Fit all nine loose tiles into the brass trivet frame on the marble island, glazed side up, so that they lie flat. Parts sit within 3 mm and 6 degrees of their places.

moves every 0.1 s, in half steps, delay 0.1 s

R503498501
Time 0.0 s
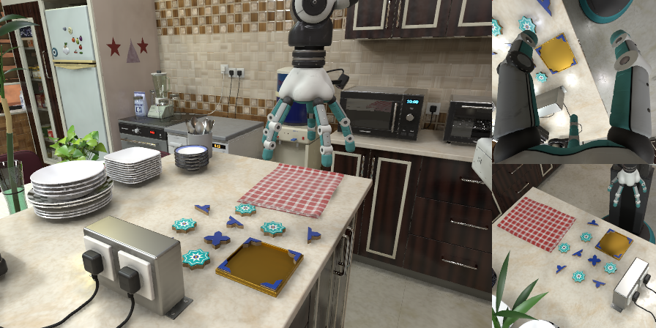C519 R527542407500600500466500406158t500410647i585472647m553573647r447573647l415472647e619435402

Ri502499499l498499499
Ri510497495l490497495
Ri519494489l481494489
Ri518494489l482494489
Ri516495489l484495489
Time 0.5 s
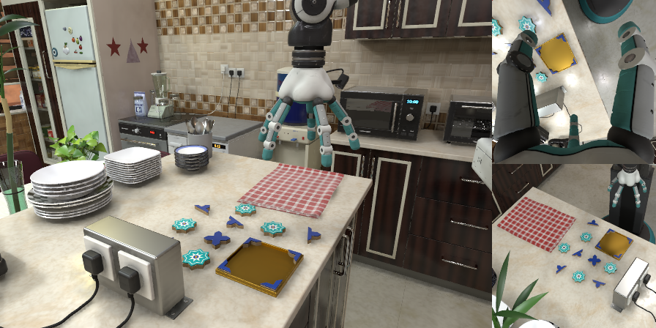C519 R527542407500600500466500406158t500410647i598468640m553573647r447573647l402468640e619435402

Ri512496491l488496491
hold
hold
hold
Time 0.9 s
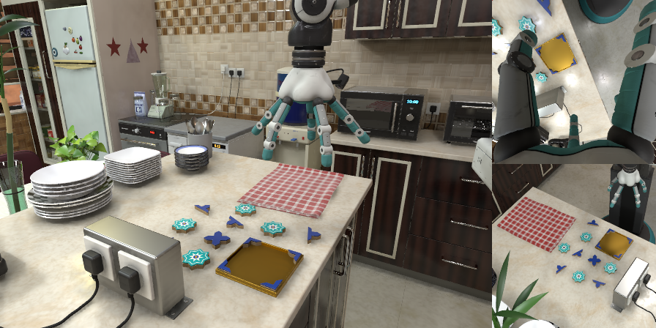C519 R527542407500600500466500406158t500410647i612463630m553573647r447573647l388463630e619435402

B503501500
B511503500
B522506500
B532509500
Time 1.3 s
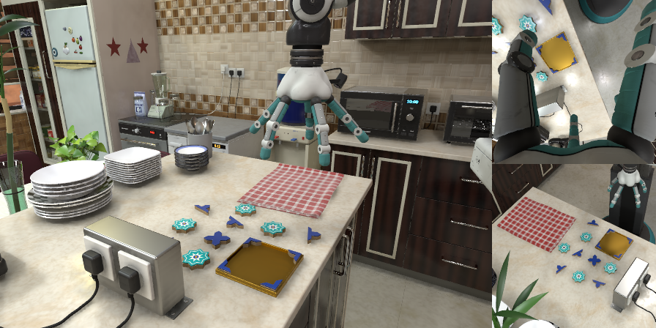C519 R525542407500600500466500406158t500410647i613463629m553573647r447573647l387463629e617435403

B540511500
B544512500
B544512500
B541511500
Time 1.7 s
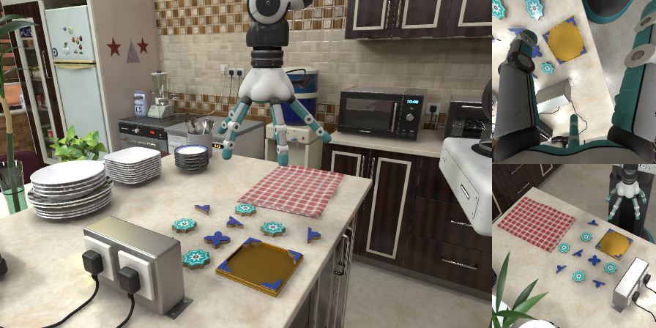C519 R506542408500600500466500406158t500410647i613463629m553573647r447573647l387463629e600435404

B535510500
B526508500
B516504500
hold
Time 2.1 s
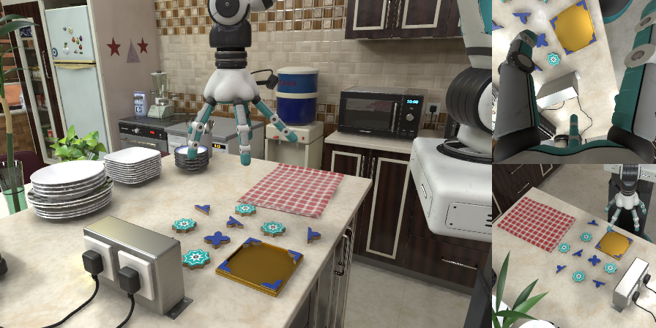C519 R491543409500600500466500406158t500410647i613463629m553573647r447573647l387463629e585435405

hold
hold
hold
hold
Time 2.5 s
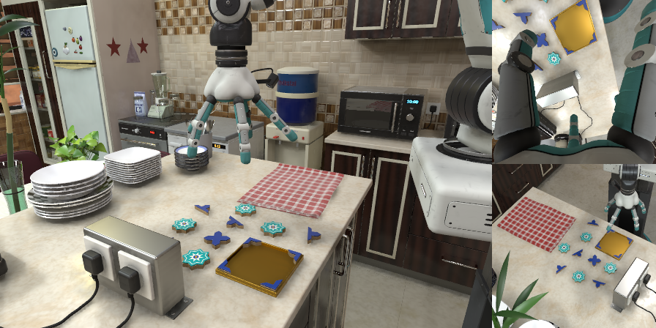C519 R492542410500600500466500406158t500410647i613463629m553573647r447573647l387463629e584435405

hold
hold
hold
R500518504500496500500t500503500m499498500r501498500
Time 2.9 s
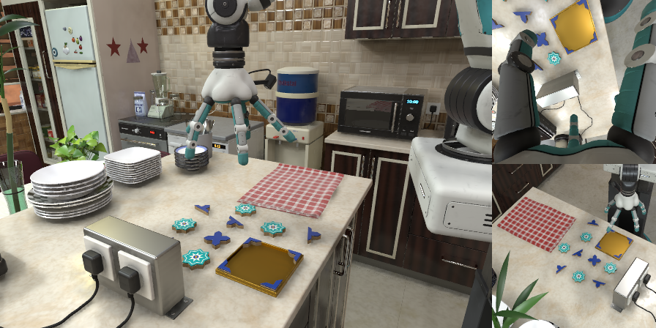C519 R491542410500600500466500406158t500410647i613463629m553573647r447573647l387463629e583435405

R492542508500492500500t500506500m496495500r504495500
R481572512500488500500t500509500m495493500r505493500
R474596515499484503500t500510500m494492500r506492500
R469616520499480503500t500509500m494492500r506492500
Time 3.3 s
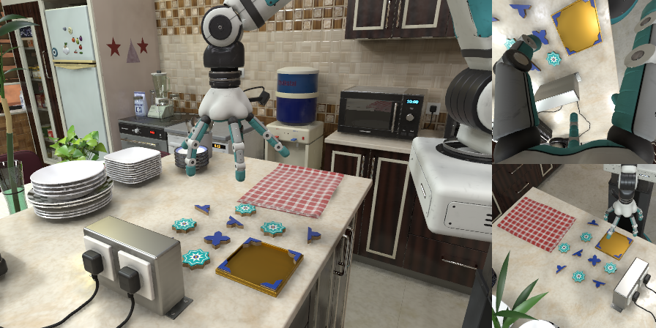C519 R488554411501600500473500404148t500418647i613463629m548566647r452566647l387463629e577438406

R468624522501476502500t500507500m494492500r506492500
R466624523501476502500t500506500m494491500r506491500
R466620521501476502500t500505500m494491500r506491500
R466614521501476502500t500506500m494491500r506491500
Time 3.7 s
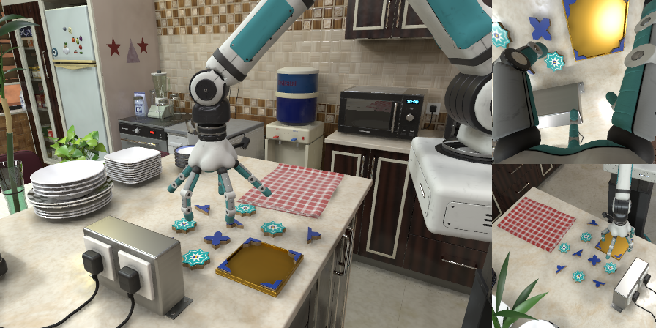C519 R480581416500600500490500401125t500428647i613463629m541556647r459556647l387463629e558449409

R466606521501474502500t500507500m493491500r507491500
R466598521499474503500t500508500m493491500r507491500
R467588520499476503500t500508500m493491500r507491500
R469568520501480502500t500508500m497496500r503496500
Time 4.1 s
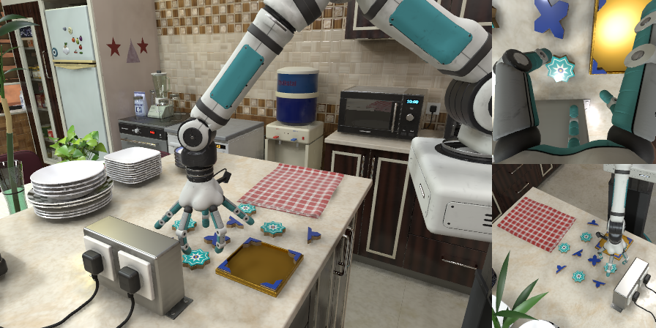C519 R472604420501600500509499400101t500436647i613463629m533545647r467545647l387463629e543464412

R475544517501482502500t500508500m497496500r503496500
R483520511501488502500t500508500m497497500r503497500
R491504508501492502500t500505500
Rt500505500
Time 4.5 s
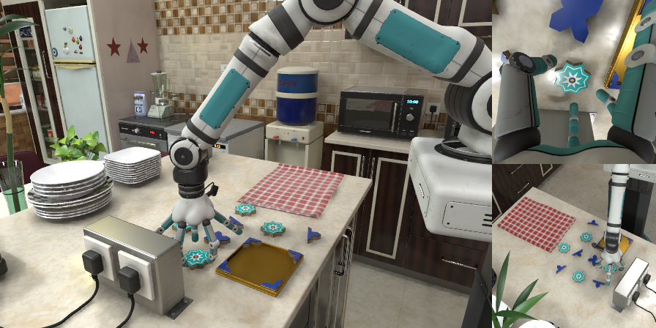C519 R467613423500600500520500402086t500446647i613463629m529540647r471540647l387463629e536475414

R501498502t500501499m499498499r501498499
Rt500508498i499501501m496494498r504494498l501501501
Rt500502500i500501500m500499500r500499500l500501500
Rt500503500m499498500r501498500
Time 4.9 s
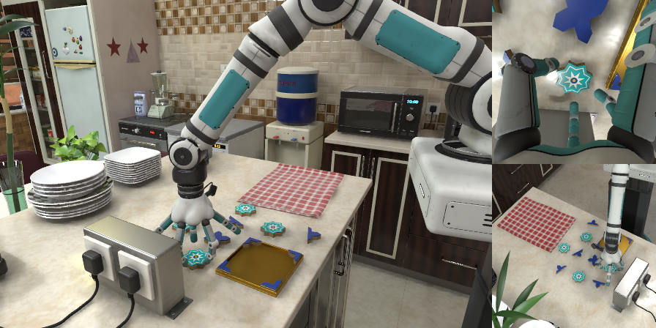C519 R466613423500600500521500402076t500452646i612464630m526537646r474537646l388464630e536475414

Rt500499501i501499499m502503501r498503501l499499499
R505496502
R505494502
hold
R503498501
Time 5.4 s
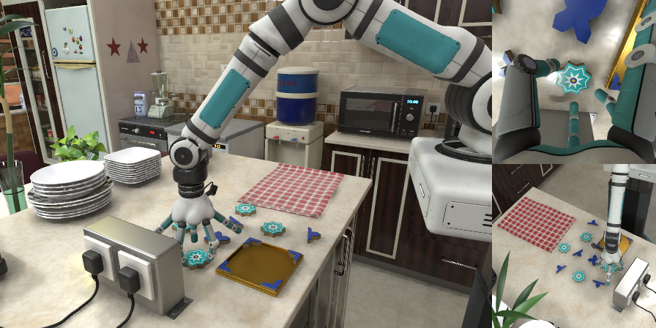C519 R467612423500600500521500402080t500452647i613463629m528539647r472539647l387463629e536475414

hold
hold
R503520501t500504500m498497500r502497500
R502538504t500507500m496494500r504494500
R502528504t500510500m494491500r506491500
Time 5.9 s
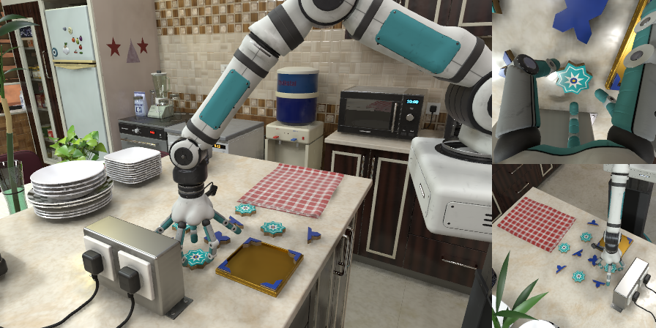C519 R467614423500600500521500402079t500453647i613463629m528539647r472539647l387463629e535476414

Rt500502500m498497500r502497500
R503498501t500505499i499501501m497497499r503497499l501501501
Rt500509498i496501504m495494498r505494498l504501503
Rt500513496i493502506m493491497r506491497l507502506
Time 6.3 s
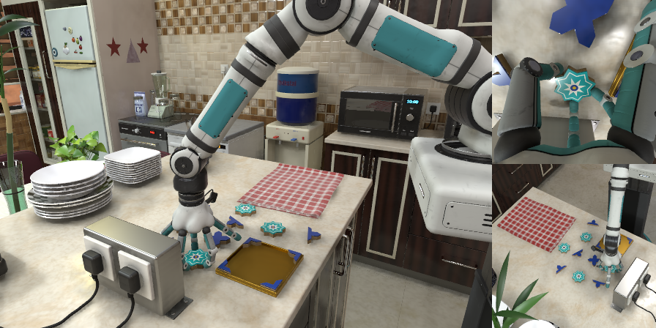C519 R467618424500600500521500402064t500460647i613463629m524532647r477532647l387463629e534479415

R503496501i494502505l506502505
R503486501t500509497i494502505m494492497r506492497l506502505
R504474500i494502505l506502505
R514460498500494500500i494502505r507493497l506502504
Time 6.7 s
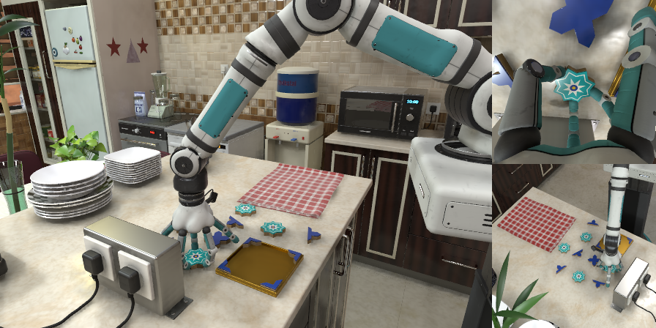C519 R467617424500600500521500402057t500465646i606465635m522530646r478530646l394465635e534478414

R528454495500488500500i494502504l506502504
R545462489500482500500i497501502l506502504
R560476483500474500500l507502504
R572492480500468500500i497501502m493493497
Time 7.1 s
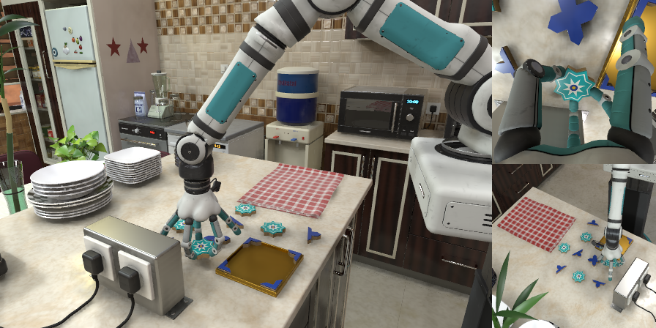C519 R472609422500600500529500404057t500465646i599468640m522530646r478530646l401468640e539470413

R578504480500466500500
R575512481499468498500l504502502
R565514483499474498500
R547510489499482498500
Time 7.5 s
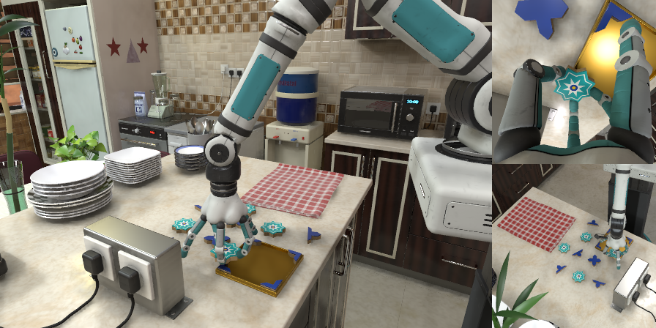C519 R487610417500600500551500414057t500465646i597468642m522530646r478530646l407470643e544462411

R530504494500488500500l502501501
R514504498498494501500
R507504501
R501502502
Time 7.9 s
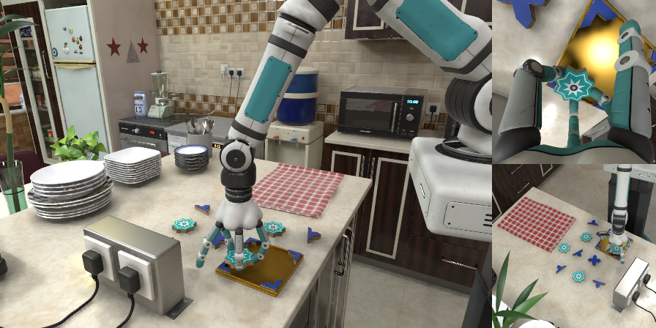C519 R494612415500600500560500420057t500465646i596469642m522530646r478530646l410471645e545461411

hold
R503498501
hold
hold
hold
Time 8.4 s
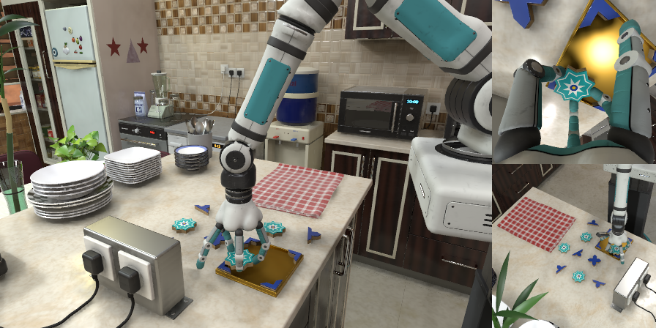C519 R494613416500600500560500420057t500465646i596469642m522530646r478530646l410471645e545461411

R502498499m492494497r507494497l501500500
R502502499
R503508501
R501510502
R501510502
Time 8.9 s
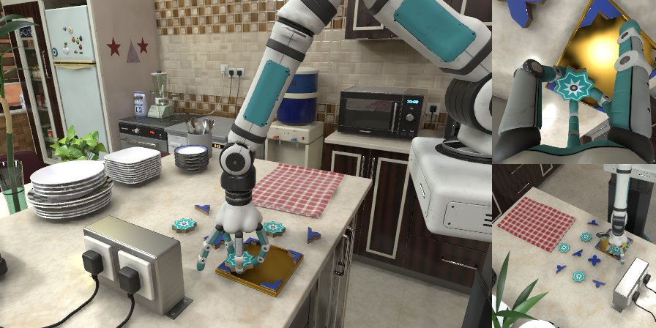C519 R494614415500600500560500420057t500465646i596469642m522530646r478530646l411471645e544462411

hold
hold
hold
Rt500504499m496497499r504497499
Rt500501500m500500501r501500500
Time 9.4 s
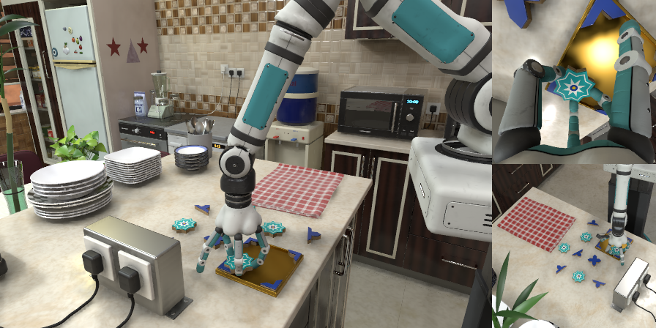C519 R494615415500600500560500420057t500465646i596469642m522530646r478530646l411471645e543463411

Rt500499500m500501500r500501500
Rm500501500r500501500
Rt500499499m500501499r500501499
Rt500499500r499501500
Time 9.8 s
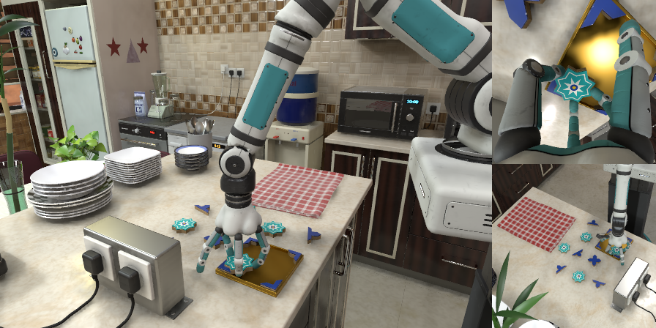C519 R494615415500600500560500420060t500464646i596469642m523531647r477531646l411471645e543463411

Rt500494500i507498495m503504500r497504500l489497494
Rt500490501i509497494m505507501r495507501l487496493
Rt500490501i509497493l483494490
Ri509497493m503504500l486495490
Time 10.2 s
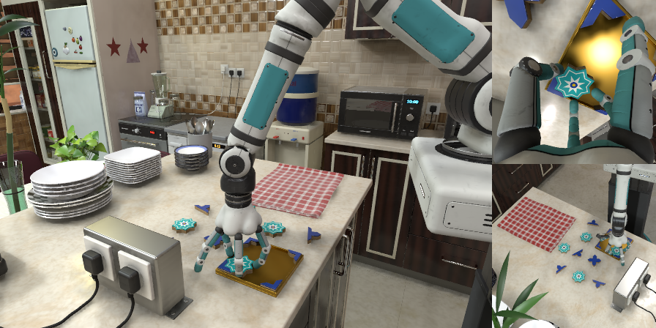C519 R494615415500600500560500420069t500458646i601467639m525534646r475534646l403469641e543463411

Ri508498493l490496492
Rr499501500
R503494501i503499497l496499496
R503486501i504499496
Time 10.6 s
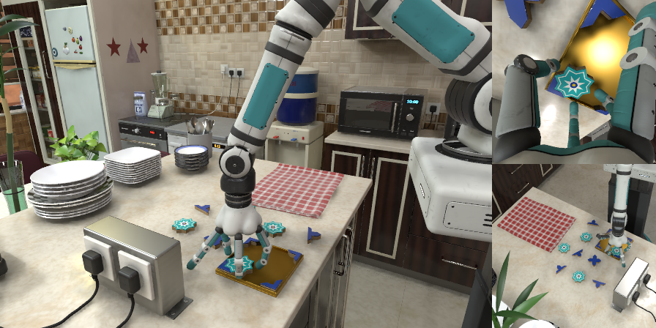C519 R494615415500600500560500420079t500452647i609465632m528538647r472538647l390464632e543463411

R499478507501502502500i504499496
R488472518501506502500i504499496l496499496
R470474537500514500500i502499498l496499496
R454480556499524498500
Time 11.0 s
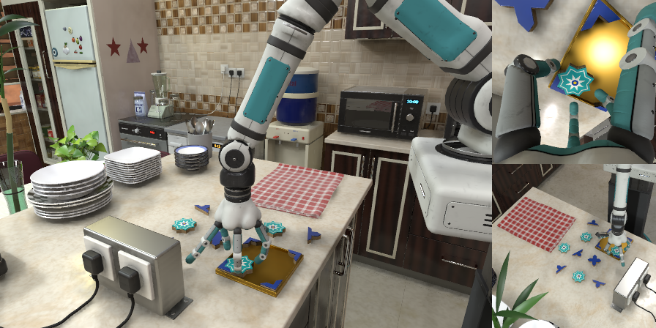C519 R493611417499600500558500419079t500452647i610465632m528538647r472539647l390465632e545461411

R442488573500530500500
R431494584500536500500i504499496
R427498590500538500500
R427500590501538502500
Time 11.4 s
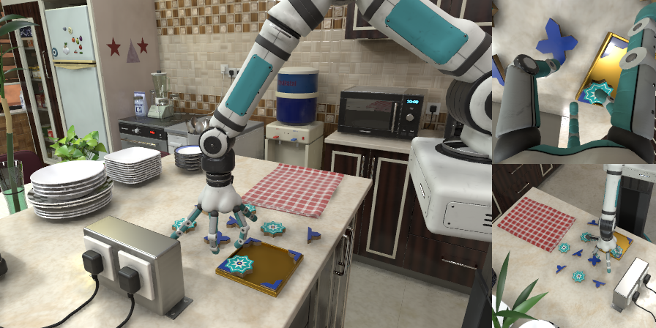C519 R480609432500600500539500408079t500452647i609465632m528538647r472539647l390465632e542466419

R427506590501538502500
R426516588500538500500
R431520584500536500500
R440514573503530501500
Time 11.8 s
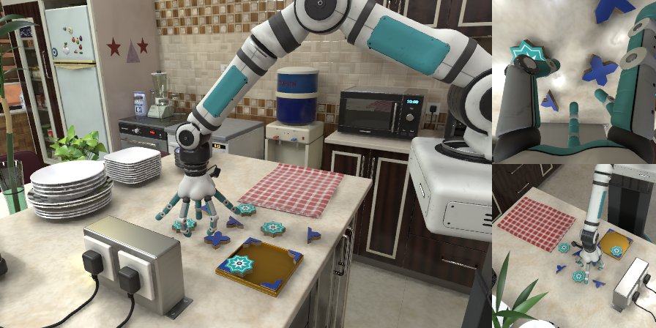C519 R463611451500600499511499401079t500452647i610465632m528538647r472539647l390465632e536480428

R454506556503524503500
R471500538501516502500
R485498521501508502500
hold
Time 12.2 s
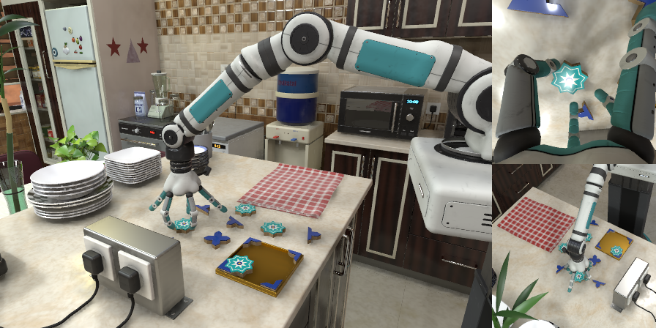C519 R453613464500600500493500400079t500452647i610465632m528538647r472539647l390465632e532493434

hold
hold
hold
R502518499t500504500i503499497m498497500r502497500l497499497
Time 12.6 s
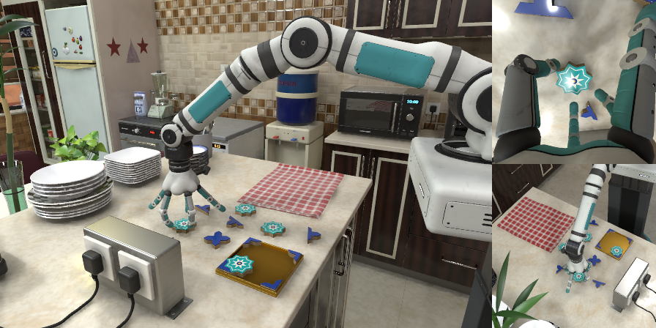C519 R452613465500600500491500400079t500452647i610465632m528538647r472539647l390465632e532494434

R502534499t500507500m496494500r504494500
R503528501t500510500m494492500r506492500
Rt500501500m500499500r501499500
Rt500505499i502499498m498497499r503496499l499499498
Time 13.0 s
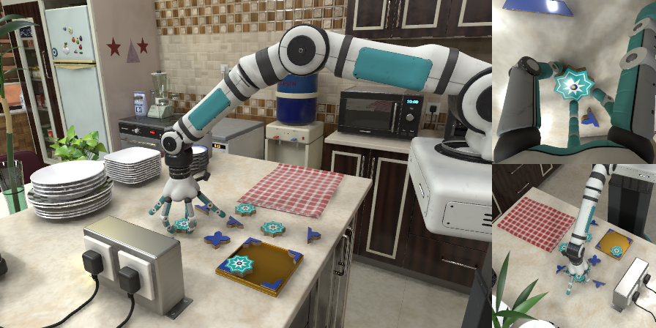C519 R452618465500600500491500400067t500459647i610465632m524534647r475534647l390464632e531498434

Rt500502500i503499497m499499500r501498500l498499497
Rt500505500m497496500r503496500
R503496501r503497500
R503486501m499499500r501499500
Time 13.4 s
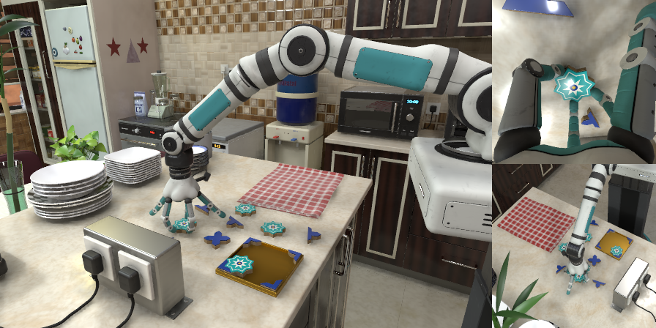C519 R452618465500600500491500400061t500463646i610465632m523531646r477531647l391465633e531498434

R504474500t500505498i501499499m497497498r503496498l497499498
R515462494t500510496i498500502m495494497r505493497l501500501
R528454484t500511496i494502505m494493497r506492497l504501504
R548460471500502500500t500511496i493502506m494493497r507492497l506502505
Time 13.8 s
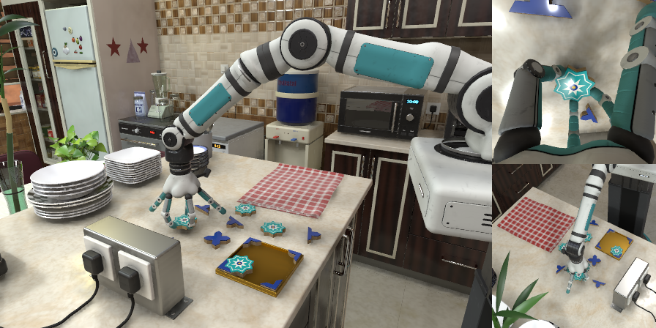C519 R453614464500600500491500400058t500464646i610464632m522530646r478530646l391464632e532493434

R566474461i494502505l506502505
R578488454i495502504l506502505
R587494448499502498500
R590498447
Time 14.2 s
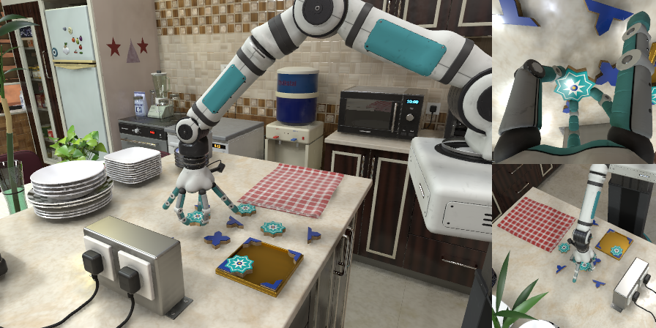C519 R465608456499600501490501400057t500465646i603467638m522530646r478530646l397466638e538477430

R590498447498502501500
R590498447498502501500
R590498447499502498500
R590498447499502498500
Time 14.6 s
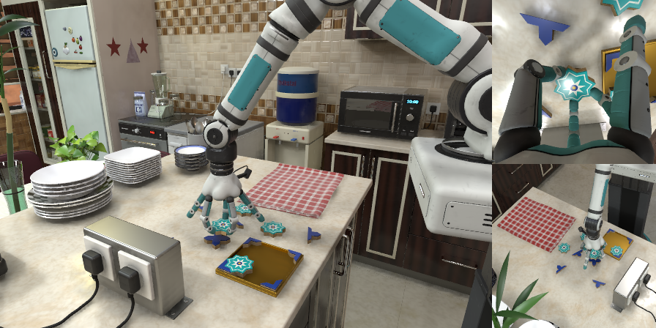C519 R485608444499600500489500401057t500465646i601468640m522530646r478530646l400467640e545465425

R590498447499502498500
R592502446
R588510447500502500500
R580514453
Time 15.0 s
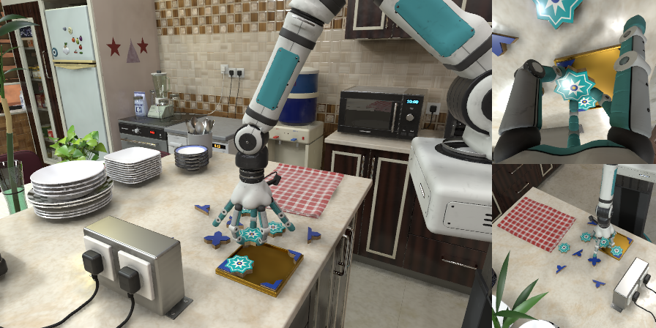C519 R504608432500600500487500401057t500465646i601468640m522530646r478530646l400467640e552456420

R568514460499502498500
R549510473
R531506485
R515504494
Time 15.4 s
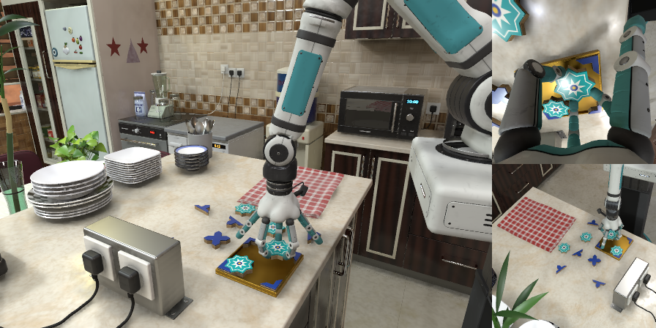C519 R518612423500600500486500401057t500465646i601468640m522530646r478530646l400467640e554453416

R506504499
Rt500509497i499500501m493494498r507492497
hold
hold
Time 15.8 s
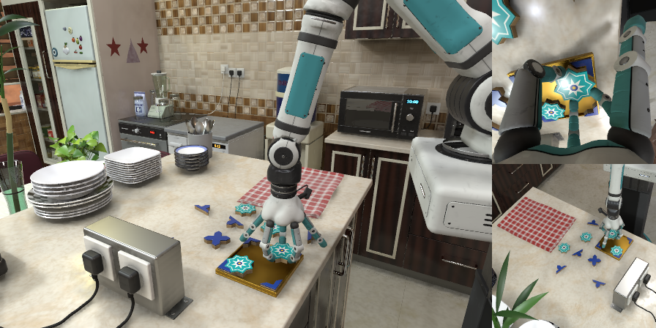C519 R520613422500600500486500401057t500465646i600468640m522530646r478530646l400467640e553454416

R503498501
R503500501
R503504501
R501508502
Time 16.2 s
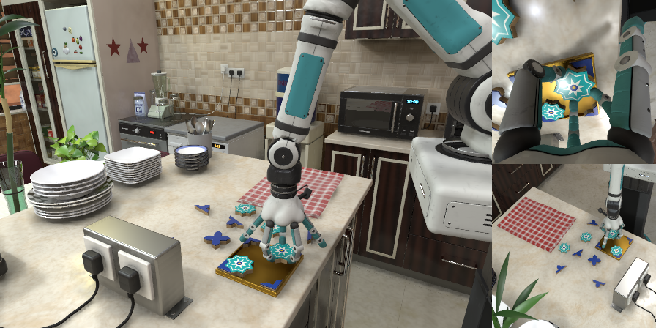C519 R520613422500600500486500401057t500465646i599468640m522530646r478530646l400467640e553454416

R503510501
R503510501
Rm492493497r508493497
hold
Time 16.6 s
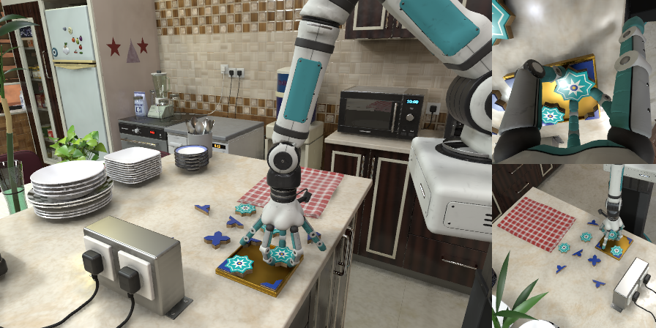C519 R520615422501600500486500401057t500465646i599468640m522530646r478530646l400467640e551456416

R503498501
hold
Rt500507498m494495498r506494498
Rt500502499m498498499r502498499
Rt500499500m500501500r500501500
Rm500501500
Rt500499500m500501500r500501500
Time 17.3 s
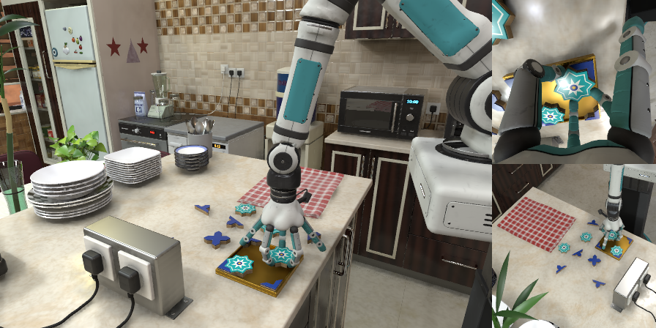C519 R520615422500600500486500401059t500464646i599468640m523531646r477531647l400467640e551456416

Rm500501500r500501500
Rt500496500i502499499m502503500r498502500l498500499
Rt500492500i507498494m504505500r496505500l493498495
Rt500490500i506498495m505507500r495507500
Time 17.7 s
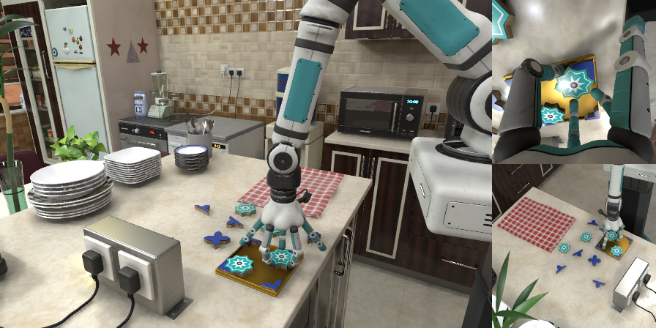C519 R520615422500600500486500401063t500461646i601467639m524533646r476532647l399467639e551456416

Rm504505500l496498497
Ri511496491l496499497
Rt500498500l496499496
R503496501i509497492l495499496
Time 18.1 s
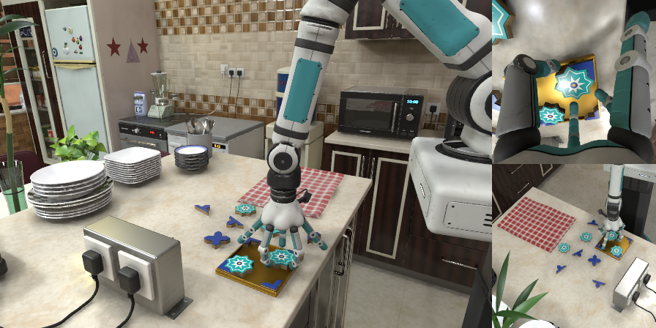C519 R520615422500600500486500401079t500453646i605466636m528538647r472538647l394465635e551456416

R503490501i506498495l494498494
R502482504l493498494
R498474516499504503500l496499496
R494472531499508503500i501500499l496499496
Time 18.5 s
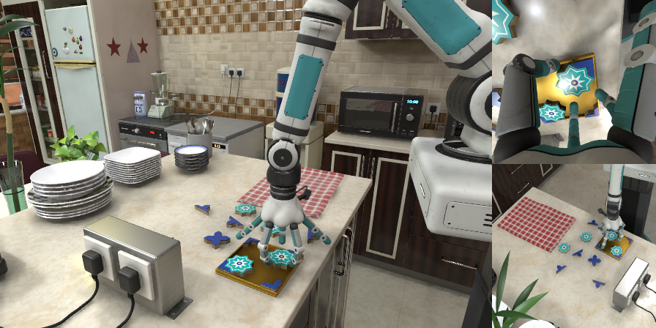C519 R519613423500600500486500401080t500452646i612463630m528539647r472539647l390465632e552455416

R486478554500512500500l497499497
R479486574499518498500
R471492590500522500500
R468496598500524500500
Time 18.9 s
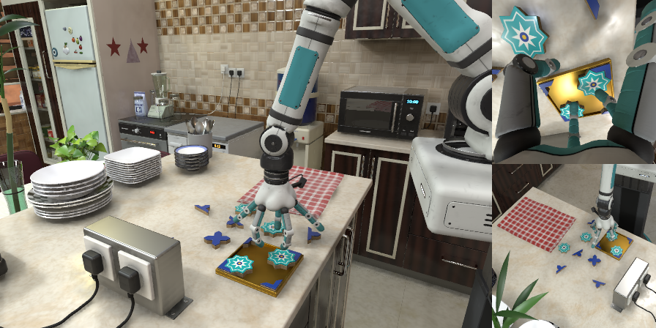C519 R515609435500600499475499403080t500452646i613463629m528539647r472539647l389464631e555453421

R468498603502524499500
R469498602502524499500
R469500600501526502500
R467502601501526502500
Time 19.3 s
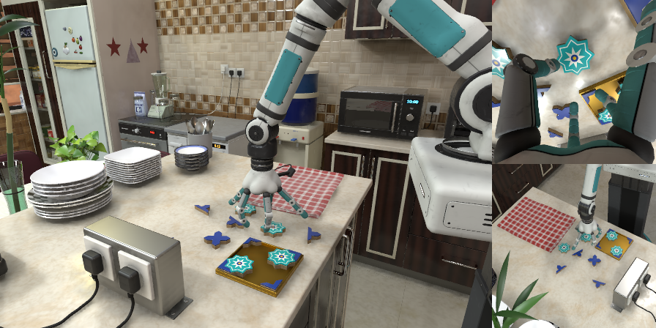C519 R508609457500600499458500409080t500452646i613463629m528539647r472539647l389464631e555458432

R468512603502526499500
R469520600502524499500
R473518590501522502500
R477510575501518502500
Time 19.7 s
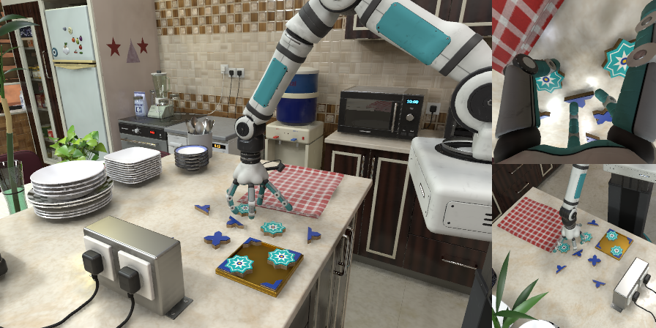C519 R500612479500600499441500419080t500452646i613463629m528539647r472539647l389464631e552467443

R485504552503512501500
R490500533503508501500
R495498513
hold
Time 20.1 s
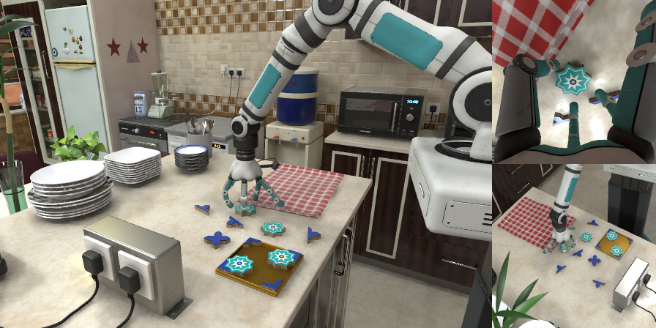C519 R497613490500600500434500425080t500452646i613463629m528539647r472539647l389464631e551473449

R504498498500500500500
hold
R502500499t500501501m499499500r501498500l498499498
R500516500t500504501m497496500r504496500
R499530498t500508500m495493500r505493500
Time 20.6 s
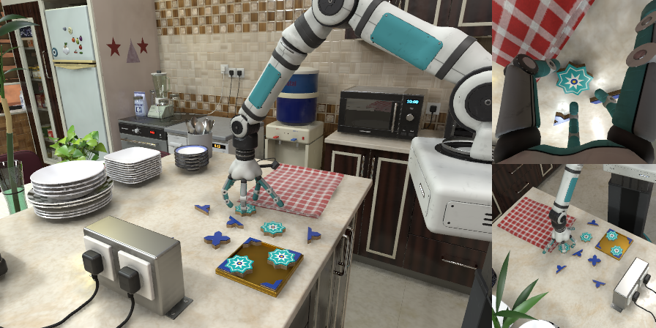C519 R497614490500600500434500425079t500452647i613463629m528538647r472538647l388464631e551474449

R502522499t500510500m494491500r507491500
R502506499t500506500m497496500r503495500
Rt500505500m497496500r503496500
Rt500502499m499499499r501498499l500499500
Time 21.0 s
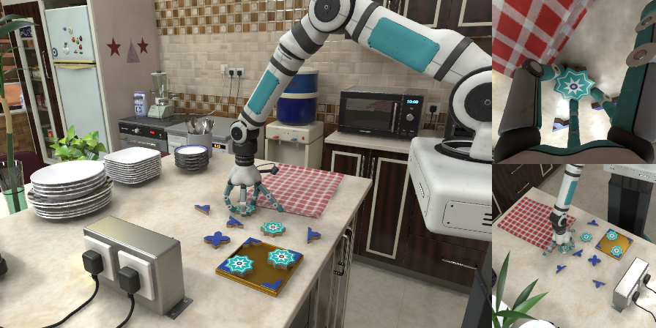C519 R497618489500600500434500425061t500462647i613463629m523531647r477530647l388464630e550477450

Rt500506498i496501503m497496499r504496498l502500502
R502496499t500510496i494502505m495493497r506493496l505502505
R502486499i494502505m494493497r506493497l507503506
R503474497t500510496i494502505m493492497r506492497l508503506
R503462486500502500500t500510497i494502505l506502505
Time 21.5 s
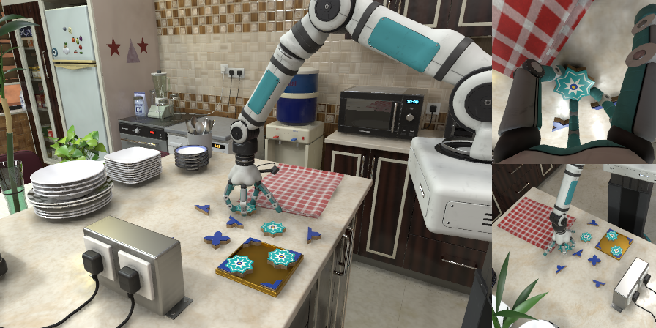C519 R497617489500600500434500425057t500464646i608465633m522530646r479529646l392465634e550476450

R505456470500504500500i494502504l506502504
R508464447500506500500i494502504l506502504
R512476425500508500500i494502504
R513488408500508500500i493502504l506502503
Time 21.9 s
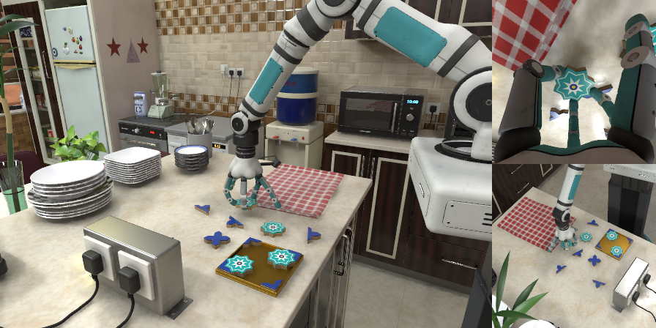C519 R498609483500600500432500426056t500464646i600467639m522529646r478529646l400468640e552468445

R514496399500510500500i493502504l506502503
R515498396499510498500i494502503r507493497l506502503
R515498396497510499500i495502503m493493497l506502503
R515502396498512501500
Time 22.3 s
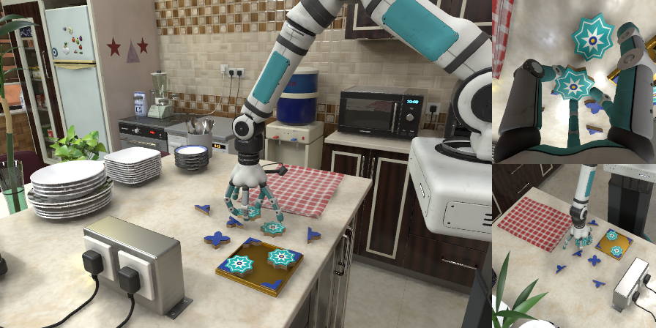C519 R500608462500600501427500432056t500464646i593470643m522529646r478529646l407470643e552461435

R515508398498512501500
R514512409500508500500
R512512425500508500500
R508508447
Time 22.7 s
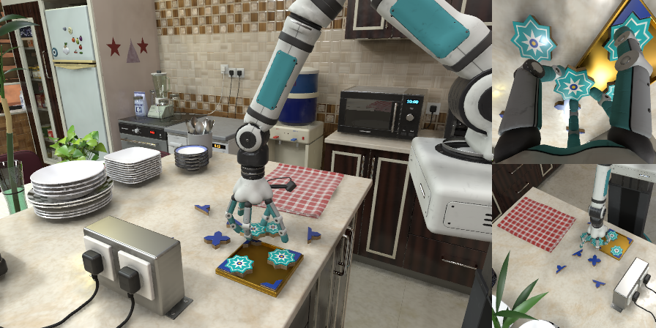C519 R502610440500600501422500438056t500464646i590471645m522529646r478529646l411471645e551458424

R506504469498502501500
R505504487
R503504497
R503502501
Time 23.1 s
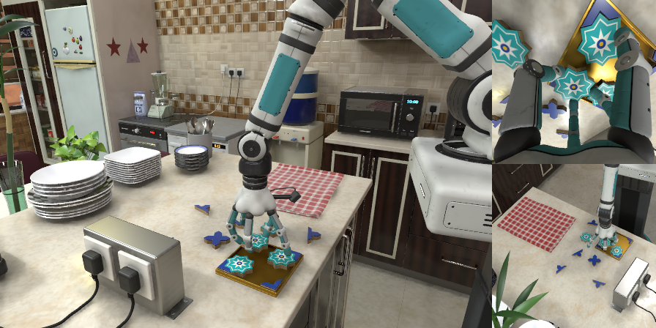C519 R503612432500600501420500440056t500464646i590471645m522529646r478529646l411471645e549458420

R503500501
hold
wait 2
R503498501
R502502499
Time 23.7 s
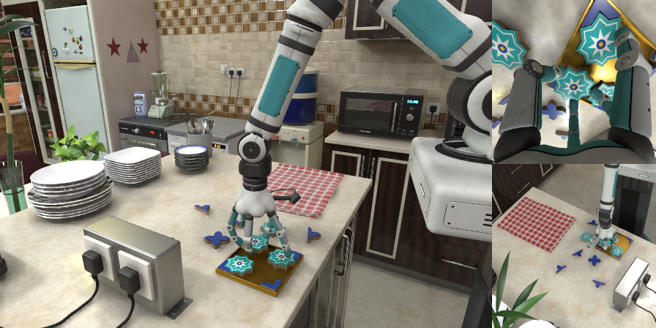C519 R503612432500600500420500440056t500464646i590471645m522529646r478529646l411471645e549459420

R502506499m492494497
R503506501
R503504503
R503502503
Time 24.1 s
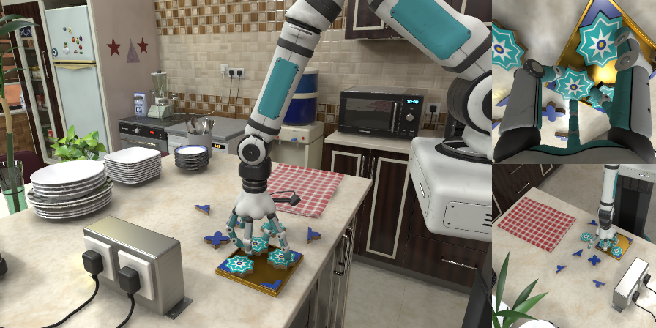C519 R503614431500600500420500440056t500464646i590471645m522530646r478529646l411471645e548460420

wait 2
Rt500507498m494495498r506495498
Rt500502499m498498499r502498499
Rt500499500m500501500r500501500
Rm500501500
Rt500499500m500501500r500501500
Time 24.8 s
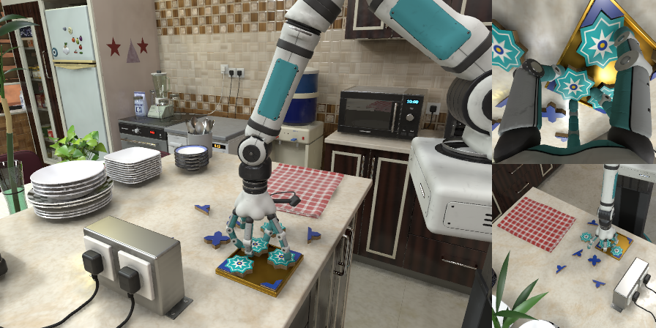C519 R503614432500600500420500440059t500463646i590471645m522531646r477530646l411471645e548460420

Rm500501500r500501500
Rt500496500i505498497m502503500r498503500l494498497
Rt500493500i513496492m504505500r496506500l486495492
Rt500491500i518494489m505507500r495507500l484495490
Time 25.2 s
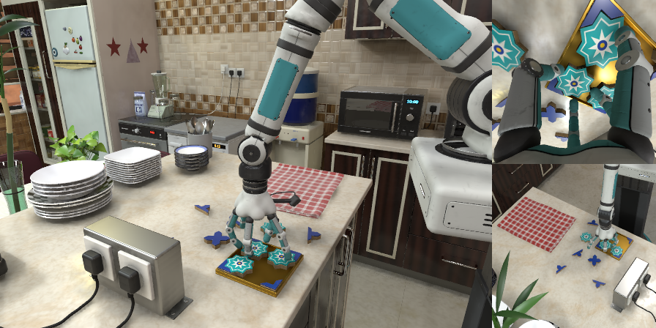C519 R503614431500600500420500440064t500461646i592470644m523532646r476532646l408470644e548460420

Rt500493500i515495490r496506500l486495490
Ri511496491l489496491
hold
R503496501i503499497l495499496
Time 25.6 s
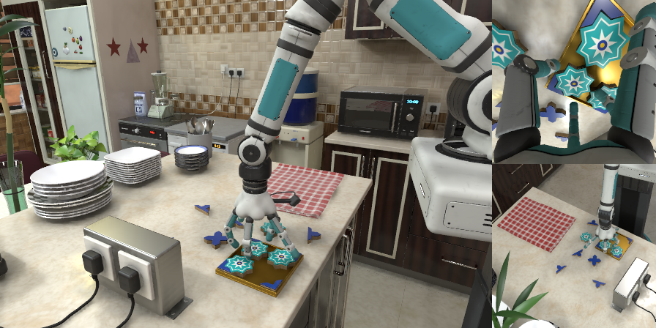C519 R503614431500600500420500440079t500452646i609464632m528538646r472538646l391464632e548460420

R503490501
R503482503
R509478511500504500500
R515478524500510500500i504499496
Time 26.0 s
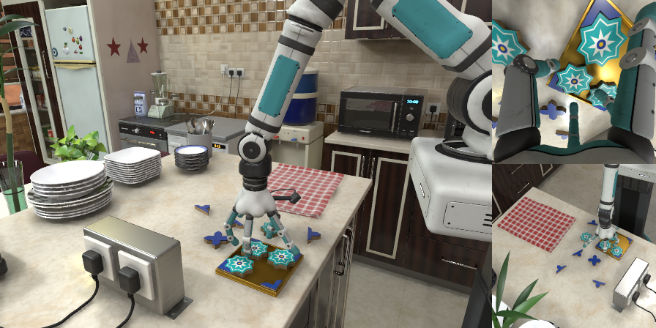C519 R503612432500600500420500440080t500452646i610464632m528539646r472539646l387464629e549459420

R523484544500514500500
R530494561500520500500
R538508573500524500500
R540518579500526500500
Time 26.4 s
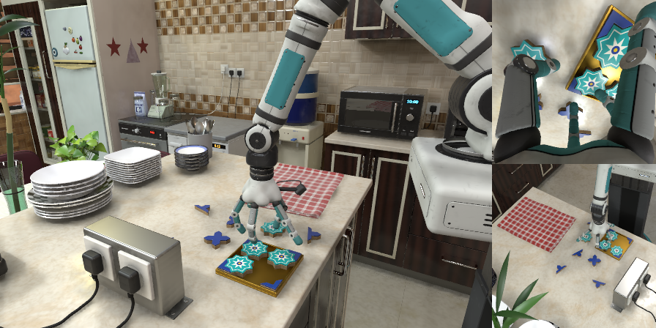C519 R509610442500600500413500450080t500452646i610464632m528539646r472539646l387464629e553456425

R538518573500524500500
R533512562500520500500
R525504544500514500500
R516500528502510499500
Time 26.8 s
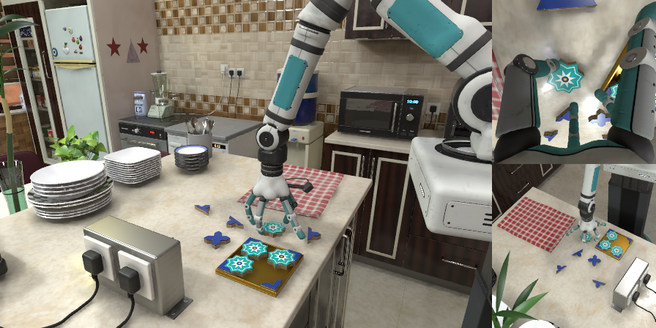C519 R516613457500600499406499465080t500452646i610464632m528539646r472539646l387464629e555459435

R507498512
hold
R502498499500500500500
hold
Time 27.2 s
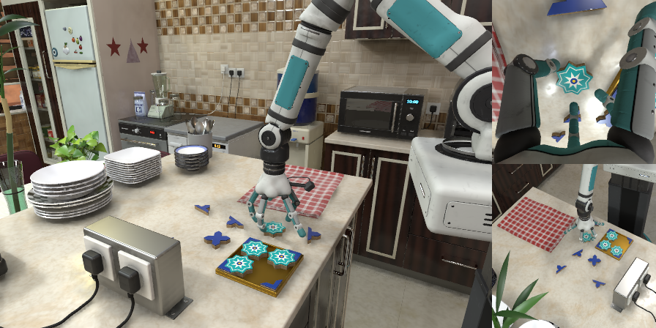C519 R517613459500600500405500468080t500452646i610464632m528539646r472539646l387464629e556459437

hold
R503516501t500501500i503499497m499499500r501499500
R503532501t500505500m497496500r503496500
R503524501t500508500m495493500r505493500
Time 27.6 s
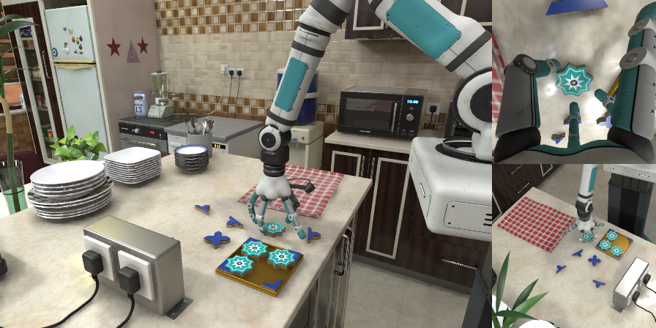C519 R517616459500600500405500468079t500453646i610464632m527538646r472538646l387464629e555460437

Rt500510500m494491500r506491500
R502498499t500502500m499498500r501499500
Rt500505499i501500499m497496499r503496499l503500502
Rt500509497i498501502m495493497r505493497l506502505
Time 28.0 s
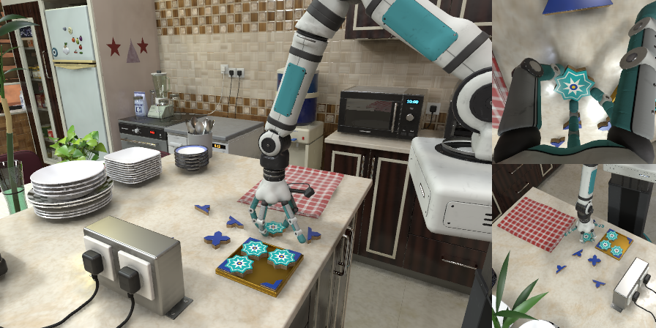C519 R517618459500600500405500468063t500461646i610464632m523532647r476532647l388464629e553462438

Rt500512496i495502504m494491497r507491497l506502505
R503486501i494502505l506502505
R502474499t500509497i494502505m494493498l506502505
R501462487500504500500i494502505l506502504
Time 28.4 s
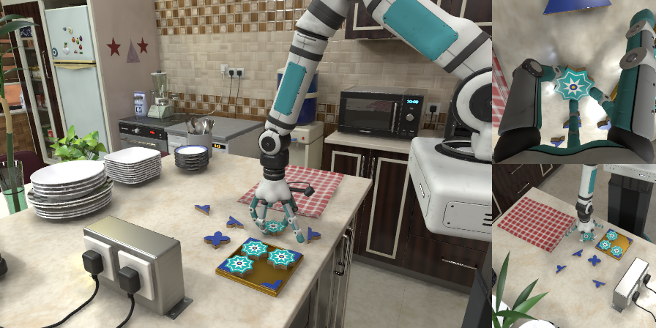C519 R517616459500600500405500468057t500464645i605466636m522529646r478530646l394466635e554461438

R499458472500508500500i496501503l506502504
R496464450500512500500l507502504
R493476431500516500500l507502504
R491488417500520500500l507502504
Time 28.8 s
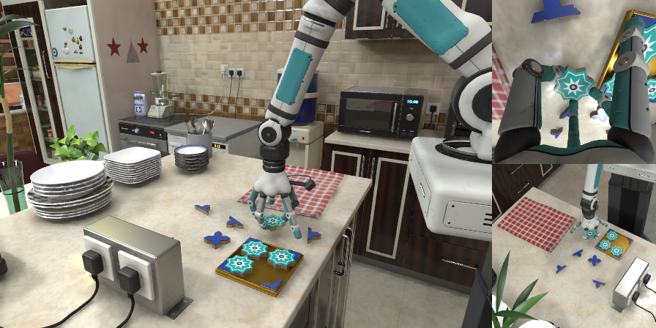C519 R516609451500600500403500475057t500464645i600468640m522529646r478530646l402468640e557455432

R490496409498524501500l506502503
R490498404498524501500l505502503
R492498404498524501500
R492504404498524501500
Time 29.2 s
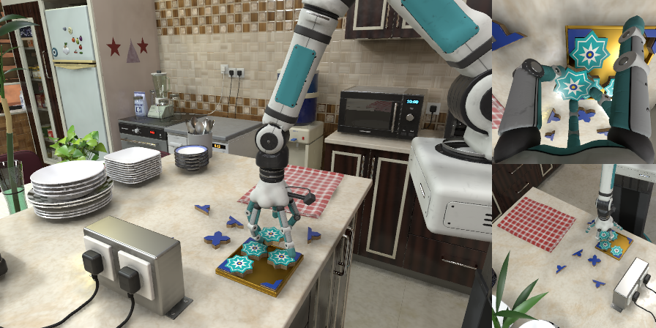C519 R513608431500600500400500492057t500464645i600468640m522529646r478530646l409471644e555453421

R491508406498522501500
R491512417500520500500
R493512431498518501500
R495508452498514501500
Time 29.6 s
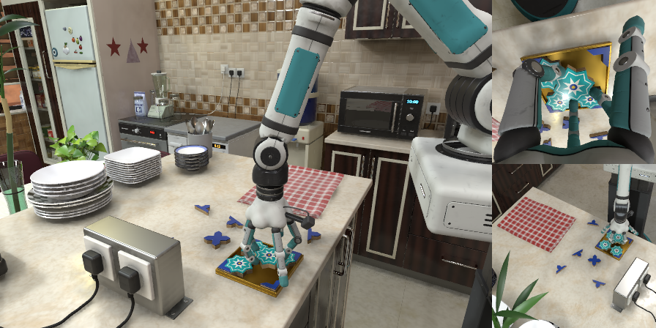C519 R511610412500600501400500509057t500465645i600468640m522529646r478529646l410471645e552454409

R499504472498508501500
R502504488m493494497r507494498l501500500
R503504497
hold
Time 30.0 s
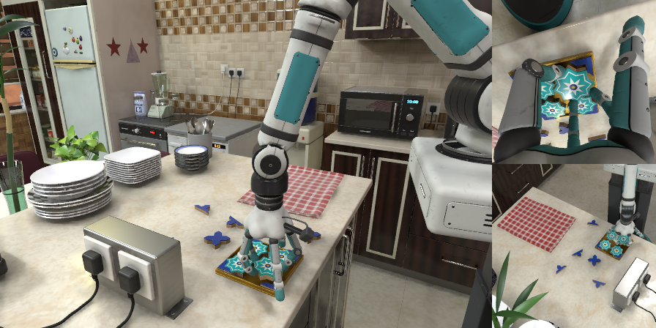C519 R510612406500600500401500514057t500465645i600468640m521529646r478530646l411471645e550455405

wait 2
R503498501
R502500499
R502504499
R503506501
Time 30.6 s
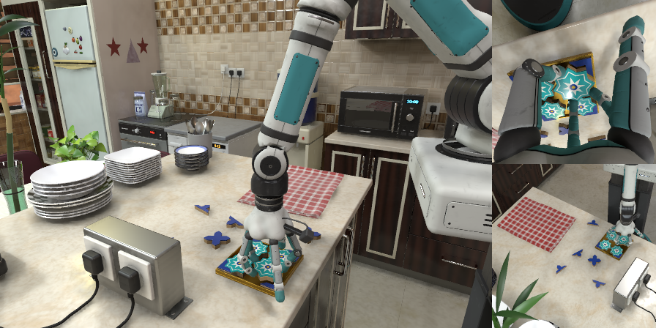C519 R510612406500600500401500514057t500465645i600468640m521529646r478530646l411471645e550456405

R503506501
R503504501
hold
hold
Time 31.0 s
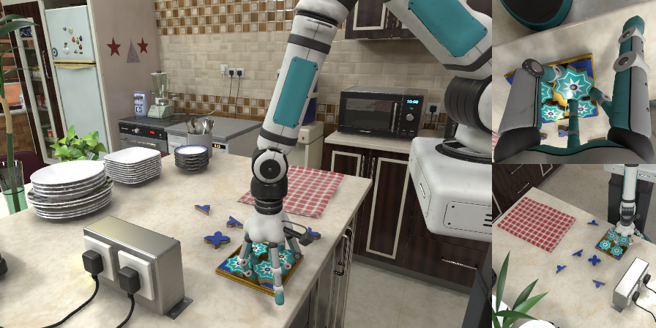C519 R510614406500600500401500514057t500465645i600468640m521529646r477530646l411471645e549457405

Rt500506499m495496498r506495498
Rt500502499m498498499r502498499
Rt500499500m500501500r500501500
hold
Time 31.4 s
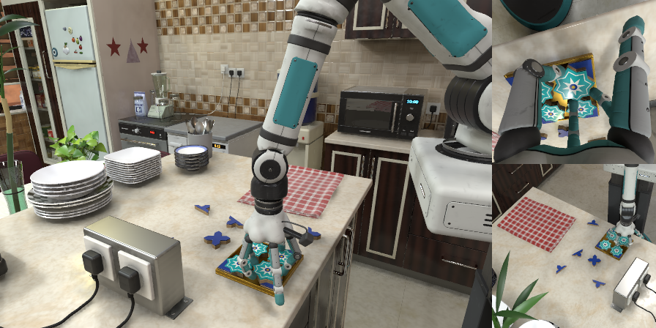C519 R510614406500600500401500514057t500464646i600468640m522529646r477530646l411471645e549457405

Rm500501500r500501500
Rt500499500m500501500r500501500
Rt500497500m502503500r498503500
Rt500495500i506498496m503504500r498504500l489497494
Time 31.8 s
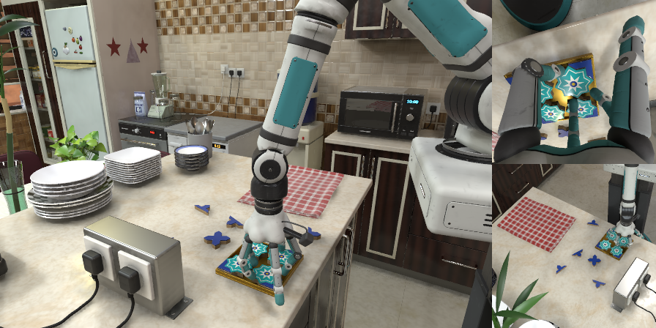C519 R510614406500600500401500514060t500463646i600468640m522531646r477531647l411471645e549457405

Rl487496492
Rt500497501i510497492r499502500l483494490
Rt500498501m501501500l486495491
R503490501i507498494l490496492
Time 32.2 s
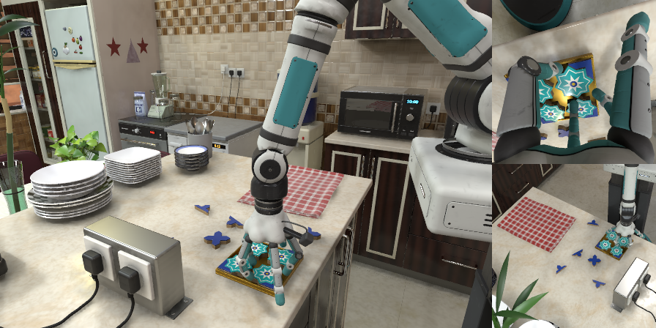C519 R510614406500600500401500514069t500458646i604466637m525534646r475535647l399467638e549457405

R502482504i504499496l495498495
R493478514500506500500i503499497l496499497
R479480528500512500500i503499497
R464484548500522500500i503499497
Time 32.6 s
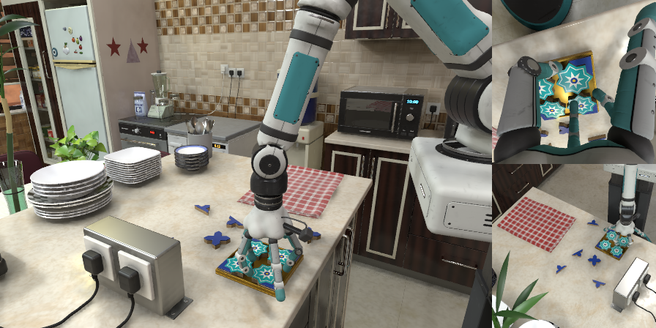C519 R509611407500600500401500515070t500457647i609465633m525535646r474535647l389464630e551455406

R448488568500532500500i504499496
R437494581500540500500
R429502589500544500500
R428512591500544500500
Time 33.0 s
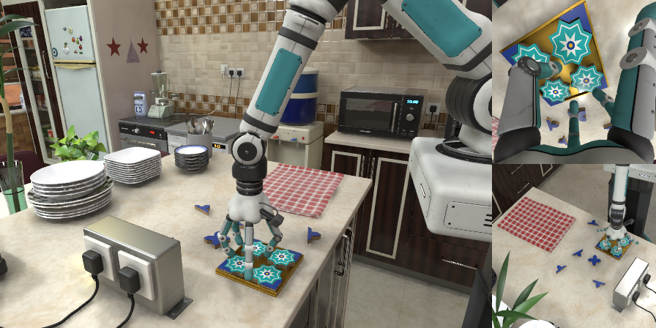C519 R498609420500600500407500537070t500457647i610465632m525535646r474535647l387463629e549458413

R430518591501544502500i504498496
R437516583501540502500
R447510570503532501500
R464504548503522501500i501500499
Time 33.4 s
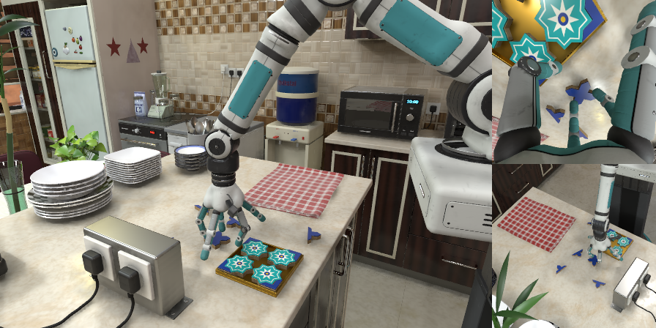C519 R483612439500600499424501565070t500457647i612464630m525535646r474535647l387463629e542468423

R478500529501514502500
R491498515501508502500
hold
R503498501500500500500i502499498
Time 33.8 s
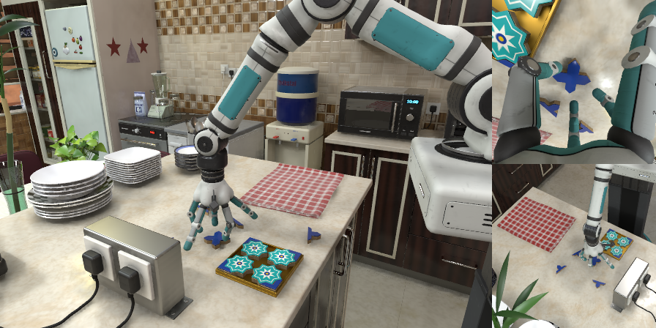C519 R477613447500600500433500574070t500457647i611464631m525535646r474535647l387463629e540473427

hold
hold
R503514501t500502500i501500499m499499500r501499500
R502530499t500505500m497496500r503496500
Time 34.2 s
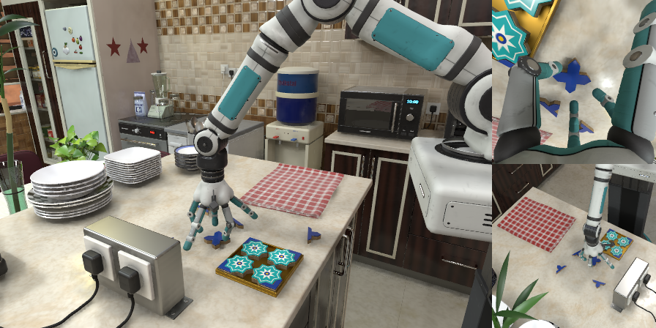C519 R477613447500600500433500574070t500457647i613463629m525535646r474535647l387463629e540473427

R502524499t500509500m495493500r505493500
Rt500510500m494492500r506491500
Rt500505500
Rt500504499i501500499m498497499r502497499l501500501
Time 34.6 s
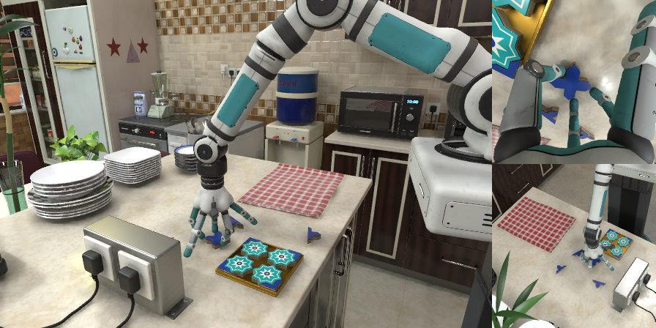C519 R476618446500600500433500574055t500465647i611464631m521529646r479529647l387463629e538476427

Rt500508497i498500501m496495498r504495498l505501504
R503496501t500512495i495501504m495492496r506493496l506502505
R503486501t500510496i494502505m495493497l506502505
R504474500i495502504m495492497r505492497l506502505
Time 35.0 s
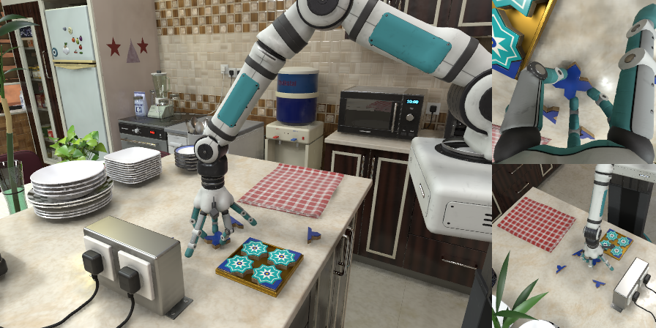C519 R477618446500600500433500574046t500470646i607465634m518526646r482526646l391464633e538475427

R516464491500506500500i497501502l506502505
R530460479500512500500t500509497i498500501r504493498l506502504
R548464460500522500500l506502504
R564476447500530500500l506502504
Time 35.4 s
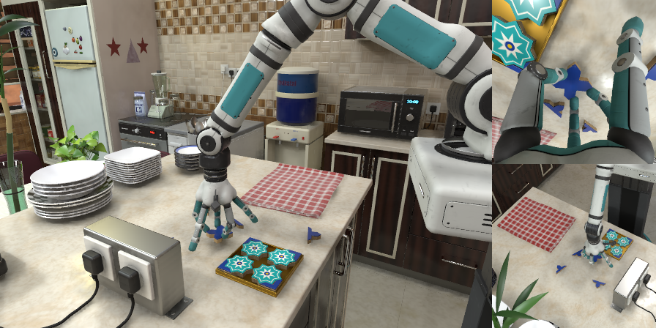C519 R480611444500600500436500577045t500470646i598468641m518525646r482525646l398467638e542469425

R579492434500536500500i503499498r503493497l507502504
R587504428498538501500
R580512433498536501500t500510496m496494498l505502503
R567512443499532498500l504502502
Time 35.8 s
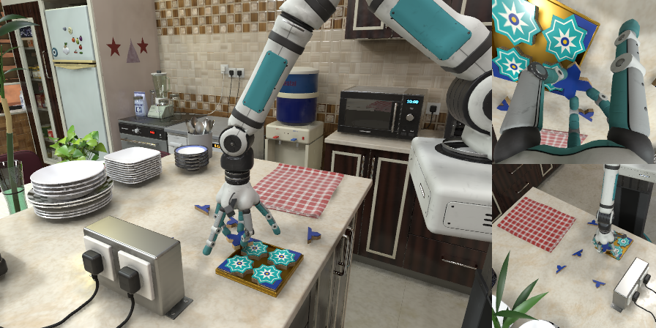C519 R495609430499600500458500591045t500470646i597468642m517525645r482525646l406469643e548459418

R548510460499522498500
R531506476500514500500
R518504490m497493497l502500501
R508504499
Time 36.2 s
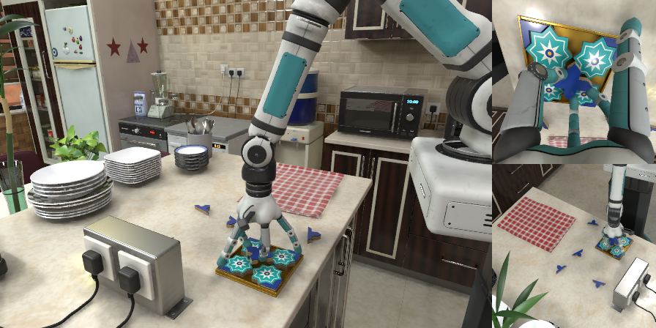C519 R506611421500600501475499597045t500470646i598468641m517525646r482525646l410471645e550457414

hold
hold
hold
R500498500500498500500
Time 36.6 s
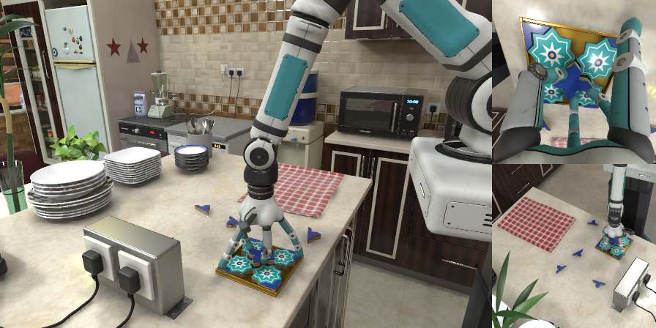C519 R506612420500600500475500597045t500470646i598468641m517525646r482525646l411471645e549457414

R500498500500496500500
R502502499500496500500
R503506501
R503506501
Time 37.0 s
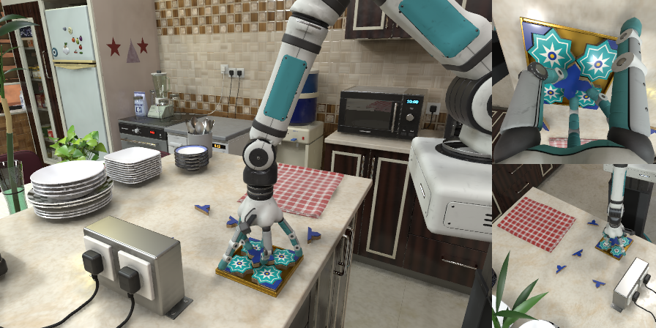C519 R506613420500600501473500596045t500470646i598468641m517525646r482525646l411471645e549457413

R503504501
R503502501
hold
hold
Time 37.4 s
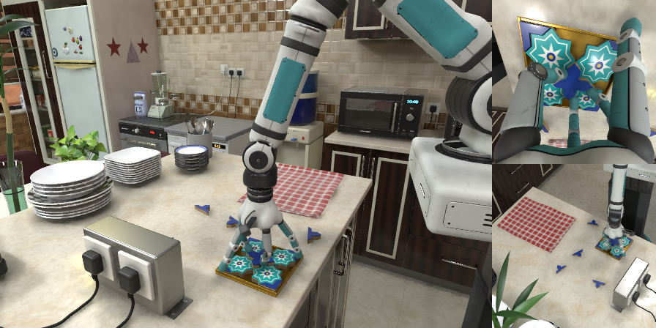C519 R506614420500600501473500596045t500470646i598468641m517525646r482525646l411471645e548458414

Rt500508497i501500499m499494498r502495498
Rt500503499m499498499r501498499
Rt500499500i501500500m500501500r500501500
hold
Rt500499500m501501500r499501500
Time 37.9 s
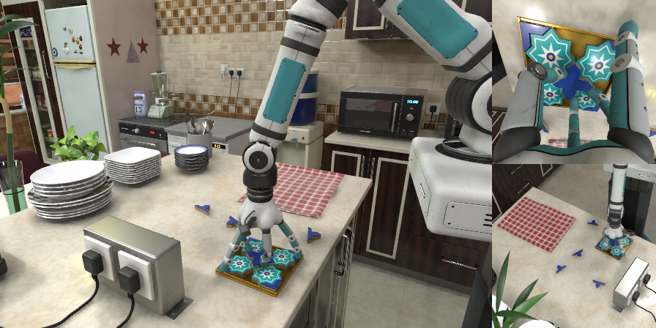C519 R506614420500600501473499596047t500468646i596469642m518526646r482526646l411471645e548458414

hold
Rt500497500i500499500m502502500r498502500
Rt500496500i503499498m503503500r498503500l496499498
Rt500496500i508497494r498503500l487496492
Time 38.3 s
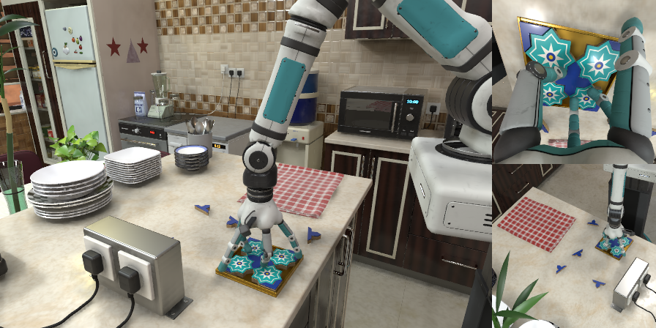C519 R506614420500600501473499596051t500466647i598467641m519528646r481527646l411471645e548458414

Ri506498495l485495491
R503496501i510497491m502501501r499502501l485495490
R503490501t500499500l488496491
R503482503498502501500i509498493r499501500l491497493
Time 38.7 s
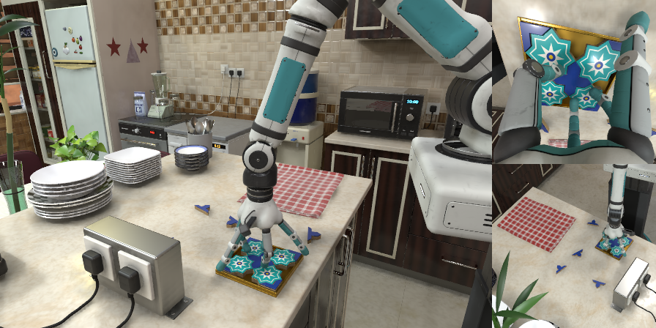C519 R506614420500600501473500596058t500463647i604466637m522530646r479530646l395466636e548458414

R509478507498510501500i505499495
R518478512500522500500i503499497
R528484521500538500500i504499497l499500499
R537490530500554500500i503499497
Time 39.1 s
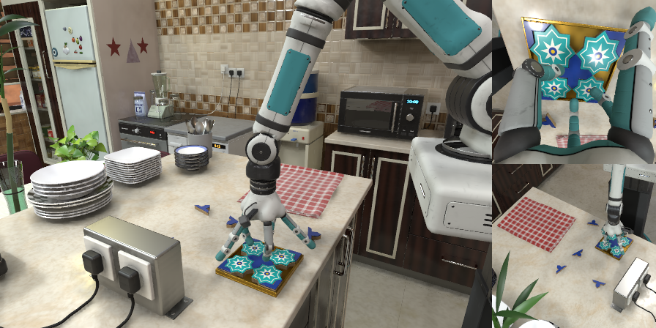C519 R508610422500600500484500599059t500462647i606466635m522530647r478530646l389464631e551455414

R546494537500566500500
R551496539500572500500i504499497
R552498541500576500500l498499498
R552500541500576500500i504499497
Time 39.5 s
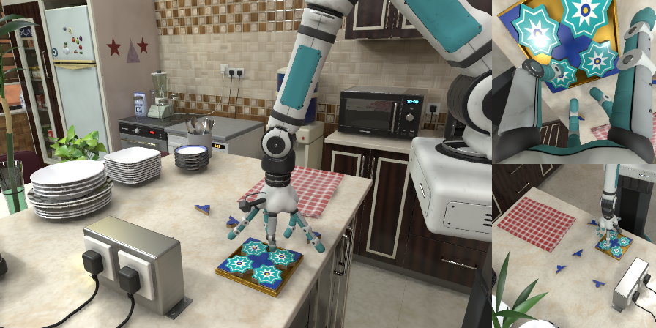C519 R518609429500600500534500594059t500462647i607465635m522530647r478530646l389464631e556452419

R551498539500576500500i504498497
R553498538500576500500i504498496l499500499
R552500541500576500500
R552504541500576500500
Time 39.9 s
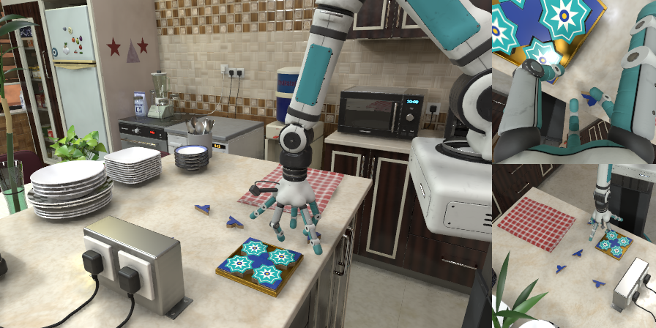C519 R529609438499600500580501560059t500462647i611464631m522530647r478530646l388463630e560450424

R552512541502576499500
R551520539501574497500
R545518533500566500500l498499498
R540510529500556500500
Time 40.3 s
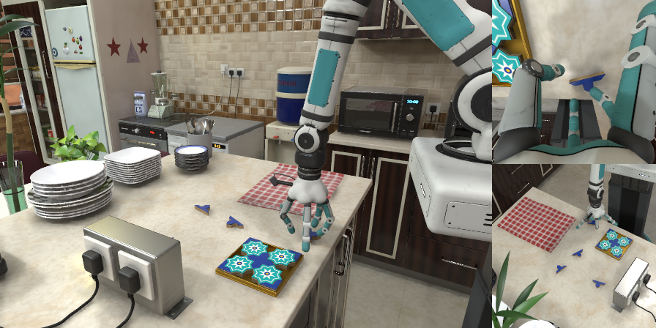C519 R539612446500600500600500507059t500462647i611464631m522530647r478530646l389464631e563451432

R530504520500540500500
R518500512500524500500
R509498507502510499500
R503498503
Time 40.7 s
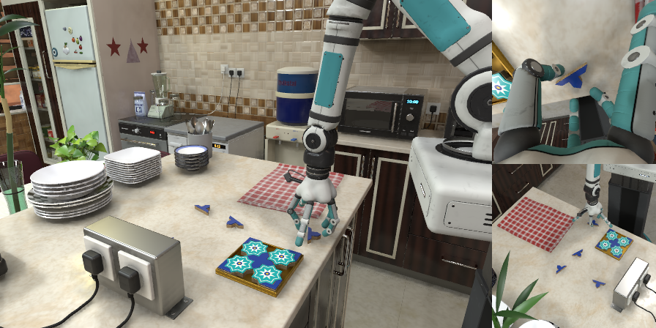C519 R545613450499600499598500480059t500462647i611464631m522530647r478530646l387463629e565451437

R502498499500500500500
hold
hold
R502502499t500502500m498498500r500499500
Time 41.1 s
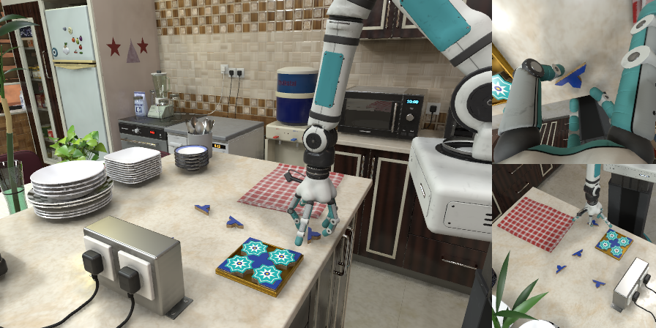C519 R545613450500600500598500480059t500462647i611464631m522530647r478530646l387463629e565451437

R502506499t500505500m496496500r502496500
R502518499t500508500m495493500r505494500
R502528499t500510500m494491500r506492500
R503520501t500511500m493490500r507491500
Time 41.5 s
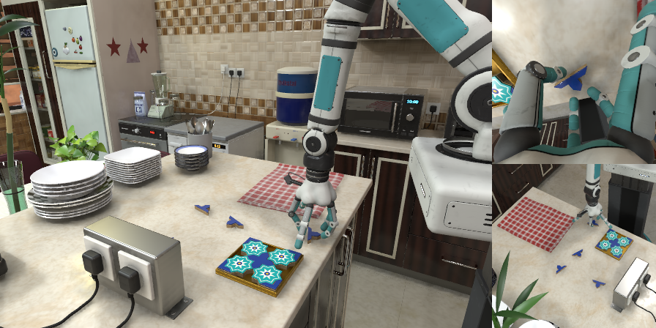C519 R544616450500600500598500480048t500469647i611464631m518526647r481526646l387463629e563453437

R503506501t500511500m495493500r507491500
Rt500505500m496495499r503496500
Rt500504500m497496499r503496500
Rt500503498m498497498r501498499l501500500
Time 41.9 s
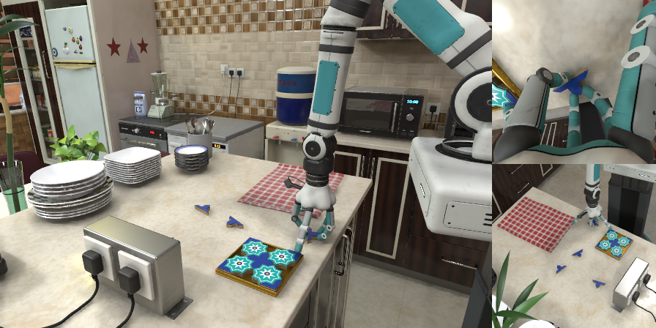C519 R545618450500600500598500480029t500478647i611464631m513518647r487519647l387463629e561455439

R502496499t500507496i499500501m496494497r503495497l502501502
R502486499t500511494i496502504m494492495r506492495l506502505
R501476497500498500500t500511494i493503506m494492495l506502505
R492466491500492500500i492503506l506502505
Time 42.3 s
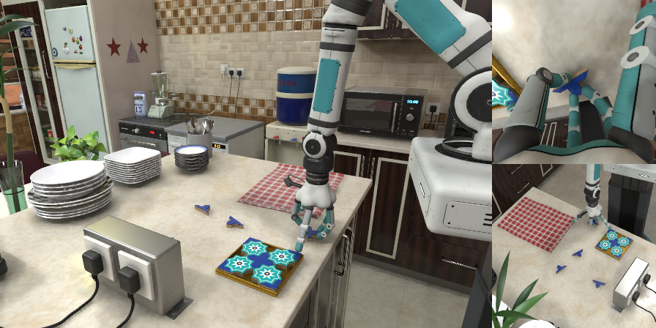C519 R544616450500600500598500480027t500480646i609464633m513517647r487518646l393465634e562454438

R477460477500482500500i493502505l504501503
R459466459500468500500t500510495i494502504
R443476444500454500500i493502504l502501501
R431488429500444500500
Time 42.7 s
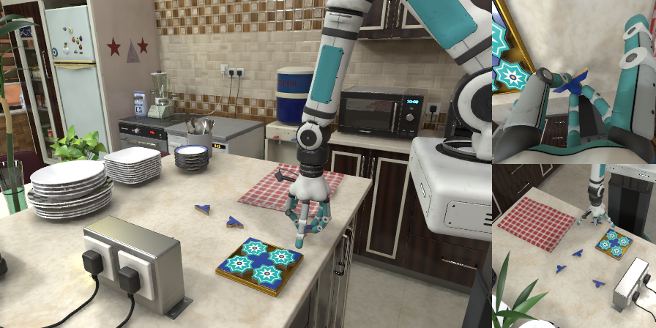C519 R538609444500600500600500499026t500480646i600468639m513517646r487518646l400467640e565449431

R423496422500438500500i493502504
R421498421498436501500i493502504
R421498421498436501500
R421502421498436501500
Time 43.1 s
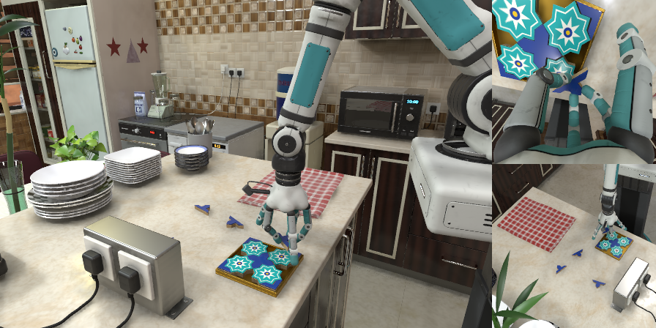C519 R520608427500600501590500543026t500480646i592470644m513517646r487518646l405469643e558450419

R423508422498436501500
R432512431498444501500
R443512442498452501500
R459508461498466501500
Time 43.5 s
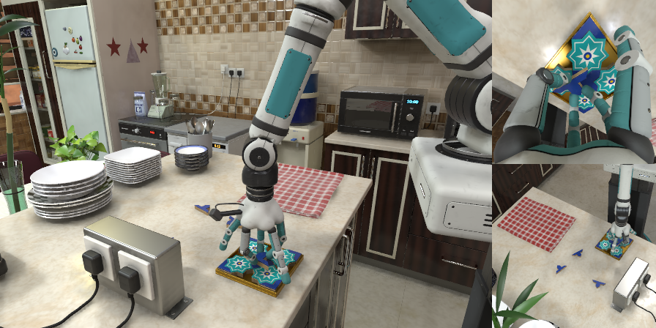C519 R504610411501600501562499578026t500480646i590471645m513517646r487518646l405469643e550455409

R475504476499480503500
R489504489499490503500
R499504498
hold
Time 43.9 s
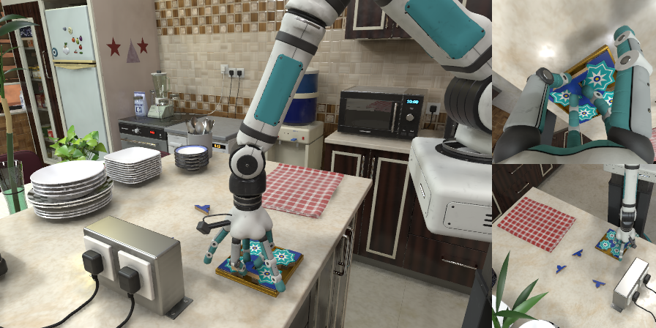C519 R499612406500600500550500586026t500480646i590471645m513517646r487518646l405469643e547459405

R503500503
hold
hold
R502498499
R500498500500498500500
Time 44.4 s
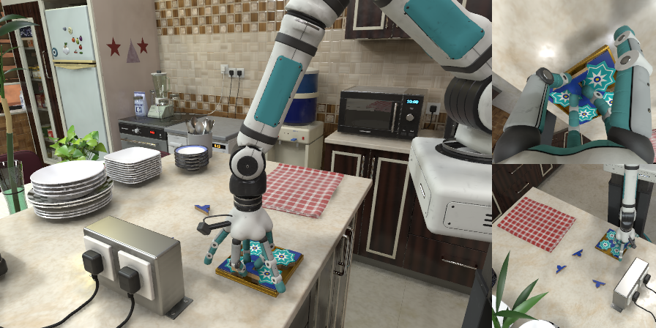C519 R499612406500600500551500586026t500480646i590471645m513517646r487518646l405469643e547459405

R500502500
R503506501
R503506501r507493495
R503504501
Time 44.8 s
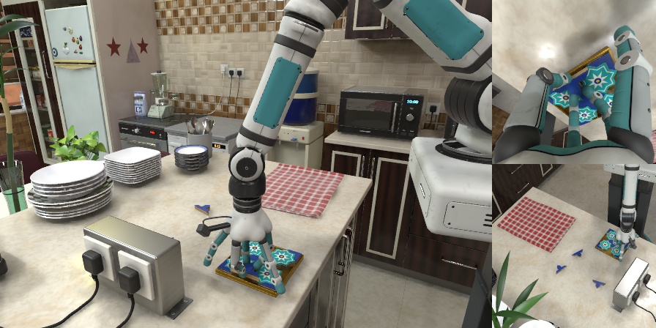C519 R499613406500600500550500587026t500480646i590471645m513517646r487518646l405469643e546460405

hold
R503500503
hold
R503498503
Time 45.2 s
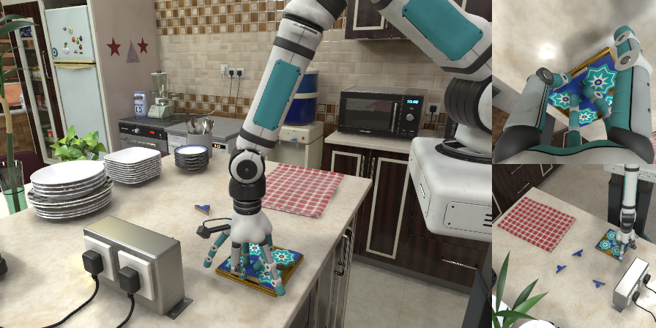C519 R499614406500600500550500587026t500480646i590471645m513517647r488518646l405469643e546460405

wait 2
Rt500505498m496496498r503496498l497499498
Rt500501500m500499500r500499500l499500500
Rt500499500m500501500r500501500
Rm500501500r500501500
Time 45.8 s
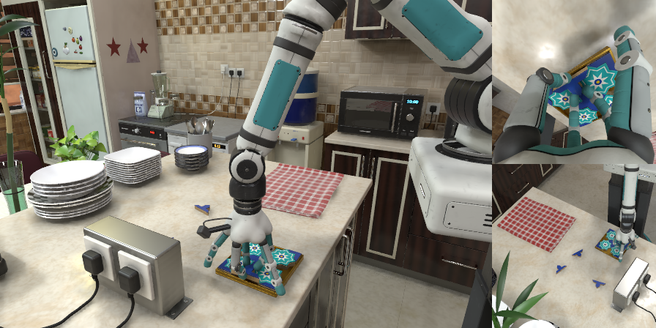C519 R499614406500600500550500587027t500479647i590471645m513517647r487518646l405469643e546460405

Rt500499499m500501499
Rm501501499r500501499l501500500
Rt500495500i504499498m503504500r497504500l497499498
Rt500492500i513496492m505507500r495507500l490496493
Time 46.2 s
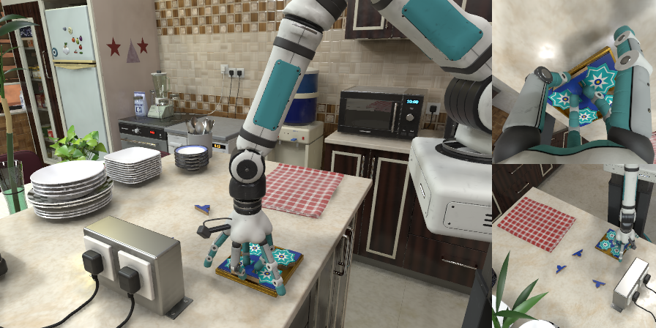C519 R499614406500600500550500587030t500477646i590471645m514519646r487519646l405469643e546460405

Rt500489500i513496492m506509500r493509500l488496492
Rt500492500i513496491r495506500l488496491
Ri512496491l492497493
Rl494498494
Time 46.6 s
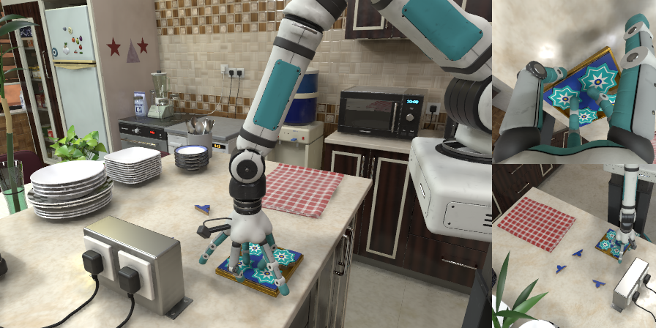C519 R499614406500600500550500587051t500467646i603467637m520527646r481527646l394466636e546460405

R503494501i506498495l496499496
R503486501
R501480506
R495478519500502500500i501500499
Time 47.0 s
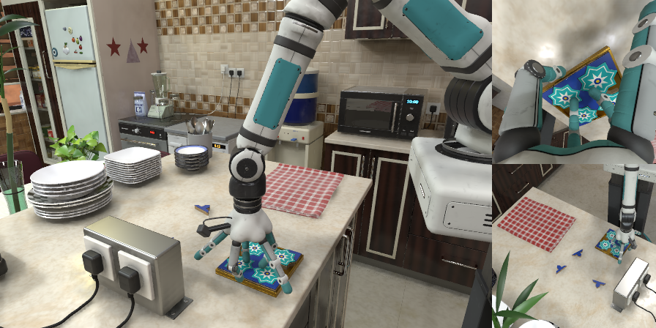C519 R499613406500600500550500587054t500466646i612464630m521528646r480528646l388464630e546460405

R487480540500504500500
R477486560498506501500
R470492578498508501500
R467496590500508500500i502499498
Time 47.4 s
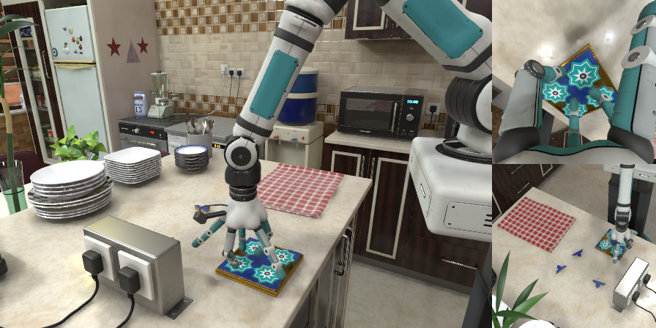C519 R496609414500600500552500585054t500465646i611464631m521528646r480528646l388464629e548458410

R463498596502508499500
R463498596502508499500
R463498598501508502500
R463498598501510502500
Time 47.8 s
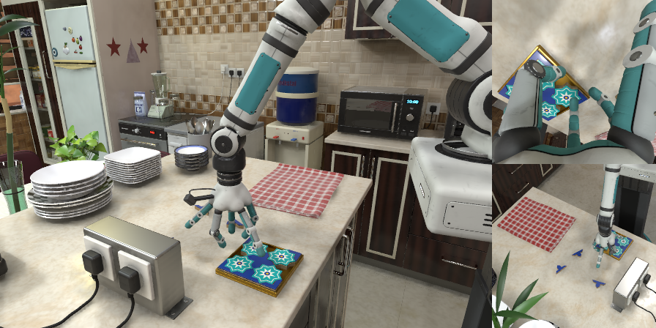C519 R487609434500600500557500582054t500465646i613463629m521528646r480528646l388464629e545463420

R462498599501510502500
R462498599500508500500
R462498599500508500500
R463500596503508501500
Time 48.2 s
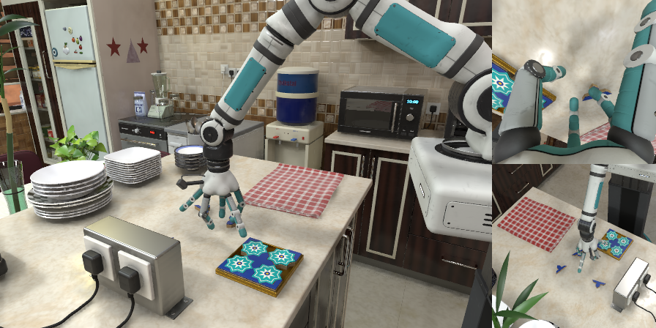C519 R479609455500600499563501578054t500465646i613463629m521528646r480528646l388464629e543470431

R463506596503510501500
R461516597501510502500
R464520594501508502500
R470514582500506500500
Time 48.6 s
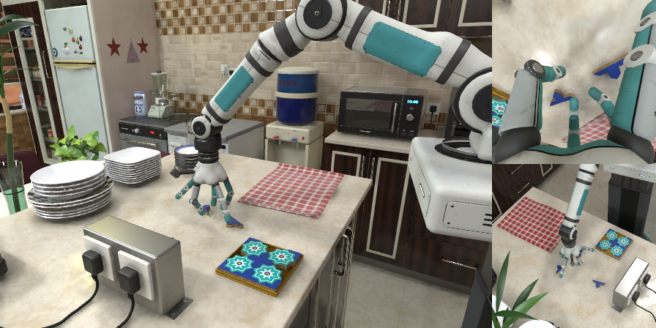C519 R470611476500600499568500573054t500465646i613463629m521528646r480528646l388464629e540483441

R477506564500506500500
R485500541503504501500
R492498523
hold
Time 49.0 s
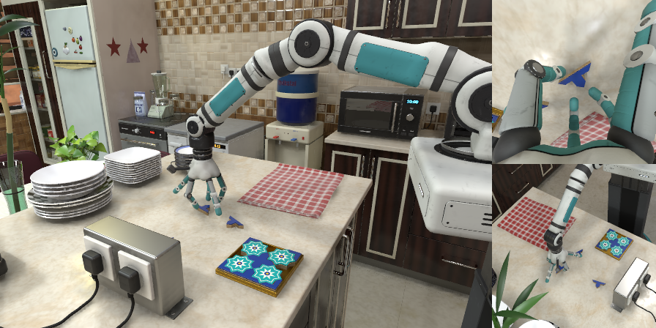C519 R464613491500600499571500570054t500465646i613463629m521528646r480528646l388464629e538495447

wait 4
R502498499
hold
R502498499
hold
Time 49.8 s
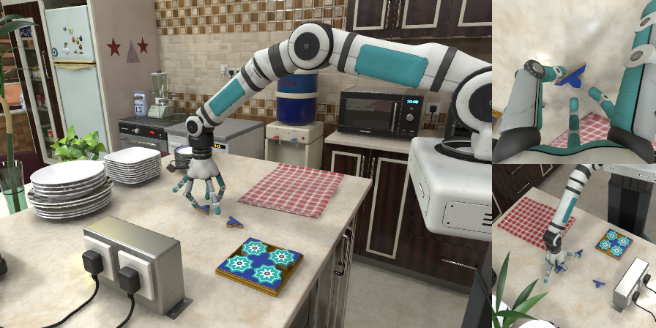C519 R464613492500600500571500570054t500465646i613463629m521528646r480528646l388464629e538496448

R502498499
R502500499m499499500
R502514499t500504500m497496500r502497500
R502530499t500507500m495494500r504494500
R504524498t500510500m494492500r506492500
R504508498t500511500m494491500r507491500
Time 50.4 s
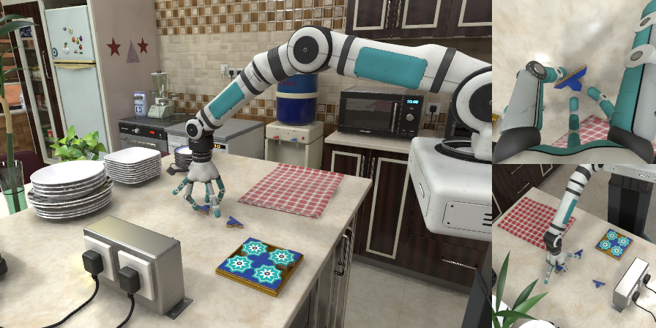C519 R463616492500600500571500570047t500469646i613463629m518525647r481526646l388464629e538498448

Rt500503500m499498500r502498500
Rt500504498i499501501m497496498r502497498l501500501
Rt500501500m499498500r501499500l499500500
Rt500503501i500500499m497497501r502497501
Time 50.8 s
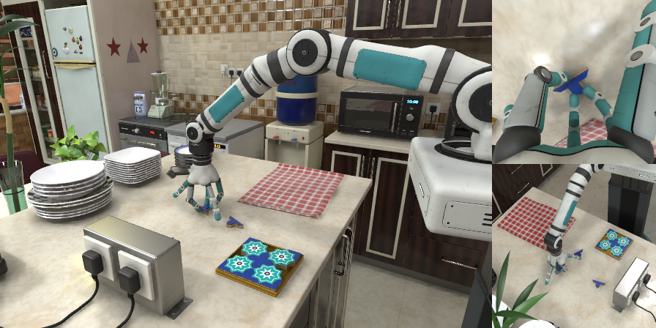C519 R464618491500600500571500570031t500477646i613463629m514519646r486520646l388464630e537499448

R502488499t500498501i501499499m501501501
R504476498t500501500m499499499r500499500
R511464489500494500500t500505497i498501502m497496497r502497497l501500500
R520458474498484501500t500510496i494502505m495493496r504494496l503501503
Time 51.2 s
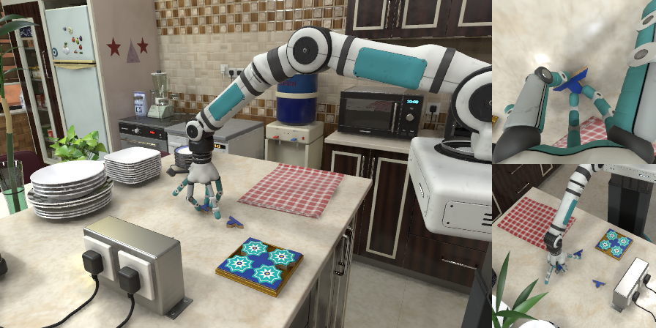C519 R464615491500600500571500570030t500477647i614463628m514519647r487518647l388464630e538497448

R532464454498470501500t500509495i494502505m495493496l506502505
R547474437500460500500t500509496i494502505m495493496r505494497l506502505
R557486424500450500500t500509495i494502505m494492496r505493496l506502505
R563494413500442500500i494502505l506502504
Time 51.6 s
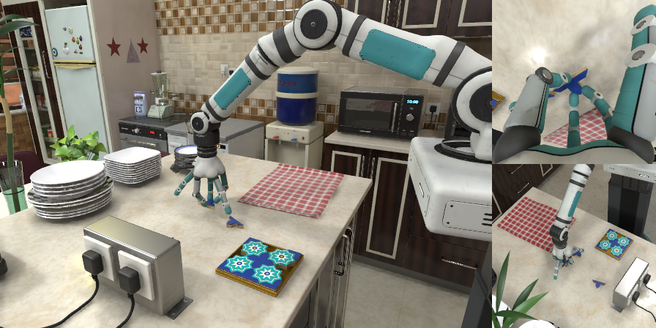C519 R470609482499600500555500583027t500479646i607465634m513518646r487517646l394466636e541483443

R566498409499440498500i494502504l504501503
R566498409499440498500i494502504
R567498411500442500500i494502504
R566498409500442500500i493502504r505494497
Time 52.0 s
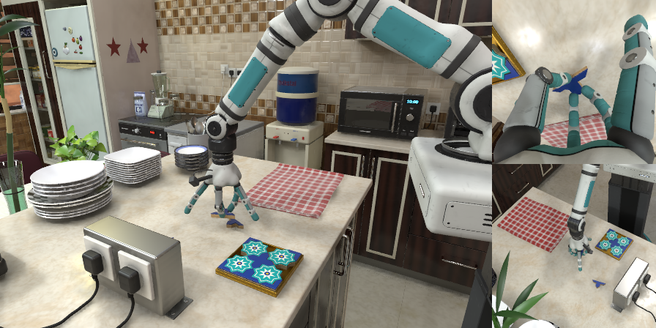C519 R483608463500600500514500599026t500479646i600468639m512517646r487517646l401468641e545469434

R566498409499440498500
R567498411499440498500
R567498411497440499500i496501502
R567500411497440499500
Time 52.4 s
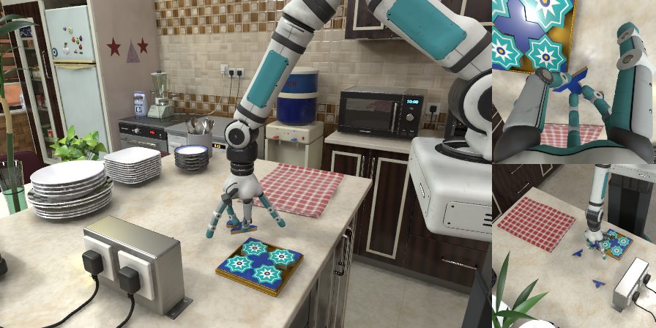C519 R497608443500600501469499595026t500479646i593470643m512517646r487517646l400468640e550459425

R567504411500442500500
R567506411500442500500t500509496i498501501m494492495r506494496
R560510420499448498500
R550512433497456499500
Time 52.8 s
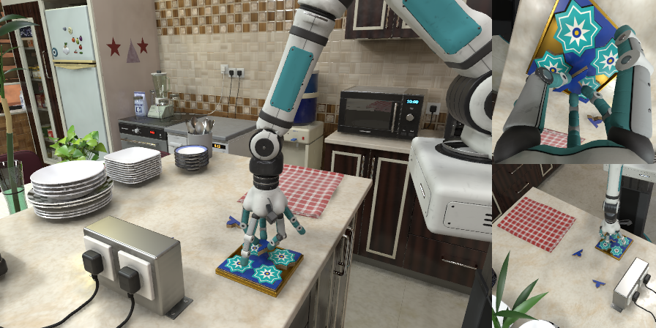C519 R511609423500600501431499572026t500479646i590470645m512517646r487517646l400468640e553454415

R536510452498468501500
R524504470500480500500
R514504487499490498500
R506504498
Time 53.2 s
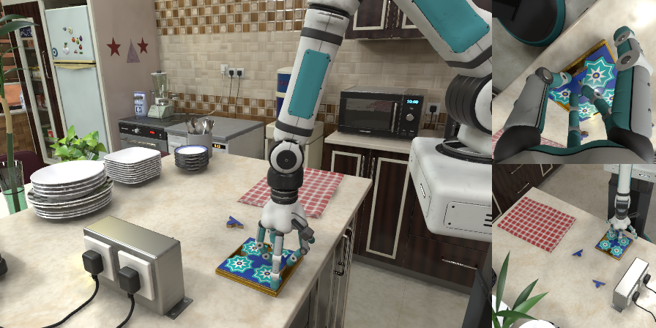C519 R519611412500600501415499552026t500479646i590471645m512517646r488517646l400468640e554453409

R503502501498500501500
R503500501
Rr505495497
hold
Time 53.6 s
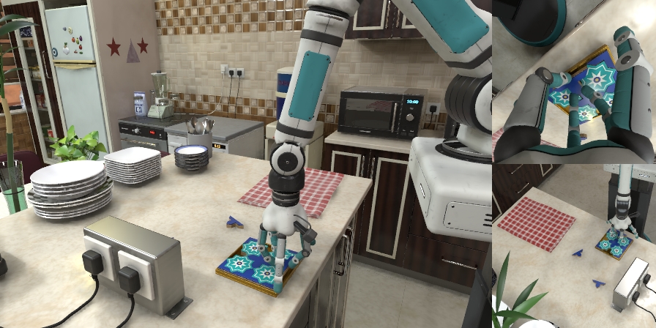C519 R519612411500600500414500551026t500479646i590471645m512517646r488517646l400468640e553453409

hold
hold
hold
R503498503
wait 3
R503498501500498500500
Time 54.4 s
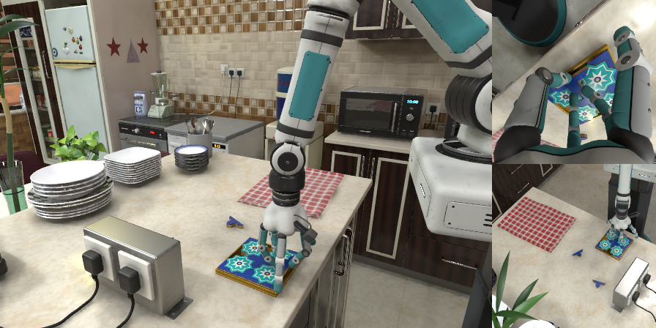C519 R520612411500600500414500551026t500479646i590471645m512517646r487517646l400468640e553453409

R503500501
R503504501
R503506501
R503506501
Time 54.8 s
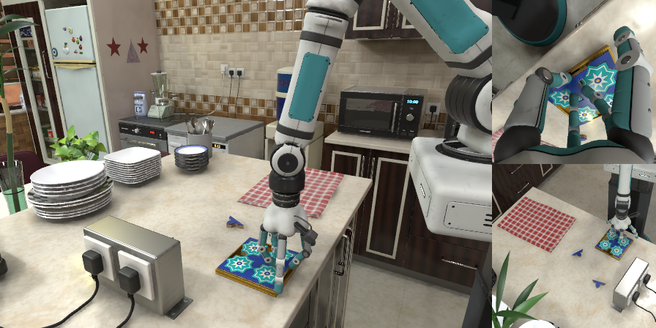C519 R520613411500600500414500550026t500479646i590471645m512517646r487517646l400468640e553454409

R503504501
R503502503
hold
hold
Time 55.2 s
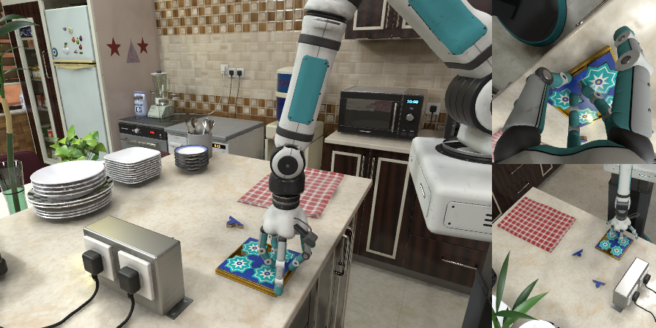C519 R520614411500600500414500550026t500479646i590471645m512517646r487517646l400468640e552454409

hold
Rt500505498m496496498r503498499
Rt500501500m500499500r500499500
Rt500499500m500501500r500501500
R501498502m500501500r500501500
Rt500499499m500501499r500501499
R503498501m501501499r499501499
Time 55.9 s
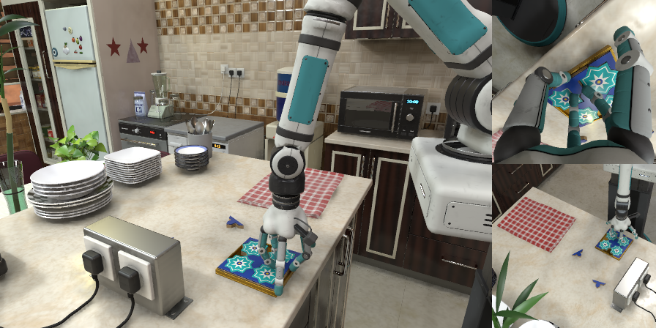C519 R520614411500600500414500550029t500477647i590471645m513518647r487518646l400468640e551454409

Rt500495500i510497494m504504500r497504500l494498496
Rt500491501i513496492m506507501r494507501
Rt500489501i513496492m506509501r494509501l490497492
Ri512496492
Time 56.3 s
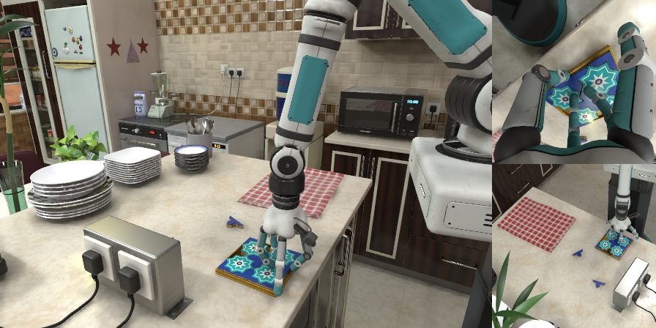C519 R520614411500600500414500550038t500473646i597469641m516522646r484521646l398467638e551454409

Rt500496500i510497493m503504500l493498494
Ri508497493
Rr499501500l497499497
Ri502499498
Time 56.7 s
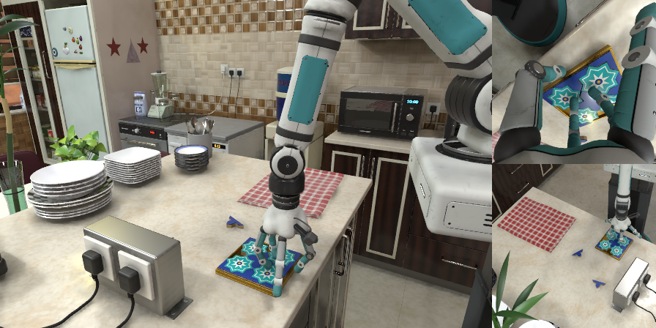C519 R520614411500600500414500550053t500465647i611464631m520528647r480528647l390464632e551454409

R503494501i504499496
R503486501i504499496l497499497
R495480504500498500500
R482478508i502499498
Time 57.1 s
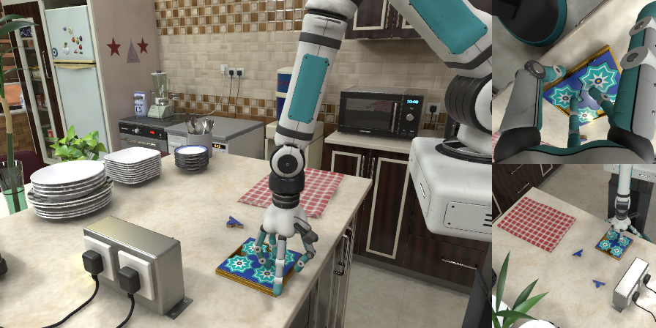C519 R520613411500600500414500550054t500465647i611464631m521528647r479528647l389464631e552454409

R461480516500496500500
R440486523500494500500
R421492529500492500500i503499497
R407496533500492500500
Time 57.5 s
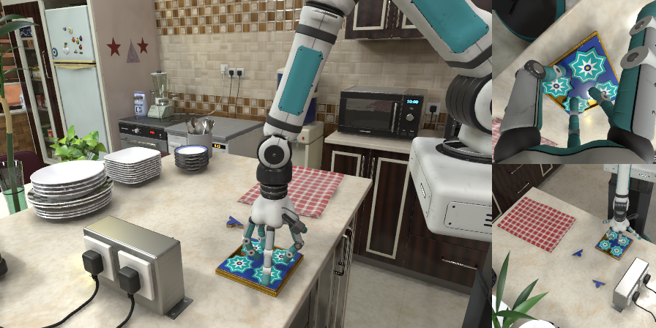C519 R511609414500600500412500548054t500465647i611464631m521528647r479528647l388464630e553453410

R403498537500490500500
R403498537501490502500
R403498537501492502500
R402498535501492502500
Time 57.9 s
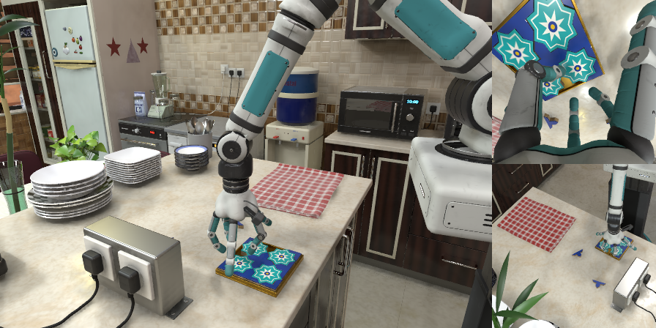C519 R490609422500600500409500541054t500465647i611464631m521528647r479528647l388464630e546461414

R402498535501490502500
R402500535501490502500
R403506537501490502500
R403516537498492501500
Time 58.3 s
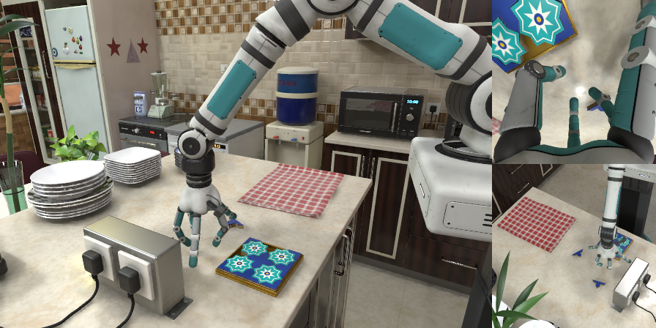C519 R468609429500600500406500535054t500465647i611464631m521528647r479528647l388464630e538472417

R408518535498492501500
R419514530501492502500
R438504522502494504500
R461500515502496504500
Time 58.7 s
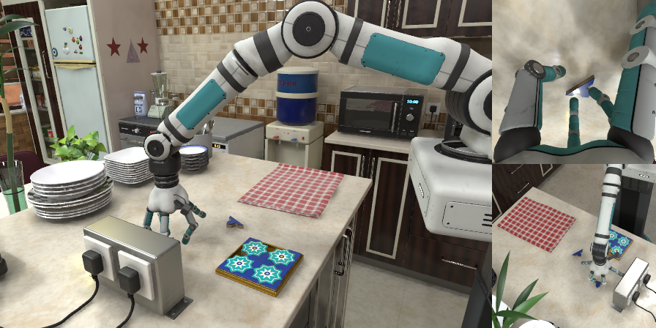C519 R448613437501600500404501529054t500465647i611464631m521528647r479528647l388464630e529491421

R480496509
R493498505
hold
hold
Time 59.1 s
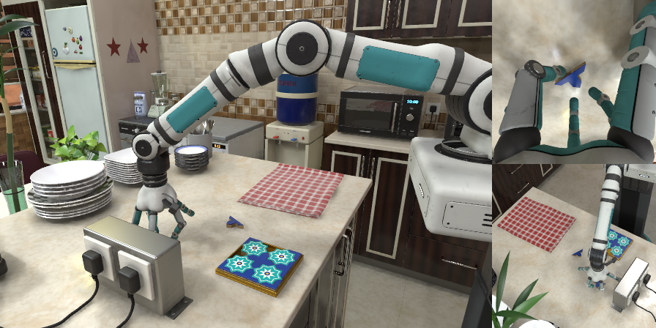C519 R442613439500600500404500527054t500465647i611464631m521528647r479528647l388464630e528497421

hold
R504516500t500504500m498497500r502497500l499499499
R504530500t500507500m496494500r504494500
R503524501t500510500m494492500r506492500
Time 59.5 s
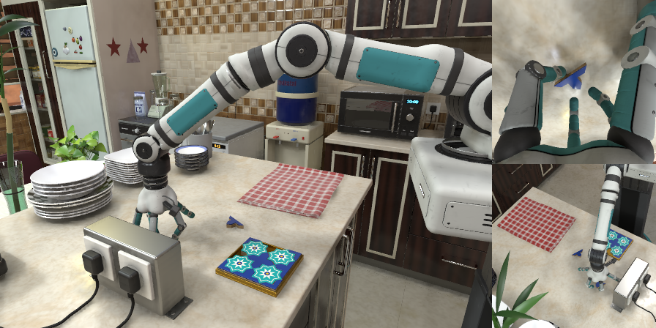C519 R442616439500600500404500527051t500467647i611464631m520527647r480527647l388464630e527498421

Rt500511500m493491500r507491500l499500499
R505498502t500502499i502500498m498498499r502497499
Rt500505498i501500499m497496498r503496498l501501501
Rt500509496i498501502m495493497r505494497l503501503
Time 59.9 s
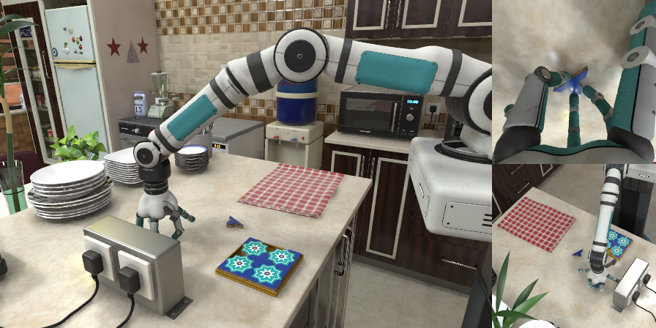C519 R442618439500600500404500527032t500476646i611464631m514520646r486519646l388464630e527500421

R503496501t500512495i495501504m494491496r506492496l505502505
R503486501t500498501i503499497m501501501r499501501l497499497
R504474500t500501499i503499497m499498499r501498499l497499497
R517462499500492500500t500506497i499500501m496495497r503496497l500500499
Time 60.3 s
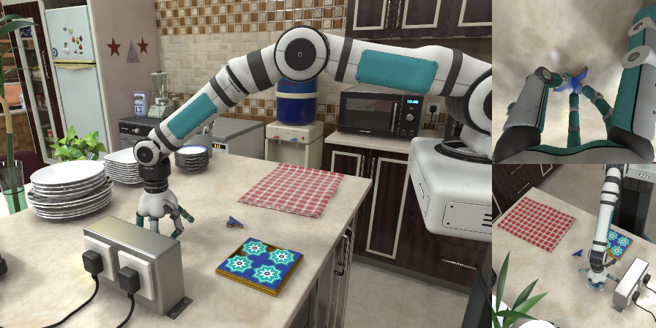C519 R442616439500600500404500527029t500478646i609464633m513518646r487518646l391465633e527499421

R536458498500482500500t500509495i494502505m495493496r505494496l506502505
R559464497500470500500t500508496m495494496
R580476494499460498500t500508496i494502505l506502505
R599488493499452498500i494502505l506502505
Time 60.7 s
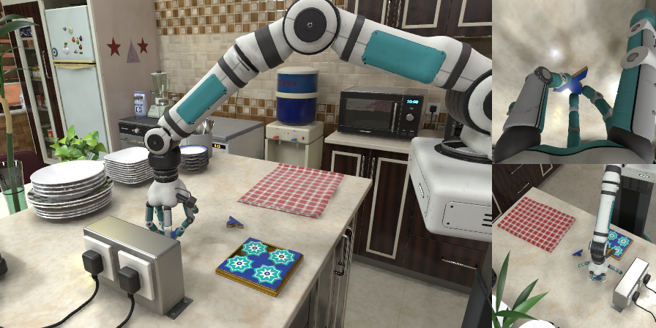C519 R451609438499600500401499510026t500480645i605466636m513518645r487517645l395466636e531487421

R607494491500446500500i494502504l506502504
R611498490500444500500i497501502l506502504
R613498489499444498500i498501501
R613498491499444498500i497501502l505501503
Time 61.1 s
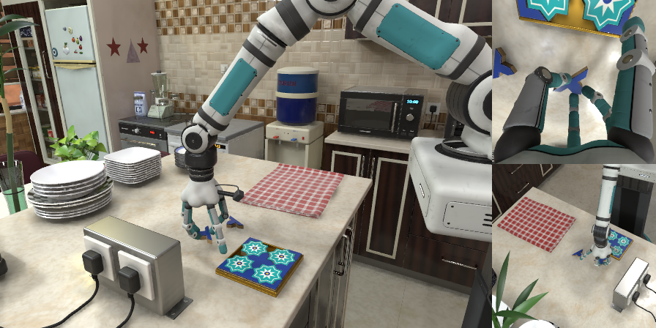C519 R474608436499600500405499470026t500480645i599468640m513518645r487517645l402468641e540471420

R612498492499442498500
R612504492499442498500i496501502
R609508491500444500500
R598510491500450500500
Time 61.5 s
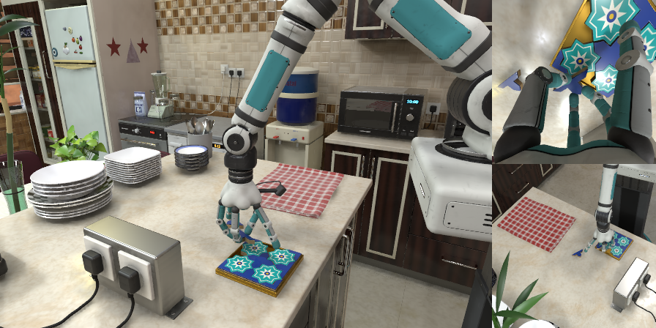C519 R498609433500600500426499433026t500480645i595469643m513518645r487517645l406469643e548460420

R584512493502458499500i497501501l501501500
R559510497501470497500
R537504500499482498500i496501502m495494497l501501501
R518504501i497501501l503501501
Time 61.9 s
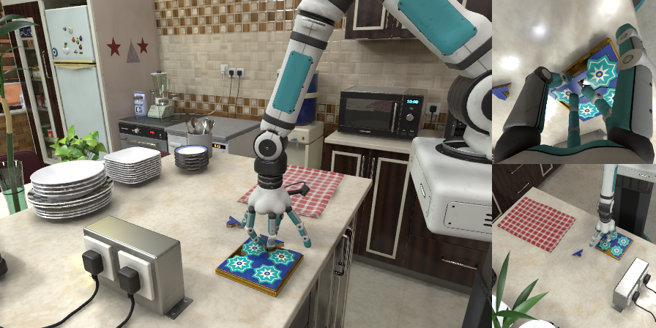C519 R513611432500600500447500415026t500480645i592470644m513518645r487517645l407470643e553455421

R509504501500498500500
Rl501500500
Rl501500501
hold
hold
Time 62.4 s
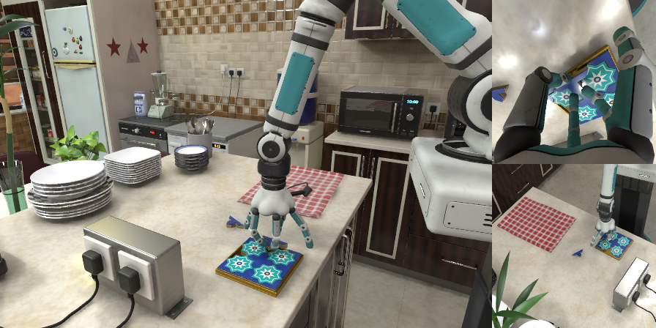C519 R514612432500600500449500414026t500480645i589471645m513518646r487517645l409470645e553455421

R501500502
Rl499500499
R503504501500498500500
R503506501
R503506501t500507497m494494496l501500500
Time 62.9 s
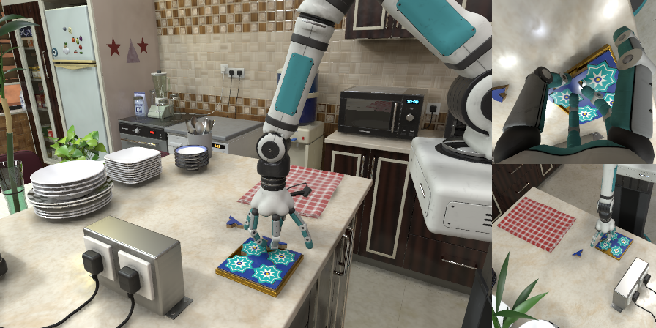C519 R514613432500600500450500414026t500480645i589471645m513518646r487517645l410471645e552456421

R503506501
hold
R502500499
hold
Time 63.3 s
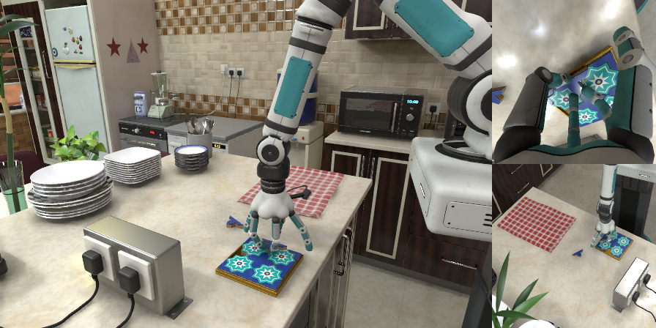C519 R514614432500600500450500413026t500480645i589471645m512518645r487517645l411471645e551457421

hold
hold
Rt500504498m497497498r503498499
Rt500499500m500499500r500499500
Rm500501500r500501500
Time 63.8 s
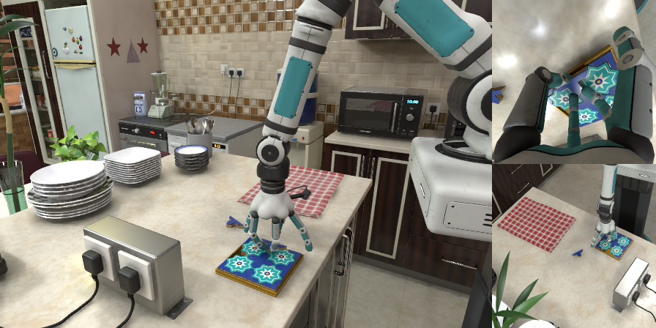C519 R514614432500600500450500413027t500479645i589471645m513518646r487517645l411471645e551457421

Rm500501500r500501500
Rt500498500i503499499m501502500r499502500l497499499
Rt500493501i513496493m504505501r496506501l488496493
Rt500489501i516495491m506508501r494509501l484495491
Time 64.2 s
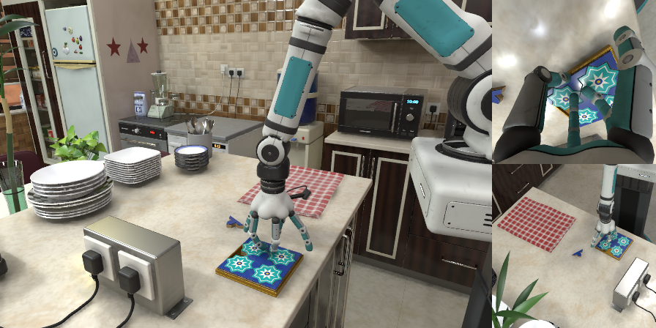C519 R514614432500600500450500413030t500477645i591470644m513519646r486519645l409470644e551457421

Rt500490501i515495490m506508501r494509501l483495488
Rt500493500i512496491m505506500l488496491
Rt500497500i508498493l495498496
Rl494498494
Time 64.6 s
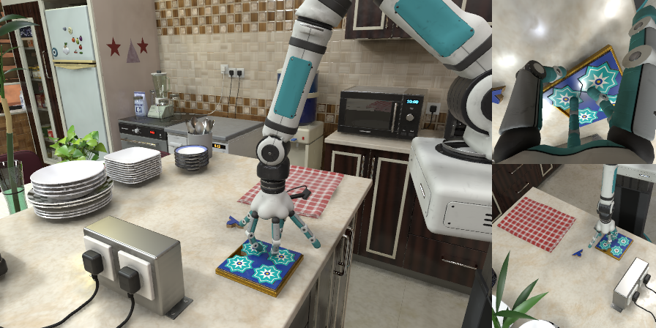C519 R514614432500600500450500413052t500466646i609464633m520527647r480528647l392465634e551457421

Ri502500498l496499496
R503492501i502499498
R503484501i502499498
R499480507500502500500i503499498
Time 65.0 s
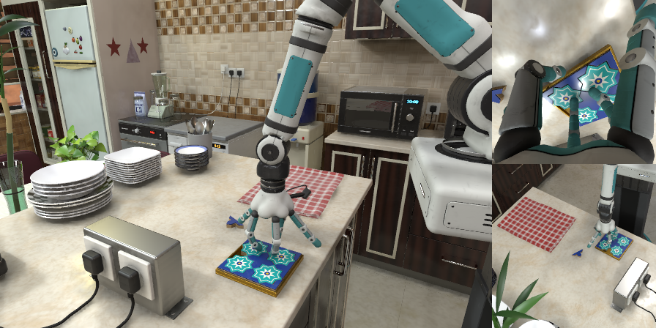C519 R514613432500600500450500413054t500465646i609465633m521528646r480528647l387464629e552457421

R490480517500506500500i504499496
R478482535500512500500
R465486552500516500500
R454492565500522500500
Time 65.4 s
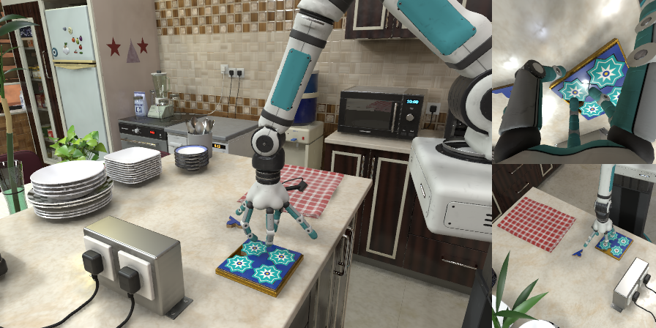C519 R510609437500600500445500417054t500465646i612464630m521528646r480528647l387464629e553455422

R445498575500524500500
R443506581500526500500
R442516583501528502500
R446518577501526502500
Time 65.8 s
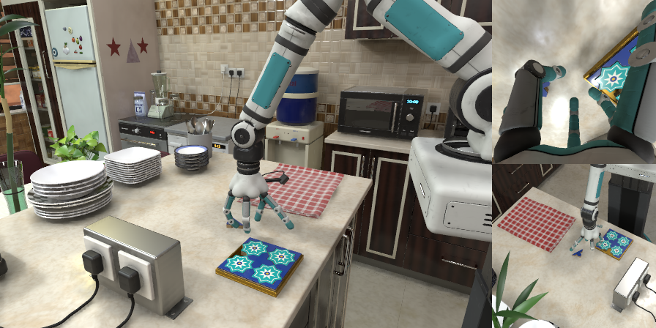C519 R498610453500600500430500429054t500465646i613464629m521528646r480528647l387464629e550461430

R455514567500522500500
R465506552500516500500
R477500534501510502500
R488498518501506502500
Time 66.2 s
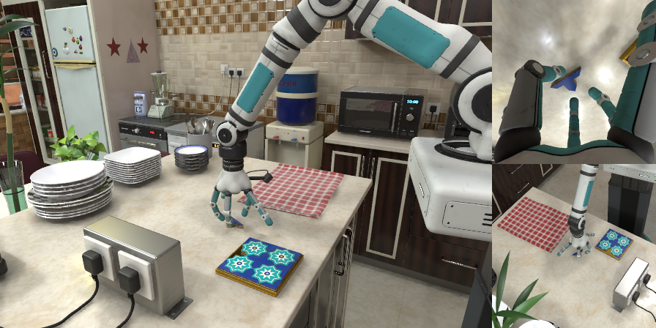C519 R489613466501600499420500440054t500465646i613464629m521528646r480528647l387464629e546470437

hold
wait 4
R502498499
hold
hold
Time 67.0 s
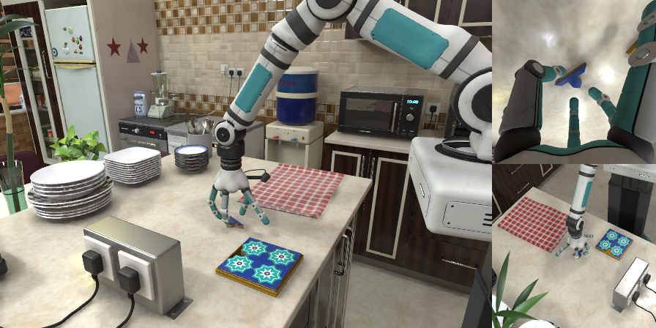C519 R487613468500600500419500441054t500465646i613464629m521528646r480528647l387464629e545472438

hold
R502516499t500503500m498498500r502497500
R502532499t500507500m496495500r504494500
R502526499t500509500m494492500r506492500
Rt500511500m494491500r506491500
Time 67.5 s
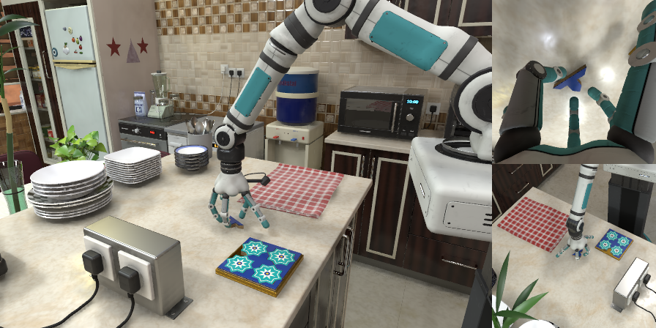C519 R487617467500600500419500441049t500468646i613464629m519527646r481526647l387464629e544474439

R503498501t500506500m497495500r503496500
Rt500504498i498500502m498497498r502496498l502500502
Rt500501500i500499500m499499500r501498500l500499500
R503496501t500503500m498497500r503496500
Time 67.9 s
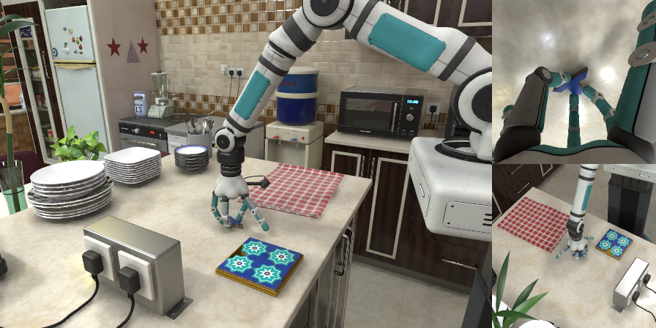C519 R487618468500600500419500441030t500478646i613464629m514519646r486519647l387464629e544475439

R503486501t500498501r500501501l499500500
R504474498t500501500i500501500m499499500r501499499
R503464492500490500500t500505497i498501502m498498498r503496497l501501501
R505458485500478500500t500510495i494502505m497496497r505493496l504502504
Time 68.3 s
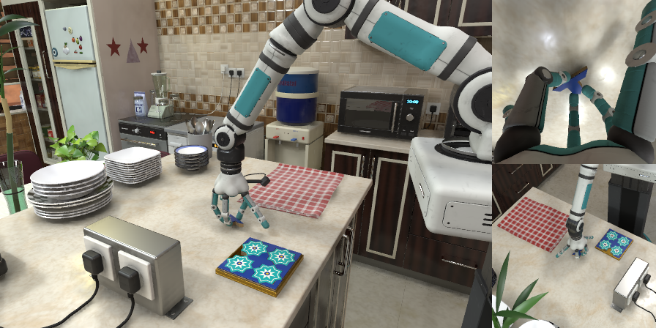C519 R487615468500600500419500441029t500477647i613463629m513518647r487518647l387463629e545473439

R506466473500462500500t500508496i494502505r504494497l507502506
R508478462500448500500i494502505l508502506
R510488452500436500500i494502505m496495497r504494497l507502506
R510494448500430500500t500508496i494502505r505493496l506502505
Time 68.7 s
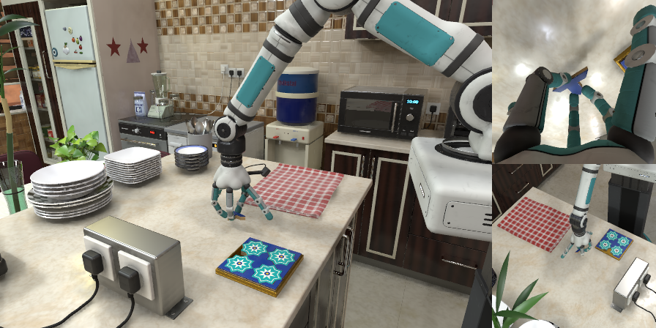C519 R488608462500600500438500422027t500479646i607465634m513517646r487518646l394466635e547467434

R510498448500428500500t500509496i494502504m495494497r505492496l506502504
R512498447500426500500t500510496i494502504l503501502
R512498447500426500500i494502504
R510498448498426501500i493502504m495494496
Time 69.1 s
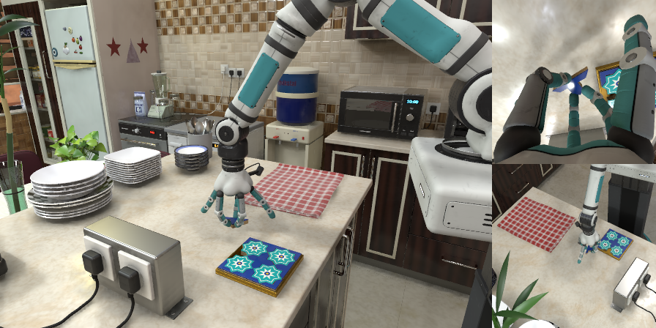C519 R490608450500600500487500401026t500479646i600467639m513517646r487517646l403468642e547464429

R512498447498426501500t500509495m495493496
R511498450500428500500
R510502448500428500500i496502502
R510508448498428501500
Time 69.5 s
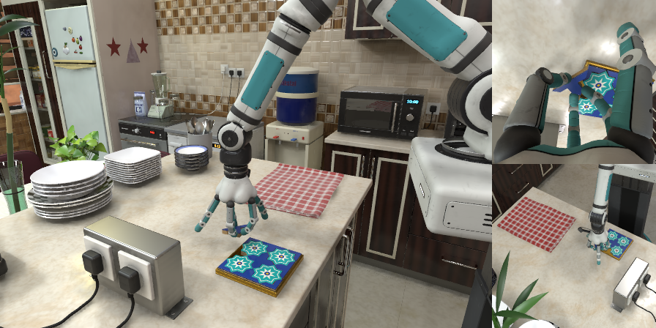C519 R492608439500600500542500409026t500480646i593469643m513517646r487517646l404469642e548461423

R511512454498434501500
R510512463500444500500
R509508475500462500500
R505504485500476500500
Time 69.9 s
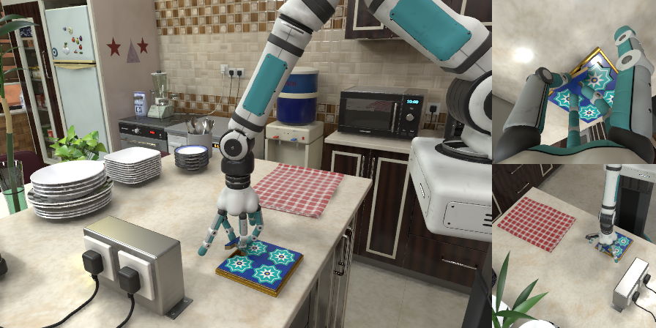C519 R493611429500600500580500440026t500480646i590471645m513517646r487517646l404469642e546461418

R504504494t500508496i499500501m496495497r505493496
R504504498t500506497m497496498r504494497
R503502501498500501500
hold
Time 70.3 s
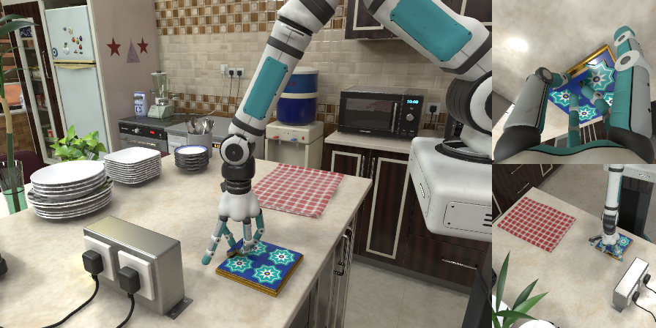C519 R494612426500600500586500449027t500479646i590471645m513517646r487517646l404469642e546462417

Ri501500499
hold
hold
Ri499500500
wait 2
R503496503
hold
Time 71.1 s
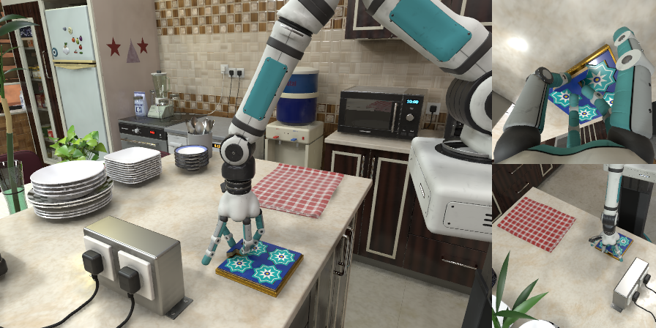C519 R494612426500600499586500449027t500479646i589471645m513517646r487517646l404469642e545462417

R503498501
hold
R503498501500498500500
R501498502500496500500
R501500502500496500500
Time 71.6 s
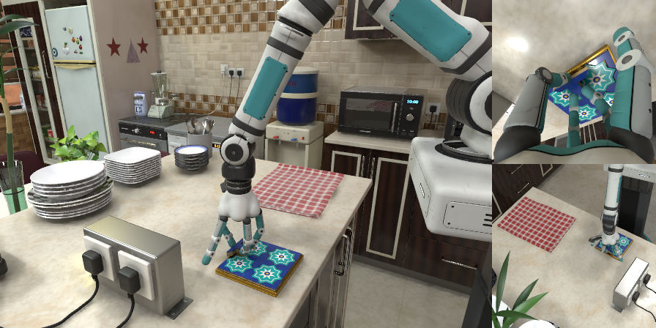C519 R494612426500600500586500449027t500479646i589471645m513517646r487517646l404469642e546462417

R503504501
R503506501
R503506501
R503504501r503495498
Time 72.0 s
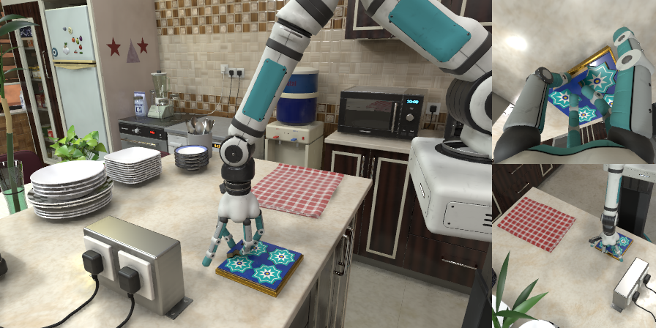C519 R494613426500600500587499451027t500479646i589471645m513517646r487517646l404469642e545463417

R504502500
hold
R504498500
hold
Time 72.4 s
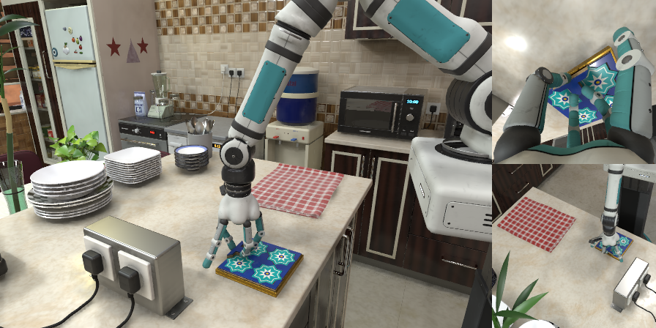C519 R494614426500600500587500451027t500479646i589471645m513518646r487518647l404469642e544463417

hold
Rt500505498m498497498r503496498l497499498
Rt500502499m499499499r501498499l499500499
Rt500499500m500501500r500501500l499500500
Rr499501500
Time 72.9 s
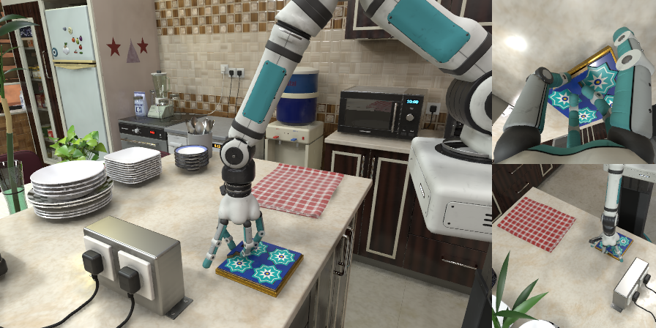C519 R494614426500600500587500451028t500479646i589471645m513518646r487518647l404469642e544463417

Rt500499500m501501500l499499499
Rm501501500r499501500
Rt500497500i503499499m502503500r498503500l498499499
Rt500493500i510497495m504505500r496506500l493498495
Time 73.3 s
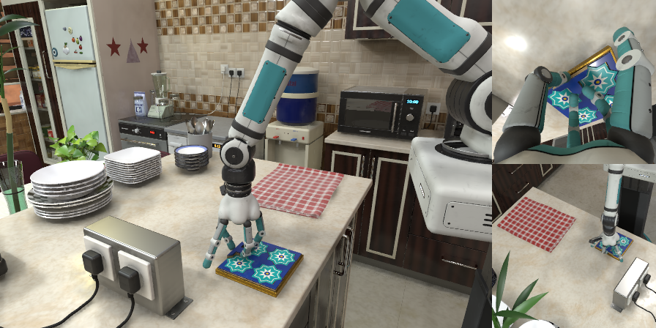C519 R494614426500600500587500451031t500477646i589471645m514519646r486519647l404468642e544463417

Rt500490500i515495491m506508500r495508500l489497492
Rt500488501i517495489m507510501r494509500l488497491
Rt500488501i512496491m507510501r493510500l491497493
Rt500492500i509497493r495507500l494498494
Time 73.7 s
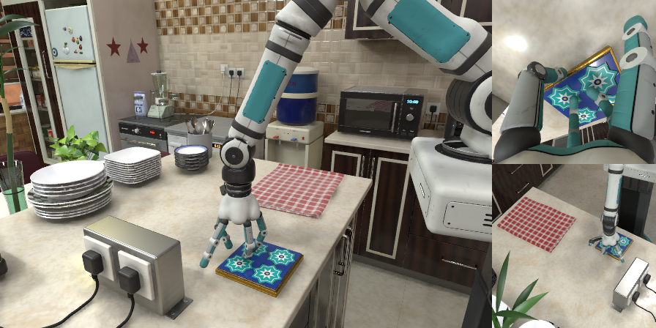C519 R494614426500600500587499451049t500467647i603467637m519526646r481526647l394466635e544463417

hold
Rl496499496
R503496501i504499496l498499498
R503490501
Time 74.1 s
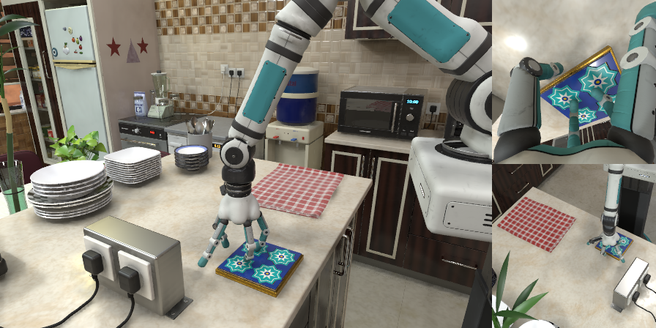C519 R494614426500600500587500451066t500459647i610464632m524533647r476533647l391465633e544463417

R503482501l497499498
R504478500i503499497l496499496
R504474500
R507462497
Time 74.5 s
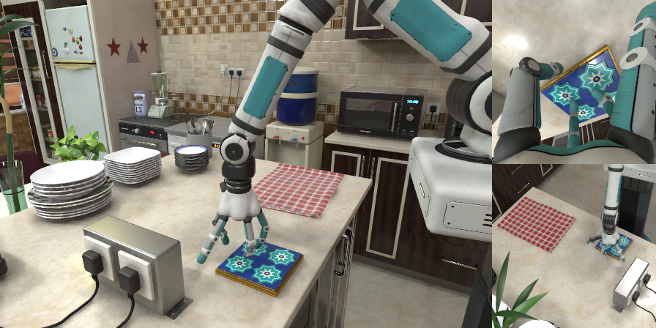C519 R494611426500600500587500451066t500459647i610465632m524533647r476533647l390464632e546461417

R511450491
R518440481
R526434474
R535430464
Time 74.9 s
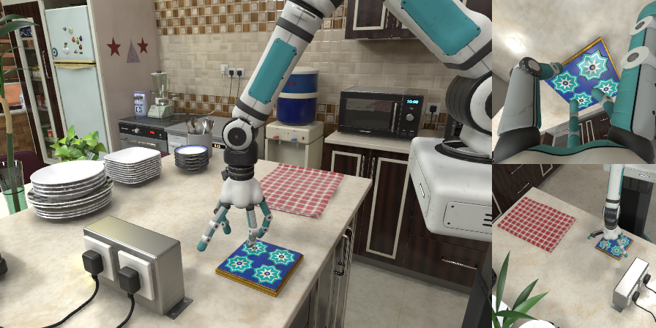C519 R496601424500600500587500451066t500459647i611464631m524533647r476533647l387463629e553454414

R542432456
R543438453
R540448457
R532464467
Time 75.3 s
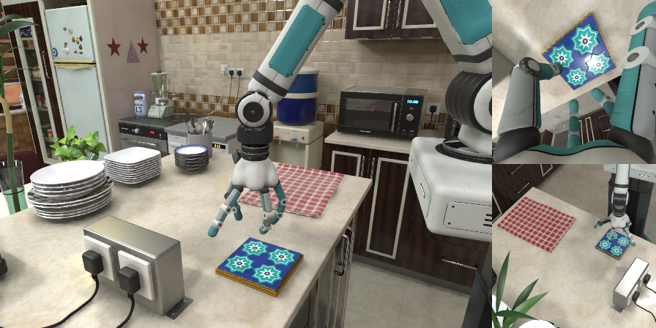C519 R504587415500600500587500451066t500459647i611464631m524533647r476533647l387463629e566443409

R524478479
R511488491
R506496498
hold
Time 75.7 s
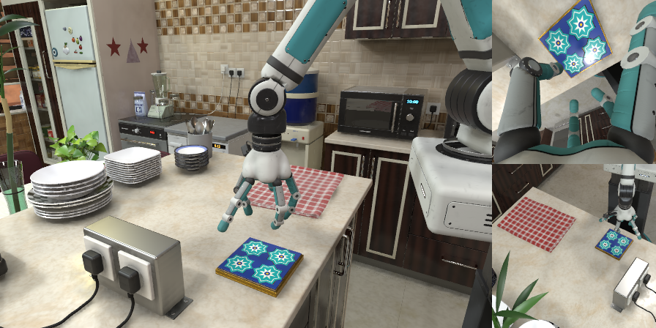C519 R509581409500600500587500451066t500459647i611464631m524533647r476533647l387463629e573440406

hold
hold
hold
hold
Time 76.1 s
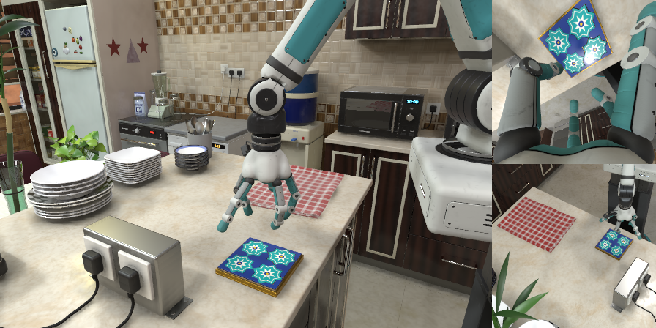C519 R509582409500600500587500451066t500459647i611464631m524533647r476533647l387463629e573440406

hold
hold
hold
hold
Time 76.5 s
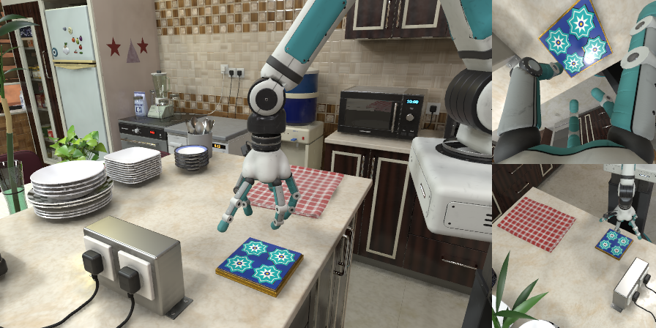C519 R509582409500600500587499451066t500459647i611464631m524533647r476533647l387463629e573440406

hold
hold
hold
hold
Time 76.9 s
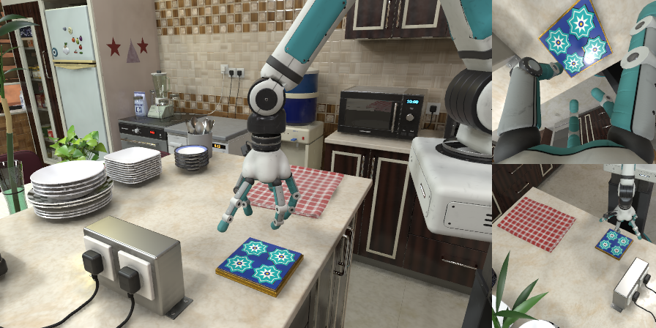C519 R509582409500600500587499451066t500459647i611464631m524533647r476533647l387463629e573440406

done
